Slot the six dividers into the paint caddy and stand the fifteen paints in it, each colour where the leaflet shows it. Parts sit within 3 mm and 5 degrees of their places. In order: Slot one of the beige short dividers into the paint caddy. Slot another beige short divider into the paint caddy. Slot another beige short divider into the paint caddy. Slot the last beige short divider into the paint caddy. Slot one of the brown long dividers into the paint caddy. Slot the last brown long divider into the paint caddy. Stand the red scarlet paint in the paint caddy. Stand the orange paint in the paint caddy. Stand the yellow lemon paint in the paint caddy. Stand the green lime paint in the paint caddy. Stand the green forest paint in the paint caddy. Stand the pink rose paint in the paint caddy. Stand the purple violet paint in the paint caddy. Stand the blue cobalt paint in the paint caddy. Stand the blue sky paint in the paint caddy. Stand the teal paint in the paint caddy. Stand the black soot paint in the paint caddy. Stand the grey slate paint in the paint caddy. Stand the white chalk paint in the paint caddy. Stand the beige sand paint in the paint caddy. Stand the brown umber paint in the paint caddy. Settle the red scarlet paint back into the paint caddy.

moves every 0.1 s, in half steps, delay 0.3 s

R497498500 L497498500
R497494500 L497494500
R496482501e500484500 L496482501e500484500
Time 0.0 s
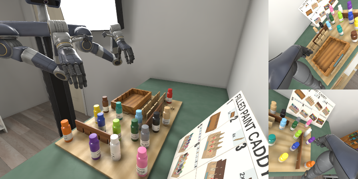C522 R440543381500600500563500423096t515488623i521606624m504606625r487607622l472604602e391546443 L480538475500600500437500577096t515512623i521394624m504394625r487393622l472396602e458545546

R496466501e500468500 L496466501e498468501
R496452501e502456499 L496452501e502456499
R496448501e503452498 L496446501e506454495
R497452500e502454499 L497450500e505456496
R497456500e500456500 L497456500e502458499
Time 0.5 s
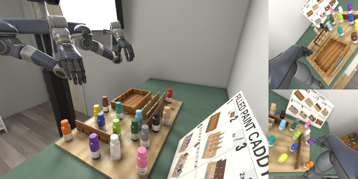C522 R440537381500600500563500423096t515488623i521606624m504606625r487607622l472604602e391542443 L480533475500600500437500577096t515512623i521394624m504394625r487393622l472396602e458541546

R497458500e500458500 L497460500e498460501
R498460501e500460500 L497460500e498460501
R497460502e500460500 L496458501e498460501
R496466501e497464502 L496464501e494466502
R497480500e496478501 L496480501e491482502
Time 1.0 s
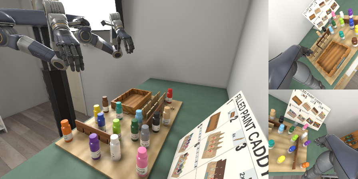C522 R440525380500600500563500423096t515488623i521606624m504606625r487607622l472604602e392530443 L480520475500600500437500577096t515512623i521394624m504394625r487393622l472396602e459529545

Re497494500
hold
hold
R496498501
hold
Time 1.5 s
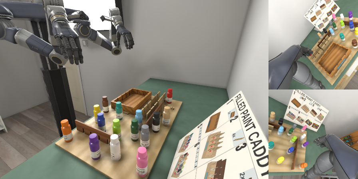C522 R440519381500600500563500423096t515488623i521606624m504606625r487607622l472604602e391523443 L480515475500600500437500577096t515512623i521394624m504394625r487393622l472396602e458522546

R496498501 B503500505
B511502517
B521503534
B530505549
B537507560
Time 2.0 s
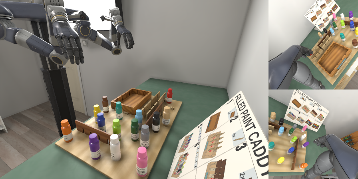C522 R441519381500600500564500423096t515488623i521606624m504606625r487607622l472604602e392523443 L480514476500600500436500577096t515512623i521394624m504394625r487393622l472396602e458522546

B541508566
B542508567
B539507563
L493496503 B534506555
B526505544
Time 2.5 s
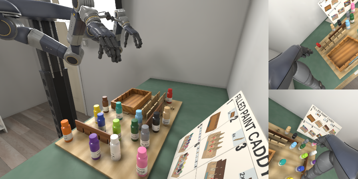C522 R476520390499600500579500438096t515488623i521606624m504606625r487607622l472604602e412523441 L495515491499600500421500562096t515512623i521394624m504394625r487393622l472396602e458522554

B517503528
B507501512
hold
hold
hold
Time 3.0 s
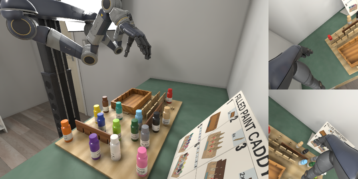C522 R502520403499600500588500452096t515488623i521606624m504606625r487607622l472604602e433523442 L504515506499600500412500548096t515512623i521394624m504394625r487393622l472396602e456522562

hold
hold
hold
Ri501500500r500492501l500499501
Ri502500500m501500500r500462496l502480507
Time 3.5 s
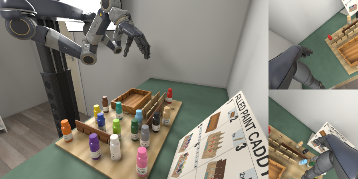C522 R501519402500600500588500452096t515488623i521606624m504606625r487607622l472604602e433523442 L503514506500600500412500548096t515512623i521394624m504394625r487393622l472396602e456522562

Rm502500500r502437471l505448498
Ri502500500m502500500r502448450l507438471 L496498499
Rr502475452l505460452
Rr501496474l502487464
Rl500500483
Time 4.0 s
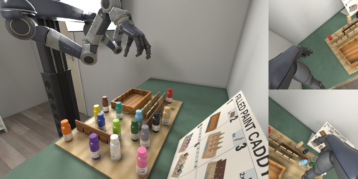C522 R501519402500600500588500452096t515488623i523605624m505606625r488552605l475564607e433523442 L503514506500600500412500548096t515512623i521394624m504394625r487393622l472396602e456522562

hold
Rr500500498l500501497
Li501500500r500508501l500501501
Li502500500m501500500r500538496l502520507
Li502500500m502500500r502563471l505552498
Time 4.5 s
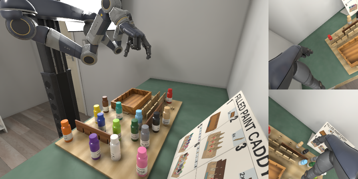C522 R501519402500600500588500452096t515488623i524605624m506606625r490540567l478538561e433523442 L503515506500600500412500548096t515512623i521394624m504394625r487393622l472396602e456522562

Lr502553450l507562471
Lr502525452l505540452
Lr501504474l502513464
Ll500500483
Lr500500498
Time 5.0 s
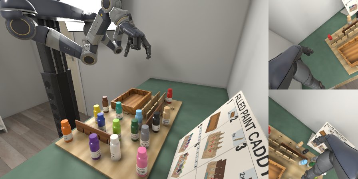C522 R501519402500600500588500452096t515488623i524605624m506606625r490540566l478539560e433523442 L503515506500600500412500548096t515512623i523394624m506394625r489460583l478458588e456522562

Lr500500498l500499497
R498496499499498498500
R501490496499496496500
R505486495498494494500e506502484
R509480493498492492500e508506477
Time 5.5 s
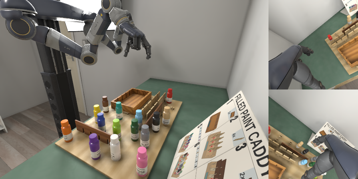C522 R501519402500600500588500452096t515488623i524605624m506606625r490540566l478539560e433523442 L503515506500600500412500548096t515512623i523394624m506394625r490460566l478461560e456522562

R510476491497490488500e509506473
R512472490496486487500e510508468
R514468490494484485500e510508462
R516466489491480484500e510510456
R516464489491478482500e511510449
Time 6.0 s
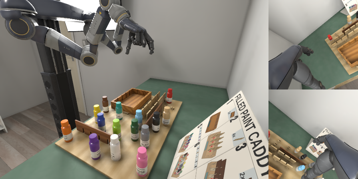C522 R505514401507600498591492459096t515488623i524605624m506606625r490540566l478539560e434524438 L503515506500600500412500548096t515512623i523394624m506394625r490460566l478461560e456522562

R513464488489478482500e509512443
R511466487487476483500e504514434
R506472486485474483500e500516427
R504480484486474485500e494520421
R500490485486472487500e488520414
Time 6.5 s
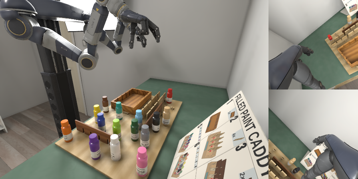C522 R510505398523597491595475479096t515488623i524605624m506606625r490540566l478539560e437527425 L503515506500600500412500548096t515512623i523394624m506394625r490460566l478461560e456522562

R496502487487472491500e479522412
R489512484488474495500e473522412
R482520482491476496500e465520414
R477522477493478498500e459516414
R470524469494482502500e455510415
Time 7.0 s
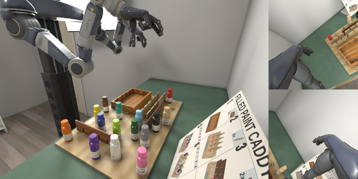C522 R512502394537592486593464508096t515488623i524605624m506606625r490540566l478539560e435532403 L503515506500600500412500548096t515512623i523394624m506394625r490460566l478461560e456522562

R465522456495486504500e454504417
R460518445495490504500e448500419
R455516438495496504500e445494422
R451514431495500505500e440490426
R446516428496502507500e434488429
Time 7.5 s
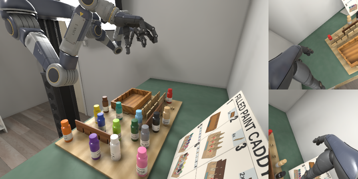C522 R505509385539591485590466526096t515488623i524605624m506606625r490540566l478539560e424536380 L503515506500600500412500548096t515512623i523394624m506394625r490460566l478461560e456522562

R441520429496502509500e430488435
R437524432497504511500e426488442
R435526437499504513500e421486449
R432530444501504512500e417486457
R430534449504504513500e417488465
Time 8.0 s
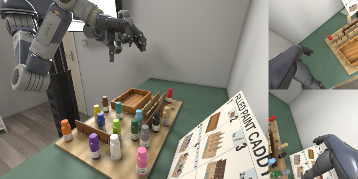C522 R491514366532593481592473527096t515488623i524605624m506606625r490540566l478539560e407534360 L503515506500600500412500548096t515512623i523394624m506394625r490460566l478461560e456522562

R427536454504504513500e418488473
R427534460506506513500e420488481
R428534466508506514500e423486486
R432534471508506514500e427486491
R433532477510506512500e431488497
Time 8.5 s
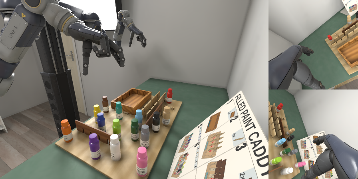C522 R472523352520596482596484523096t515488623i524605624m506606625r490540566l478539560e384531349 L503514505500600500412500548096t515512623i523394624m506394625r490460566l478461560e456522562

R435530483511506511500e434490500
R440526488511506509500e441490504
R446524492509504510500e448490506
R451522495508504508500e452490507
R455520496508504508500e458492508
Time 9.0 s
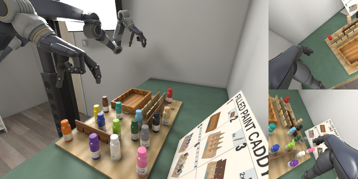C522 R454533346508599490598494516096t515488623i524605624m506606625r490540566l478539560e363528347 L503515505500600500412500548096t515512623i523394624m506394625r490460566l478461560e456522562

R462516498508504506500e467494509
R469512500507504504500e473496508
R475508501507504502500e479496506
R482506501e489496505
R490502501502500501500e492496502
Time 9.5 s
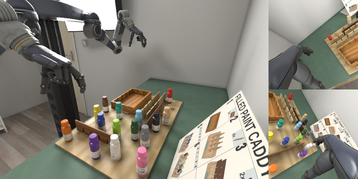C522 R442538345501600497599499512096t515488623i524605624m506606625r490540566l478539560e351526350 L503514505500600500412500548096t515512623i523394624m506394625r490460566l478461560e456522562

hold
hold
R498500501
hold
hold
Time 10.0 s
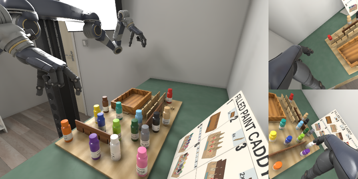C522 R439539345500600500599500511096t515488623i524605624m506606625r490540566l478539560e347525351 L503514505500600500412500548096t515512623i523394624m506394625r490460566l478461560e456522562

hold
R496498501
R494498502
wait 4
L497502503
L496508507501498502500
L494514510502498506500
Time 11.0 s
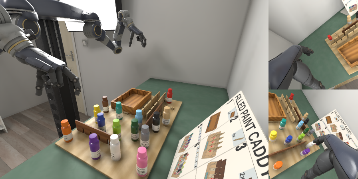C522 R438539345500600500599500511096t515488623i524605624m506606625r490540566l478539560e346525351 L503514505500600500412500548096t515512623i523394624m506394625r490460566l478461560e456522562

L491522513502496508500e483506507
L490528517503496510500e476508509
L487534520501496510500e469512507
L484540523501494512500e464514506
L478546525502492516500e460516507
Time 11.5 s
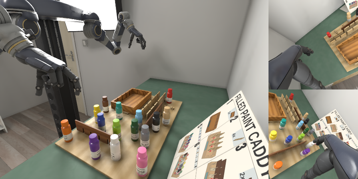C522 R438539345500600500599500511096t515488623i524605624m506606625r490540566l478539560e346526351 L502519508495600501411495546096t515512623i523394624m506394625r490460566l478461560e454523563

L474552526501494518500e455518504
L470556525499494519500e451520501
L463560525500492521500e446520501
L458564522500492521500e443522497
L453566519496494522500e438524493
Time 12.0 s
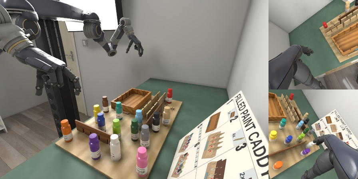C522 R438539345500600500599500511096t515488623i524605624m506606625r490540566l478539560e346525351 L496531514481598501411482541096t515512623i523394624m506394625r490460566l478461560e443527564

L448566515494494524500e437524489
L444566507492494525500e435524483
L439566498490494524500e433526477
L437564489488496522500e434528471
L434560479486496523500e436528464
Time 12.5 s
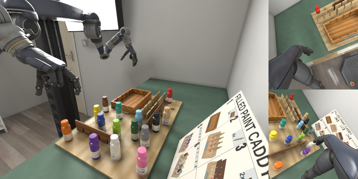C522 R438539345500600500599500511096t515488623i524605624m506606625r490540566l478539560e347525351 L483549518460591496414464536096t515512623i523394624m506394625r490460566l478461560e426534563

L436554470483498521500
L439550461480498518500
L444544449478498517500
L450536439475500513500e454528440
L458526433474502510500e460530432
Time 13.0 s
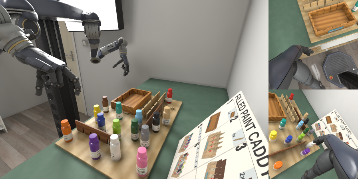C522 R438539345500600500599500511096t515488623i524605624m506606625r490540566l478539560e347525351 L465566512442579482422452539096t515512623i523394624m506394625r490460566l478461560e408542553

L469518428473502506500e469530428
L479510425471502502500e476528428
L487502425472504495500e484528428
L498494426473506491500e493526429
L509486429474506489500e503524431
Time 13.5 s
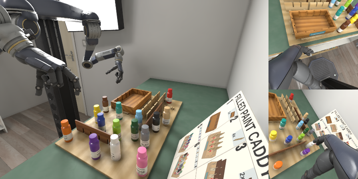C522 R438539345500600500599500511096t515488623i524605624m506606625r490540566l478539560e347525351 L454573493435567464426456551096t515512623i523394624m506394625r490460566l478461560e396550536

L519480434475504484500e512522432
L527474441476504482500e518522437
L532470445479506477500e527520442
L539468454482506474500e533516449
L544466463486506473500e539516456
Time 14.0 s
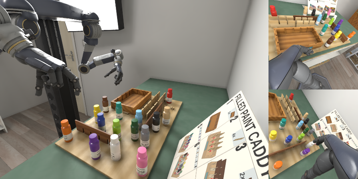C522 R438540345500600500599500511096t515488623i524605624m506606625r490540566l478539560e347525351 L456570473440563451426478563096t515512623i523394624m506394625r490460566l478461560e395556517

L548464470487506470500e544514465
L548464478491506469500e547512474
L549466488495506468500e549510482
L548468495500504469500e551510490
L546472502504504470500e549508499
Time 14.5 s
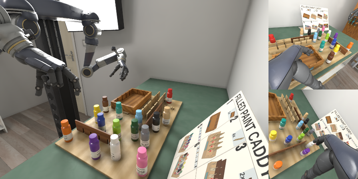C522 R438539344500600500599500511096t515488623i524605624m506606625r490540566l478539560e347525351 L469561461454570446428506569096t515512623i523394624m506394625r490460566l478461560e405561504

L542474509506506471500
L540478516508506471500
L537484521511506472500e541500520
L534488524514504475500e537498529
L531494531517504479500e534498534
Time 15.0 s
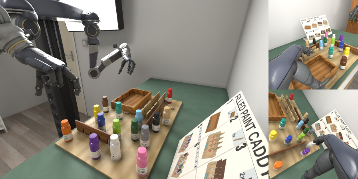C522 R438539344500600500599500511096t515488623i524605624m506606625r490540566l478539560e346526351 L482554461472582450437523574096t515512623i523394624m506394625r490460566l478461560e419564502

L526498532517504481500e528496534
L520500534518504482500e522496535
R499498502 L516502535518504484500e519494538
L514506535519506486500e515492539
L512510536518504489500e511492539
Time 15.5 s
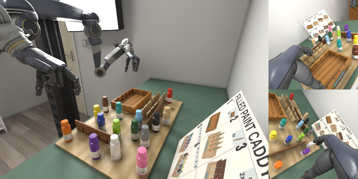C522 R438539345500600500599500511096t515488623i524605624m506606625r490540566l478539560e346525351 L492552468489593465445524580096t515512623i523394624m506394625r490460566l478461560e429563509

L508512535519504493500e506492536
L503512534517504495500e503492534
L501512535515504496500e499492534
L501514533513502496500e497492532
L500512529513502496500e495492528
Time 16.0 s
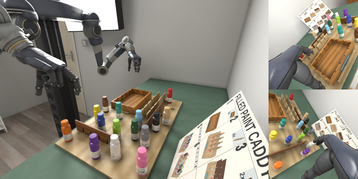C522 R438539345500600500599500511096t515488623i524605624m506606625r490540566l478539560e346525351 L495555478498598482451515586096t515512623i523394624m506394625r490460566l478461560e432561520

L497512526512502499500e496492524
L496510524510502499500e496492522
L496508522508502500500e497494518
L497508518506502500500e497496513
L497506513506500500500e497496511
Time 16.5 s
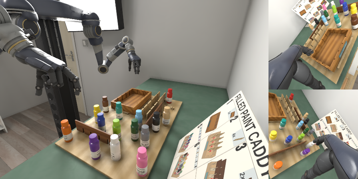C522 R438539345500600500599500511096t515488623i524605624m506606625r490540566l478539560e346525351 L496559487500600495454505588096t515512623i523394624m506394625r490460566l478461560e431559527

L496504509e498496509
L497502505502500499500
L499500502
hold
hold
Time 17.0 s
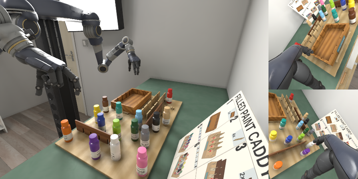C522 R438539345500600500599500511096t515488623i524605624m506606625r490540566l478539560e346525351 L495561490500600500454500589096t515512623i523394624m506394625r490460566l478461560e430558531

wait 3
L497498503
hold
hold
Rt500501500i500499500m500499500 L500500500t500499500i500502501m500501500
Rt500509501i500488501m500491500 L509500487500496500500t500491501i500512501m500509500
Rt500512501i500485501m500488500 L521500471500490500500t500488501i500514501m500512500
Rt500514501i500487500m500488500 L536500452500482500500t500486501i501511500m500512500
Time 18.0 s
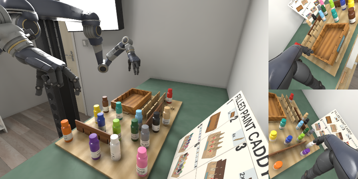C522 R438539345500600500599500511096t515488623i524605624m506606625r490540566l478539560e346525351 L495560491500600500454500589096t515512623i523394624m506394625r490460566l478461560e430558531

Rt500511500i500489500m500488500 L548500441500478500500t500489500i501510499m500512500
Rt500512500i500488500m500488500 L552498433499476498500t500489500i500511500m500512500
Rt500513500i500488500m500488500 L552498433499476498500t500487500i500512500m500512500
Rt500513500i500488500m500488500 L552498433499476498500t500488500i500512500m500512500
Rt500510500i500488500m500488500 L552500433499474498500t500489500i500512500m500512500e567478487
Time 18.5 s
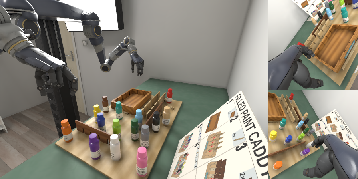C522 R438539345500600500599500511071t515504625i524588625m506591625r490540566l478539560e347525351 L503561481499600500444499583071t515496625i524411625m506409625r490460566l478461560e438556532

Rt500509500i500488500m500488500 L552504433498474499500t500491500i500512500m500512500e564478482
Rt500509500i500495500m500488500 L552510433498476499500t500491500i500512500m500512500
Rt500509500i500496500m500495500 L551518436499476498500t500490500i500505500m500511500
Rt500504500m500496500 L547528439499476498500t500490500i500505500m500505500
Rt500500499i500499500 L543542446499480498500t500496500m500503500
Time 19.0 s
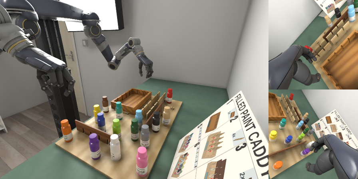C522 R438539345500600500599500511034t515521625i524568626m506572625r490540566l478539560e346525351 L517561462499600500427499568035t515479624i524431626m506428625r490460566l478461560e456551530

Rt500505499i499496499m500495499r500500499l501500499 L537556454499482498500t500500499i500501500
Rt500502500i500499500m500499500r500500501l501500500 L527564470499486498500t500496499i499503499m500504499l501500499
Rt500504499i500498499m500498499r500501500l501500500 L515566481499492498500t500498500i500501500m500501500l501500500e492508488
Rt500499500i500501500m500502500r500500501 L506556492t500496499i500503499m500502499l501500500
L502540499498498501500t500500501i500499500m501499500
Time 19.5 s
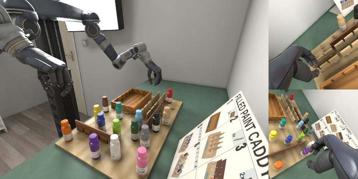C522 R438539345500600500599500511020t515528624i524564625m506563625r490540566l478539560e346525351 L530570446500600500415499552016t515469624i524439626m506438626r490460566l478461560e466549520

L501520502
hold
hold
hold
L501514502
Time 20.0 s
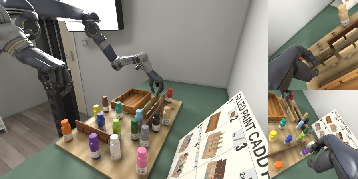C522 R438539345500600500599500511019t515530624i523563625m506564625r490540566l479539560e346525351 L533583443500600500413500549012t515467625i523440625m507440625r490460566l479461559e464551518

L501526502
L501526502
L501516502
L498510501
L496506501
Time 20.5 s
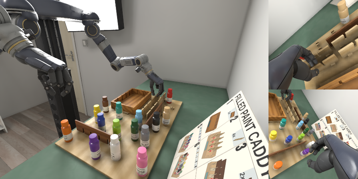C522 R438539345500600500599500511019t515530624i523563625m506564625r490540566l479539560e346525351 L533587443500600500413500549013t515467625i523439625m507440625r490460566l479461559e463551517

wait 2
L501498502
hold
Lt500494499i500503500m500504500
Lt500493499i500504500
Lt500494500i500504500m500505500
Lt500496500i500504500m500505500
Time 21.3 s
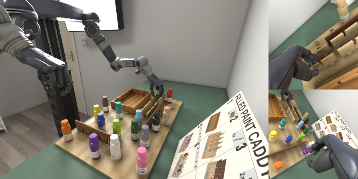C522 R438539345500600500599500511019t515530624i523563625m506564625r490540566l479539560e346525351 L533589443500600500413500549013t515467625i523439625m507440625r490460566l479461559e462552517

Lt500501500i500505500m499500500
Lt500497499i500501500m499501499
Lt501491497i499501499m499503498r500499499l500500499
Lt501488496i499502498m500505498r500500497l500500497
Lt501490497
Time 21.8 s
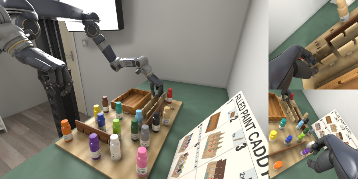C522 R438539345500600500599500511019t515530624i523563625m506564625r490540566l479539560e346525351 L533589443500600500413500549004t515463625i524444626m507444626r490460566l479461559e462552517

Li500504498r500500497l501500497
Lr500500497
Li499504499l501499498
Lr500500497l500500498
hold
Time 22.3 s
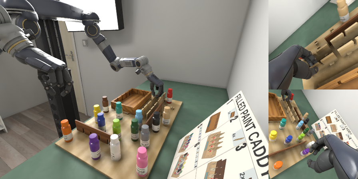C522 R438539345500600500599500511019t515530624i523563625m506564625r490540566l479539560e346525351 L533589443500600500413500549002t515461624i524443625m507444625r490460563l479461556e462552517

L499498502r500499497l500500498
L499494502
L499490502
L499484502r500499499l500499499
L499476502
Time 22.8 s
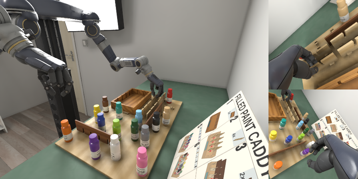C522 R438539345500600500599500511019t515530624i523563625m506564625r490540566l479539560e346525351 L533589443500600500413500549002t515461624i523444625m507444625r490460558l479460553e462552517

L499458502
L497440503500504500500r499499499l500499499
L488432508500516500500e525480516
L480432512500528500500
L477446515500536500500
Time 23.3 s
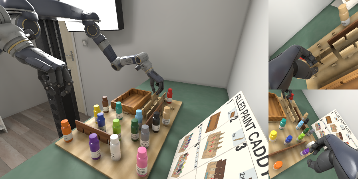C522 R438539345500600500599500511019t515530624i523563625m506564625r490540566l479539560e346525351 L533582443500600500413500549002t515461624i523443625m507444625r490459557l478459552e464551517

L476464517500538500500
L474478518500538500500
L475484515500536500500
L475488515500536500500
L475492515500538500500
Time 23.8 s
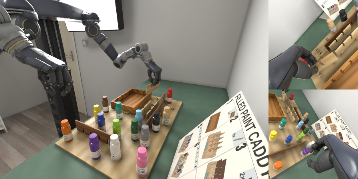C522 R438539345500600500599500511019t515530624i523563625m506564625r490540566l479539560e346525351 L528568446500600500431500572002t515461624i523443625m507444625r490458556l478459551e467547523

L475494515500538500500e502490520
L473496516501538502500
L474496518501536502500
L475498515498536501500
L475500515500538500500
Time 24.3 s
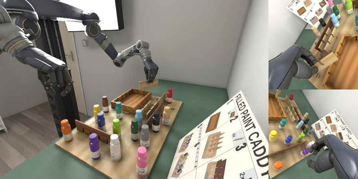C522 R438539345500600500599500511019t515530624i523563625m506564625r490540566l479539560e346525351 L521565450501600500460500592002t515461624i523443625m507444625r490458556l478459551e467545528

L475500515500538500500
L476502517500536500500
L476502517501536502500
L475504515501538502500
L475504513500538500500
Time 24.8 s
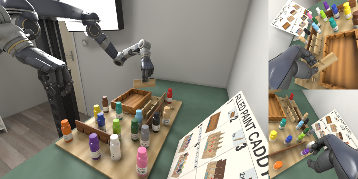C522 R438539345500600500599500511019t515530624i523563625m506564625r490540566l479539560e346525351 L514565454500600500494500600002t515461624i523443625m507444625r490458556l478459551e467544531

L473508516500536500500e508490508
L475510515500536500500
L477516515500534500500
L479522512500532500500
L484530509501522502500
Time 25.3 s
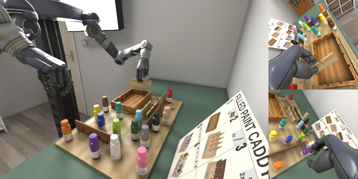C522 R438539345500600500599500511019t515530624i523563625m506564625r490540566l479539560e346526351 L508567458500600500529500596002t515461624i523443625m507444625r490458556l478459551e468542533

L489532505501512502500
L495520504500506500500t500492498i500503499m499505498r500499499
hold
hold
hold
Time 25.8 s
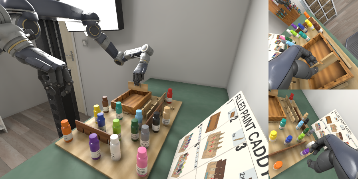C522 R438539345500600500599500511019t515530624i523563625m506564625r490540566l479539560e346526351 L504574460499600500549500587002t515461624i523443625m507444625r490458556l478459551e468542532

L499506502500504500500
L501512502498506501500
L501512502498504501500
L499508502
L499508502
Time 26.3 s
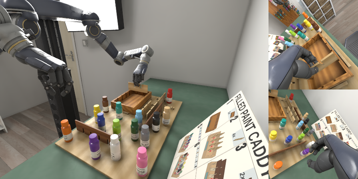C522 R438539345500600500599500511019t515530624i523563625m506564625r490540566l479539560e346526351 L504575460500600500551500586002t515461625i524443625m506444625r490457556l478459551e468543532

L498508501
L498506501
hold
hold
L499498502
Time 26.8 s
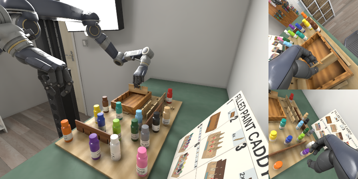C522 R438539345500600500599500511019t515530624i523563625m506564625r490540566l479539560e346526351 L504578460499600499552501586002t515461625i524443625m506444625r490457556l478459551e467543532

L499500502
L499512502
L499524502
L498530501
L498532501
L498526501
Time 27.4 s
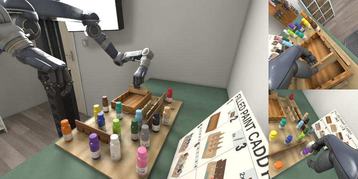C522 R438539345500600500599500511019t515530624i523563625m506564625r490540566l479539560e346526351 L504580460499600499552501586002t515461625i524443625m506444625r490457556l478459551e466544532

L499518502e499500502
L499510502
L499502502
hold
hold
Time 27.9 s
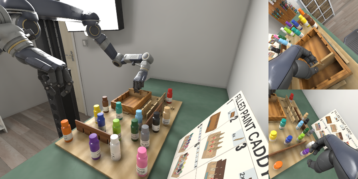C522 R438539345500600500599500511019t515530624i523563625m506564625r490540566l479539560e346526351 L504587460499600499552501586002t515461625i524443625m506444625r490457556l478459551e465546531

Lt500496499i500502500m500503499
Lt501500500i500500501m500501500
Lt500502500i500498500m500498500
Lt500503500i500497499m500497500
Lt500503499i500496499m500496499
Lt500508500i500493500m500493500r500501502l500501501
Lt500507500i500496500m500495500r500503503l501503503
Lr500502506l501502505
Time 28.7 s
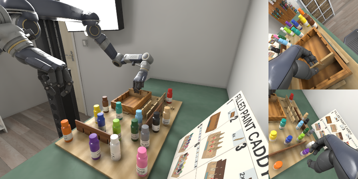C522 R438539345500600500599500511019t515530624i523563625m506564625r490540566l479539560e346526351 L504587460499600499552501586007t515464625i524441625m506442626r490457556l478459551e465546531

Lt500501500r500501504
hold
L498490501r500500502l500500502
L498472501r500500502
L502454491500492500500r500500502l500500502
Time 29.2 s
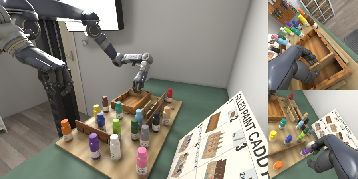C522 R438539345500600500599500511019t515530624i523563625m506564625r490540566l479539560e346526351 L504587460499600499552501586019t515470625i524436625m506436625r490460561l479461556e464546531

L504444476500476500500r500500502l501500502
L504450463500466500500r500500502
L505466459500464500500r500500502
L505480457500462500500l500500501
L507486459500462500500
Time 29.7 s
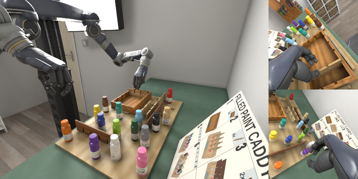C522 R438539345500600500599500511019t515530624i523563625m506564625r490540566l479539560e346526351 L505577456500600499541501591019t515470625i524436625m506436625r490460564l479461559e466544531

L507490459499462498500e499504490
L505492459499462498500
L505494459498462501500
L505496459498462501500
L505498459500462500500
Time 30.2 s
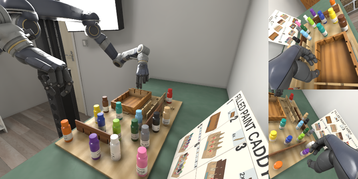C522 R438539345500600500599500511019t515530624i523563625m506564625r490540566l479539560e346525351 L507573444500600500507500600019t515470625i524436625m506436625r490460566l479461560e466546528

L507498459500462500500
L508500460499462498500
L506500461499462498500
L505500459500462500500
L505502459500462500500
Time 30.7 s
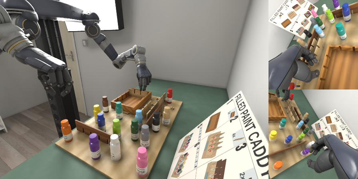C522 R438539345500600500599500511019t515530624i523563625m506564625r490540566l479539560e346525351 L509572433500600499471500596019t515470625i524436625m506436625r490460566l479461560e467548522

L507504459500462500500
L507506459500460500500
L505508459499460498500e513494459
L506512461499462498500
L506518463500464500500
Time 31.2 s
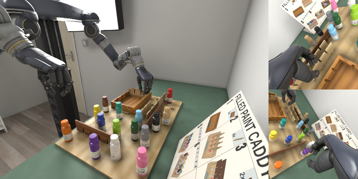C522 R438539345500600500599500511019t515530624i523563625m506564625r490540566l479539560e346525351 L511573421500600500439500579019t515470625i524436625m506436625r490460566l479461560e469548512

L504526463500466500500
L504532470499472498500
L503534482499482498500
L500528494498490501500
hold
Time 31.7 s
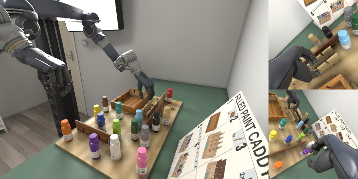C522 R438539344500600500599500511019t515530624i523563625m506564625r490540566l479539560e346525351 L513579410500600501416500555019t515470625i524436625m506436625r490460566l479461560e472547500

L499502502
hold
hold
L501518502t500493500i500504501m500505500
L503534503
L501530504t500494500i500505500m500505500
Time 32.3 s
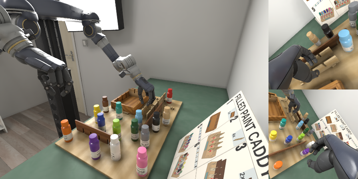C522 R438539345500600500599500511019t515530624i523563625m506564625r490540566l479539560e346525351 L513583408500600500413500549019t515470625i524436625m506436625r490460566l479461560e470548496

L499516502t500494500i500507500m500505500
Lt500494500i500507500m500505500
L499500502t500494500i500507500m500505500
Lt500494498i499503498m500501499
Lt501489496i498504498m500503498r500500498l500499498
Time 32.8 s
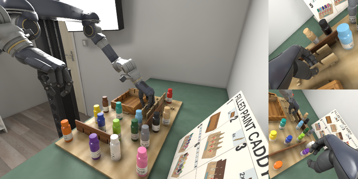C522 R438539344500600500599500511019t515530624i523563625m506564625r490540566l479539560e346525351 L514589408500600500413500549006t515463625i524442626m506442626r490460566l479461560e469549497

Lt501488495i498505497m500503497r500500497l501500497
Lm500504498l501499497
Lr500500497l501499497
L499492502t501490497r500500497
L497460505500502500500e516488500
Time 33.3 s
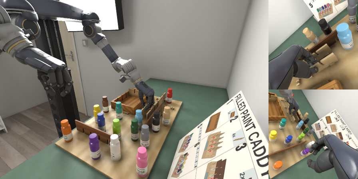C522 R438539344500600500599500511019t515530624i523563625m506564625r490540566l479539560e346525351 L514589408500600500413500549002t515461625i524444626m506444626r490460564l479461558e469549497

L495428505500506500500r500500497l500500498e525480501
L489416511500518500500e524482510
L482424516500530500500e518486520
L479442521500536500500r500499498l500499498
L477460521500538500500
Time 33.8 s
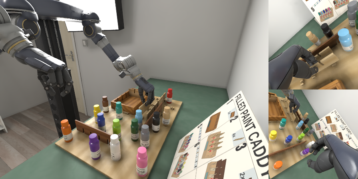C522 R438539344500600500599500511019t515530624i523563625m506564625r490540566l479539560e346525351 L513582408500600500414500551002t515461625i524444626m506444625r490460560l479460555e471547497

L476474519500540500500
L476482519500540500500r500499499l500499499
L476486519501538502500
L474490520501538502500
L474494520500538500500r499499499
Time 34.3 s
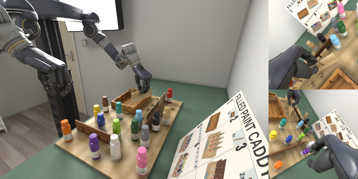C522 R438539345500600500599500511019t515530624i523563625m506564625r490540566l479539560e346525351 L508568413501600500435500576002t515461625i524444626m506444625r490459557l478459552e474545504

L476496519500538500500e503496524
L477498521500538500500e504494522
L477498521500538500500e503496520
L476500519501538502500
L476500519501538502500
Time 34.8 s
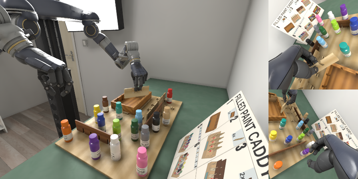C522 R438539345500600500599500511019t515530624i523563625m506564625r490540566l479539560e346525351 L501565417500600500466500594002t515461625i524444626m506444625r490458556l478458551e473545510

L476502519498538501500
L476504519500538500500
L477506521500538500500
L477506521500538500500
L474510520500538500500
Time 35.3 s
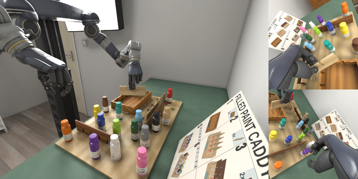C522 R438539345500600500599500511019t515530624i523563625m506564625r490540566l479539560e346526351 L495566422500600500502500600002t515461625i524444626m506444625r490457556l478458551e473544515

L476516519500538500500
L480530516501534502500
L483542513501526502500e495502504
L488530510500514500500
hold
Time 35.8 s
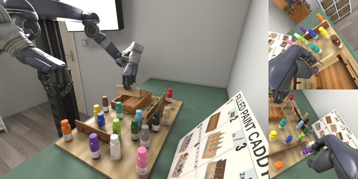C522 R438539345500600500599500511019t515530624i523563625m506564625r490540566l479539560e346526351 L488568427500600500537500593002t515461625i524444626m506444625r490457556l478458551e474544516

hold
L498498501500500500500
L501500502t502490497m500505498
L501508504496498499500
L501514504493494498500
L499512504
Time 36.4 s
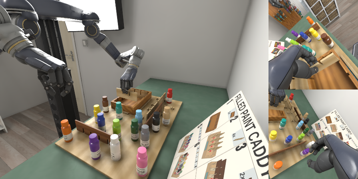C522 R438539345500600500599500511019t515530624i523563625m506564625r490540566l479539560e346525351 L486574428500600500549500587002t515461625i524444626m506444625r490457556l478458551e472544517

L499508502
L499508502
L499510502
hold
hold
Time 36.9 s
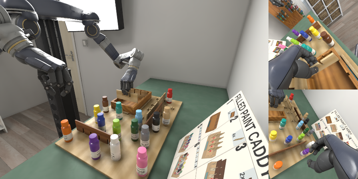C522 R438539345500600500599500511019t515530624i523563625m506564625r490540566l479539560e346525351 L486577429501600497546502589002t515461625i524444626m507444625r490457556l478458551e469547518

hold
L498512501
L500526500
L499532502
L499532502
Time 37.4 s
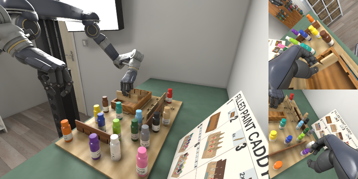C522 R438539345500600500599500511019t515530624i523563625m506564625r490540566l479539560e346525351 L486579429501600497546502589002t515461625i524444626m507444625r490457556l478458551e469547518

L499526502
L499518502
L501508502
L501502502
hold
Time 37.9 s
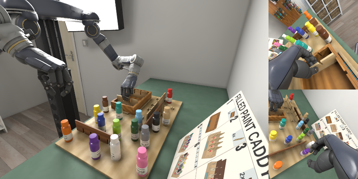C522 R438539345500600500599500511019t515530624i523563625m506564625r490540566l479539560e346525351 L486587428501600497547502588002t515461625i524444626m507444626r490457556l478458551e466549518

hold
Lt501495498i499502499m499503498
Lt500501500i500501500m500501500
Lt500501500i500498500m500498500
L499500502t500502500i500497500m500497500
Lt500503500i500496500m500496500
Lt500508500i500493500m500493500r500501502l500501501
Lm500495500r501503503l501502505
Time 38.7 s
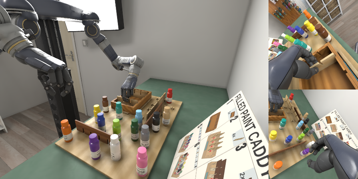C522 R438539345500600500599500511019t515530624i523563625m506564625r490540566l479539560e346525351 L487588428501600497547502589004t515463625i524443626m507443626r490457556l478458551e465550518

Lr500502506l500501503
Li500499500r500501504l501502504
Lr500500503l501502503
L499490502r500500502l501501504
L499472502r500500502l500500502
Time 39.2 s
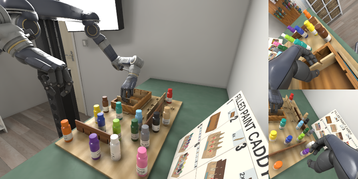C522 R438539345500600500599500511019t515530624i523563625m506564625r490540566l479539560e346525351 L487588428501600497546502589019t515470625i524436626m507436625r490460560l478460555e465550518

L509454504501492498500r500500502l500500502
L526446505502478493500r500500502e521484509
L538452508502468493500r500500502
L542466509504464491500
L542478509504464491500
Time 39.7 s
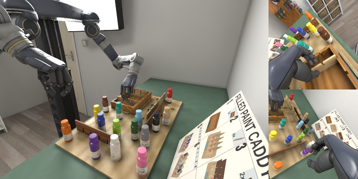C522 R438539345500600500599500511019t515530624i523563625m506564625r490540566l479539560e346525351 L487582429502600497544502590020t515471625i524436626m507436625r490460564l478461559e467549518

L543486507502464491500
L543490507502464491500
L542492509504464491500
L542494509504464491500
L541496507504464491500
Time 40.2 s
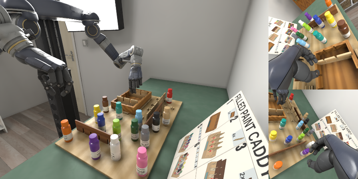C522 R438539345500600500599500511019t515530624i523563625m506564625r490540566l479539560e346525351 L499574430510600502513497599020t515471625i524436626m507436625r490460566l479461560e469547520

L541498507504464491500
L543498507503464489500
L544500508503464489500
L544500508502464491500
L543502507502464491500e513492486
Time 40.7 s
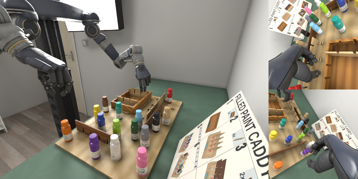C522 R438539345500600500599500511019t515530624i523563625m506564625r490540566l479539560e346525351 L511573432515598510479493597020t515471625i524436626m506436625r490460566l479461560e469547519

L543504507504464491500
L544504508503464489500
L541506507503464489500
L541510507504464491500
L544512508504464491500
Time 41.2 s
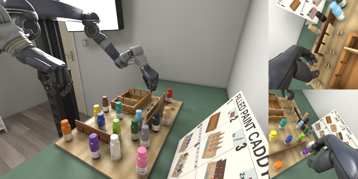C522 R438539345500600500599500511019t515530624i523563625m506564625r490540566l479539560e346525351 L524573434519596519446494584020t515471625i524436626m507436625r490460566l479461560e471546515

L544518508504466491500
L540526508502468491500
L531532506502474493500
L520536505501484496500
L509528504501492496500
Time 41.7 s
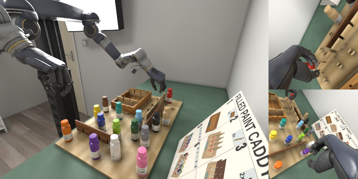C522 R438539345500600500599500511019t515530624i523563625m506564625r490540566l479539560e346525351 L536577436519594529421497561020t515471625i524436626m506436625r490460566l479461560e474545508

hold
hold
L499500502
L499500502
L499510502t500493500i500507500m500505500
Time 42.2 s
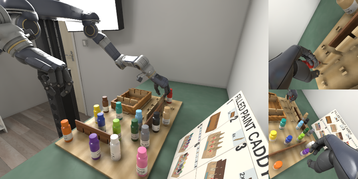C522 R438539345500600500599500511019t515530624i523563625m506564625r490540566l479539560e346525351 L541584437518593533413500549020t515471625i524436626m506436625r490460566l479461560e474545504

L501526502
L501532502t500493500i500507500m500505500e500500500
L499520502t500493499i499507499m500506499
L501508504t500494500i499507500m500505500
L499504502t500499499i500502499m500505500
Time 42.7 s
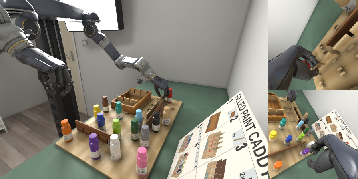C522 R438539345500600500599500511019t515530624i523563625m506564625r490540566l479539560e346525351 L541588437518593533413500549009t515465625i524442626m506440625r490460566l479461560e473545504

Lt500496499i499503499m500500499
Lt501491497i499505498m500501499r500499499l500499499
Lt501488496i499506498m499502498r500500497l501500497
Ll501499497
Li498507497m499505498r500500497
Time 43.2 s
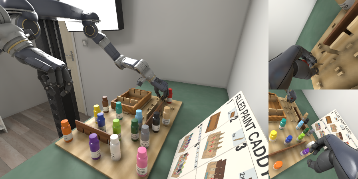C522 R438539345500600500599500511019t515530624i523563625m506564625r490540566l479539560e346525351 L542590437519593533413500549003t515463625i524445626m507444625r490460566l479461560e473545504

Lr500500497l501500498
L497478503r500500497l500500498
L495442504500502500500
L487418506500512500500m500503499r500500497l500500498
L474416510500526500500
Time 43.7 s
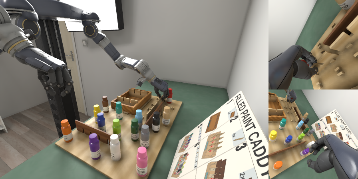C522 R438539345500600500599500511019t515530624i523563625m506564625r490540566l479539560e346525351 L541590437518593533413500549002t515462625i524445626m506445625r490460561l479460556e473545504

L465432514500534500500m500504498r500499498l500499498
L461454515501536502500e493502541
L461470515501538502500e489504543
L460478513500538500500r500499499l500499499e482506540
L460486513500538500500
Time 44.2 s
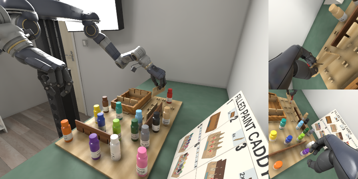C522 R438539345500600500599500511019t515530624i523563625m506564625r490540566l479539560e346525351 L536571439525593528425500566002t515462624i524445626m506444625r490460558l479460553e474545510

L461490515501538502500
L461492515499538502500t502490497r499499499l500499499
L463494515498538501500
L462496513500538500500
L461498515500538500500
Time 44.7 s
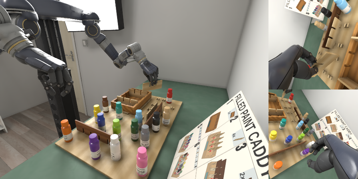C522 R438539345500600500599500511019t515530624i523563625m506564625r490540566l479539560e346525351 L525566442533593518453500588002t515462624i524445626m506444625r490459557l478458552e468547521

L461500515500538500500
L461500515500538500500e488494530
L463502515501538502500
L463504515501538502500
L463504515500538500500
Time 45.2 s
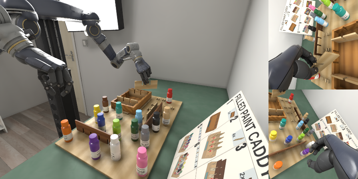C522 R438539345500600500599500511019t515530624i523563625m506564625r490540566l479539560e346525351 L515566445537593504487500599002t515462625i524445626m506444625r490458556l478458551e461548529

L463504515500538500500
L463508515500538500500
L463514515500538500500
L465526514501536502500
L470540513501532502500
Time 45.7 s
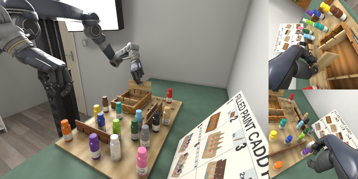C522 R438539345500600500599500511019t515530624i523563625m506564625r490540566l479539560e346525351 L505567447536593491523500597002t515462625i524445626m506444625r490458556l478458551e458547536

L477536508500522500500
L489518505
hold
hold
L500508500498498501500
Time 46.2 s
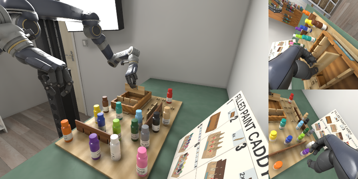C522 R438539345500600500599500511019t515530624i523563625m506564625r490540566l479539560e346525351 L497575450533593481549500587002t515462625i524445626m506444625r490458556l478458551e453548539

L500516500494496500500
L501516502496496499500
L499510502
L499508502
L499508502
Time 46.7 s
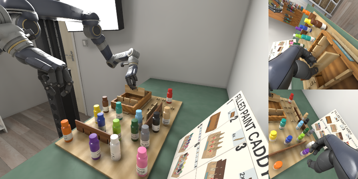C522 R438539345500600500599500511019t515530624i523563625m506564625r490540566l479539560e346525351 L497577450533592480547503588002t515462625i524445626m506444625r490458556l478458551e450549539

L498506501
hold
hold
L499498502
L499500502
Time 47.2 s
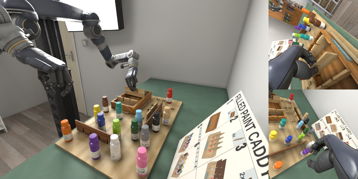C522 R438539345500600500599500511019t515530624i523563625m506564625r490540566l479539560e346525351 L497579450533592480547502588002t515462625i524445626m506444625r490458556l478458551e448550538

L499512502
L499524502
L498530501e489504499
L499532502e491504498
L499526502e491504498
L499520502
hold
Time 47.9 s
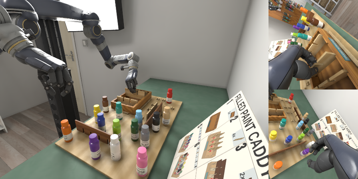C522 R438539345500600500599500511019t515530624i523563625m506564625r490540566l479539560e346525351 L497584449533592480547502588002t515462625i524445626m506444625r490458556l478458551e446551538

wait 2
Lt502492498i499505499r500499500
Lt501497499i500502499m500501499
Lt500501500i500499500m500499500r500501500
Lt500502500i500498500m500498500r500501500
Lt500503500i500496500m500496500
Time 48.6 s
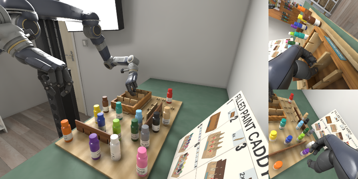C522 R438539345500600500599500511019t515530624i523563625m506564625r490540566l479539560e346525351 L497588450533592480547502588002t515462625i524445626m506445625r490458556l478458551e445552537

L500500500t500504500i500496500m500495500
Li500496500m500497501r500500503l501502503
Lr500501503l501503504
Lr500501507l500501503
Lt501500500l500501502
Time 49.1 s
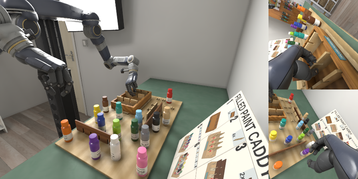C522 R438539345500600500599500511019t515530624i523563625m506564625r490540566l479539560e346525351 L497588450533592480547502588010t514466625i524442626m506440625r490458556l478458551e445552537

L499496502l500500502
L499480502r500500502
L500462500498498501500r500500502l500500502
L505440488495488504500r500500502
L511428474491476505500l500500502
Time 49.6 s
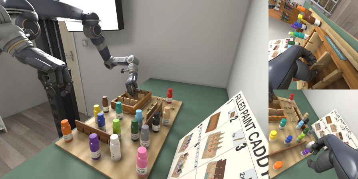C522 R438539345500600500599500511019t515530624i523563625m506564625r490540566l479539560e346525351 L497588450533592480547502588013t515467625i524439626m506439626r490459563l478460555e445552537

L516442467489470505500
L519462464490466507500l501500501
L519476464488466508500l501500501
L518482462487466506500
L519486464487464506500l500501501
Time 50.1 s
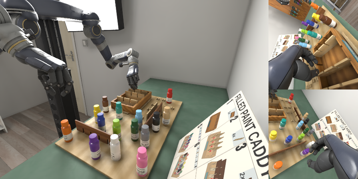C522 R438539345500600500599500511019t515530624i523563625m506564625r490540566l479539560e346525351 L500574445533592480533509594013t515467625i524439626m506439626r490459566l478460558e449551535

L519490464488464508500
L517494464488466508500
L519496464487466506500
L519496464487466506500
L518498462489466505500
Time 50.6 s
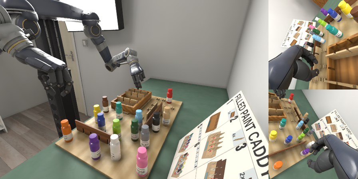C522 R438539345500600500599500511019t515530624i523563625m506564625r490540566l479539560e346525351 L506569434533592481499521598013t515467625i524439626m506439626r490460566l478461559e449555527

L518500462490464507500
L517502464488464508500
L517504464487466506500
L519504464487466506500
L519506464487464506500
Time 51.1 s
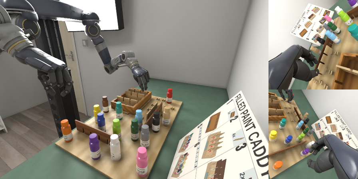C522 R438539345500600500599500511019t515530624i523563625m506564625r490540566l479539560e346525351 L511569423533593482467529590013t515467625i524439626m506439626r490460566l478461560e449558517

L519510464487464506500
L519516464488466508500
L519522465488466508500
L518532468489468505500
L515542471489470505500
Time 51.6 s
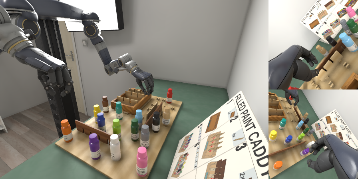C522 R438539345500600500599500511019t515530624i523563625m506564625r490540566l479539560e346525351 L517571413533593482438536570013t515467625i524439626m506439626r490460566l478461560e452558507

L509544481493480504500
L506538492496490501500
L502522499
hold
L499500502498500501500
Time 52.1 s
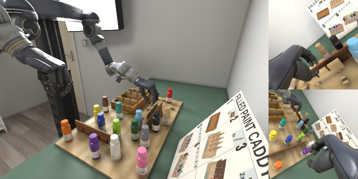C522 R438539344500600500599500511019t515530624i523563625m506564625r490540566l479539560e346525351 L521581404532593483420537547013t515467625i524439626m506439626r490460566l478461560e455557498

hold
hold
L501512504e507498502
L503524503
L503524503
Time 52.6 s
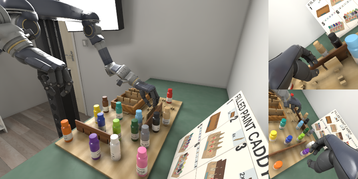C522 R438539345500600500599500511019t515530624i523563625m506564625r490540566l479539560e346525351 L522584403532593482419537545013t515467625i524439626m506439626r490460566l478461560e454557498

L499518502
L497510503
L499504502
hold
L501500502
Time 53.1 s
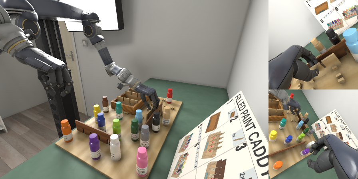C522 R438539345500600500599500511019t515530624i523563625m506564625r490540566l479539560e346525351 L522589403532593482419537545013t515467625i524439626m506439626r490460566l478461560e454557498

hold
hold
Lm500500499
hold
hold
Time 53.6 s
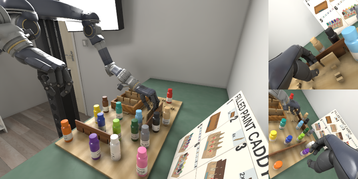C522 R438539344500600500599500511019t515530624i523563625m506564625r490540566l479539560e346525351 L522590403532593482419537545013t515467625i524439626m506439626r490460566l478461560e454558498

L499498504
hold
hold
hold
Lt500494500i500507500m500504501
hold
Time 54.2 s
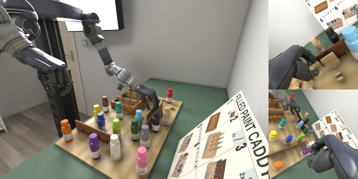C522 R438539344500600500599500511019t515530624i523563625m506564625r490540566l479539560e346525351 L522590404532593482419537545013t515467625i524439626m506439625r490460566l478461560e454558498

Lt500494499i500508499m500505500
Lt500498499i500503499m500506499
Lm500506499
Lt500495499i499504499m500501500
Lt501490497i499505498m500501498r500500498l501499498
Lt501488496i498506498m500502498r500500497
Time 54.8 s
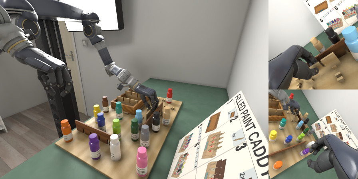C522 R438539344500600500599500511019t515530624i523563625m506564625r490540566l479539560e346525351 L522590404532593482419537545004t515464625i525445626m506444626r490460566l478461560e454558498

Ll501499497
L502498501t501490497r500500497
Lm500504498r500500497l500500498
Lr500500497l500500498
L501498502
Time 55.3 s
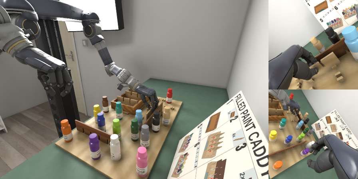C522 R438539344500600500599500511019t515530624i523563625m506564625r490540566l479539560e346525351 L522590404532593482419537545003t515462624i524445626m506445625r490459563l479460557e454558498

Lr500499497l500499498
L502496501504500505500
L504490501511500518500r500499497l500499498
L504486501516500527500
L502486499514500527500
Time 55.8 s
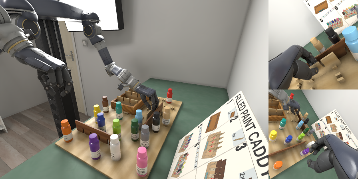C522 R438539344500600500599500511019t515530624i523563625m506564625r490540566l479539560e346525351 L522590403532593482419537545003t515463624i524445626m507445625r490459560l479460554e454557498

L502488499513500525500r500499499l500499498
L502488501513500523500
L501474502512500520500
L499452502508502514500
L492434508505510509500
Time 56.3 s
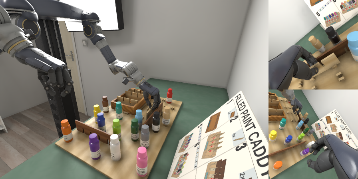C522 R438539344500600500599500511019t515530624i523563625m506564625r490540566l479539560e346525351 L523587403512599493413514548002t515463624i524446626m507445625r490458557l478459552e464551492

L485428521501522504500e521488517
L479438529500532500500
L476456532500536500500
L474472532500538500500
L474480532500538500500
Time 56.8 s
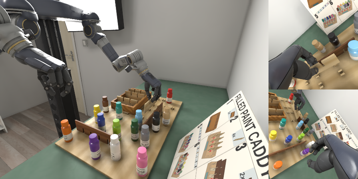C522 R438539344500600500599500511019t515530624i523563625m506564625r490540566l479539560e346526351 L521574405500600500417500556002t515463624i524446626m507445625r490458556l478458551e471546491

L476486532500538500500
L476490532501536502500
L476492532501536502500
L474496532500538500500
L474496532500538500500
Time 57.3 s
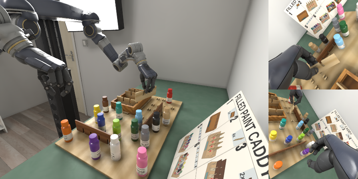C522 R438539345500600500599500511019t515530624i523563625m506564625r490540566l479539560e346526351 L514566413501600500442501581002t515463624i524446626m507445625r490458556l478458551e470548499

L474498534500538500500
L474498532500538500500
L476500532501536502500
L476502532501536502500e502496520
L474502532500538500500
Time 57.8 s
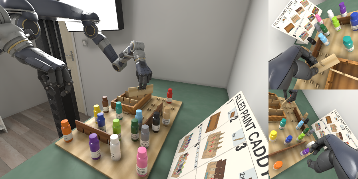C522 R438539345500600500599500511019t515530624i523563625m506564625r490540566l479539560e346526351 L507565421501600500473500596002t515463624i524446626m507445625r490458556l478458551e468550506

L474502532500538500500
L474504532500538500500
L476508532500536500500
L475510530501536502500
L475514530501536502500
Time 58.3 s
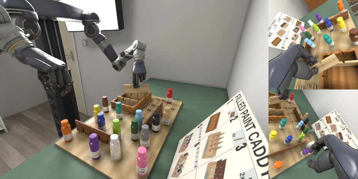C522 R438539345500600500599500511019t515530624i523563625m506564625r490540566l479539560e346525351 L500566429500600500509500600002t515463624i524446626m507445625r490458556l478458551e467550511

L477518529500534500500
L480524524500526500500
L488530516502516499500
L492526508500510500500
L497514503500504500500
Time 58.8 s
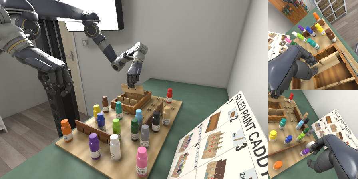C522 R438539345500600500599500511019t515530624i523563625m506564625r490540566l479539560e346525351 L494569437500600499541501591002t515463624i524446626m507445625r490458556l478458551e465551514

hold
hold
hold
L501506502493496510500
L502512501486492516500
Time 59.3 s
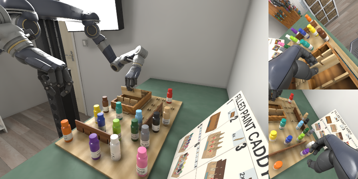C522 R438539345500600500599500511019t515530624i523563625m506564625r490540566l479539560e346525351 L492575439500600500549500587002t515463624i524446626m507445625r490458556l478458551e463552515

L502514501489494511500
L501510502
L501508502
L499508502
L499506502
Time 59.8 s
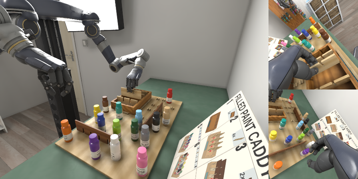C522 R438539345500600500599500511019t515530624i523563625m506564625r490540566l479539560e346525351 L492577438492599493545510589002t515463624i524446626m507445625r490458556l478458551e461553515

hold
hold
L501494502502500501500
L500488500
L498492501501502502500
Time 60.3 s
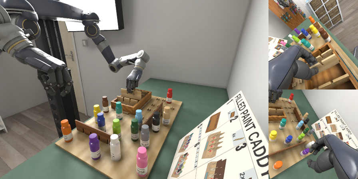C522 R438539345500600500599500511019t515530624i523563625m506564625r490540566l479539560e346525351 L492579439492599493545510589002t515463624i524446626m507445625r490458556l478458551e460554515

L499498502
L499504502
L499508502
hold
L499502502
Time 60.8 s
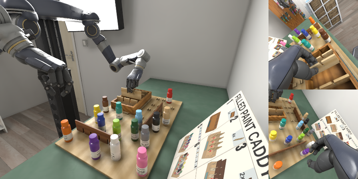C522 R438539345500600500599500511019t515530624i523563625m506564625r490540566l479539560e346525351 L493578438491599494546510588002t515463624i524446626m507445625r490458556l478458551e461553514

hold
hold
L501490502500498500500
L501480502
L499484502
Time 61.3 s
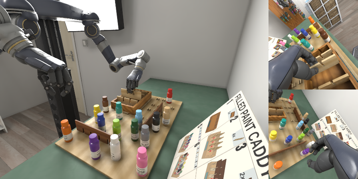C522 R438539345500600500599500511019t515530624i523563625m506564625r490540566l479539560e346525351 L492579439491599494546510588002t515463624i524446626m507445625r490458556l478458551e461553514

L499494502502500501500
hold
L498498501500500500500
hold
L497502503
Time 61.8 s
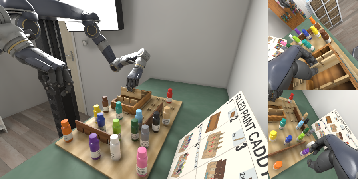C522 R438539345500600500599500511019t515530624i523563625m506564625r490540566l479539560e346525351 L493576439491599495545509589002t515463624i524446626m507445625r490458556l478458551e462553514

L497504503
L499506502e504498505
L501506502
L501508502
L498510501
hold
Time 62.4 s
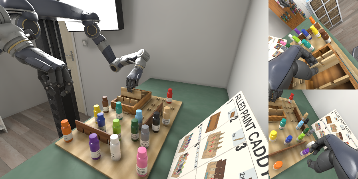C522 R438539345500600500599500511019t515530624i523563625m506564625r490540566l479539560e346526351 L492577439491599495545509589002t515463624i524446626m507445625r490458556l478458551e462553515

hold
hold
L499512502
L499526502
L499532502
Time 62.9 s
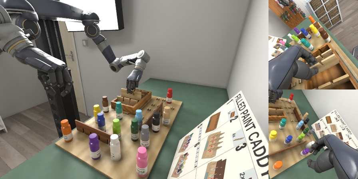C522 R438539345500600500599500511019t515530624i523563625m506564625r490540566l479539560e346526351 L492579438491599495545509589002t515463624i524446626m507445625r490458556l478458551e462553515

L499532502
L499526502
L499518502
hold
L499502502
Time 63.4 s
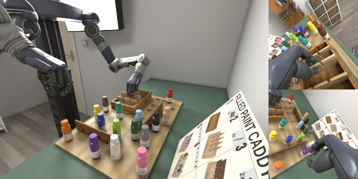C522 R438539345500600500599500511019t515530624i523563625m506564625r490540566l479539560e346526351 L492585438490599495545509589002t515463624i524446626m507445625r490458556l478458551e459554515

hold
hold
Lt501495498i500502499m500501499
Lt501500500i500501500m500501500
Lt500502500i500498500m500499500
Lt500503500i500497500m500497500
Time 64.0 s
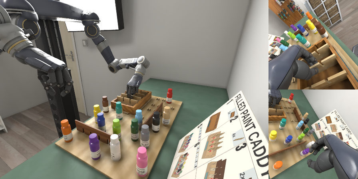C522 R438539345500600500599500511019t515530624i523563625m506564625r490540566l479539560e346526351 L492588439491599495545509589002t515463624i524446626m507445625r490458556l478458551e458555514

Lt500503500i500496500m500496500
Lt500503500i500494500m500496500r500501502l500501501
Lr500501504l501503503
Ll500502504
Lr500501506l501502504
Ll501500505
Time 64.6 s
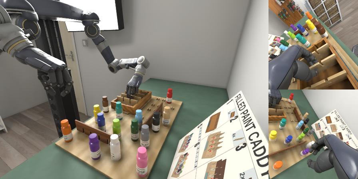C522 R438539345500600500599500511019t515530624i523563625m506564625r490540566l479539560e346526351 L492588439491599495545509589011t515467625i524441626m507441625r490458557l478458551e458555514

L501490502t500499500i500501500m499499501r500501505
L501472502r500500502l500500503
L505450495500492500500r500500502
L511432480499480498500l500500501
L517432470499472498500
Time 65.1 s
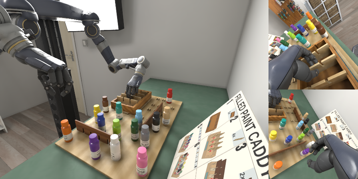C522 R438539345500600500599500511019t515530624i523563625m506564625r490540566l479539560e346526351 L492587439491599495545509589014t515468625i524439626m507440625r490460564l479461558e459555514

L521452465500466500500
L525470464499462498500
L523480462499462498500
L523486462499464498500e510494491
L523490464499464498500
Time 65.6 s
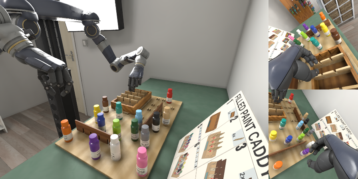C522 R438539345500600500599500511019t515530624i523563625m506564625r490540566l479539560e346526351 L496573432492599493527508596013t515467625i524440626m506439626r490460566l479461559e463552513

L523492464499462498500
L523494462499462498500
L523496462499464498500
L523498462499464498500
L523498464501462498500
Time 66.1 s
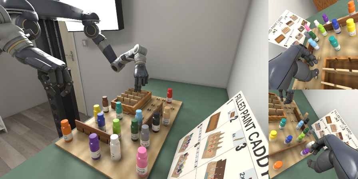C522 R438539345500600500599500511019t515530624i523563625m506564625r490540566l479539560e346525351 L504569422496600492492508599013t515467625i524440626m506439626r490460566l479461559e465551509

L523500464501462498500
L525502462499464496500
L525504462499464496500
L523506464499462498500
L523508464499462498500
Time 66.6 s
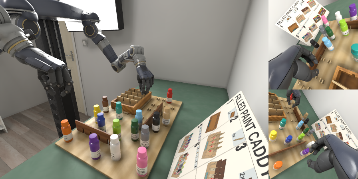C522 R438539345500600500599500511019t515530624i523563625m506564625r490540566l479539560e346525351 L511569411501600492458507591013t515467625i524440626m506439626r490460566l479461559e467550502

L523514462499462498500
L523518462499462498500
L523526464499464498500
L520538467499468498500
L516544475499474498500
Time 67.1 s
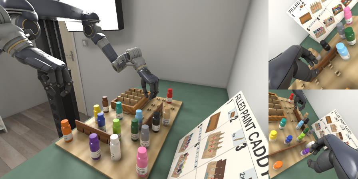C522 R438539345500600500599500511019t515530624i523563625m506564625r490540566l479539560e346525351 L518571400505600493430508571013t515467625i524440626m506439626r490460566l479461559e470548492

L509544487499484498500
L503532497
L501514502500498500500
hold
hold
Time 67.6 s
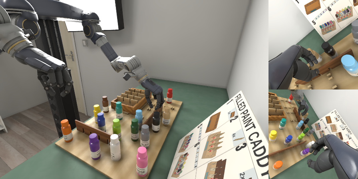C522 R438539344500600500599500511019t515530624i523563625m506564625r490540566l479539560e346525351 L523582392508600495414509550013t515467624i524440626m506439626r490460566l479461559e469545482

hold
L497498503500504500500
L497498503500506500500e506498507
Le507496504
hold
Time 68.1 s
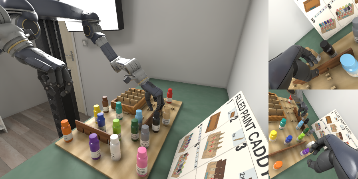C522 R438539344500600500599500511019t515530624i523563625m506564625r490540566l479539560e346525351 L523583392508600496413509549013t515467624i524440626m506439626r490460566l479461559e469545481

hold
hold
L501514502
L501526504
L501526504
L501518502
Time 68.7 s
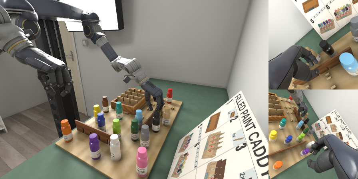C522 R438539344500600500599500511019t515530624i523563625m506564625r490540566l479539560e346526351 L523583392508600496415509551013t515467624i524440626m506439626r490460566l479461559e470545482

L499512502
hold
L499500502
hold
hold
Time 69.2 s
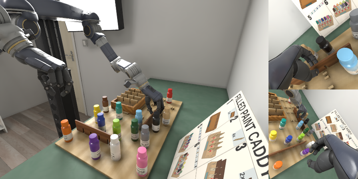C522 R438539344500600500599500511019t515530624i523563625m506564625r490540566l479539560e346526351 L523589392508600496415509551013t515467624i524440626m506439626r490460566l479461559e469546482

hold
Lt500495500i500506500m500506500
hold
Lt500495500i500507499m500506499
Lt500497500i500506499m500506499
Lt500496499i499503499m500502499r500500499
Lt501491496i499504498m500503498r500500497l500500498
Lt501487495i498504498m500503498
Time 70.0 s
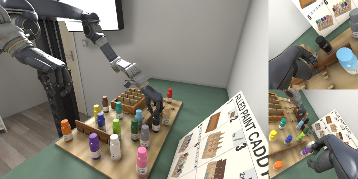C522 R438539344500600500599500511019t515530624i523563625m506564625r490540566l479539560e346526351 L523589392508600496415509551004t515463625i524445626m506444626r490460566l479461559e469546482

Lt501489496m500504498r500500497l501500497
Li499506498m500505498r500500497
Li499506498l501499498
L499496502r500500497l500500498
L501492502503500503500
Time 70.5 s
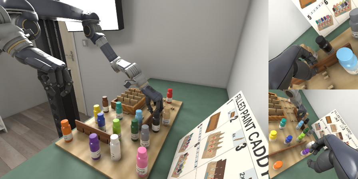C522 R438539344500600500599500511019t515530624i523563625m506564625r490540566l479539560e346526351 L523590392508600496415509551002t515462624i524445626m506445625r491460563l479461557e469546482

L501484502504500507500r499500497l500500498
L501480502505500511500
L501468502505500509500r500499498l500499498
L501450502504500505500
L499428502
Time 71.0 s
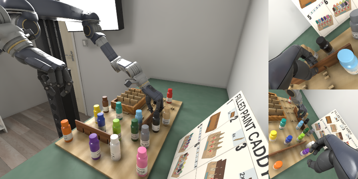C522 R438539344500600500599500511019t515530624i523563625m506564625r490540566l479539560e346526351 L523588392505600497414506551002t515462624i524446626m507445625r490460559l479460554e470544481

L496410507r499499499l500499499
L491402521e522480504
L484408540e519488515
L474430561t502489497r500499499e507506531
L464458581
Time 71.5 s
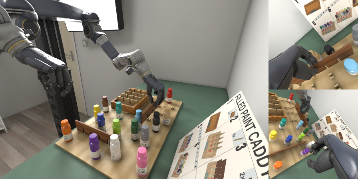C522 R438539344500600500599500511019t515530624i523563625m506564625r490540566l479539560e346526351 L523573392500600500414500551002t515462624i524446626m507445625r490459557l479459552e474540478

L458482595501498502500
L455494600
L455500598502498501500
L457502597
L456510595500498500500
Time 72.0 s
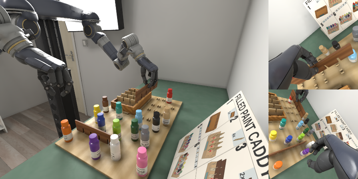C522 R438539345500600500599500511019t515530624i523563625m506564625r490540566l479539560e346525351 L515557409501600499414501551002t515462624i524446626m507445626r490458556l478459551e473544489

L458522595500498500500
L464542579e413540545
L477564550
L489560526
L494532510
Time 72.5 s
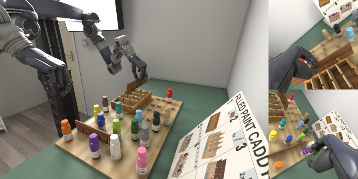C522 R438539345500600500599500511019t515530624i523563625m506564625r490540566l479539560e346525351 L504559434501600499413501549002t515462624i524446626m507445626r490458556l478459551e456557504

L499508502500498500500
hold
hold
L497510505498498492500
L497520505494496485500
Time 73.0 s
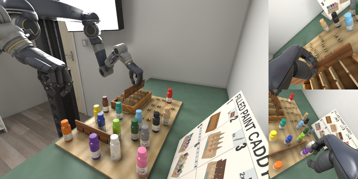C522 R438539344500600500599500511019t515530624i523563625m506564625r490540566l479539560e346525351 L500569441500600500413500549002t515462624i524446626m507445626r490458556l478459551e441562508

L497518503494496487500
L499510502
L501512502
L501518504
L499520504
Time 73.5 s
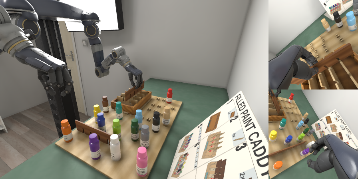C522 R438539345500600500599500511019t515530624i523563625m506564625r490540566l479539560e346525351 L500572441507600497412508547002t515462624i524446626m507445626r490458556l478459551e431563507

L499518504
L499514502
L499510502
L499506502
hold
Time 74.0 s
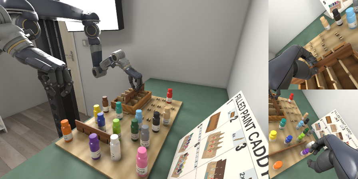C522 R438539345500600500599500511019t515530624i523563625m506564625r490540566l479539560e346525351 L501577441508600497412508547002t515462624i524446626m507445626r490458556l478459551e426564507

hold
hold
L499492502498500501500
L501488504499502502500
hold
hold
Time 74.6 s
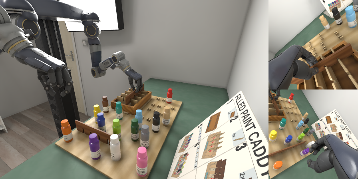C522 R438539344500600500599500511019t515530624i523563625m506564625r490540566l479539560e346525351 L501579441508600497412509547002t516462624i524446626m507445626r490458556l478459551e425564507

L498504501
L498508501
L499506502
hold
hold
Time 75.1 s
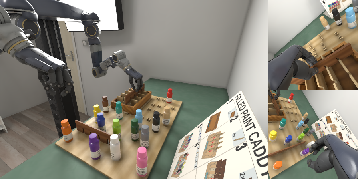C522 R438539345500600500599500511019t515530624i523563625m506564625r490540566l479539560e346525351 L501578441507600496412508547002t515462624i524446626m507445626r490458556l478459551e426564507

hold
L499512502
L497526503501500498500
L497532503
L499532502i499505498r500499499
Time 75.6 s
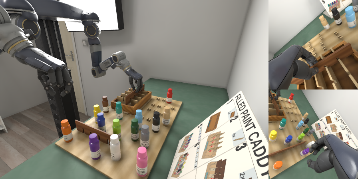C522 R438539345500600500599500511019t515530624i523563625m506564625r490540566l479539560e346525351 L501579441507600496412508547002t515462624i524446626m507445626r490458556l478459551e426564507

L501526502
L501518502
L499510504
L499502504
hold
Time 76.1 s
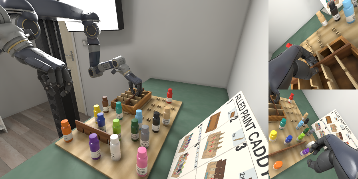C522 R438539344500600500599500511019t515530624i523563625m506564625r490540566l479539560e346525351 L501586441508600497412508547002t516462624i524446626m507445626r490457556l478459551e420564506

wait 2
Lt501492497i499504499m499504498
Lt500497499i500501499m500501499
Lt500501500i500499500m500499500
Lt500502500i500498500m500498500
Lt500503500i500497500m500497500
Lt500504500i500496500m500496500
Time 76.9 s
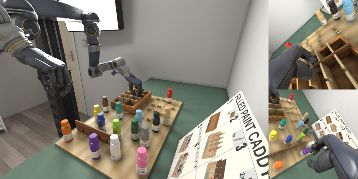C522 R438539344500600500599500511019t515530624i523563625m506564625r490540566l479539560e346525351 L501588441508600497412508547003t515463624i525445625m506445625r490457556l478459551e419564506

Li500496500m500496500r500502504l500501502
Li499497500l501502505
L499496502r500502507l500501504
L499480502
L498460499500502500500r500500504l500500502
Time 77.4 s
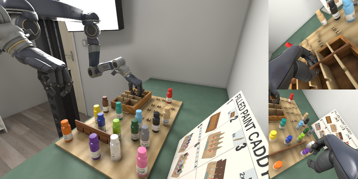C522 R438539344500600500599500511019t515530624i523563625m506564625r490540566l479539560e346525351 L501588442508600497412508547013t515467625i524440626m506440625r490458558l478459552e419564506

L489436484502510501500r500500502
L480418466505520503500r500500502
L471428450505528503500r500500502l500500502
L467448441507534502500e607480495
L463464436507538502500e598474487
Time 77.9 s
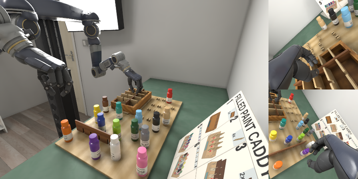C522 R438539345500600500599500511019t515530624i523563625m506564625r490540566l479539560e346525351 L499577439507600498415507552014t515468625i524439625m506439626r490460564l478460557e426564507

L461476436507538504500l501500501
L461484436507536504500
L464486437507536502500
L464488437507536502500
L464492437507538502500l500501500
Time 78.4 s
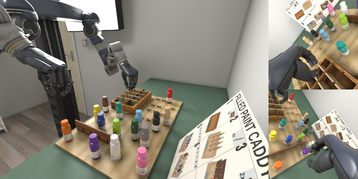C522 R438539345500600500599500511019t515530624i523563625m506564625r490540566l479539560e346525351 L490566422505600503436501577014t515468625i524439625m506439626r490460566l479460559e452558505

L464496437507538502500
L462498438507536504500
L461498436505536505500
L463498436505536503500
L464502437507536502500e524460445
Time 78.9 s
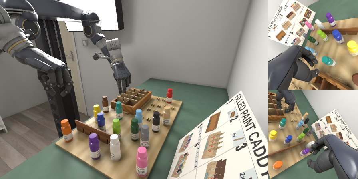C522 R438539344500600500599500511019t515530624i523563625m506564625r490540566l479539560e346525351 L480564404505599510467493594014t515468625i524439625m506439626r490460566l479461559e467550493

L464504437507536502500
L462504438507536502500
L462506438505536503500
L462510438505536503500
L464514437507536502500
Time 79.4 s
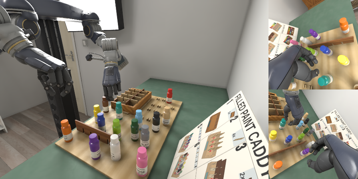C522 R438539344500600500599500511019t515530624i523563625m506564625r490540566l479539560e346525351 L470565386506599515501485599014t515468625i524439625m506439626r490460566l479461559e473540477

L464522437507536502500
L464532439507536502500
L469550450505530503500
L478562465502522501500
L487560485501512502500
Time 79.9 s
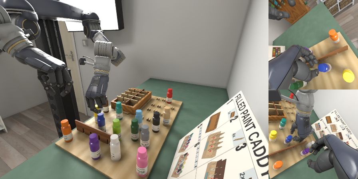C522 R438539344500600500599500511019t515530624i523563625m506564625r490540566l479539560e346525351 L460569368510598520535478591014t515468625i524439625m506439626r490460566l479461559e470529458

L497546497
L501526504
hold
L499500504499500498500
hold
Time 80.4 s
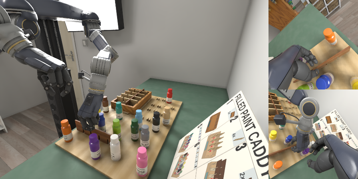C522 R438539344500600500599500511019t515530624i523563625m506564625r490540566l479539560e346525351 L456583360511597521548476585014t515468625i524439625m506439626r490460566l479461559e461525448

L499500502
L499512502
L499524502
L499526502
L499518502
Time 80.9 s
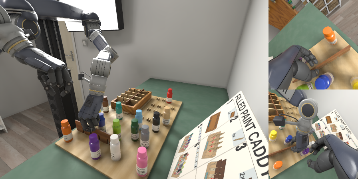C522 R438539344500600500599500511019t515530624i523563625m506564625r490540566l479539560e346525351 L456584360512597521548476585014t515468625i524439625m506439626r490460566l479461559e460525448

L499510504
L499504504
hold
hold
hold
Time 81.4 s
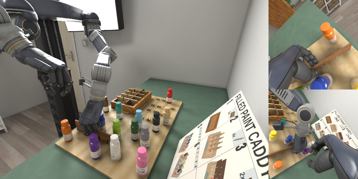C522 R438539344500600500599500511019t515530624i523563625m506564625r490540566l479539560e346525351 L456590360512597521548476585014t515468625i524439625m506439626r490460566l479461559e458526447

Lt500495500i500505500m500506500
hold
Lt500495500i500506500m500506500
Lt500495500i500506500m500506500
Lt500500499i500506500m500501500
Lt500494498i499502499m500502498
Lt501489496i499502498m499504497r500500497l500499498
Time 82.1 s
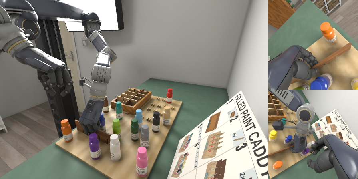C522 R438539344500600500599500511019t515530624i523563625m506564625r490540566l479539560e346525351 L456590360512597521548476585005t515464625i524444626m507444626r490460566l479461559e458526447

Lt501487496i499502497l501500497
L499498504i499504498m499506498r500500497l501499497
L500498506t501490497i499506498r500500497l501499498
Lm500506497r500500497l501500498
Lr500500497l500500498
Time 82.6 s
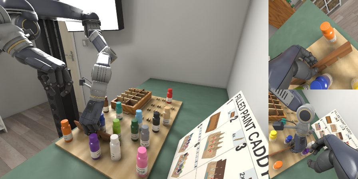C522 R438539344500600500599500511019t515530624i523563625m506564625r490540566l479539560e346525351 L456590360512597521548476585002t515462624i524445625m506445625r490460563l479461557e458526447

hold
Lr500500497l500500498
L499494504495500504500
L501490504488500508500r500499498l500499498
L502486508480500512500
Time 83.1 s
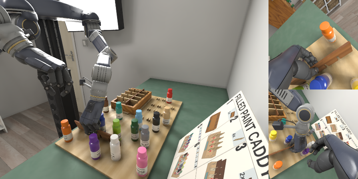C522 R438539344500600500599500511019t515530624i523563625m506564625r490540566l479539560e346525351 L456590361512597521548476585002t516462624i524445625m507446625r490460560l479460554e459526447

L501482510473500516500e526536549
L502468508475500513500r499499499l500499499
L502448506486500508500
L500424506495498504500
L501402510498496501500r500499499
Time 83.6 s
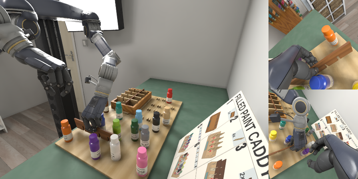C522 R438539345500600500599500511019t515530624i523563625m506564625r490540566l479539560e346525351 L457587361502600505549495587002t516462624i524445625m507446625r490459557l479459552e463533456

L507398525500488500500
L517408547500476500500
L525426566500468500500
L527450573501464502500
L527470575501462502500e514526556
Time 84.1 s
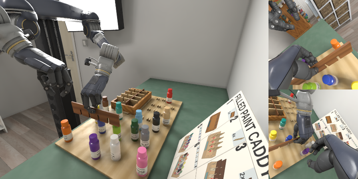C522 R438539344500600501599500511019t515530624i523563625m506564625r490540566l479539560e346525351 L458564364500600500543500590002t516462624i524445625m507446625r490458556l478458551e469532461

L527482575502462499500
L527490575502462499500
L527496573502462499500
L527500575502462499500
L527500575501462502500
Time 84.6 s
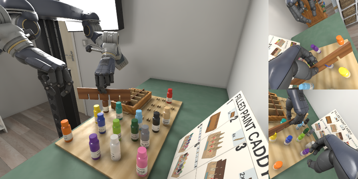C522 R438539345500600500599500511019t515530624i523563625m506564625r490540566l479539560e346525351 L466553384500600499509501600002t516462624i524445625m507446625r490458556l478458551e473539476

L527500575501462502500
L527502575502462499500
L527502575502462499500
L527500575502464499500e475520538
L527500575502464499500e475518536
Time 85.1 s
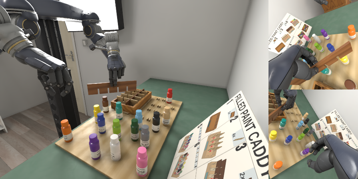C522 R438539345500600500599500511019t515530624i523563625m506564625r490540566l479539560e346525351 L473553404500600499473501596002t516462624i524445625m507446625r490458556l478458551e468549490

L529502575502462499500
L529504575502462499500
L527508573502462499500
L527514573502462499500
L527520575500462500500
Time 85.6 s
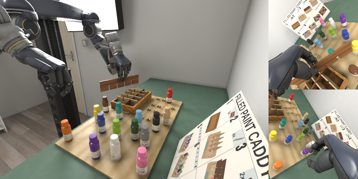C522 R438539345500600500599500511019t515530624i523563625m506564625r490540566l479539560e346525351 L481553424500600499441501581002t516462624i524445625m507446625r490458556l478458551e459555500

L526534572500466500500
L524552562502470499500
L514558544502478499500
L506552523502488499500
L503536510m499504498r500499500
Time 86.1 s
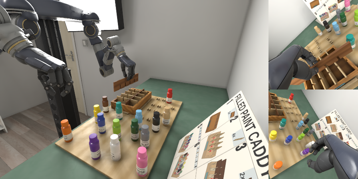C522 R438539345500600500599500511019t515530624i523563625m506564625r490540566l479539560e346525351 L489560443500600499417500556002t516462624i524445625m507446625r490458556l478458551e442562507

hold
hold
hold
hold
L499510502499502496500
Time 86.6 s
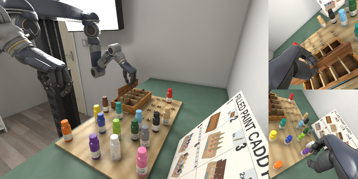C522 R438539344500600500599500511019t515530624i523563625m506564625r490540566l479539560e346525351 L490570448500600500413500549002t516462624i524445625m506446625r490457556l478458551e424564507

L498520501498502492500
L498518501
L499512502
L499514502
L501518502
L499518504
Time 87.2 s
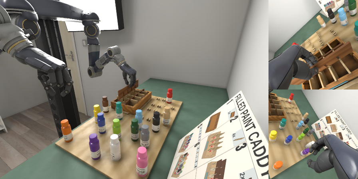C522 R438539345500600500599500511019t515530624i523563625m506564625r490540566l479539560e346525351 L490573447504600500413503550002t515462624i524445625m506446625r490457556l478458551e418563506

L499516504
L499514502
L499512502
hold
hold
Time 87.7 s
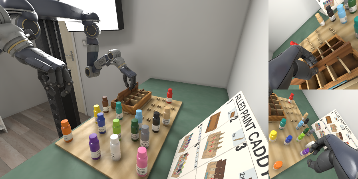C522 R438539345500600500599500511019t515530624i523563625m506564625r490540566l479539560e346525351 L490577448503600500413503550002t515462624i524445625m506446625r490457556l478458551e413563505

hold
L499512502
L499526502t500490497i498506498m500505498
L499532502
L499532502
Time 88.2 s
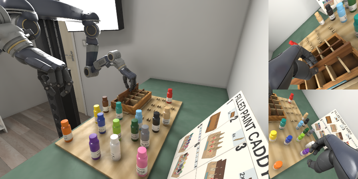C522 R438539344500600500599500511019t515530624i523563625m506564625r490540566l479539560e346525351 L490579448504600500413503550002t515462624i524445625m506446625r490457556l478458551e412563505

L499526502e479496491
L499518502
L499510502
hold
hold
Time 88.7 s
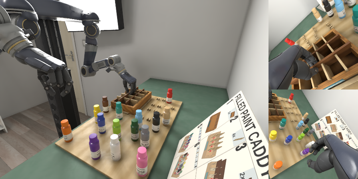C522 R438539345500600500599500511019t515530624i523563625m506564625r490540566l479539560e346525351 L490587448503600500413503550002t515462624i523446626m506446626r490457556l478458551e406561503

Lt500495499i500503499m500502499
Lt500501500i500501500m500501500
Lt500501500i500498500m500498500
Lt500503500i500497500m500497500
Lt500503500i500496500m500496500
Lt500507500i500492500m500492500r500501502l500501501
Lt500515500i500485500m500485500r500500504l501503503
Lt500512500i500486500m500486500r500501504l501502505
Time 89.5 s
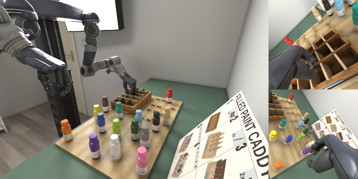C522 R438539344500600500599500511019t515530624i523563625m506564625r490540566l479539560e346525351 L490588448503600500413503550006t515464625i523444626m506444626r490457556l478458551e405561503

Ll500501503
Lr500503504l500500502
Lt500501500r500502504l500499503
Lm500496500r500501505
Lr500500502l500500503
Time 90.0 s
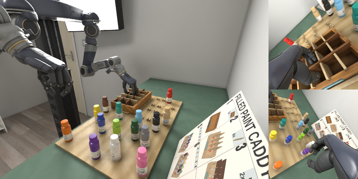C522 R438539345500600500599500511019t515530624i523563625m506564625r490540566l479539560e346525351 L490588448503600500413503550035t515478625i524427626m506429625r490458560l479461555e405561503

Lr500500502
L509476502
L523436500m500495501l501500501
L548422499500502500500
L574438498501506502500m500501500
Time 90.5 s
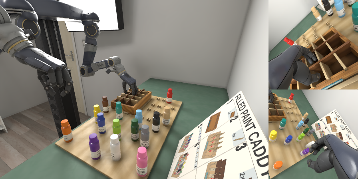C522 R438539345500600500599500511019t515530624i523563625m506564625r490540566l479539560e347525351 L490588448503600500413503550037t515479625i524426626m506429625r490460566l478461559e405561503

L595458496499506504500
L605474495499506502500
L606486493500506500500m500501500
L606492493500506500500
L609496494498506501500
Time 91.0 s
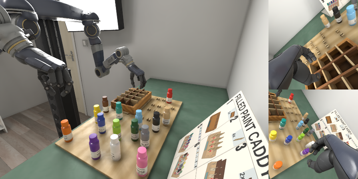C522 R438539345500600500599500511019t515530624i523563625m506564625r490540566l479539560e347525351 L506573447502600500415502552039t515480625i524426626m506426626r490460567l479461560e437563509

L610500494498506501500
L606502493500504500500e577452495
L598504495500504500500
L581508498499504498500
L558512498499504498500
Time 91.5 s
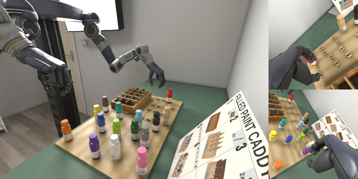C522 R438539345500600500599500511019t515530624i523563625m506564625r490540566l479539560e346525351 L536571444500600500418500557038t515480625i524426626m506426625r490460567l479461560e464552509

L533512499
hold
L501500502
hold
hold
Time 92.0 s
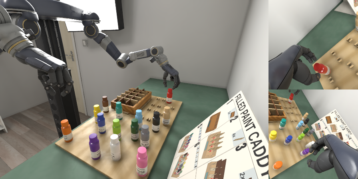C522 R438539345500600500599500511019t515530624i523563625m506564625r490540566l479539560e346526351 L555573443499600501420499560038t515480625i524426626m506426626r490460567l479461560e477543507

L498520501t500494500i500506500m500505500
L498536501
L498530501t500494500i500506500m500506500
L499514502t500495500i500506500m500506500
L499506502t500495500i500506500m500506500
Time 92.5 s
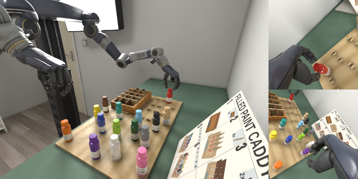C522 R438539345500600500599500511019t515530624i523563625m506564625r490540566l479539560e346526351 L555576443500600500420500560033t515477625i524429626m506429626r490460567l479461560e476543506

Lt500495500i500507500m500506500
Lt500498499i500503499m500501499
Lt501493497i499504498m500502498r500500499l500500499
Lt502487496i499505498m500504498r500500497l500500497
L499494502t502486496i499506498m500505498
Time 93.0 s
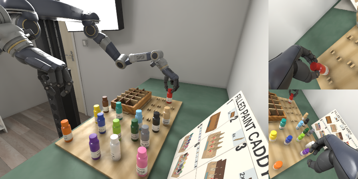C522 R438539345500600500599500511019t515530624i523563625m506564625r490540566l479539560e346526351 L555579443500600500420500560021t515472625i524436626m506436626r490460567l479461560e475544506

L497462503i499507498r500500497l501500497
L493426504r500500497
L476404511t501488497r500500497l501499498
L455404519r500500497l500500498e508490521
L432426532
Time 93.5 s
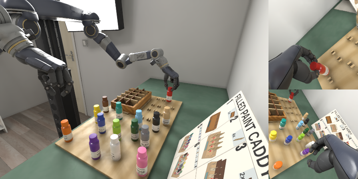C522 R438539345500600500599500511019t515530624i523563625m506564625r490540566l479539560e346526351 L555574443500600500420500560020t515471624i524436626m506436625r490460563l479461556e475544506

L414452541r500500497l500500498
L402478544
L398494545
L404508544r499499498l500499498
L415518538
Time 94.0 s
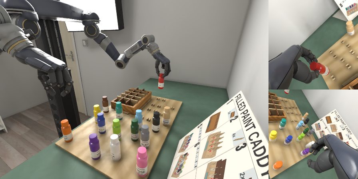C522 R438539345500600500599500511019t515530624i523563625m506564625r490540566l479539560e346526351 L539555450501600500420501560020t515471624i524436626m506436625r491460559l479460553e473545512

L441526527
L467530516r500498499l500499499
L487522506
L497508503
hold
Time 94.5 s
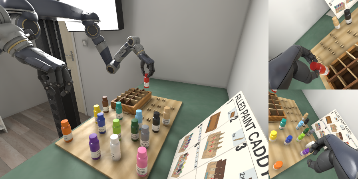C522 R438539345500600500599500511019t515530624i523563625m506564625r490540566l479539560e346525351 L518559459501600500420501560020t515471624i524436626m506436625r490459557l478459551e454557515

hold
L497512503498500499500
L497532503
L499558502498500499500
L499572502
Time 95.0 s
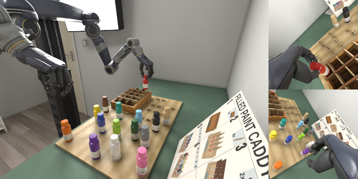C522 R438539345500600500599500511019t515530624i523563625m506564625r490540566l479539560e346525351 L517561460500600500420500560020t515471624i524436626m506436625r490458556l478458551e451558515

L498560501
L499534502
L499514502
hold
hold
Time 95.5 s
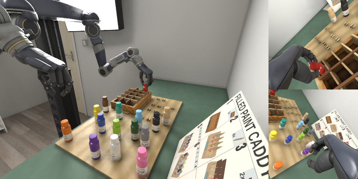C522 R438539345500600500599500511019t515530624i523563625m506564625r490540566l479539560e346525351 L517576460501600499420501560020t515471624i524436626m506436625r490458556l478458551e439562512

hold
R489498484t500491500i500510500m500509500 Lt501494499i499504499m500503499
R478502467 Lt500499500i500501500m500501500
R473516456498502501500 Lt500501500i500498500m500498500
R472532454 L498494501t500502500i500497500m500497500
R481538470 L499482502t500503500i500496500m500496500e515496510
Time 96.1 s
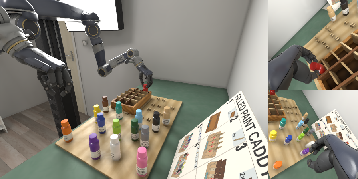C522 R438539343500600500599500511023t515528624i524565625m506566625r490540566l479539560e346525351 L517577460501600499420502560020t515471624i524436626m506436625r490458556l478458551e437562511

R491536490 L499468502t500507500i500492500m500493500r500501502l500501501
R498520501 L496454499i500494500m500494500r500502506l501502505
L489444489500502500500r500500505l500501504
L467448466500508500500m500498500r500500503l501502504
R499498502 L444456441500512500500r500500502l500501504
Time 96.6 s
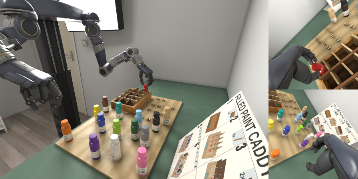C522 R432547334500600500600500510037t515521624i524573625m506573625r490540566l479539560e343529355 L517574460501600499420502560030t515476624i524430626m506431625r490458556l478458551e440561513

L430468428500514500500r500500502l501501504
L427478425500514500500r500500502
L426486423501514502500r500500502e527492484
L428490423501516502500r500500502l500500501e532490481
L429492424500516500500r500500502e530490473
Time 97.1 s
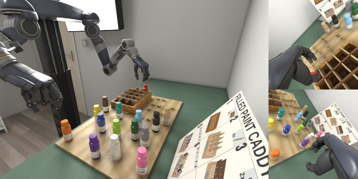C522 R432548334500600500600500510037t515521624i524573625m506573625r490540566l479539560e343530356 L507561448502600499425502566038t515480624i524427626m506427625r490459563l479461558e448559512

L428494423498516501500e530490467
L426496423498514501500r500501501e531486462
L426496423500514500500
L427498425500516500500
R499500502 L427500425500516500500
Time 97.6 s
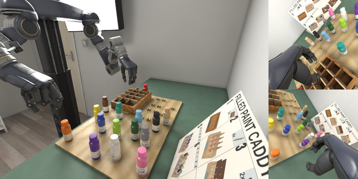C522 R432548334500600500600500510037t515521624i524573625m506573625r490540566l479539560e343530356 L487559426501600499435501576038t515480624i524427626m506427625r490459565l479461560e456557505

L429500424498516501500
L428500422499514502500
L426502423499514502500
L427502425498516501500e508470433
L427504425500516500500
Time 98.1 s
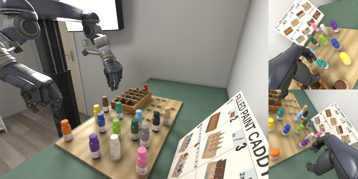C522 R432548334500600500600500510037t515521624i524573625m506573625r490540566l479539560e343530356 L467559404501600500446501584038t515480624i524427626m506427625r490460566l479461560e463552490

L429508424500514500500
L429512424498514501500
L429516426498516501500
L430522428498514501500
L435532431498514501500
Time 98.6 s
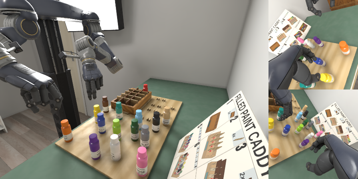C522 R432548334500600500600500510037t515521624i524573625m506573625r490540566l479539560e343530356 L448560382500600501459499591038t515480624i524427626m506427625r490460566l479461560e464544471

L447548444498512501500e473484462
L461556459498508501500e479492477
L482540480
L495514497
hold
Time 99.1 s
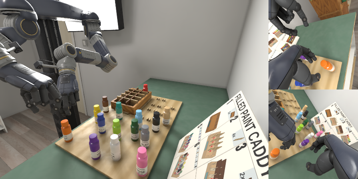C522 R432548334500600500600500510037t515521624i524573625m506573625r490540566l479539560e343530356 L430568362500600501471499596038t515480624i524427626m506427625r490460566l479461560e456538456

hold
hold
hold
L501516502t500495500i500507500m500505500
L502532501
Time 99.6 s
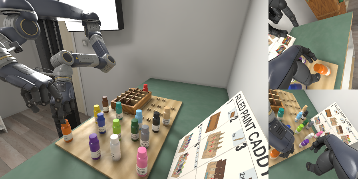C522 R432548334500600500600500510037t515521624i524573625m506573625r490540566l479539560e343530356 L427573359500600500472500596038t515480624i524427626m506427625r490460566l479461560e455538455

L501530504t500495500i500507500m500505500
L499516504t500496500i500507500m500505500
L499506502t500496500i500507500m500505500
Lt500496500i500507499m500505500
Lt500501500i499501499m500505500
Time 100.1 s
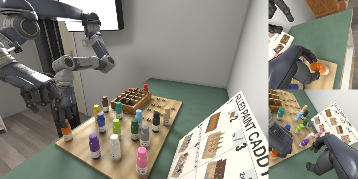C522 R432548334500600500600500510037t515521624i524573625m506573625r490540566l479539560e343530356 L428579359500600500472500596027t515475624i524434626m506432625r490460566l479461560e454539456

Lm500505500
Lt501495499i499504499m500501499
L501492504t501489498i499506499m500501499r500499499l500499499
L502462506t501487498i499507499m500502499r500500497l501500497
L507428509l501500497
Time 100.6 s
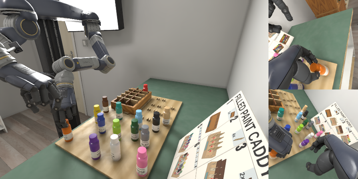C522 R432548334500600500600500510037t515521624i524573625m506573625r490540566l479539560e343530356 L428579359500600500472500596023t514476625i524438625m506439626r490460566l479461560e454540456

L519410524m500504498r500500497l501500497
L537410542t502488497i499509497m500505498r500500497l501500497
L551424556t502487497r500500497e542494525
L561440568t502486496m499505498r500500497l500500498e546502539
L567456577i498509497r500500497l500500498
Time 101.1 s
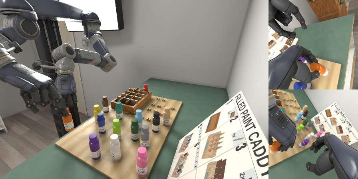C522 R432548333500600500600500510037t515521624i524573625m506573625r490540566l479539560e343530356 L431564362500600500472500596020t514473625i524438626m507437625r490460562l479461556e456537455

L570468578
L572476579m500505498r499499498l500499498
L575482581
L575488583
L573492583r500499499l500499499e516516572
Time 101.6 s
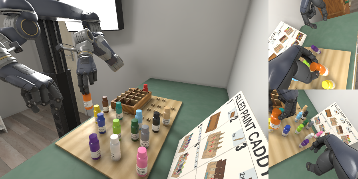C522 R432548334500600500600500510037t515521624i524573625m506573625r490540566l479539560e343530356 L448551381500600499472501596020t514473625i524438626m506438625r491460558l479461553e467540467

L573494581
L575496581
L573500581r500498499l500499500
L573500581
L573502581
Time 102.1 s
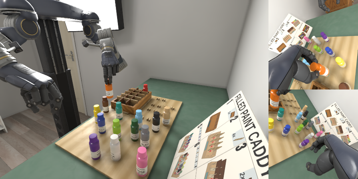C522 R432548334500600500600500510037t515521624i524573625m506573625r490540566l479539560e343530356 L468549403500600499472500596020t514473625i524438626m506438625r490459557l478459551e471545487

L575504581
L575506581
L573508581e493504548
L573512581e494502545
L572516579
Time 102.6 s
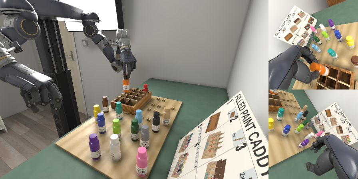C522 R432548334500600500600500510037t515521624i524573625m506573625r490540566l479539560e343530356 L489550425500600499472500596020t514473625i524438626m506438625r490457556l478458551e467550503

L564526571
L555534561
L536538540
L518534520
L504522507
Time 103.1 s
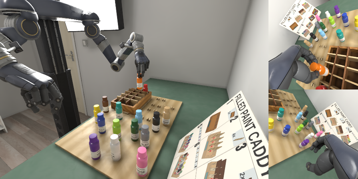C522 R432548334500600500600500510037t515521624i524573625m506573625r490540566l479539560e343530356 L508555445500600500473500596020t514473625i524438626m506438625r490457556l478458551e464552514

L499506502
Lt503487497i498510497
hold
L499500502
L500504500499500502500
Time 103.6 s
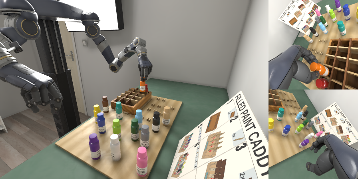C522 R432548334500600500600500510037t515521624i524573625m506573625r490540566l479539560e343530356 L512561449500600500472500596020t514473625i524438626m506438625r490457556l478458551e460554516

L501516498497500505500
L501552498
L498584501
L497570503m500503499
L499538502
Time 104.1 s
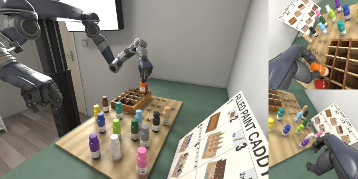C522 R432548334500600500600500510037t515521624i524573625m506573625r490540566l479539560e343530356 L512564448498600499472501596020t515473625i524438626m506438625r490457556l478458551e459554516

L499514502
hold
hold
Lt501490498i499508497m500503499
L499500502t500497499i500503499m500501499
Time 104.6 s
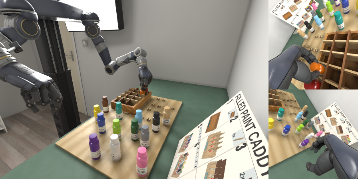C522 R432548334500600500600500510037t515521624i524573625m506573625r490540566l479539560e343530356 L512577449498600499472501596020t515473625i524438626m506438625r490457556l478458551e451558514

Lt500501500i500499500m500499500
Lt500502500i499497500m500498500
Lt500503500i499496500m500496500
Lt500504500i500496500m500495500
Lt501506500i500490500m500491500r500502504l501502502
Lt501504499r500501504l500501503
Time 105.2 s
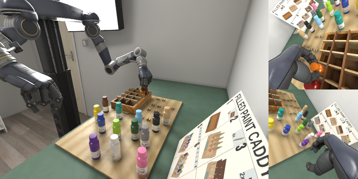C522 R432548334500600500600500510037t515521624i524573625m506573625r490540566l479539560e343530356 L512577449498600499472501596023t514475625i524437626m506437625r490457556l478458551e451558514

Lt500502500i500495499r500502507l501502506
hold
Lt500499500r500500503l500500502
L500498500t500499500r500500502l500500502
L501494502r500500502
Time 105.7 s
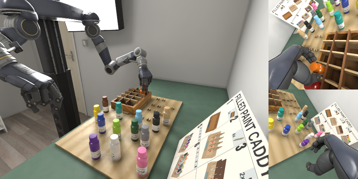C522 R432548334500600500600500510037t515521624i524573625m506573625r490540566l479539560e343530356 L512578449498600499472501596039t515480624i524426626m506427625r490459561l478460554e451558514

L499482502
L498466501r500500501l500500501
L493452496
L484446488500498500500e528486505
L459452466500494500500
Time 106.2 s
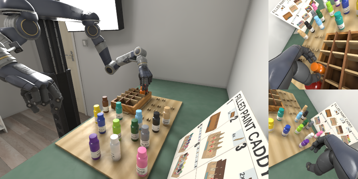C522 R432548334500600500600500510037t515521624i524573625m506573625r490540566l479539560e343530356 L512576449498600499472500596038t515480625i524427625m506427625r490459565l479461558e452558515

L434464444500492500500
L422476430500492500500
L419486427500490500500
L419492425499490498500
L419494427499490498500
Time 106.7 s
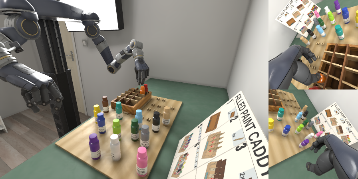C522 R433548334500600499600500510037t515521624i524573625m506573625r490540566l479539560e343530356 L504564441498600499469500595038t515480625i524427625m506427625r490459566l478461559e456556513

L420498429500490500500
L420500429500490500500
L419502427500490500500e521488455
L419506427500492500500e521484448
L422510429499492498500e515486442
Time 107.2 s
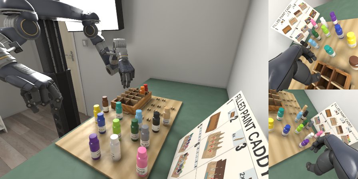C522 R432548334500600500600500510037t515521624i524573625m506573625r490540566l479539560e343530356 L482562420499600499460500592038t515480625i524427625m506427625r490459566l478461559e456557504

L422518430499490498500e508486440
L428528437500490500500
L440536448498492501500
L460538468
L479536485498498501500
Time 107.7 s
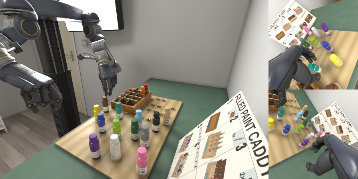C522 R432548334500600500600500510037t515521624i524573625m506573625r490540566l479539560e343530356 L461564399500600500452500588038t515480625i524427625m506427625r490459566l478461559e460553489

L493522498
hold
hold
L501498502
L501502502t500495500i500503500m500504500
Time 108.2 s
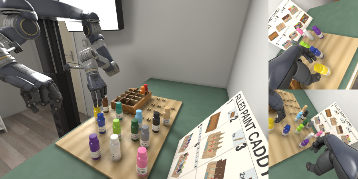C522 R432548334500600500600500510037t515521624i524573625m506573625r490540566l479539560e343530356 L451573391500600500449500586038t515480625i524427625m506427625r490459566l478461559e457553483

L501516502i500504500m500505500
L501530502t500495500i500504500m500505500
L501528502t500495500i500504500m500505500
L499516502t500496500i500504500m500505500
L499506502t500495500i500504500m500505500
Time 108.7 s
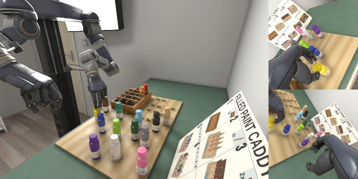C522 R432548334500600500600500510037t515521624i524573625m506573625r490540566l479539560e343530356 L451576390500600500449500586030t515476625i524430625m506431625r490459566l478461559e456554484

Lt500498500i500504500m500502500
Lt500501500i500504500m500499500
Lt500496499i499500500m500502499
Lt501491497i499502499m500504498r500500499l501500499
L501492502t501489497m500505498r500500497l501500497
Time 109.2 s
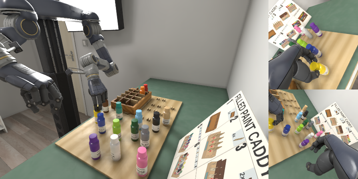C522 R432548334500600500600500510037t515521624i524573625m506573625r490540566l479539560e343530356 L452579390500600500449500586022t515472625i524435625m506435626r490459566l478461559e455555486

L501462504t501491498i500504499
L507426509r500500497l501500497
L521408521t500492498r500500497l500500498e535476478
L537408535t500491498m500505499l500500498e539476489
L556424551t500489497i499505498m500506498r500500497l500500498
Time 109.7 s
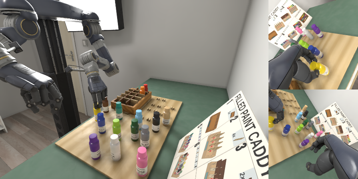C522 R432548334500600500600500510037t515521624i524573625m506573625r490540566l479539560e343530356 L452574391500600500449500586020t515470624i524435625m506436625r490460563l479461556e456554485

L567442562t501488497l500499498
L576462572r500499497l500499498
L579476575i499505499l500499498
L579488575
L581496575r499499499l500499499e499508554
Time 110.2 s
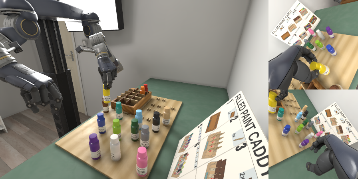C522 R432548334500600500600500510037t515521624i524573625m506573625r490540566l479539560e343530356 L465554403500600499449501586020t515470624i524435625m506436625r490460559l479460553e464550486

L583500574e496506553
L583504574e493506548
L581510575m499507498r500499499e489506543
L576518572e486506537
L565534561
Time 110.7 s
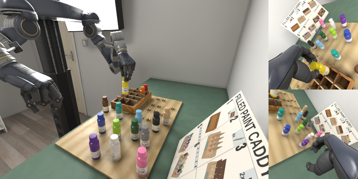C522 R432548334500600500600500510037t515521624i524573625m506573625r490540566l479539560e343530356 L488552423500600499449500586020t515470624i524435625m506436625r490458557l478459551e463553500

L548546547501500498500
L526534526
hold
hold
hold
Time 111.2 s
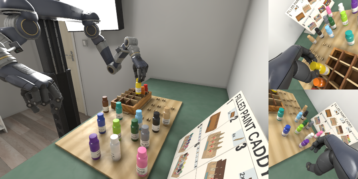C522 R432548334500600500600500510037t515521624i524573625m506573625r490540566l479539560e343530356 L505561439500600500449500586020t515470624i524435625m506436625r490457556l478458551e457556510

hold
L497512503499500498500
L497530503498500494500t500489497
L497556503
L499572502
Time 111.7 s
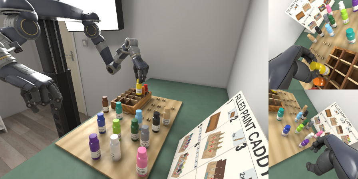C522 R432548334500600500600500510037t515521624i524573625m506573625r490540566l479539560e343530356 L506561439501600500449500586020t515470624i524435625m506436625r490457556l478458551e456556510

L499560502
L499534502
L499514502
hold
hold
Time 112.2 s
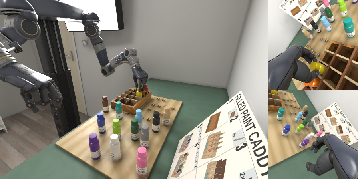C522 R432548334500600500600500510037t515521624i524573625m506573625r490540566l479539560e343530356 L505576439503600500449502586020t515470624i524435625m506436626r490457556l478458551e444561510

hold
Lt500495499i500503500m500503499
Lt500499500i500501500m500501500
Lt500501500i500498500m500499500
Lt500502500i500497500m500497500
Lt500503500i500496500m500496500
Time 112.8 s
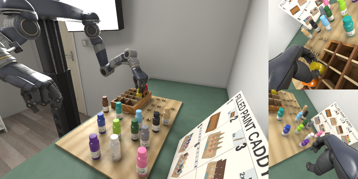C522 R432548334500600500600500510037t515521624i524573625m506573625r490540566l479539560e343530356 L505577439503600500449502586020t515471624i524435625m506436626r490457556l478458551e443561510

Lt500508500i500493500m500492500r500501502l500501501
Lt500507500i500495500r500503503l501503503
Lr500502506l501502505
Lr500501504
Lr500500503l500500502
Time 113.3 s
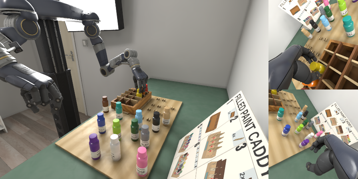C522 R432548334500600500600500510037t515521624i524573625m506573625r490540566l479539560e343530356 L505577439503600500449502586033t515477625i524428625m506429626r490458557l478459552e443561510

Lm501500499r500500502l500500502
L501498502r500500502
L501490502r500500502l500500502
L499476502r500500502
L496460499r500500502l500500502
L495448491
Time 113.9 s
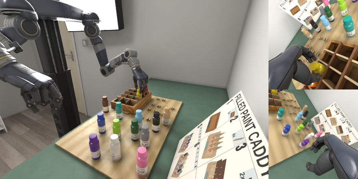C522 R432548334500600500600500510037t515521624i524573625m506573625r490540566l479539560e343530356 L506577439503600500449502586038t515480625i524427625m506427625r490460564l478461557e443561510

L489448468l501500501
L477456434e565476482
L466470410501500502500
L464482402
L464490400
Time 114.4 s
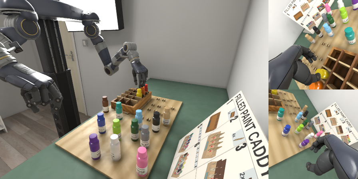C522 R432548334500600499600500510037t515521624i524573625m506573625r490540566l479539560e343530356 L504565433503600499449502586038t515480625i524427625m507427625r490460566l479461560e451558509

L466492400498500501500
L466496402
L464498402498500501500
L464500400
L466502400498500501500e517460427
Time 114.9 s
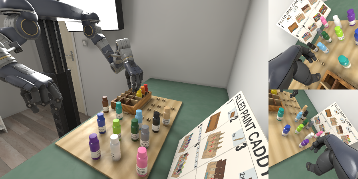C522 R432548334500600500600500510037t515521624i524573625m506573625r490540566l479539560e343530356 L495562405502600500449501586038t515480625i524427625m507427625r490460566l479461560e466551496

L466508402
L467514403498500501500
L468522409
L471532419498500501500
L477540440
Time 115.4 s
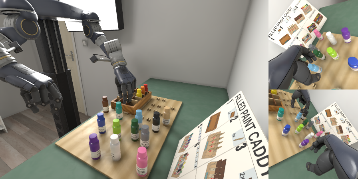C522 R432548334500600500600500510037t515521624i524573625m506573625r490540566l479539560e343530356 L486563377501600500449500586038t515480625i524427625m507427625r490460566l479461560e471541476

L489540468
L497530490
L501514502500500500500
L499504504
hold
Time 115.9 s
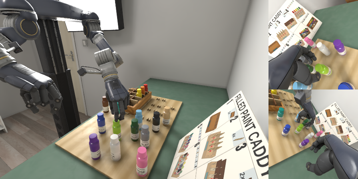C522 R432548333500600500600500510037t515521624i524573625m506573625r490540566l479539560e343530356 L480572360500600500449500586038t515480625i524427625m507427625r490460566l479461560e466535461

hold
L501516502t500494500i500505500m500504500
L501532502
L501530502i500505500m500504500
L499514502t500495500i500505500m500504500
L499504502t500495500i500505500m500504500
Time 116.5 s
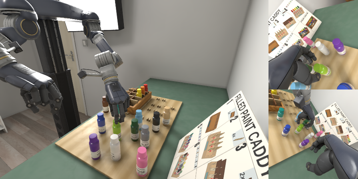C522 R432548334500600500600500510037t515521624i524573625m506573625r490540566l479539560e343530356 L480575360500600500449500586036t515479625i524428625m507427625r490460566l479461560e465536461

Lt500495500i500505500m500504500
Lt500500499i500501500m500504501
Lm500505500
Lt500495499i499503499m500501499
L499494504t501489498i499505499m500501499r500500498l500500498
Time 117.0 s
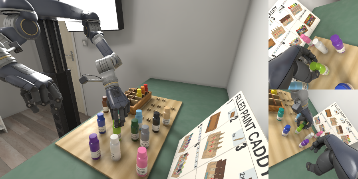C522 R432548334500600500600500510037t515521624i524573625m506573625r490540566l479539560e343530356 L480579360500600500449500586022t515472625i524435626m507434625r490460566l479461560e464537461

L500462506t501487498i499506499m500501499r500500497
L501426510t501490498m499503499r500500497l501500497e520480498
L508406527i499507498m499504498r500500497
L514408550t501490498i499508498m500505498r500500497l501499497
L520422571t501489497r500500497
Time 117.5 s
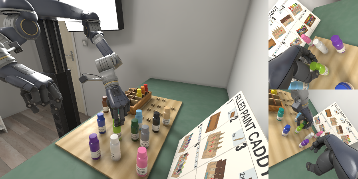C522 R432548334500600500600500510037t515521624i524573625m506573625r490540566l479539560e343530356 L480577360500600500449500586021t515470624i524435626m507435625r490460564l479461558e465536461

L525442589t502487496r500500497l500500498
L528462600r500499497l500500498
L530476606i498508497l500500498
L530488608e507530575
L531496610r499499498l500499499e501532577
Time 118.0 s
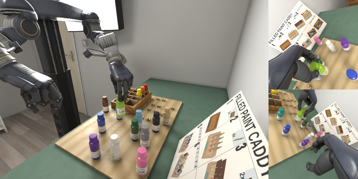C522 R432548334500600500600500510037t515521624i524573625m506573625r490540566l479539560e343530356 L484555374501600500449501586020t515470624i524436626m506435625r490460560l479460554e472536469

L531502610e490534576
L530506608e481534572
L530510608r500498499l500499499e470532571
L529518604e462534565
L524536587e451534555
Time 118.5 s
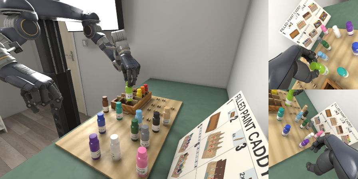C522 R432548334500600500600500510037t515521624i524573625m506573625r490540566l479539560e343530356 L492552403501600499449501586020t515470624i524435626m507435625r490459557l479459552e472545489

L518548564
L508532535
L501510512
L501500502
hold
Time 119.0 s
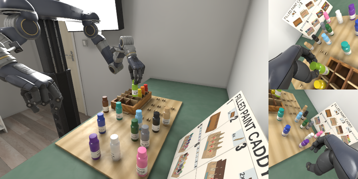C522 R432548334500600500600500510037t515521624i524573625m506573625r490540566l479539560e343530356 L499560427500600500449500586020t515470624i524435626m507435625r490457556l478458551e460555505

hold
hold
L499512504498500501500
L499530504
L499556502
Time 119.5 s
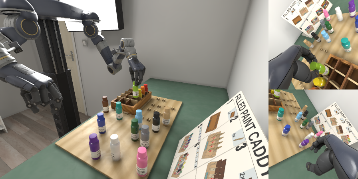C522 R432548334500600500600500510037t515521624i524573625m506573625r490540566l479539560e343530356 L500561428500600500449500586020t515470624i524435626m507435625r490457556l478458551e458555506

L498572501
L499560502
L499534502
L499514502
hold
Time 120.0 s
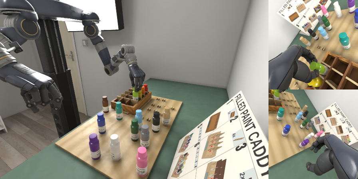C522 R432548334500600500600500510037t515521624i524573625m506573625r490540566l479539560e343530356 L500572428500600500449500586020t515470624i524435626m507435625r490457556l478458551e450559507

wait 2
L499500502t501494499i500504499m500503499
Lt499500500i500501500m500501500
Lt500501500i500498500m500498500
Lt500502500i499497500m500497500
Lt500503500i500496500m500496500
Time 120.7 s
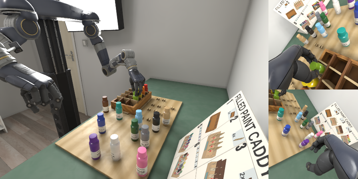C522 R432548334500600500600500510037t515521624i524573625m506573625r490540566l479539560e343530356 L500577428500600499449501586020t515470624i524435626m507435625r490457556l478458551e447560508

Lt501508500i500493500m500493500r500501502l500501501
Lr500503503l501503503
Lr500501505l501502505
Lr500501504l500501503
Ll500500502
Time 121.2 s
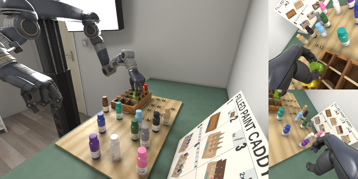C522 R432548334500600500600500510037t515521624i524573625m506573625r490540566l479539560e343530356 L500577428500600499449500586030t514475625i524430626m507430625r490457556l478459551e447560508

Lr500500502l500499503
L499496502r500500502
L499488502r500500502
L499474502r500500502l500500501
L500460500r500500502
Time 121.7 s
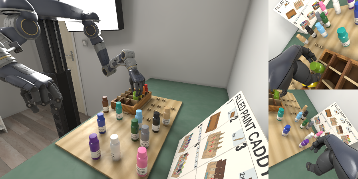C522 R432548334500600500600500510037t515521624i524573625m506573625r490540566l479539560e343530356 L500577428500600499449500586039t515480625i524426626m507426625r490459562l478461556e447560508

L500448494500502500500r500500502
L500448471500508500500l501501501
L498456434500516500500
L497468409500520500500
L497480399500522500500e572452445
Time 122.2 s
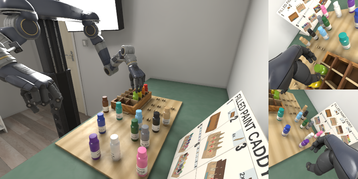C522 R432548334500600500600500510037t515521624i524573625m506573625r490540566l479539560e343530356 L500569427500600500449500586039t515480625i524426626m507426625r490459565l478460559e453558507

L496488397498522501500e558452440
L496494397498522501500e544452434
L496498397498524499500
L496502397498524499500
L497508399498522499500
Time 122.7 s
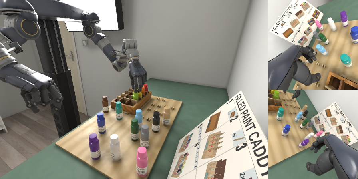C522 R433548334500600500600500510037t515521624i524573625m506573625r490540566l479539560e343530356 L500562403500600500466500594039t515480625i524426626m507426625r490459566l479461559e472546494

L497514399498522499500
L498524405498522501500
L500536417499520498500
L500544442499514498500
L500544471498508499500
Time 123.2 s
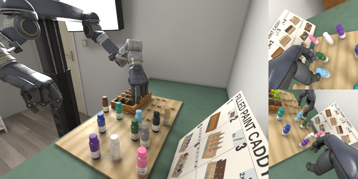C522 R432548334500600500600500510037t515521624i524573625m506573625r490540566l479539560e343530356 L499563375500600500487500599039t515480625i524426626m507426625r490459566l479461559e477532472

L500534492
L501516502
hold
hold
hold
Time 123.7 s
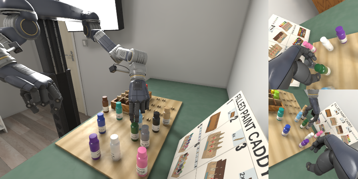C522 R432548333500600500600500510037t515521624i524573625m506573625r490540566l479539560e343530356 L499573360500600500499500600039t515480625i524426626m507426625r490459566l479461559e473525459

L499518502t500494500i500506500m500505500
L499534502
L499530502i500506500m500505500
L499514502t500495500i500506500m500505500
L499504504t500496500i500506500m500505500
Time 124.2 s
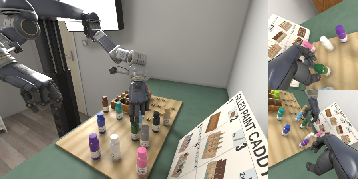C522 R432548334500600500600500510037t515521624i524573625m506573625r490540566l479539560e343530356 L499575360500600500498500600036t515479625i524428626m507427625r490459566l479461559e473525458

Lt500495500i500506500m500505500
L499500504t500500499i500501500m500505500
Lt500497499i499503499m500501500
Lt501491498i499505498m500502499r500500499l500500499
L499496504t501489497i499506498r500500497l501500497
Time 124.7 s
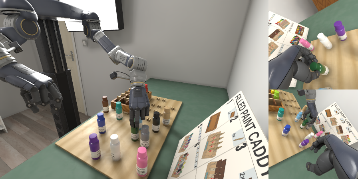C522 R432548334500600500600500510037t515521624i524573625m506573625r490540566l479539560e343530356 L499579360500600500498500600022t515473625i524436626m507435625r490459566l479461559e471526458

L499484504t501490498m500503499
L499468502m500503498r500500497l501500497
L499440502r500500497l500500497
L497418505
L498404515t501489497i499507498m499504498r500500497l500500498e526476509
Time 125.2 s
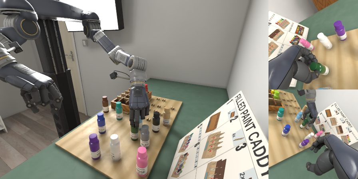C522 R432548334500600500600500510037t515521624i524573625m506573625r490540566l479539560e343530356 L499579360500600500498500600020t515472624i524437626m507436626r490459563l479461557e472526458

L496402530500498500500t501488497l500499498e531482520
L496420559500496500500t501487497i499508498m500505499r500499497
L493442587501494502500l500499498
L492466604501494502500
L492482610501494502500t502488497r499499498l500499499
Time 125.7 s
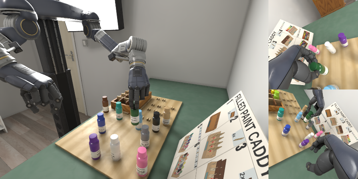C522 R432548333500600500600500510037t515521624i524573625m506573625r490540566l479539560e343530356 L498558363501600500498500600020t515471624i524437626m506436624r490460559l479461553e477522462

L490494611501494502500
L490500611502494499500
L492508610502494499500e483546580
L491518608502492501500e474546578
L492534596
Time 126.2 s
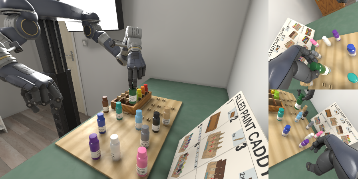C522 R432548334500600500600500510037t515521624i524573625m506573625r490540566l479539560e343530356 L496549389500600499492501600020t515471624i524437626m507436625r490458556l478459551e480534482

L493546579501496502500
L495548549
L498542521
L500524506
hold
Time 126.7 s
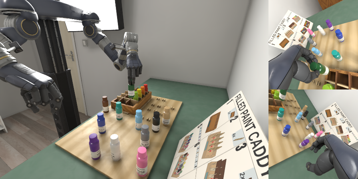C522 R432548334500600500600500510037t515521624i524573625m506573625r490540566l479539560e343530356 L494555415500600499486501599020t515471624i524437626m507436625r490458556l478459551e471548501

hold
hold
L499512502
L500530500
L500556500502500499500
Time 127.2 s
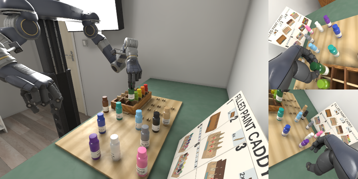C522 R432548333500600500600500510037t515521624i524573625m506573625r490540566l479539560e343530356 L494561418500600500486500599020t515471624i524437626m507436625r490458556l478459551e466551503

L501574502
L499560502499500498500
L499534502
L499514504
hold
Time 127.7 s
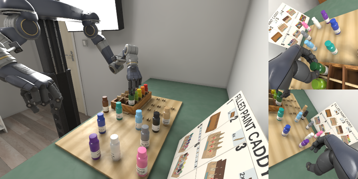C522 R432548334500600500600500510037t515521624i524573625m506573625r490540566l479539560e343530356 L494573417500600501486499599020t515471624i524437626m507436625r490458556l478459551e461554505

L499498502
hold
R502498501 Lt502491497i499506498m499504498r500499500l500499500
R522498498500504500500 Lt501497499i500502499m500501499l500499500
R546498495500510500500e530486475 Lt500501500i500499500m500499500r500501500l500501500
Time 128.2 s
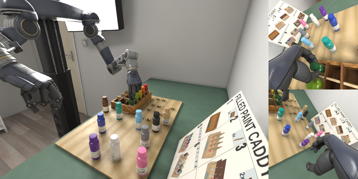C522 R432548334500600500600500510037t515521624i524573625m506573625r490540566l479539560e343530356 L494577417501600500486500599020t515471624i524437626m507436625r490458556l478459551e458556505

R574498492500514500500e548480464 Lt500502500i500498500m501497500r500501500l500501500
R594498488500518500500e570480460 L501494502t500503500i500497500m500496500
R604498485500520500500e580478461 L499482502t500504500i500496500m500496500
R606498485499522498500e584476466 L499466502t500506500i499491500m500493500r500501504l500500503
R606498485498522499500 L499450504i499493500l501501503
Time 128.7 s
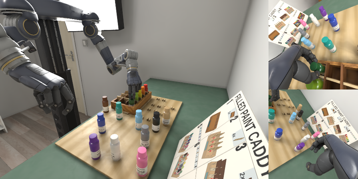C522 R445548332500600500600500502037t515521624i524573625m506573625r490540566l479539560e349527351 L494577417501600500486500599024t515474624i525435626m507434625r490459556l478459551e458556505

R604498485498520499500 L500436508r500501507l501501506
R604504485498520499500 L505422524500496500500t500501500e540476501
R604512485498520499500 L510414543501494502500r500500504l501501504
R600524486499520498500e592480503 L517424568501490502500r500500502
R594538486499520498500e591486512 L522442587500486500500r500500502
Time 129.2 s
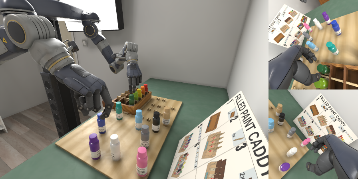C522 R474549327499600500599501483037t515521624i524573625m506573625r490540566l479539560e373521343 L494565418501600500486500599038t515480624i524426626m507427625r490460562l478460556e463553504

R582558489498518499500e579498521 L524462599500484500500l500500501
R566574492498514499500 L525480605501484502500
R542584494498510499500 L526492607500484500500
R520582497 L526496607500484500500
R504552499 L525498605501484502500
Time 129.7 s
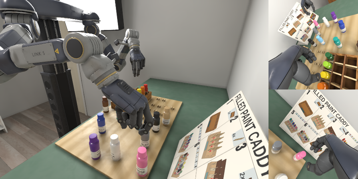C522 R500560323499600500594501466037t515521624i524573625m506573625r490540566l479539560e397517345 L500549439501600500474500596039t515480624i524426626m507427625r490460566l479461559e467550511

R498518499 L527500603501484502500
L526500599500484500500
L522500587502486499500
L513500553502492499500
L503498518
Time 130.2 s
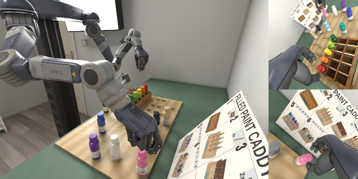C522 R504573322500600500593500463037t515521624i524573625m506573625r490540566l479539560e403521350 L508548468500600499459501591039t515480624i524426626m507427625r490460566l479461559e457554520

R498500501
hold
hold
hold
L498500501
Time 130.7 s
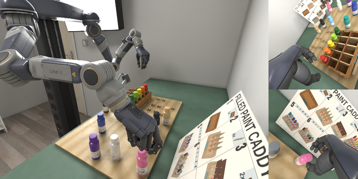C522 R504574322500600500593500463037t515521624i524573625m506573625r490540566l479539560e403522350 L510548477500600500455500589039t515480624i524426626m507427625r490460566l479461559e455554522

R499496502 L498500499
hold
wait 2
R496518501t500504500i500496500m500495500
R496534501
R496530501i500496500m500495500
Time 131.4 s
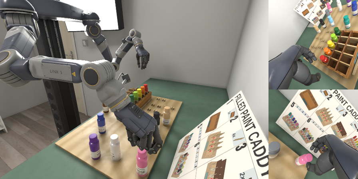C522 R504573323500600500593500463037t515521624i524573625m506573625r490540566l479539560e403521350 L510548477500600500455500589039t515480624i524426626m507427625r490460566l479461559e455554522

R498516501t500503500i500496500m500495500
Ri500496500m500495500
Rt500503500i500496500m500495500
Ri500496500m500495500
Rt500500501i500496500m501500500
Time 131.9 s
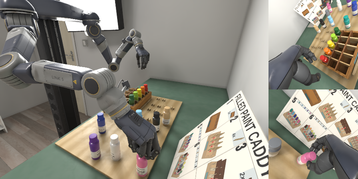C522 R504579322500600500593500463027t515525624i523568625m506567625r490540566l479539560e404524351 L510548477500600500455500589039t515480624i524426626m507427625r490460566l479461559e455554522

Rt500498500i500496500
R497492503t500503499i500501500m500498499r500500499
R497462503t501509498i500499499m499495498r500500498l500500499e499482488
R498428507m499495499r500500497l500500497e497470480
R494404523500496500500i499496499r500500497e492468479
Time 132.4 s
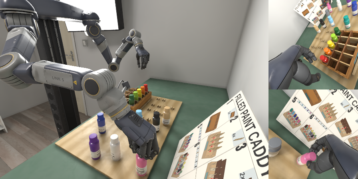C522 R504579322500600500593500463023t515525625i524563625m507563625r490540566l479539560e404524351 L510548477500600500455500589039t515480624i524426626m507427625r490460566l479461559e455554522

R490402540500490500500t500507499i499495499m500496499r500500497l501500497e489470482
R486412560500486500500t500508498m500495498r500500497 Le502496506
R482426578502484501500t500510498i499495499r500500497l501501498
R479442589502480501500t500511497r500500497l500500498
R480456599500478500500t501512497i499493498m500494498l500500498
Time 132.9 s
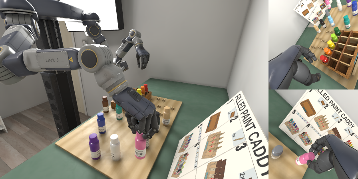C522 R503561327500600499594500466020t516527624i524564625m506561625r490540563l479539556e401518347 L510548477500600500455500589039t515480624i524426626m507427625r490460566l479461559e455554522

R479470603500478500500r500501497l500500498e493500498
R478478606500476500500e500500500
R478486606502476501500e503504503
R476492608502476501500t500512497r499501499l500501499e508508506
R478494608500476500500e512508507
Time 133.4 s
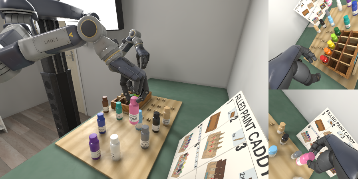C522 R498547351500600499599500484019t515528624i524563625m506561625r490540559l479540553e397516345 L510548477500600500455500589039t515480624i524426626m507427625r490460566l479461559e455554523

R478498608500476500500e517508510
R478502608502476501500t501512497r500501499l500501499e520508511
R476504608502474501500e525508514
R476506606500476500500e527508515
R476508606500476500500e532508518
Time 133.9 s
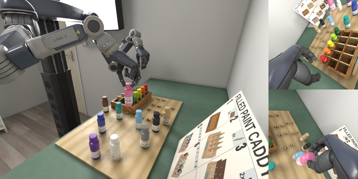C522 R492545380500600499600500507019t515528624i524563625m506561625r490541557l478541552e399518346 L510548477500600500455500589039t515480624i524426626m507427625r490460566l479461559e455554523

R478514606500476500500e536510523
R479524602500478500500e534514526
R482540582502482499500e522522525
R485554558502486499500e506528521
R492552531
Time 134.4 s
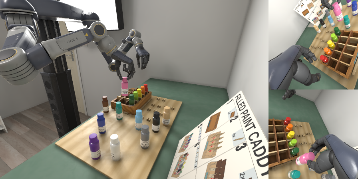C522 R486547410500600499596501530019t515528624i524563625m506561625r490542556l478541551e407520351 L510548477500600500455500589039t515480624i524426626m507427625r490460566l479461559e455554523

R494542510500498500500
R496524499
hold
hold
hold
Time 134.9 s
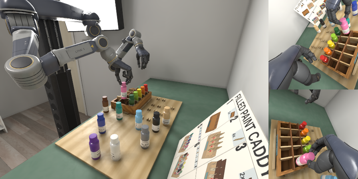C522 R483560424500600500592501539019t515528624i524563625m506561625r490542556l478541551e409527356 L510548477500600500455500589039t515480624i524426626m507427625r490460566l479461559e455554523

hold
hold
R499500498
R499500496
hold
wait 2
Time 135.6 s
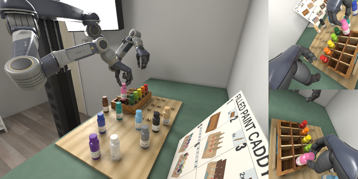C522 R484561423500600500592500539019t515528624i524563625m506561625r490542556l478541551e408527356 L510548477500600500455500589039t515480624i524426626m507427625r490460566l479461559e455554523

R500504500501500498500
R502516499503500495500
R502552499
R500582500
R498570499e478528510
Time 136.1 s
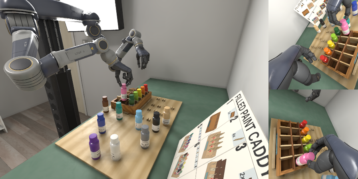C522 R484562423500600500592500539019t515528624i524563625m506561625r490542556l478541551e408528356 L510548477500600500455500589039t515480624i524426626m507427625r490460566l479461559e455554523

R496538499e488512503
R498514501499500498500
hold
hold
hold
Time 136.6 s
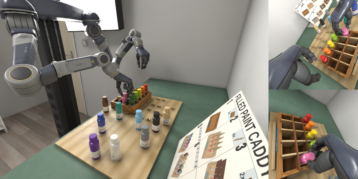C522 R484576423502600501592498539019t515528624i524563625m506561625r490542556l478541551e402535358 L510548477500600500455500589039t515480624i524426626m507427625r490460566l479461559e455554523

R498506499
hold
R498506499501500502500
R498508499
hold
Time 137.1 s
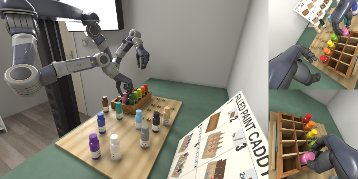C522 R484576423503600501592497539019t515528624i524563625m506560625r490542556l478541551e402535358 L510548477500600500455500589039t515480624i524426626m507427625r490460566l479461559e455554523

hold
R498506499
hold
hold
R498508499
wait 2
R496500499
R494496500500500500500
hold
L496498501
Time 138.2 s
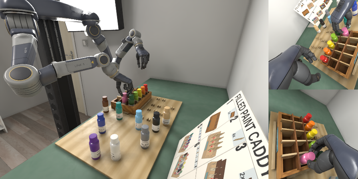C522 R485576423502600501592497540018t515528624i524563625m506560625r490542556l478541551e402535358 L510548477500600500455500589039t515480624i524426626m507427625r490460566l479461559e455554523

hold
hold
R498500501
hold
hold
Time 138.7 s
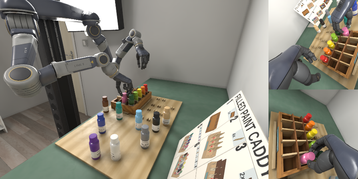C522 R484576423502600501592498540019t515528624i524563625m506560625r490542556l478541551e402535358 L510548477500600500455500589039t515480624i524426626m507427625r490460566l479461559e455554523

hold
Rt500506499i499497499m500497499r500501500
Rt499500500i500499500m500499500r500500499
Rt500499500i500502500m500502500r500499500
Rt500498500i500503500m500503500r500499500
Rt500497500i500504500m500504500
Rt500492500i500508500m500511500r500500502l500499501
Rt500494500r500499503l501498505
Rt500498500r500499507l500499504
Ri500502500l500499503
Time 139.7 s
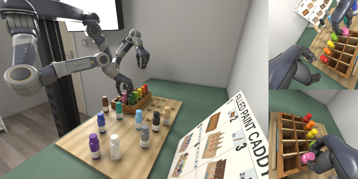C522 R484576423502600501592498540026t515524624i524567625m506564625r490541556l478541551e402535358 L510548477500600500455500589039t515480624i524426626m507427625r490460566l479461559e455554523

Rl500500502
Rr500500502
R498498501r500500502l501500502
R498488501r500500502
R498474501r500500502l500500502
R496460495l500500502
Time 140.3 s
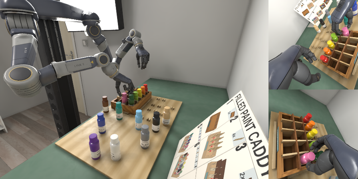C522 R484576423502600501592498540038t515520624i524573625m506573625r490540564l478540556e402535358 L510548477500600500455500589039t515480624i524426626m507427625r490460566l479461559e455554523

R495448489
R488448466e493472475
R481458431e463472463
R474470408e439478461
R471482398
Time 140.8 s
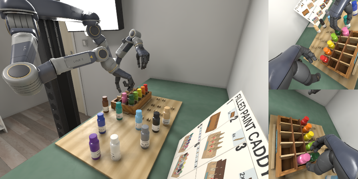C522 R484568422502600501592497540038t515520624i524573625m506573625r490540566l478539559e403532357 L510548477500600500455500589039t515480624i524426626m507427625r490460566l479461559e455554523

R471490396499500502500
R471492398
R473496397
R473498397e442488487
R471500398e449486489
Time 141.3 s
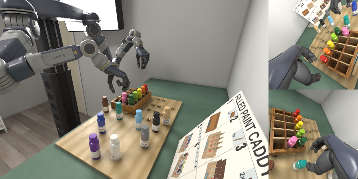C522 R478561398502600501592498540038t515520624i524573625m506573625r490540566l479539559e388527348 L510548477500600500455500589039t515480624i524426626m507427625r490460566l479461559e455554523

R471502398e457490493
R471506398499500502500
R471508398
R474514401
R475524403498500501500e485496500
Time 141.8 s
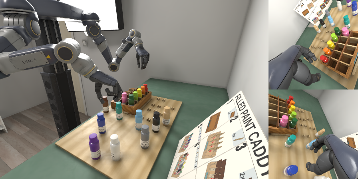C522 R471561370501600501592498539038t515520624i524573625m506573625r490540566l479539559e372525345 L510548477500600500455500589039t515480624i524426626m507427625r490460566l479461559e455554523

R476538415e492500502
R481554433e498512507
R487550460
R494524485
hold
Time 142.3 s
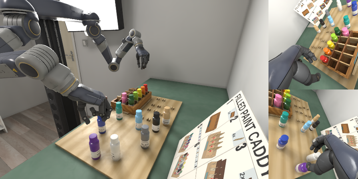C522 R464567343500600500592500539038t515520624i524573625m506573625r490540566l479539559e366524345 L510548477500600500455500589039t515480624i524426626m507427625r490460566l479461559e455554523

R499498502
hold
R499508502t500505500i500496500m500495500
R499526502
R499532502t500505500i500496500m500495500
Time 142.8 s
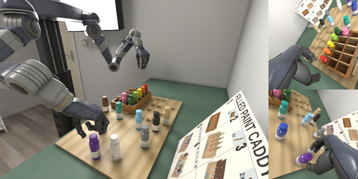C522 R463573337500600500592500540038t515520624i524573625m506573625r490540566l479539559e366527346 L510548477500600500455500589039t515480624i524426626m507427625r490460566l479461559e455554523

R499522502t500504500i500496500m500495500
R499510502t500504500i500496500m500495500
Rt500504500i500496500m500495500
Rt500504500i500495500m500498500
Rt500499500i500495500m500501500
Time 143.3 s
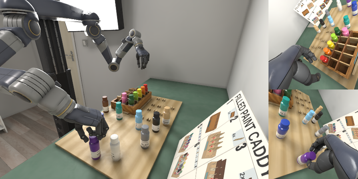C522 R463579337500600500592500539026t515526624i524568625m506567625r490540566l479539559e367529348 L510548477500600500455500589039t515480624i524426626m507427625r490460566l479461559e455554523

Rt501505499i500499500m500497499
Rt501510497i499498499m500495498r500500497l500500498
R499480502t501509498i499499499m500496499l501500497
R499444502t501508498i499497499r500500497
R502412508m500496498r500500497l501501498e500460477
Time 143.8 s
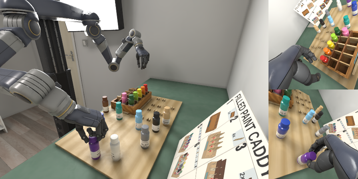C522 R463579338500600500592500539022t515527625i524564626m506564625r490540566l479539559e367529348 L510548477500600500455500589039t515480624i524426626m507427625r490460566l479461559e455554523

R503396520t501508498i499495499m500495498r500500497l500500498e503450472
R508398537t501510498r500500497l500500498e508456477
R514408556t501511497i499494498m500494498r500500497l500500498e515462481
R519426576l500501498e523470485
R524448591r500501497l500501498e530476487
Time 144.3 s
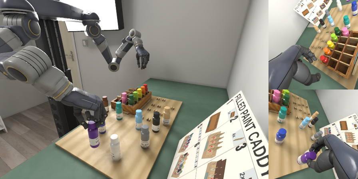C522 R463563339500600500592500539020t515529624i523565625m506564625r490540561l479540555e366522344 L510548477500600500455500589039t515480624i524426626m507427625r490460566l479461559e455554523

R526466601l500501498e537484492
R527482605e545490496
R530492606r499501499l500501499e549494499
R528498606e559496502
R528498606e564496505
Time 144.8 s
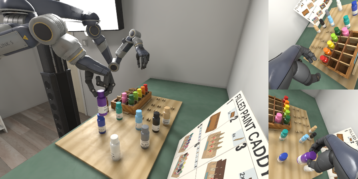C522 R469546360500600499592500539020t515529624i523565625m507563625r490541557l479541552e372515340 L510548477500600500455500589039t515480624i524426626m507427625r490460566l479461559e455554523

R528498606t500511497i500495499r500502499e571494509
R528500606e577492514
R528500606e583492520
R528500606e587494528
R526502607e587494536
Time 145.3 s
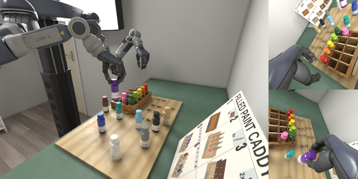C522 R477545389500600499592500540019t515529624i523565625m507563625r490542556l478542551e388513341 L510548477500600500455500589039t515480624i524426626m507427625r490460566l479461559e455554523

R527508605e585496543
R527516603e581502550
R521534588e561514547
R514554565e539526541
R508560537e516530527
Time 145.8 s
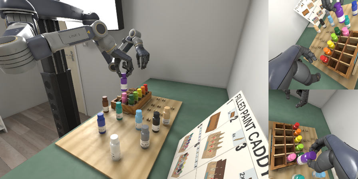C522 R485546418500600499592500539019t515529624i524565625m507563625r490543556l478542551e411511349 L510548477500600500455500589039t515480624i524426626m507427625r490460566l479461559e455554523

R502552514
R496534501
R495514497
hold
hold
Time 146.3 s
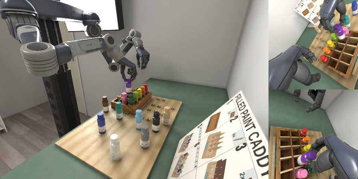C522 R489559434500600499592500539019t515529624i524565625m507563625r490543556l478542551e421517359 L510548477500600500455500589039t515480624i524426626m507427625r490460566l479461559e455554523

hold
R498512499501500498500
R498530499
R496556499501500498500
R496572499e481534507
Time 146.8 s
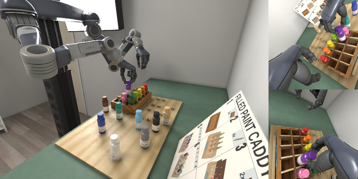C522 R489561433500600500592500539019t515529624i524565625m507563625r490543556l478542551e420518359 L510548477500600500455500589039t515480624i524426626m507427625r490460566l479461559e455554523

R496560501t502511497m499494498
R498534499
R498514499
hold
hold
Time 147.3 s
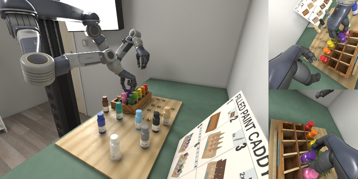C522 R489575433502600501592498540019t515529624i524565625m506563625r490543556l478542551e416525360 L510548477500600500455500589039t515480624i524426626m507427625r490460566l479461559e455554523

Rt500508498i499496499m500496499
Rt500503499i500499499m500499499
R498498501t500499500i500501500m500501500
Rt500498500i500502500m500502500
Rt500497500i500503500m500503500
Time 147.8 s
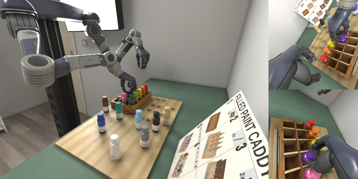C522 R489577433502600501592498539019t515529624i524565625m506563625r490543556l478542551e415526360 L510548477500600500455500589039t515480624i524426626m507427625r490460566l479461559e455554523

Rt500496500i500504500m500504500
Rt500494500i500506500m500508500r500498504l501498502
Rt500495500r500499504l500499502
Rr500498507l500498505
Rr500500504l500500504
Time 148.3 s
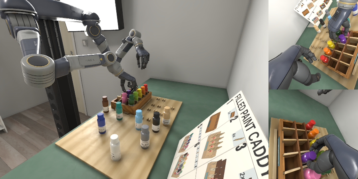C522 R489577433502600501592498539027t515526624i524569625m506567625r490543556l478542551e415526360 L510548477500600500455500589039t515480624i524426626m507427625r490460566l479461559e455554523

Rr500500503l500499502
Rr500500502l500500502
R496494501r500500502
R496482501r500500502
R498468499l501500502
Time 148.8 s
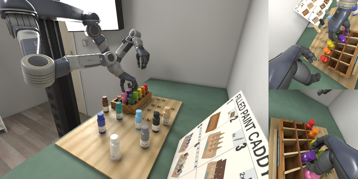C522 R489577433502600501592498539037t515521624i524573625m506573625r490541563l478540556e415526360 L510548477500600500455500589039t515480624i524426626m507427625r490460566l479461559e455554523

R496454493r500499501
R491446484r500499501e501470481
R477450455l500499501e475470463
R462462423e442478450
R453476407501500502500e423486447
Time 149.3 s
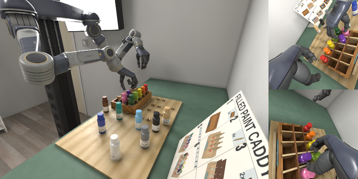C522 R489569433502600501592498539037t515521624i524573625m506573625r490541566l479540559e416524359 L510548477500600500455500589039t515480624i524426626m507427625r490460566l479461559e455554523

R450486404e414488453
R453492405e410490461
R455496407499500502500e410488467
R455500407e412488475
R453504405e408490482
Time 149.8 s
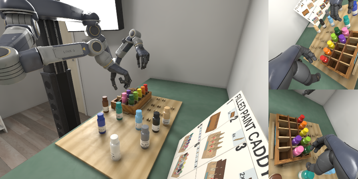C522 R479562411501600501592498539037t515521624i524573625m506573625r490540566l478539560e400519347 L510548477500600500455500589039t515480624i524426626m507427625r490460566l479461559e455554523

R455510405e412494491
R456516409e421496499
R460530418
R466540431
R477542456
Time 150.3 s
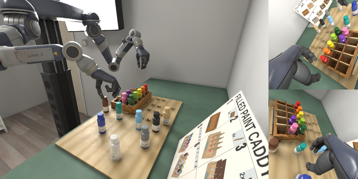C522 R467563385501600500592499539037t515521624i524573625m506573625r490540566l478539560e375516341 L510548477500600500455500589039t515480624i524426626m507427625r490460566l479461559e455554523

R488536480
R496522495498500501500
hold
hold
hold
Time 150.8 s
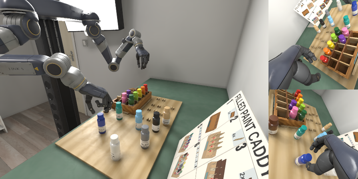C522 R461573371500600500592500539037t515521624i524573625m506573625r490540566l478539560e362520343 L510548477500600500455500589039t515480624i524426626m507427625r490460566l479461559e455554523

hold
hold
hold
R499498502
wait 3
R499518502t500505500i500495500m500495500
R499534502
R498530501i500495500m500495500e503508503
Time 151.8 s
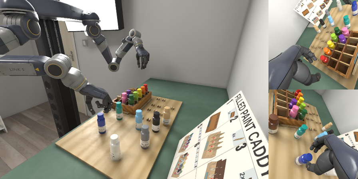C522 R461573371500600500592500539037t515521624i524573625m506573625r490540566l478539560e362520343 L510548477500600500455500589039t515480624i524426626m507427625r490460566l479461559e455554523

R498516501t500504500i500495500m500495500
R498506501t500504500i500495500m500495500
Rt500504500i500495500m500495500
Rt500499500i499495500m500494500
Rt500503499i499498499m500498499
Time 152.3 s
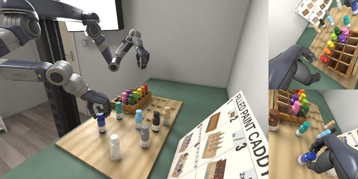C522 R461579372500600500592500539024t515527624i524566625m506566626r490540566l478539560e362522344 L510548477500600500455500589039t515480624i524426626m507427625r490460566l479461559e455554523

Rt500509498i499498499m500498498r500500498l501501498
R498498501t501515497i499497499m500497498r500500497
R498486501t501513497i499495499r500500497l501500497
R499468502t501512497i499493498m500493498r500500497l501500497
R499440504r500500497
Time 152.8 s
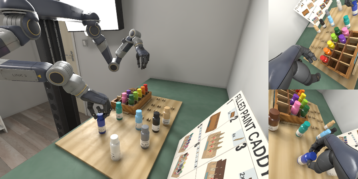C522 R461579371500600500592500539021t515528624i524564625m506564625r490540565l479539559e362522344 L510548477500600500455500589039t515480624i524426626m507427625r490460566l479461559e455554523

R503418510r500500497l500500498
R508406523r500500497l500500498e525452476
R515402537e539446475
R524410556r500501497l500501498
R533428574
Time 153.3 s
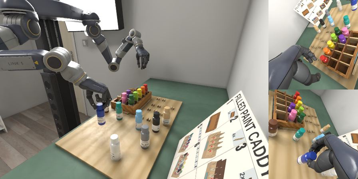C522 R461565373500600500592500539019t515529624i524564625m506564626r490540561l479539555e362518342 L510548477500600500455500589039t515480624i524426626m507427625r490460566l479461559e455554523

R541450586
R545468595r499501499l500501498e600472501
R547484599500500500500
R545494602
R545498602r500501499e607494534
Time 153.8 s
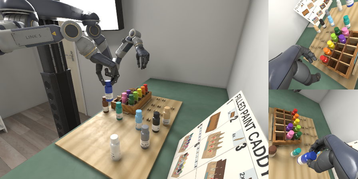C522 R470546391500600500592500539019t515529624i524564625m506564626r490541557l479540552e379506338 L510548477500600500455500589039t515480624i524426626m507427625r490460566l479461559e455554523

R545500600e603490542
R545502600e600494551
R545504600e593498559
R545512600e587502567
R543522594e576508570
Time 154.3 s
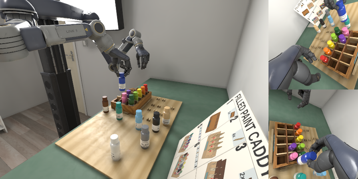C522 R483545418499600500592501539019t515529624i524564625m506564626r490542556l478541551e408502345 L510548477500600500455500589039t515480624i524426626m507427625r490460566l479461559e455554523

R533544574e551520556
R520560548e528530542
R508560523e508534521
R499546504e498526507
R495524497
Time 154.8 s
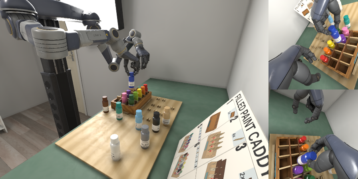C522 R494553442499600499592501539019t515529624i524564625m506564626r490542556l478541551e430503363 L510548477500600500455500589039t515480624i524426626m507427625r490460566l479461559e455554523

hold
hold
R498498501
R498502501
R498514501
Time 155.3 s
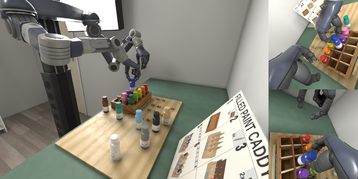C522 R495561444500600500592500539019t515529624i524564625m506564626r490542556l478541551e431509366 L510548477500600500455500589039t515480624i524426626m507427625r490460566l479461559e455554523

R496530499499500498500
R496554499
R496572499e490536507
R496560501e491528507
R496534501e495516504
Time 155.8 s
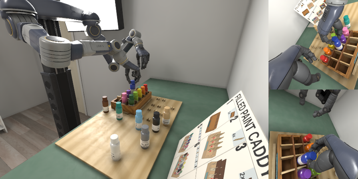C522 R495566444501600499592500539019t515529624i524564625m506564626r490542556l478541551e430511366 L510548477500600500455500589039t515480624i524426626m507427625r490460566l479461559e455554523

R498512499
R498502499
hold
hold
hold
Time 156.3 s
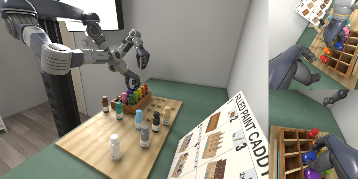C522 R495577444501600499592500539019t515529624i524564625m506564626r490542556l478541551e429517368 L510548477500600500455500589039t515480624i524426626m507427625r490460566l479461559e455554523

hold
hold
R497498497
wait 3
Rt500506499i500497500m500497499 L507498519
Rt501500500i500499500m500499500 L519498538
Rt500499500i500501500m500502500 L529498558
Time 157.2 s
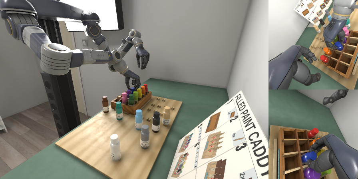C522 R495577444501600499592500539019t515529624i524564625m506564626r490542556l478541551e429517367 L510548477500600500455500589039t515480624i524426626m507427625r490460566l479461559e455554523

R496496501t500498500i500503500m500503500 L533498566
R496482501t500497500i500504500m500504500 L520498542
R498466499t500493500i500508500m500508500r500499502l500499501 L506498513
R497452490t500494500r500497503l500498505
R498444480r500499506e499468482
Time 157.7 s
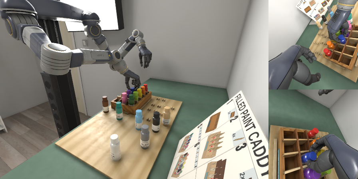C522 R495577444501600499592500539024t515527625i524565626m506566626r490542556l478541551e429517367 L516548488500600500455500589039t515480624i524426626m507427625r490460566l479461559e457552527

R504450447r500500504e483464463 L496498499
R509462412r500499503l501500502
R510476393r500500502l501500502
R510486389r500500502
R510494387r500500502l500500502e451488458
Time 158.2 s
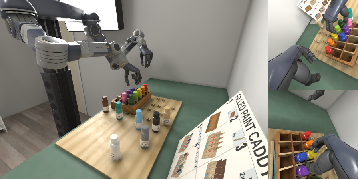C522 R496565439501600499592500539038t515520625i524573626m506573626r490540561l478539556e427510362 L517548490500600500455500589039t515480624i524426626m507427625r490460566l479461559e457552527

R510496389r500500502
R511502391501500502500r500500502l500500502
R509508392
R509516392
R511526397e477512492
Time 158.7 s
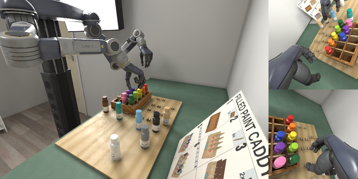C522 R500562409501600499592500539038t515520625i524573626m506574626r490540565l478539558e414507349 L517548490500600500455500589039t515480624i524426626m507427625r490460566l479461559e457552527

R508544417
R504556441
R502538470
R500512492
R496500501
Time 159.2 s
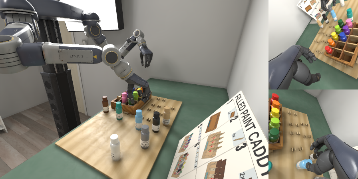C522 R503568381500600500592500539038t515520625i524573626m506574626r490540566l478539560e406511346 L517548490500600500455500589039t515480624i524426626m507427625r490460566l479461559e457552528

hold
hold
hold
R498518501t500506500i500493500m500494500
R498534501
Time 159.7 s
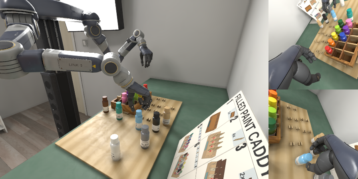C522 R503573377500600500592500539038t515520625i524573626m506574626r490540566l478539560e405514347 L517548490500600500455500589039t515480624i524426626m507427625r490460566l479461559e457552528

R498530501t500506500i500493500m500494500
R498514501t500505500i500493500m500494500
R498504501t500505500i500493500m500494500
Rt500500499i500498499m500494499
Rt500502499i499497499m500498499
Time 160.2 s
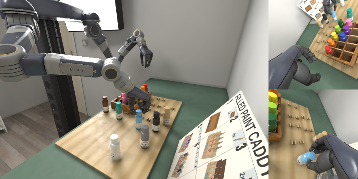C522 R503579377500600500592500539026t515526625i524566626m506568626r490540566l478539560e405517348 L517548490500600500455500589039t515480624i524426626m507427625r490460566l479461559e457552528

Rt500507498i499495498m500498498l501500499
Rt501513497i499493498m500497498r500500497l501500497
R496492501t501512498i499494499
R497462503m500496499r500500497l501500497e504476491
R497426505i499493499r500500497l501500498e504458484
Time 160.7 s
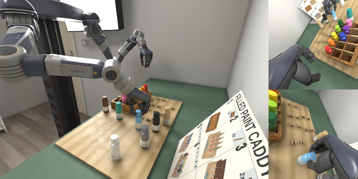C522 R503579377500600500592500539021t515526624i524562626m506563625r490540566l479539559e405518349 L517548490500600500455500589039t515480624i524426626m507427625r490460566l479461559e457552528

R497404518i499493498m500495499r500500497l500500498e508450485
R497398534t502512497i498492497m500494498r500500497l500500498e514448490
R497408555t502513496i498492497r500500497l500500498e520452497
R495420572t502514496l500501498e528454503
R496440588r500501498l500501498
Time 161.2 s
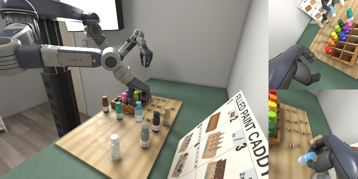C522 R503566379500600500592500539020t515528625i525562626m506563626r490540561l479539555e405510346 L517548490500600500455500589039t515480624i524426626m507427625r490460566l479461559e457552528

R497456599t502513497
R497472607
R495482607r499501499l500501499e553480533
R493492610e551482535
R495498609e556488544
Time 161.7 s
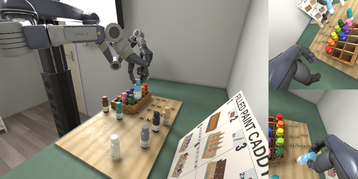C522 R503547399500600500592500539019t515528624i524562626m506563626r491540558l479540552e413499347 L517548490500600500455500589039t515480624i524426626m507427625r490460566l479461559e457552528

R495504609r500502499l500501499e558494552
R495506607e556500557
R494514605e553506562
R493524602e550510567
R494542583e537520556
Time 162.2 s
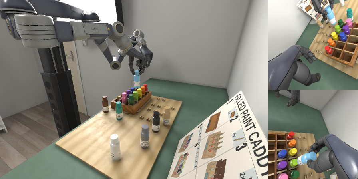C522 R502545429500600500592500539019t515528624i524562626m506563626r490541557l478542551e428495358 L517548490500600500455500589039t515480624i524426626m507427625r490460566l479461559e457552528

R495556557e522528542
R495556526
R495544505
R498522499
R498506499
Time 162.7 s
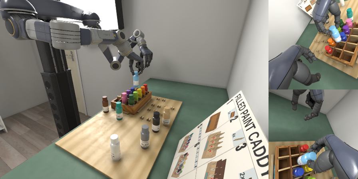C522 R501555454500600499592501539019t515528624i524562626m506563626r490543556l478542551e439499374 L517548490500600500455500589039t515480624i524426626m507427625r490460566l479461559e457552527

hold
hold
R498512499
R498530499502500501500
R498556499e498528509
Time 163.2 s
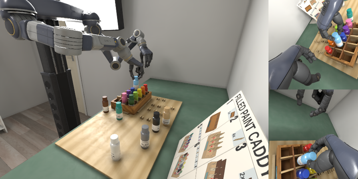C522 R501561454500600500592500539019t515528624i524562626m506562626r490543556l478542551e439503375 L517548490500600500455500589039t515480624i524426626m507427625r490460566l479461559e457552527

R498572499e497534511
R498560501e496530509
R498534501
R496512499
hold
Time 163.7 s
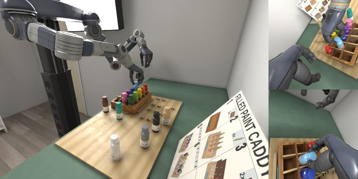C522 R501573455499600501592501539019t515528624i524562626m506562626r490543556l478542551e438508376 L517548490500600500455500589039t515480624i524426626m507427625r490460566l479461559e457552527

hold
R498498499
Rt501510497i499494498m500496498 L499498502
Rt500503499i500498499m500499499 L511498524
Rt500499500i500501500m500501500 L523498544
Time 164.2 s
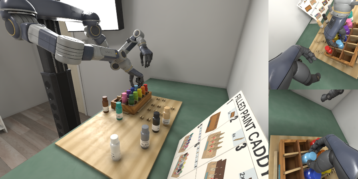C522 R501577455499600501592501539019t515528624i524562626m506562626r490543556l478542551e438511377 L517548490500600500455500589039t515480624i524426626m507427625r490460566l479461559e457552528

R498498501t500498500i500502500m500502500 L516498535
R498494501t500497500i500503500m500503500
R498482499t500496500i500504500m500504500
R497466497t500493500i500510500m500509500r500500503l500498504 L497498497
R494452493t500496500i499508500r500499504l500499503
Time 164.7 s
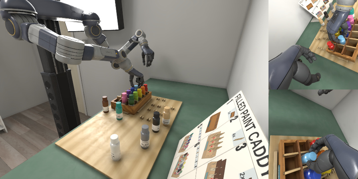C522 R501577455499600501592501539024t515525625i524564626m506564625r490543556l478542551e438511377 L521548497500600500455500589039t515480624i524426626m507427625r490460566l479461559e458550530

R489446484r500498507l501498506
R479450456r500499504l501500503e481470455
R467462426r500501503l500500503e460472430
R460474409r500500502l500500502e445484424
R456486404500500500500r500500502e435490425
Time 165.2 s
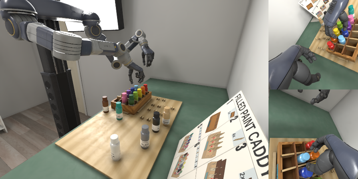C522 R500566452499600501592500539039t515520624i524574626m506574625r490541562l478540556e437507374 L521548497500600500455500589039t515480624i524426626m507427625r490460566l479461559e458550530

R456494404e431492432
R457498406r500499501l500500501e426492438
R457502406498500501500r500499501e422494443
R459506406e417496449
R459516408r500500501l501499501e417496457
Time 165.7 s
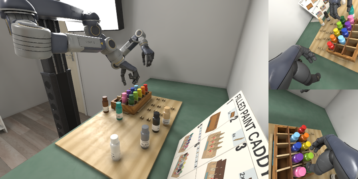C522 R490562427500600501592500539039t515520624i523574626m506574625r490541565l478540558e422502354 L521548497500600500455500589039t515480624i524426626m507427625r490460566l479461559e458550530

R461528411
R468546430
R476556453
R487538477
R496512493
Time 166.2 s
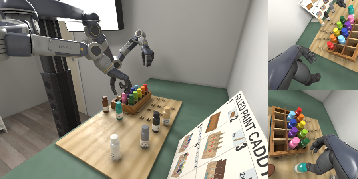C522 R480567402500600500592500539039t515520624i523574626m506574625r490540566l479539560e399501341 L521548497500600500455500589039t515480624i524426626m507427625r490460566l479461559e458550530

hold
hold
hold
hold
R498518501t500505500i500494500m500495500
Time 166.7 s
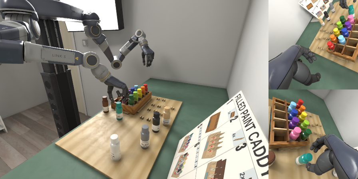C522 R478573398500600500592500539039t515520624i523574626m506574625r490540566l479539560e393505340 L521548497500600500455500589039t515480624i524426626m507427625r490460566l479461559e458550530

R498536501e504516505
R498530501t500505500i500494500m500495500
R498516499t500505500i500493500m500495500
Rt500504500i500494500m500495500
Rt500504500i500493500m500495500
R498498501t500499500i500498499m500495500
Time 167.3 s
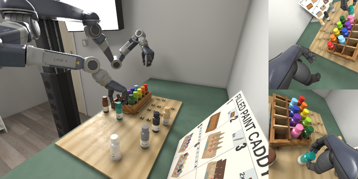C522 R478578398499600500592501539029t515524624i523568626m506569625r490540566l479539560e394508341 L521548497500600500455500589039t515480624i524426626m507427625r490460566l479461559e458550530

Ri500499499m500494500
Rt501506499i500495499m500499499
R498494501t501512497i499493498m500499498r500500498l500500498
R499462502t501513497i499493499m500498498r500500497
R500426506r500500497l501500497
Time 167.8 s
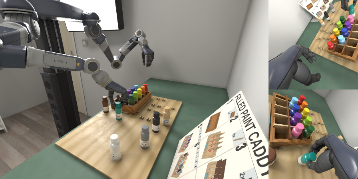C522 R478579398500600500592500539022t515525625i524563626m506562626r490540566l479539560e394508341 L521548497500600500455500589039t515480624i524426626m507427625r490460566l479461559e458550530

R504404515i499493498m500496499r500500497e514446492
R511398530t502511497i499492497m500495498r500500497l501501497e531438498
R518406551t502513497i498491497r500500497
R527420567t502514497r500500497l500500498
R533440582r500500497l500500498e580472534
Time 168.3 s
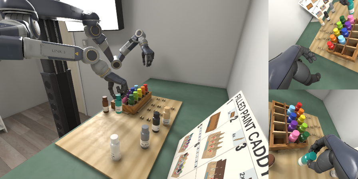C522 R478566399500600500592500539020t514527624i524562626m506563625r490540563l479539557e395501339 L521548497500600500455500589039t515480624i524426626m507427625r490460566l479461559e458550530

R538456591l500500498e590472545
R540472599r500501498l500501498e590482554
R541486601e589494564
R543494600e582498570
R543500600r499501499l500501499e575502576
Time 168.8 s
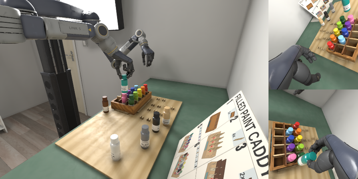C522 R487547418499600500592501539019t514528625i524562626m507563625r490540558l479540553e413490346 L521548497500600500455500589039t515480624i524426626m507427625r490460566l479461559e458550530

R541504601e569508582
R540512599e562512588
R539524595r500501499e552516587
R535538586e543522588
R522560556e526534563
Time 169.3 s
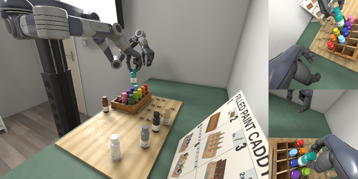C522 R499546446499600500592501539019t514528625i524562626m507563625r490542557l478541551e435490367 L521548497500600500455500589039t515480624i524426626m507427625r490460566l479461559e458550530

R509574524e509542533
R501550504e501528512
R497518497
R495500497
R496498499
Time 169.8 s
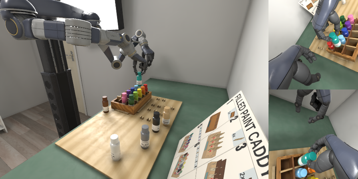C522 R507559465499600500592501539019t514528625i524562626m507563625r490542556l478541551e445497386 L521548497500600500455500589039t515480624i524426626m507427625r490460566l479461559e458550530

hold
R498502499504500499500
R498514499510500499500
R497552497
R498584499e495546512
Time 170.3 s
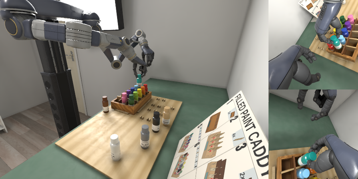C522 R507561465499600500592501539019t514528625i524562626m507563625r490542556l478541551e444498386 L521548497500600500455500589039t515480624i524426626m507427625r490460566l479461559e458550530

R496572501e498534515
R496538501
R498512499
hold
R497498497
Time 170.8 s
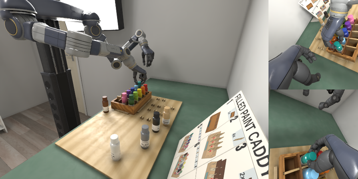C522 R507575465499600504592499539019t514528625i524562626m507563625r490542556l478541551e443507386 L521548497500600500455500589039t515480624i524426626m507427625r490460566l479461559e458550530

Rt503513497i498490497m499496499r500501500
Rt502510498i499492498m500497499
Rt501503499i500497499m500499499r500500499
Rt500499500i500501500m501501500r500499500
Rt500498500i499503500m500502500
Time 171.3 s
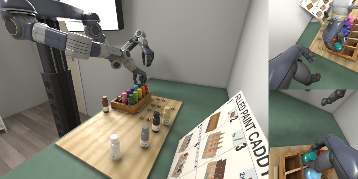C522 R507577465500600504592499539020t515528625i524562626m506563625r490543556l478541551e443508386 L521548497500600500455500589039t515480624i524426626m507427625r490460566l479461559e458550530

Rt500497500i499504500m500504500
Rt500496500i500504500m500504500
Rt500494500i500510500m500508500r500500503l500500503
Rt500496500i500508499r500499504l500499503
Rr500499507l501498506
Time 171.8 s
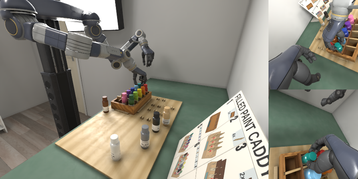C522 R507577465500600504592499539025t515525625i524565626m507565625r490542556l478541551e443508387 L521548497500600500455500589039t515480624i524426626m507427625r490460566l479461559e458550530

Rt501500500r500499505
Rr500499505l500500503
Rr500500502l500500502
R498494501i500499500r500500502l500500502
R496480501
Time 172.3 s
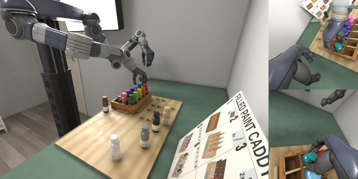C522 R507577465500600504592499539038t515520625i524574625m507573625r490541563l479539557e443508387 L521548497500600500455500589039t515480624i524426626m507427625r490460566l479461559e458550530

R498466499
R497454490
R500448479500502500500e498470480
R506452446500504500500e492468463
R511464414498506501500
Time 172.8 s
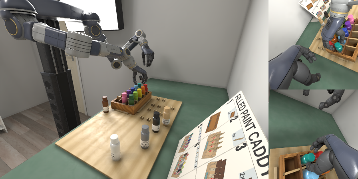C522 R507574465500600504592499539038t515520625i524573625m507573625r490540566l479539559e443506386 L521548497500600500455500589039t515480624i524426626m507427625r490460566l479461559e458550530

R513476399498508501500
R514484394500508500500
R514492394498508501500e466494447
R514494396498508501500e469494455
R514496396498510501500e467494457
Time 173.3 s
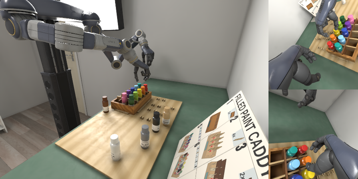C522 R510563449500600503594499535038t515520625i524573625m507573625r490540566l479539559e439500374 L521548497500600500455500589039t515480624i524426626m507427625r490460566l479461559e458550530

R514498394498510501500e469502463
R516498394498508501500e470500467
R514500394498508501500
R514504394498508499500
R514506396498508499500
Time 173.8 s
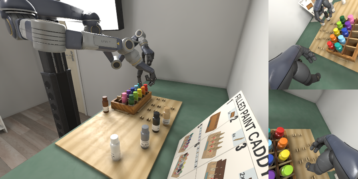C522 R515562420500600502596500527038t515520625i524573625m507573625r490540566l479539559e430499361 L521548497500600500455500589039t515480624i524426626m507427625r490460566l479461559e458550530

R514512396498508501500e480514487
R513518399498510501500e485512492
R513526407498508499500e493516498
R511534420499506498500
R506538446500504500500
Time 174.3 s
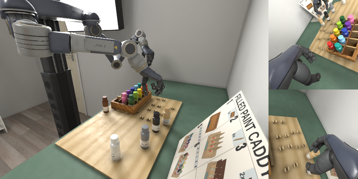C522 R520563391500600501598500520038t515520625i524573625m507573625r490540566l479539559e423501355 L521548497500600500455500589039t515480624i524426626m507427625r490460566l479461559e458550530

R501534473
R498520492
R498506501
hold
hold
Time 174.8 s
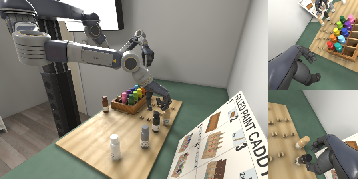C522 R523573373499600500599501515038t515520625i524573625m507573625r490540566l479539559e421507355 L521548497500600500455500589039t515480624i524426626m507427625r490460566l479461559e458550530

R496516499t500505500i500497500m500496500
R496532499t500506500i500496500m500495500
R496530501t500506500i500496500m500495500
R498516501t500505500i500496500m500495500
Rt500505500i500496500m500495500
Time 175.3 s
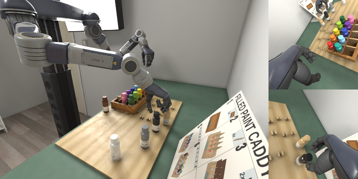C522 R523575373500600500599500515036t515521625i524572625m507572625r490540566l479539559e421509356 L521548497500600500455500589039t515480624i524426626m507427625r490460566l479461559e458550530

Rt500505500i500496500m500495500
R496498501t499500500i500496500m500499500
Rt500502499i499500500m500499499
Rt500508498i500499500m500497499r500500499
R496492501t501513497i499497499m499495498r500500497l500500498
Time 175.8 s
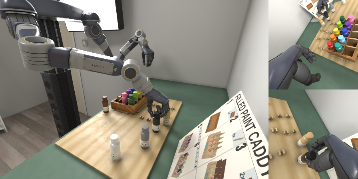C522 R523579373500600500599500515022t515528625i524566625m507565626r490540566l479539559e422511357 L521548497500600500455500589039t515480624i524426626m507427625r490460566l479461559e458550530

R496462501t501514496i499494498m499493498l501500497e500476492
R495428504i499494498r500500497e498458484
R487404512r500500497l501501498e492450477
R475400524500498500500t501512497l500500498e485450475
R463408537500494500500r500500497l500500498e483450476
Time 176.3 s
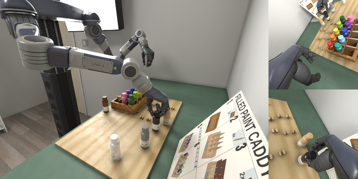C522 R523576373500600500599500515020t515530624i523566625m506565625r490540564l479540558e421509356 L521548497500600500455500589039t515480624i524426626m507427625r490460566l479461559e458550530

R452420551500492500500e475454476
R441438564500492500500r500500497l500501498e473462478
R435454572501492502500e477472484
R430472576501490502500e480478487 Le502500506
R429482580502488499500r499501498l500501498e485480490
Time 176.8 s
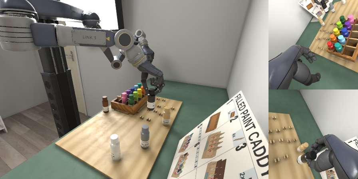C522 R515552381500600499598500518019t515530624i523566625m506564625r491540560l479540554e416495349 L521548497500600500455500589039t515480624i524426626m507427625r490460566l479461559e458550530

R427494581501488502500
R429496580501490502500
R427502581500490500500t500512497r500502499e502496501
R427508581502488499500e505498503
R427516579502488501500e512504507
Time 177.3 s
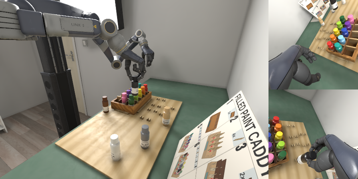C522 R497545402500600499596500528019t515530624i523566625m506564625r490541557l478541552e411489345 L521548497500600500455500589039t515480624i524426626m507427625r490460566l479461559e458550531

R432526575501490502500
R446542561500492500500
R462558542500494500500
R479556521
R491544507e501528502
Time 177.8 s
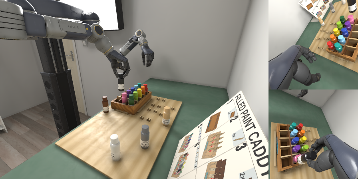C522 R478549423500600500593500537020t515530625i523566625m506564625r490543556l478542551e413490346 L521548497500600500455500589039t515480624i524426626m507427625r490460566l479461559e458550531

R496524499e501510502
hold
hold
hold
R496512499501500498500
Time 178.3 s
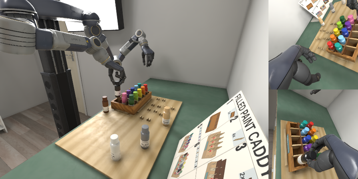C522 R473561429500600500592500539020t515530625i523566625m506564626r490543556l478542551e415498348 L521548497500600500455500589039t515480624i524426626m507427625r490460566l479461559e458550530

R495530497500500494500
R496556499
R496572499e494546508
R496560499
R496534501
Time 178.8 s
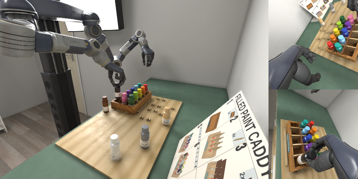C522 R473564429502600500592498539020t515530625i523566625m506564626r490543556l478542551e413501348 L521548497500600500455500589039t515480624i524426626m507427625r490460566l479461559e458550531

R496514501
hold
hold
hold
Rt500506499i500497500m500496499
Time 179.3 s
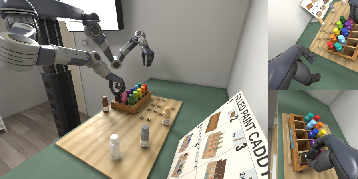C522 R472577429502600500592498539020t515530625i523566625m506564626r490543556l478542551e412510349 L521548497500600500455500589039t515480624i524426626m507427625r490460566l479461559e458550530

Rt499500500i500499500m500499500
R498500499t500499500i500502500m500502500
Rt500498500i500503500m500503500
Rt500497500i500504500m500504500
Rt500492500i500508500m500507500r500499502l500499501
Ri500505500r500497503l500499504
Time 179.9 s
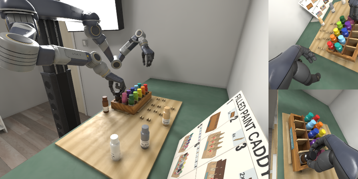C522 R472577429502600500592498539023t514528625i524567625m506566626r490543556l478542551e412510349 L521548497500600500455500589039t515480624i524426626m507427625r490460566l479461559e458550530

R498498501i500502500r500498506l500499503
Rr500499504l501499505
Rl500500503
Rr500500502l500500503
Rr500500502
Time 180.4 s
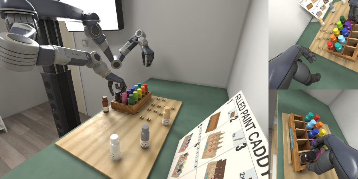C522 R472577429502600500592498539037t514521625i524573625m506573626r490540560l478540554e412510349 L521548497500600500455500589039t515480624i524426626m507427625r490460566l479461559e458550530

Rr500500502
Rr500500502l501500501
R498488501r500500502
R498474501r500500502
R499460496l500499501
R501448489
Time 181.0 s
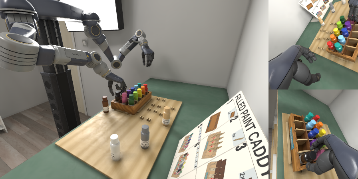C522 R472577429502600500592498539038t514520625i524573625m506573626r490540564l478540558e412510349 L521548497500600500455500589039t515480624i524426626m507427625r490460566l479461559e458550530

R512448468500502500500e491448482
R526458437e476440475
R536470413501504502500e466446474
R539482404e462460477
R539488404500504500500e468470484
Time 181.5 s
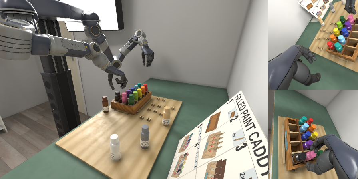C522 R475565424502600499592498539038t514520625i524573625m506573626r490540566l478539560e412501347 L521548497500600500455500589039t515480624i524426626m507427625r490460566l479461559e458550530

R539492404500506500500e473474487
R539496404500506500500
R540498406500504500500
R542498405500504500500
R539502404500504500500
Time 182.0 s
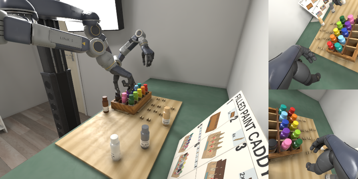C522 R486562398501600500594499535038t514520625i524573625m506573626r490540566l478539560e403490341 L521548497500600500455500589039t515480624i524426626m507427625r490460566l479461559e458550530

R539506404500504500500e501524502
R538508406498504501500e512524507
R541512408498504501500e520528511
R539522408500504500500
R535534417500504500500
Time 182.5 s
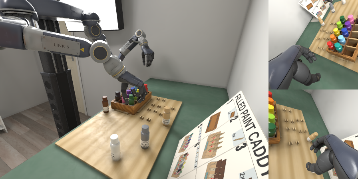C522 R498562372501600500595499531038t514520625i524573625m506573626r490540566l478539560e400494340 L521548497500600500455500589039t515480624i524426626m507427625r490460566l479461559e458550530

R527550434498504501500
R515546458
R504524484
hold
hold
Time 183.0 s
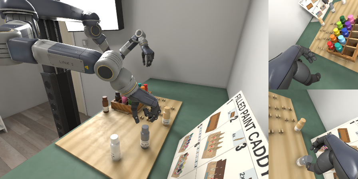C522 R508572350499600500596501527038t514520625i524573625m506573626r490540566l478539560e407504345 L521548497500600500455500589039t515480624i524426626m507427625r490460566l479461559e458550530

hold
R498498499
R498502499t501506500i500496500m501495500
R498516501t501507500i500495500m501494500
R499530502i500495500m500494500
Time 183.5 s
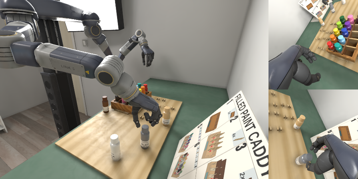C522 R508573349500600500596500527038t514520625i524573625m506573626r490540566l478539560e408507346 L521548497500600500455500589039t515480624i524426626m507427625r490460566l479461559e458550530

R497528503t500506499i500495500m500494499e508512508
R498516501t500505500i500495500m500494500
Rt500505500i500495500m500494500
R496502501t500501500i500499500m500499500
Rt500506498i499498499m500498498r500500499l500500499
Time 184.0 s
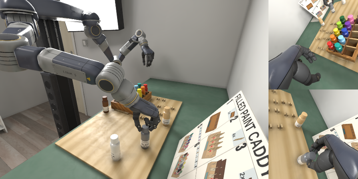C522 R509579349500600500596500527023t515528625i524566625m506565626r490540566l478539560e409509347 L521548497500600500455500589039t515480624i524426626m507427625r490460566l479461559e458550530

Rt501511496i499496498m500496497r500500497l501500497
Rt501513496i499495498m499494497
R498498499r500500497l501501497
R498484501i499494499r500500497l501500498
R496466501m500494498l500500498
R497440503r500500497l500500498
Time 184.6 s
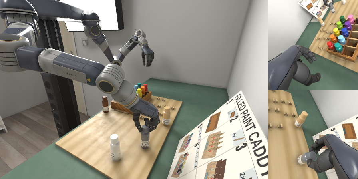C522 R509579349500600500596500527020t515529624i524565625m506564625r490540563l479539557e409509347 L521548497500600500455500589039t515480624i524426626m507427625r490460566l479461559e458550530

R494418510e496454485
R490402524r500501497l500501498e489442482
R486400539500498500500e483438484
R479412560e482442486
R472428577500496500500t500512497r499501499l500501498e485448490
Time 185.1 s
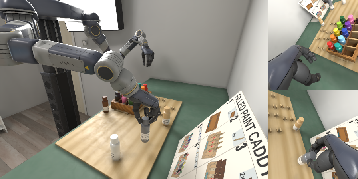C522 R508568350500600500596500527020t515529624i523564625m506564625r490540559l479540554e407503345 L521548497500600500455500589039t515480624i524426626m507427625r490460566l479461559e458550530

R469448590500496500500e486456494
R466468601502496499500e493462498
R465486605502496501500r500501499e501466502
R465494605501496502500e512472507
R464498608500494500500e520474511
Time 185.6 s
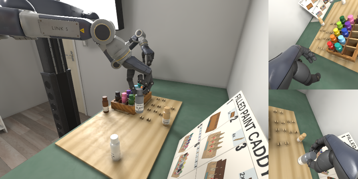C522 R503546367500600499596500530020t515529624i523564625m506564625r490541557l478541551e402487341 L521548497500600500455500589039t515480624i524426626m507427625r490460566l479461559e458550530

R464498608502494499500e525470516
R463500606
R463498606500496500500
R463500606500496500500
R463506606501496502500
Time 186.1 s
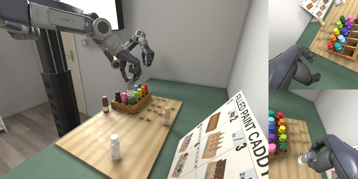C522 R493545396500600500594500534020t515529624i523564625m506564625r490542556l478541551e405478343 L521548497500600500455500589039t515480624i524426626m507427625r490460566l479461559e458550530

R465514603502496499500e556502536
R466526599502496499500e559512541
R471544583500496500500e557532540
R478560562e546546531
R485556535e529546521
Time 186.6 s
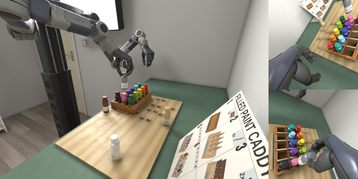C522 R484547425500600499593500538020t515529624i523564625m506564625r490542556l478541551e418475351 L521548497500600500455500589039t515480624i524426626m507427625r490460566l479461559e458550530

R491544513502500499500e513532511
R496524499e503520503
hold
hold
hold
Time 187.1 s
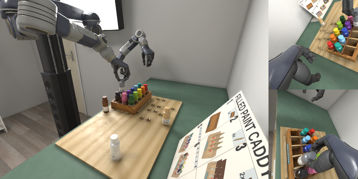C522 R479560440500600500592500539020t515529624i523564625m506564625r490542556l478541551e428485358 L521548497500600500455500589039t515480624i524426626m507427625r490460566l479461559e458550530

R496504501502500499500
R496516499506500498500
R497552497
R497584497e502562506
R496572501
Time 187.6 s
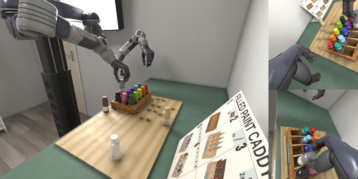C522 R479562439500600500592500539020t515529624i523564625m506564625r490542556l478541551e428486358 L521548497500600500455500589039t515480624i524426626m507427625r490460566l479461559e458550530

R496538501
R496514501
R498502499
hold
hold
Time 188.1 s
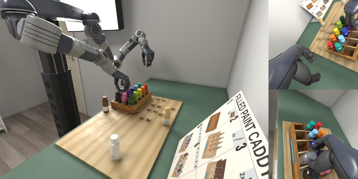C522 R479577439500600503592499539020t515529624i523564625m506564625r490542556l478541551e427498358 L521548497500600500455500589039t515480624i524426626m507427625r490460566l479461559e458550530

Rt501509498i500495499m500496499r500501500
Rt500503500i500498500m500498500
Rt500499500i500501500m500501500r500499500
Rt500498500i499502500m500502500r500499500
Rt500497500i500504500m500504500
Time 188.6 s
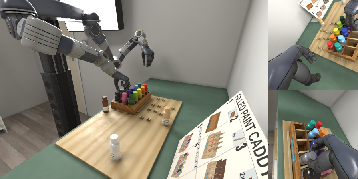C522 R479577439500600502592499539020t515529624i524564626m506564625r490543556l478541551e427499358 L521548497500600500455500589039t515480624i524426626m507427625r490460566l479461559e458550530

Rt500496500i500505500m500504500
Rt500494500i500507500m500507500r500500503l500500503
Rr500499504l500499503
Rr500499507l501498506
Rl500499503
Rr500500504l500500503
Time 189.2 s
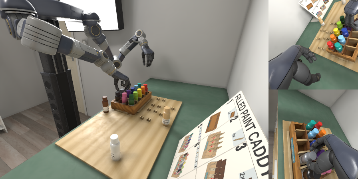C522 R479577439500600502592499539031t515524625i523571626m506570626r490542557l478541551e427499358 L521548497500600500455500589039t515480624i524426626m507427625r490460566l479461559e458550530

Rr500500502l500500502
R498494499r500500502
R498482499
R498468499l501500501
R496454493
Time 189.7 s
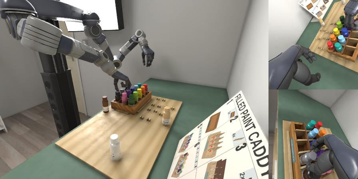C522 R479577439500600502592499539038t515521624i523574626m506573626r490541565l478540557e427499358 L521548497500600500455500589039t515480624i524426626m507427625r490460566l479461559e458550530

R496446478e490446486
R499452444l500499501
R500466411
R499478394
R498486390498500501500e436446464
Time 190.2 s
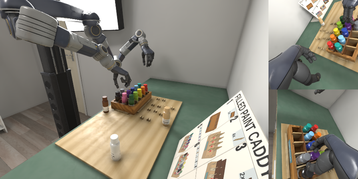C522 R479568437501600502592499539038t515521624i523574626m506573626r490541566l479540559e426491356 L521548497500600500455500589039t515480624i524426626m507427625r490460566l479461559e458550530

R498490390e441444473
R499494392e445450480
R501496392e445472480
R501498392
R499498392
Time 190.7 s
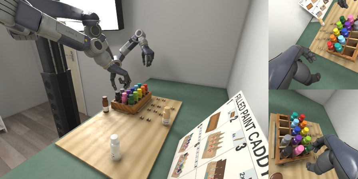C522 R479562410500600502592499539038t515521624i523574626m506573626r490541566l479539560e409476345 L521548496500600500455500589039t515480624i524426626m507427625r490460566l479461559e458550530

R499500392498498501500
R499502392e449554481
R499504392e457550487
R499508394e464550491
R499512394498500501500e476552496
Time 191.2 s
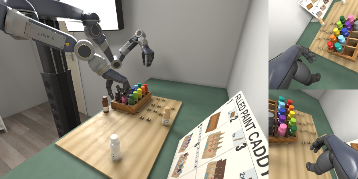C522 R480561380500600501592499539038t515521624i523574626m506573626r490541566l479539560e392479338 L521548497500600500455500589039t515480624i524426626m507427625r490460566l479461559e458550530

R499518394e494546500
R500526398
R501540416
R499550438
R497536468
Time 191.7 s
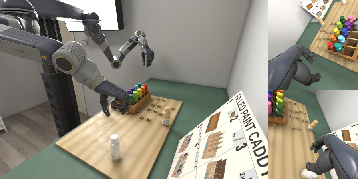C522 R481565350500600501592500539038t515521624i523574626m506573626r490541566l479539560e383492336 L521548497500600500455500589039t515480624i524426626m507427625r490460566l479461559e458550530

R499510490498500499500
R499498502
hold
R499502502t500505500i500495500m500495500
R498518501i500494500m500494500
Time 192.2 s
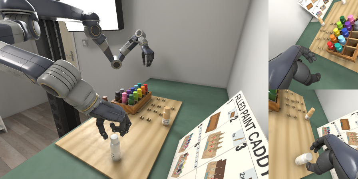C522 R481574336500600501592500539038t515521624i523574626m506573626r490541566l479539560e385502337 L521548496500600500455500589039t515480624i524426626m507427625r490460566l479461559e458550531

R499532502t500505500i500494500m500494500e514516504
R499526502t500505500i500494500m500494500
R498514501t500504500i500494500m500494500
R498506501t500505500i500494500m500494500
Rt500502499i500498499m500499499
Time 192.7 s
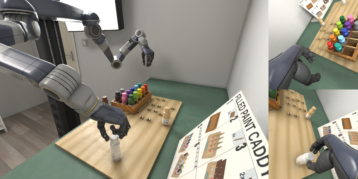C522 R481577336500600500592500539027t515525624i523568626m506568626r490541566l479539560e386504338 L521548497500600500455500589039t515480624i524426626m507427625r490460566l479461559e458550530

Rt501508498i500497498m500498498r500500499l500501499
Rt501513497i499495498m500496498r500500497l501500497
Rt501513496i499494498m500495498l501500497
R496492501t501512497i499493498m500494498r500500497l501501497
R497460503r500500497l501500497
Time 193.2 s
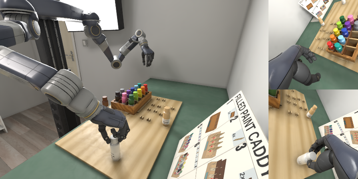C522 R481579336500600500592500539021t515528624i524564625m506564625r490541566l479539559e386505338 L521548497500600500455500589039t515480624i524426626m507427625r490460566l479461559e458550530

R499424504r500500497l500500498e495456491
R500402516r500500497l500500498e493436490
R498396532e493432491
R498404551t502512497r500501497l500501498e492436494
R501416568e496440499
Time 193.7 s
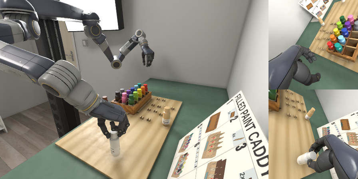C522 R481571336500600500592500539019t515529624i524564625m506563625r490540561l479539555e385500337 L521548496500600500455500589039t515480624i524426626m507427625r490460566l479461559e458550530

R502438589e505444503
R503456601r499501498l500501499e514446506
R501476608e526454509
R502490612
R502496612e538480510
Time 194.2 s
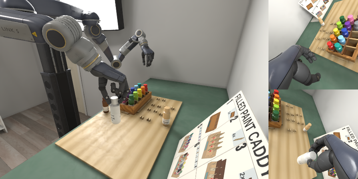C522 R482548352500600500592500539019t515529624i524564625m506563625r490541557l479540552e382482336 L521548497500600500455500589039t515480624i524426626m507427625r490460566l479461559e458550530

R502498612
R502498612e552484516
R502498612e560488521
R502498612
R500498612
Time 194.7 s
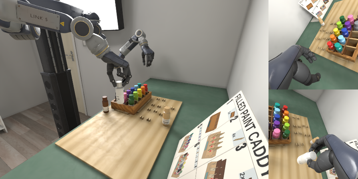C522 R483545382500600500592500540019t515529624i524564625m506563625r490542556l478541551e391472339 L521548497500600500455500589039t515480624i524426626m507427625r490460566l479461559e458550530

R500498612
R502500612e578488547
R502502610e580494554
R502504610e576504556
R502512610e579518565
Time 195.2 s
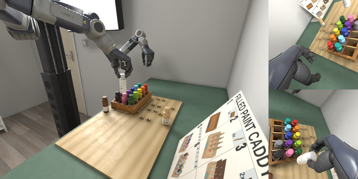C522 R484545412500600500592500540019t515529624i524564625m506563625r490542556l478541551e409468347 L521548497500600500455500589039t515480624i524426626m507427625r490460566l479461559e458550530

R500522604e572522565
R500542581
R499560554
R497560526
R495546505e513532511
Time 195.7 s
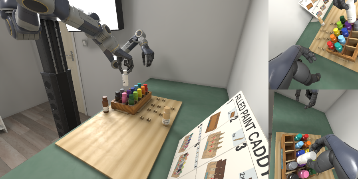C522 R485548442500600500592500539019t515529624i524564625m506563625r490542556l478541551e430469364 L521548497500600500455500589039t515480624i524426626m507427625r490460566l479461559e458550530

R497524497
hold
hold
hold
R498512501
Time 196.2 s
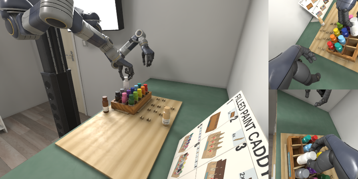C522 R485561450500600500592500539019t515529624i524564625m506563625r490542556l478541551e437479370 L521548497500600500455500589039t515480624i524426626m507427625r490460566l479461559e458550530

R499532498
R499558498
R499572498e508550508
R496558499500500500500
R496534499
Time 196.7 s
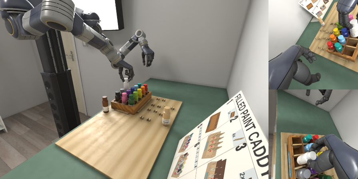C522 R485565450500600500592500539019t515529624i524564625m506563625r490542556l478541551e437482370 L521548497500600500455500589039t515480624i524426626m507427625r490460566l479461559e458550530

R496514499
R498502499
hold
hold
Rt501506498i499496499m500497499r500501500
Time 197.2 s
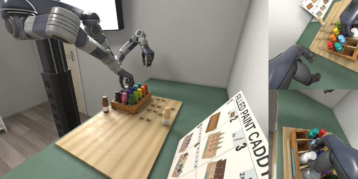C522 R485577450500600500592500539019t515529624i524564625m506563625r490542556l478541551e438491372 L521548497500600500455500589039t515480624i524426626m507427625r490460566l479461559e458550530

R498500499t500500501i500499500m500499500r500500499
Rt500499500i500502500m500502500r500499500
Rt500498500i500503500m500503500r500499500
Rt500497499i500504500m500504500
Rt500493500i500507500m500508500r500500502l500499502
Rt500494500r500499504l500499504
Rm500505500l500499503
Rr500499506l501499505
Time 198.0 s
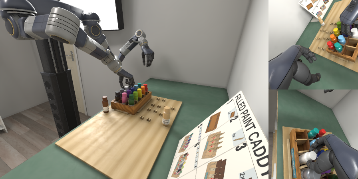C522 R485578449500600500592500539027t515525624i524568625m506567625r490541556l478541551e438491372 L521548497500600500455500589039t515480624i524426626m507427625r490460566l479461559e458550530

Rl501499504
Rr500500504l501499504
R498496499
R498488499r500500502l500500501
R498474501
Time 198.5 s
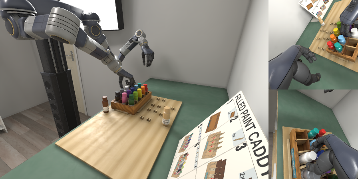C522 R485578449500600500592500539038t515520624i524573625m506573625r490540564l479539558e438491372 L521548497500600500455500589039t515480624i524426626m507427625r490460566l479461559e458550530

R499460496
R504446491500502500500e493456491
R519446472500506500500e491452490
R542458442500512500500e481460478
R559470421500518500500e478474473
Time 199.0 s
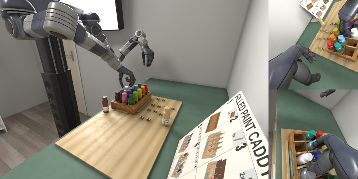C522 R486571449500600500592500539038t515520624i524573625m506573625r490540566l478539560e438488371 L521548497500600500455500589039t515480624i524426626m507427625r490460566l479461559e458550530

R564482416500520500500e481486478
R565488413500520500500e487492485
R563494414500520500500e490504486
R563494414499520498500e493508490
R563498414499520498500e496514493
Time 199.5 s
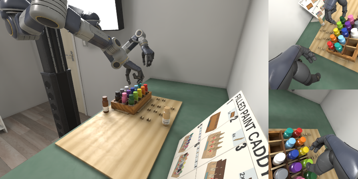C522 R500562432499600500597501526038t515520624i524573625m506573625r490540566l478539560e434479366 L521548497500600500455500589039t515480624i524426626m507427625r490460566l479461559e458550530

R563502414500520500500e504520501
R564504416500518500500e507528504
R564506416499518498500e511530509
R564512416499520498500e514540515
R560520419499520498500e519542524
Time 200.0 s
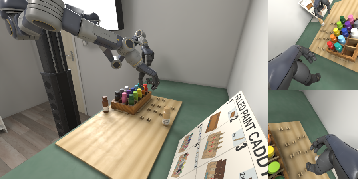C522 R518562408499600500600501507038t515520624i524573625m506573625r490540566l478539560e432481363 L521548497500600500455500589039t515480624i524426626m507427625r490460566l479461559e458550530

R553532429499516498500
R539538445499512498500
R520540469499508498500
R506530486
R499512496
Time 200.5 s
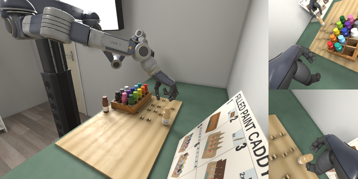C522 R535568387499600500600501491038t515520624i524573625m506573625r490540566l478539560e436491368 L521548497500600500455500589039t515480624i524426626m507427625r490460566l479461559e458550530

hold
R496498501
hold
R496508501t500505500i500495500m500495500
R496526501
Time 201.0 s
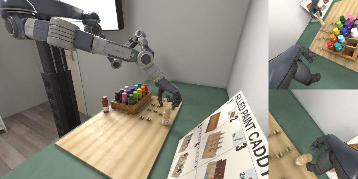C522 R537573384500600500599500489038t515520624i524573625m506573625r490540566l478539560e437498371 L521548497500600500455500589039t515480624i524426626m507427625r490460566l479461559e458550530

R496532499t500505500i500495500m500495500
R496522499t500504500i500495500m500495500
R496508501t500504500i500495500m500495500
Rt500504500i500495500m500495500
R496498499t500499500i500495500m500495500
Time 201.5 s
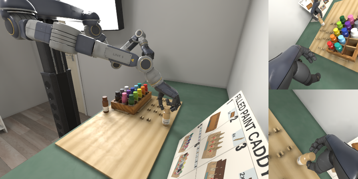C522 R537579384500600500599500489027t515525624i524567625m506568625r490540566l478539560e438501373 L521548497500600500455500589039t515480624i524426626m507427625r490460566l479461559e458550530

Rt500502499i499499499m500499499
Rt501508498i499498499m500498498r500501498l501500499
Rt501514497i499497499m500497498r500500497l501500497
R496478501t501514497i499495499m500495498r500500497
R494442502t501512497i499494498r500500497l501500497e500462485
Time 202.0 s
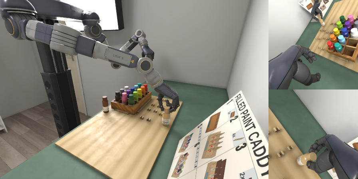C522 R537579384500600500599500489022t515526624i524563625m506563625r490540566l478539560e438502373 L521548497500600500455500589039t515480624i524426626m507427625r490460566l479461559e458550530

R490414509500498500500i499493498m499493498r500500497l501501497e496444478
R481400522500496500500t500511497r500500497e491434476
R472404539500492500500r500500497l500500498e485434477
R461416555501490502500r500501497l500500498e484442482
R454432571501486502500e486450487
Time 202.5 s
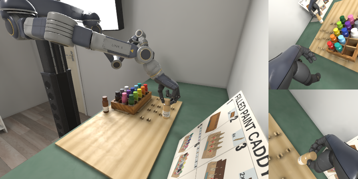C522 R536567386500600500599500489019t515529624i524563625m506564625r490540561l479539555e437494370 L521548497500600500455500589039t515480624i524426626m507427625r490460566l479461559e458550530

R450448581500484500500e488454493
R445464586500484500500r500501498l500501499e491462498
R444474590500482500500e495468504
R442484591502480501500e500474508
R441492592502482501500r499501499l500501499
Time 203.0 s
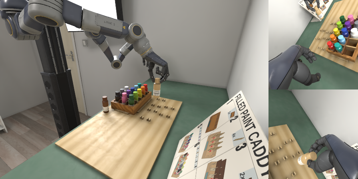C522 R525548403500600499600500501019t515529624i524563625m506563625r490541558l479540553e433477365 L521548497500600500455500589039t515480624i524426626m507427625r490460566l479461559e458550530

R441496593500482500500
R441500593500482500500e512490521
R442504591501482502500e516490527
R442506591500482500500e519494530
R441510592500482500500e522502533
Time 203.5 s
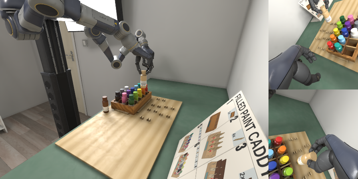C522 R510545429500600499598500519019t515529624i524563625m506563625r490542556l478541551e433470367 L521548497500600500455500589039t515480624i524426626m507427625r490460566l479461559e458550530

R440518590500482500500e525510539
R449532579502484501500e525518537
R460550559502486501500e524528533
R475556536500492500500
R487552514
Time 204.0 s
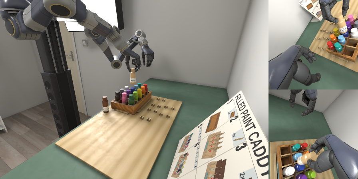C522 R494549454500600499594500535019t515529624i524563625m506563625r490542556l478541551e438469376 L521548497500600500455500589039t515480624i524426626m507427625r490460566l479461559e458550530

R494534502
R498514499
hold
hold
hold
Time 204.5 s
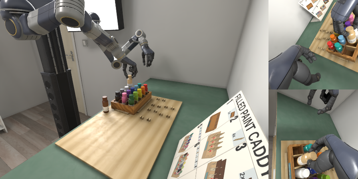C522 R490561460500600499592501539019t515529624i524563625m506563625r490542556l478541551e442477382 L521548497500600500455500589039t515480624i524426626m507427625r490460566l479461559e458550530

R496512501501500498500
R496530501
R496556499501500498500e508540508
R498572499e509548510 Le502498499
R496560499e507544509
R496536499e503526503
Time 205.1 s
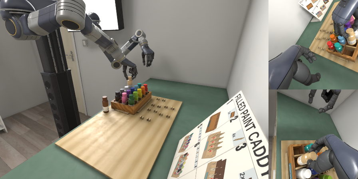C522 R490564461501600500592499539019t515529624i524563625m506563625r490542556l478541551e443480382 L521548497500600500455500589039t515480624i524426626m507427625r490460566l479461559e458550530

Re501510502
R496502499
hold
hold
R498500499t499509498i499496499m500496498r500501500
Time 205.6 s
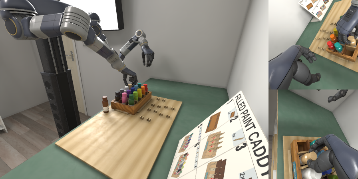C522 R490577461501600500592499539019t515529624i524563625m506563625r490542556l478541551e444489383 L521548497500600500455500589039t515480624i524426626m507427625r490460566l479461559e458550530

Rt500503499i500498499m500498499
Rt500499500i500501500m500501500r500499500
R498494499t501498500i500502500m500502500r500499500
R496480501t501497500i500504500m500503500
R496466499t500496500i500504500m500504500
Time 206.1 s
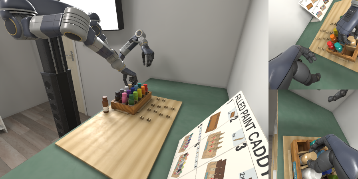C522 R490577461501600500592499539021t514528624i524563625m506564625r490543556l478541551e444489383 L521548497500600500455500589039t515480624i524426626m507427625r490460566l479461559e458550530

R495452495t500494500i500508500m500508500r500500503l500500503e496464495
R488444487r500499504l500499503e489452482
R466448460r500499507l501498506e475454457
R446460432t500499500e461462434
R436474418r500500504l500500503e450468427
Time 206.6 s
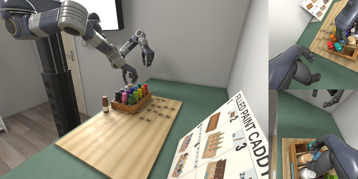C522 R490569460501600500592498539034t515522624i524571625m506571625r490541558l478541553e444484382 L521548497500600500455500589039t515480624i524426626m507427625r490460566l479461559e458550530

R433488415499500502500r500500502l500500502e444476426
R433496415r500500502e436480429
R433502417e431484432
R431510418l501500501e423490432
R434516419e420496437
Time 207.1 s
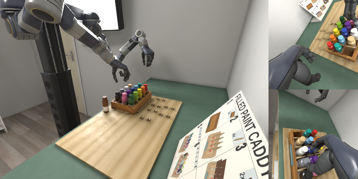C522 R475561441501600500592499539038t515520624i524573625m506574625r490541565l478540558e432475365 L521548497500600500455500589039t515480624i524426626m507427625r490460566l479461559e458550530

R440530427e427512448
R452540441e438528457
R469544463e461538472
R484540482e484538488
R495524495e496522495
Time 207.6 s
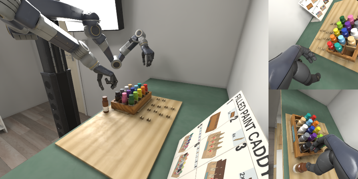C522 R459567419501600500592499539038t515520624i524573625m506574625r490541566l479539559e412474347 L521548497500600500455500589039t515480624i524426626m507427625r490460566l479461559e458550530

Re502504499
Re502500501
hold
hold
Re497502497
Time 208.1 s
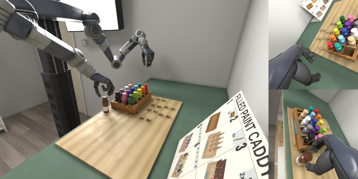C522 R456573416500600500592500539038t515520624i524573625m506574625r490541566l479539559e406481343 L521548497500600500455500589039t515480624i524426626m507427625r490460566l479461559e458550530

Re488520493
Re473544487
Re465558485
Re464562489
Re460564490
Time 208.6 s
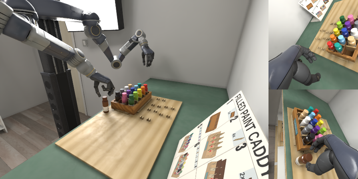C522 R456573416500600500592500539038t515520624i524573625m506574625r490541566l479539559e405483342 L521548497500600500455500589039t515480624i524426626m507427625r490460566l479461559e458550530

Re460570497
Re458570499
Re460572507
Re462572513
Re462574519
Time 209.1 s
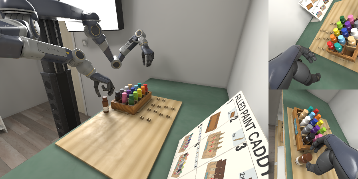C522 R456573416500600500592500539038t515520624i524573625m506574625r490541566l479539559e394501339 L521548497500600500455500589039t515480624i524426626m507427625r490460566l479461559e458550530

Re461574525
Re463574531
Re467572538
Re469570544
R498510499t500505500i500495500m501495500e473554539
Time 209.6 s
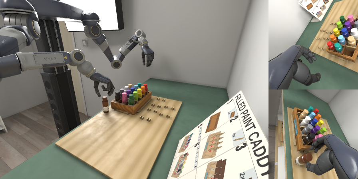C522 R456573416500600500592500539038t515520624i524573625m506574625r490541566l479539559e383521343 L521548497500600500455500589039t515480624i524426626m507427625r490460566l479461559e458550530

R498528499e480532524
R498532499t500505500i500495500m500495500e489514511
R498522501t500504500i500495500m500495500e495506505
R498510501t500504500i500495500m500495500e499502502
R498502501500500500500t500504500i500495500m500495500e501500502
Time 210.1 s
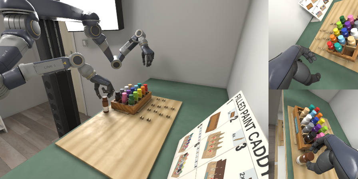C522 R456577416500600500592500539030t515524624i524569625m507569625r490541566l479539559e375536353 L521548497500600500455500589039t515480624i524426626m507427625r490460566l479461559e458550530

Rt500499500i500499500m500495500
Rt500501500i500499500m500499500
Rt500506499i499497499m500498499
Rt501512497i499495498m500497498r500500497l500500497
R496492499t501510498i499495499
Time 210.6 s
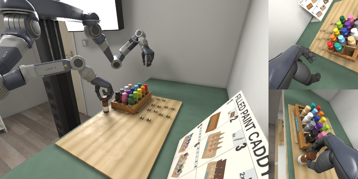C522 R456579416500600500592500539022t515526625i524564626m506563626r490541566l479539559e374537353 L521548497500600500455500589039t515480624i524426626m507427625r490460566l479461559e458550530

R496478499i499495499m500496499r500500497
R501456502i499494499r500500497l501500498
R502430506t501509498l501501498
R508412514t501511497m499495498r500500497l501501498
R518404526t501512497i499493498r500500497l500500498e587470490
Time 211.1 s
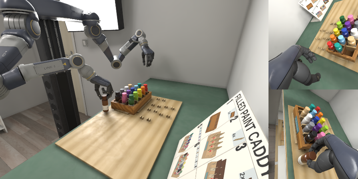C522 R456576415500600500592500539020t515528624i524564626m507563625r490540563l479539557e374537353 L521548497500600500455500589039t515480624i524426626m507427625r490460566l479461559e458550530

R528410542t501513497m500494498l500500498e612464498
R542422559r500501497l500500498e627462514
R552440573l500501498e628462533
R556458582e619462547
R560476587e607466557
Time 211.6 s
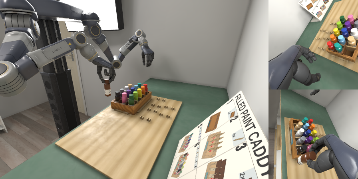C522 R461553423500600500592500539020t515528624i524564626m506563626r490540559l479540553e393530351 L521548497500600500455500589039t515480624i524426626m507427625r490460566l479461559e458550530

R562488588r499501499l500501499
R562496588
R562502587
R562510587e558482575
R561520585e548484576
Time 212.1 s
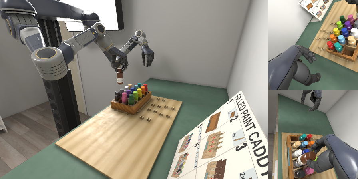C522 R478545446499600499592501539020t515529625i524564626m507563626r490542556l478542551e424521365 L521548497500600500455500589039t515480624i524426626m507427625r490460566l479461559e458550530

R552534573e534496567
R538554554e515514552
R523562531e502520531
R507556510
R499538498
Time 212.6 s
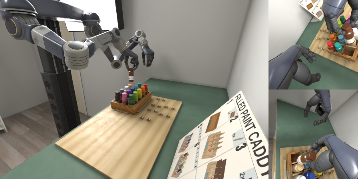C522 R494551468499600499592501539020t515529625i524564626m507563626r490542556l478542551e439517386 L521548497500600500455500589039t515480624i524426626m507427625r490460566l479461559e458550530

R497518497
hold
hold
hold
R497512497
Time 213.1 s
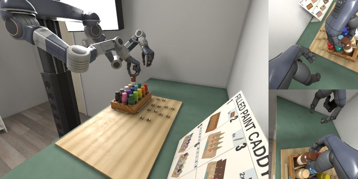C522 R496561471500600500592500539020t515529625i524564626m507563626r490542556l478542551e439521390 L521548497500600500455500589039t515480624i524426626m507427625r490460566l479461559e458550530

R497530497501500498500
R497556497
R498572499
R498560499e488522503
R496534501e494508502
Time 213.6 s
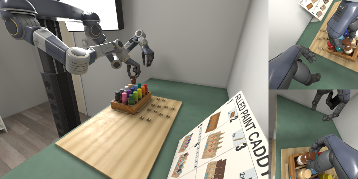C522 R496566471501600500592499539020t515529625i524564626m507563626r490542556l478542551e437523389 L521548497500600500455500589039t515480624i524426626m507427625r490460566l479461559e458550530

R496514499
hold
hold
hold
Rt500509498i499495499m499496498r500501500
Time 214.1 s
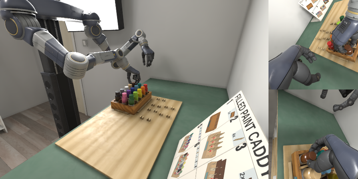C522 R496577471501600500592499539020t515529625i524564626m507563626r490542556l478542551e434528390 L521548497500600500455500589039t515480624i524426626m507427625r490460566l479461559e458550530

Rt500503499i500498499m500498499
R498500501t500499500i500501500m500501500r500499500
Rt500498500i500502500m500502500r500499500
R498500499t500497500i500504500m500504500
Rt500496500i500505500m500505500
Rt500493500i500508500m500509500r500500503l500498504
Rt500495500i500506500m500507500r500499503l500499503
Ri500503500m500504500r500499507l501498506
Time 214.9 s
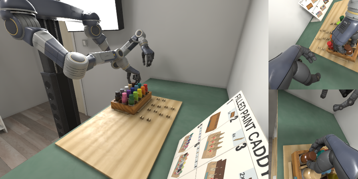C522 R496578471501600500592499539026t515525625i524567626m506566626r490542556l478542551e434528390 L521548497500600500455500589039t515480624i524426626m507427625r490460566l479461559e458550530

Rl501500503
Rl500500503
R498496499r500500502l500500502
R498492499t500501500r500500502
R498480499r500500502
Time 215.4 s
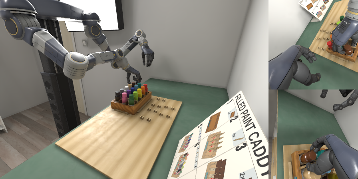C522 R496578471501600500592499539039t515520625i524574626m506574626r490540563l479540557e434528390 L521548497500600500455500589039t515480624i524426626m507427625r490460566l479461559e458550530

R498466499l501500501
R496452499
R492440494
R484428471500502500500l500499501e505474472
R473424447500504500500e495474452
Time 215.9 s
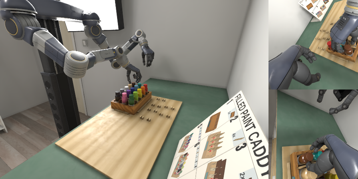C522 R497572470501600500592499539038t515520625i524573626m506574626r490540566l479540559e435527390 L521548497500600500455500589039t515480624i524426626m507427625r490460566l479461559e458550530

R464436425500506500500e480486437
R457452412501506502500e466496431
R455466407501506502500e455502429
R455474405500506500500e445504430
R453482405499506502500
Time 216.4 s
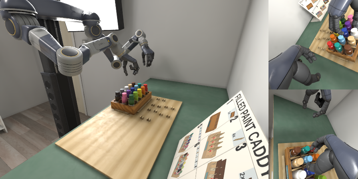C522 R491555458502600500593498536038t515521625i524573626m506574626r490540566l479539560e434522380 L521548497500600500455500589039t515480624i524426626m507427625r490460566l479461559e458550530

R450486404499506502500
R452490403500508500500
R452494401500508500500e412510444
R452496401499506502500e409504449
R452498403499506502500e405506458
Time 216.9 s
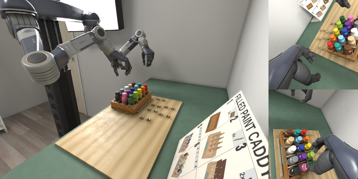C522 R479549432501600500595499530038t515521625i524573626m506574626r490540566l479539560e418524361 L521548497500600500455500589039t515480624i524426626m507427625r490460566l479461559e458550530

R452498403501508502500e400510468
R452498403500508500500e398506479
R454500403498506501500
R454500403499506502500
R453500405501508502500
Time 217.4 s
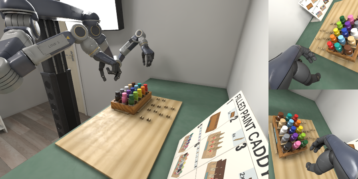C522 R466548405501600501597499523038t515521625i524573626m506574626r490540566l479539560e392527348 L521548497500600500455500589039t515480624i524426626m507427625r490460566l479461559e458550530

R453500405500508500500e408500507
R454498403498506501500
R454498403498506501500
R454500403500508500500
R453500405501508502500
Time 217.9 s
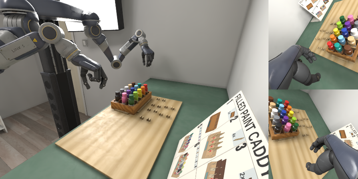C522 R454548379501600500599499517038t515521625i524573626m506574626r490540566l479539560e364529348 L521548497500600500455500589039t515480624i524426626m507427625r490460566l479461559e458550530

R456498411499506502500e455488511
R461500422498506501500e465488510
R476500453
hold
hold
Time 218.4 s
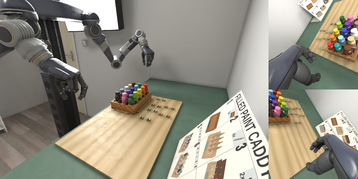C522 R443548353500600500599500511038t515521625i524573626m506574626r490540566l479539560e347528352 L521548497500600500455500589039t515480624i524426626m507427625r490460566l479461559e458550530

hold
hold
hold
R499500502
hold
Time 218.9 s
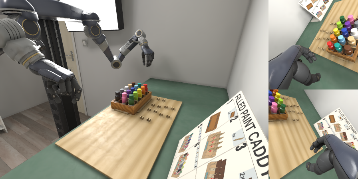C522 R441548349500600500600500510038t515521625i524573626m506574626r490540566l479539560e345527353 L521548497500600500455500589039t515480624i524426626m507427625r490460566l479461559e458550530

R499498504
R499498502
hold
R499500504
R512498520500498500500
R526498542500496500500
R544500567500494500500
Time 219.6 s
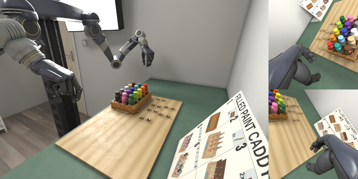C522 R441548349500600499600500510038t515521625i524573626m506574626r490540566l479539560e345527353 L521548497500600500455500589039t515480624i524426626m507427625r490460566l479461559e458550530

R557500584500494500500e561496474
R563498592500494500500e573492471
R562498595500492500500e582492475
R561498593500492500500e590494481
R561500591499494498500e596494488
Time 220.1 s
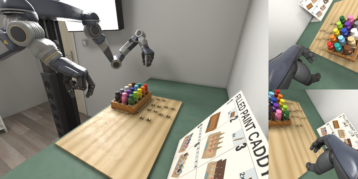C522 R450548363500600500599500514038t515521625i524573626m506574626r490540566l479539560e354527349 L521548496500600500455500589039t515480624i524426626m507427625r490460566l479461559e458550530

R561500593501494498500e601494497
R561498593502492499500e605492504
R561498591500492500500e606488514
R561500591499492498500e604488523
R561500593499492498500e602486530
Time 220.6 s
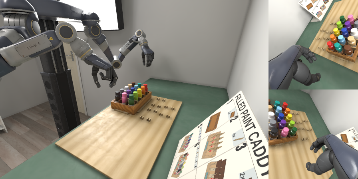C522 R468548388500600500598500520038t515521625i524573626m506574626r490540566l479539560e380525345 L521548497500600500455500589039t515480624i524426626m507427625r490460566l479461559e458550530

R561500593499494498500e598486539
R561500591501494498500e592486547
R559504591502492499500e585486553
R560508589500492500500e581486558
R560512589499492498500e572488565
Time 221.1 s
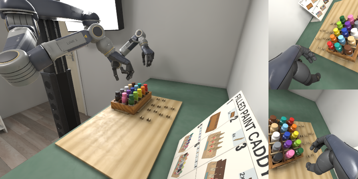C522 R485548413499600499596501527038t515521625i524573626m506574626r490540566l479539560e408521352 L521548497500600500455500589039t515480624i524426626m507427625r490460566l479461559e458550530

R560518589501492498500e565490569
R558524588501494498500e558492573
R555534584501494498500e551496577
R553542579499494498500e541500578
R545556564499494498500e528508571
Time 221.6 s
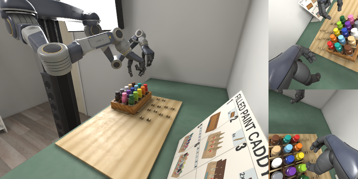C522 R502552438499600500594501534038t515521625i524573626m506574626r490540566l479539560e430517369 L521548497500600500455500589039t515480624i524426626m507427625r490460566l479461559e458550530

R532566549e516516558
R518562526501498498500e504520536
R507548509e497518518
R499526498
hold
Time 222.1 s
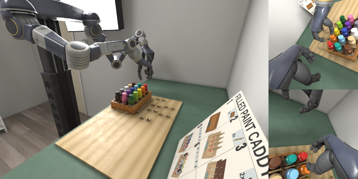C522 R516565459499600499592501539038t515521625i524573626m506574626r490540566l479539560e440518389 L521548497500600500455500589039t515480624i524426626m507427625r490460566l479461559e458550530

hold
hold
hold
hold
hold
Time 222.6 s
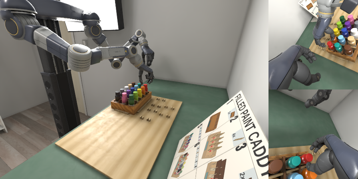C522 R517572460500600500592500539038t515521625i524573626m506574626r490540566l479539560e439520391 L521548497500600500455500589039t515480624i524426626m507427625r490460566l479461559e458550530

R497498497
hold
hold
R496498499
hold
R498508499t500506500i500494500m500494500
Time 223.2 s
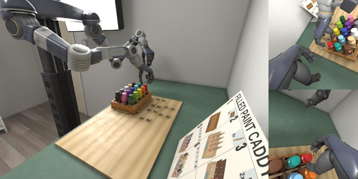C522 R517571460500600500592500539038t515521625i524573626m506574626r490540566l479539560e439520391 L521548497500600500455500589039t515480624i524426626m507427625r490460566l479461559e458550530

R498526499
R496530499t500505500i500494500m500494500
R496522499t500505500i500494500m500494500
R498510499t500505500i500494500m500494500
R498502499t500505500i500493500m500494500
Rt500503499i499498499m500498499
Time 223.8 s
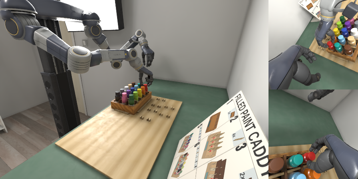C522 R517576460500600500592500539025t515526625i524567626m506567626r490540566l479539560e439522392 L521548497500600500455500589039t515480624i524426626m507427625r490460566l479461559e458550530

Rt501508497i499496498m500497498r500500498l500501498
Rt501513496i499495498m500496497r500500497l501500497
Rt501514496i499494498m500495497l501501497
R496480499i499493498r500500497l501501497
R496446499t501512497m499494498r500500497
R499424498l500500498
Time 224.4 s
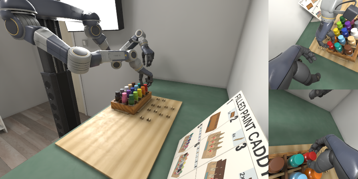C522 R517577460500600500592500539020t515528624i524564625m507564625r490540564l479539558e438523392 L521548497500600500455500589039t515480624i524426626m507427625r490460566l479461559e458550530

R499424498r500500497l500500498e517462495
R499444498
R499474498r500501497l500501498
hold
R498498499
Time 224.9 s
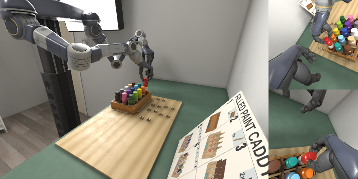C522 R517564459500600500592500539019t515529624i524563625m506563625r490540560l479540554e440517390 L521548497500600500455500589039t515480624i524426626m507427625r490460566l479461559e458550530

Rm500495498r500501498l500501498
R496506499
R496520499502500501500
R498542499r499502499
R498566499
R496568499
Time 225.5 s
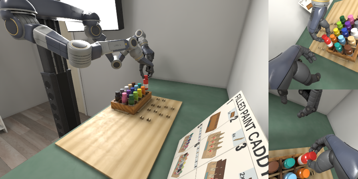C522 R517562459500600500592500539019t515529624i524563625m506563625r490542556l478542551e441516390 L521548497500600500455500589039t515480624i524426626m507427625r490460566l479461559e458550530

R496548499
R498522499
R498506501
hold
hold
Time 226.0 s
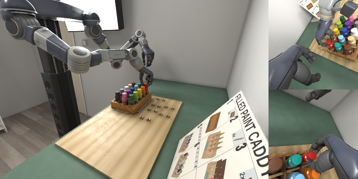C522 R517576459499600501592501539019t515529624i524563625m506563625r489543555l478542551e438523392 L521548497500600500455500589039t515480624i524426626m507427625r490460566l479461559e458550530

hold
Rt501506498i499497499m500498499
Rt499500500i500499500m500499500
Rt500499500i500502500m500501500
Rt500498500i500503500m500503500
Rt500497500i500504500m500504500
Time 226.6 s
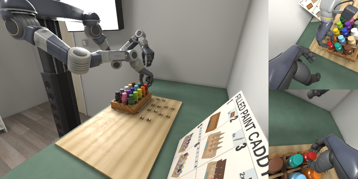C522 R517577459499600501592500539020t515528624i524564625m506563625r489543555l478542551e438523392 L521548497500600500455500589039t515480624i524426626m507427625r490460566l479461559e458550530

Rt500493500i500508500m500508500r500499502l500499501
Rt501494500r501496504l501497503
Rr500499505l500499504
Rr500499503l501499503
Rr500500506l501499506
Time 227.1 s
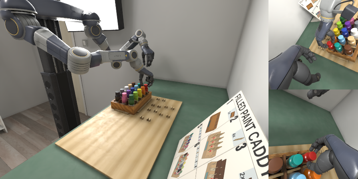C522 R517577459499600501592500539033t514522624i524571626m506570625r490543557l478541551e438523392 L521548497500600500455500589039t515480624i524426626m507427625r490460566l479461559e458550530

hold
R496498499r500500504
R496488499r500500502
R498474499e507484494
R498458499
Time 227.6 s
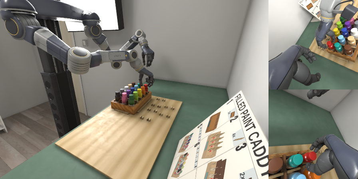C522 R517577459499600501592500539038t515520624i524573626m506573625r490541565l479539559e438523392 L521548497500600500455500589039t515480624i524426626m507427625r490460566l479461559e458550530

R495444497
R485432483
R471424463500502500500
R457428442500504500500e482480436
R446442428500506500500
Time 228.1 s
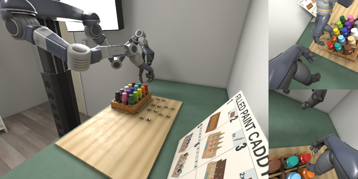C522 R517567459499600501592500539038t515520624i524573626m506573625r490540566l479539559e439520390 L521548497500600500455500589039t515480624i524426626m507427625r490460566l479461559e458550530

R439460417500506500500
R437472416500508500500
R436480414499508502500e443508431
R436484412499506502500e438506434
R436488412500506500500e429510439
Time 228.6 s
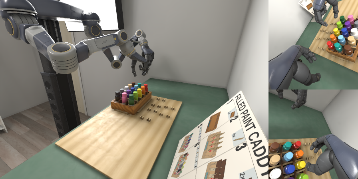C522 R504552441500600501594499535038t515520624i524573626m506573625r490540566l479539559e432517373 L521548497500600500455500589039t515480624i524426626m507427625r490460566l479461559e458550530

R436492412500506500500
R436496412499506502500
R435498410499508502500
R436498412501508502500e406512462
R434498413501506502500e404508469
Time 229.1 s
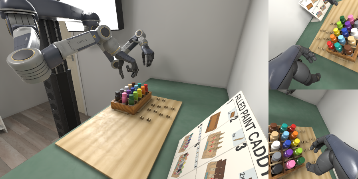C522 R488548417501600501596499529038t515520624i524573626m506573625r490540566l479539559e414521355 L521548497500600500455500589039t515480624i524426626m507427625r490460566l479461559e458550530

R436500412498506501500e402510478
R436500414498508501500e403510486
R436500414500508500500e403508494
R436500414501506502500
R436500412501506502500
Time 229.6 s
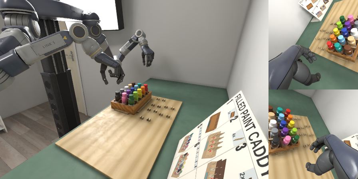C522 R471548393500600500598500522038t515520624i524573626m506573625r490540566l479539559e387525346 L521548497500600500455500589039t515480624i524426626m507427625r490460566l479461559e458550530

R438498412498506501500
R438498413498508501500
R436500414500508500500e427498521
R439500415500506500500e435494520
R442498421498506501500e449494518
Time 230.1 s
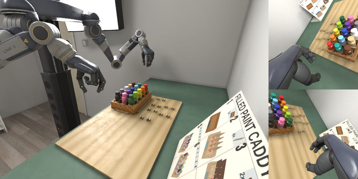C522 R454548368500600500599500516038t515520624i524573626m506573625r490540566l479539559e361528348 L521548497500600500455500589039t515480624i524426626m507427625r490460566l479461559e458550530

R457498443
R480500474501502502500
hold
hold
R499498502
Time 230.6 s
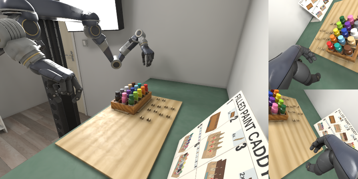C522 R441548349500600500599500510038t515520624i524573626m506573625r490540566l479539559e345528353 L520548496500600500455500589039t515480624i524426626m507427625r490460566l479461559e458550530

hold
hold
R497500503
hold
hold
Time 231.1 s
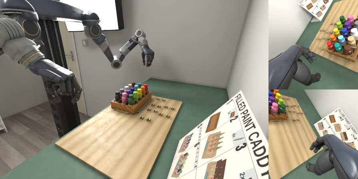C522 R441548349500600500599500510038t515520624i524573626m506573625r490540566l479539559e345527353 L521548497500600500455500589039t515480624i524426626m507427625r490460566l479461559e458550530

hold
R499498502
hold
hold
hold
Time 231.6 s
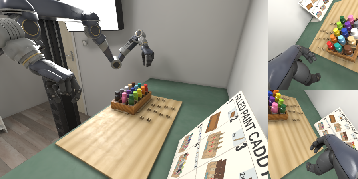C522 R441548349500600500599500510038t515520624i524573626m506573625r490540566l479539559e345527353 L521548497500600500455500589039t515480624i524426626m507427625r490460566l479461559e458550530

hold
hold
hold
hold
hold
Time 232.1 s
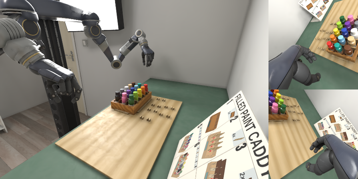C522 R441548349500600500599500510038t515520624i524573626m506573625r490540566l479539559e345527353 L521548497500600500455500589039t515480624i524426626m507427625r490460566l479461559e458550530

done
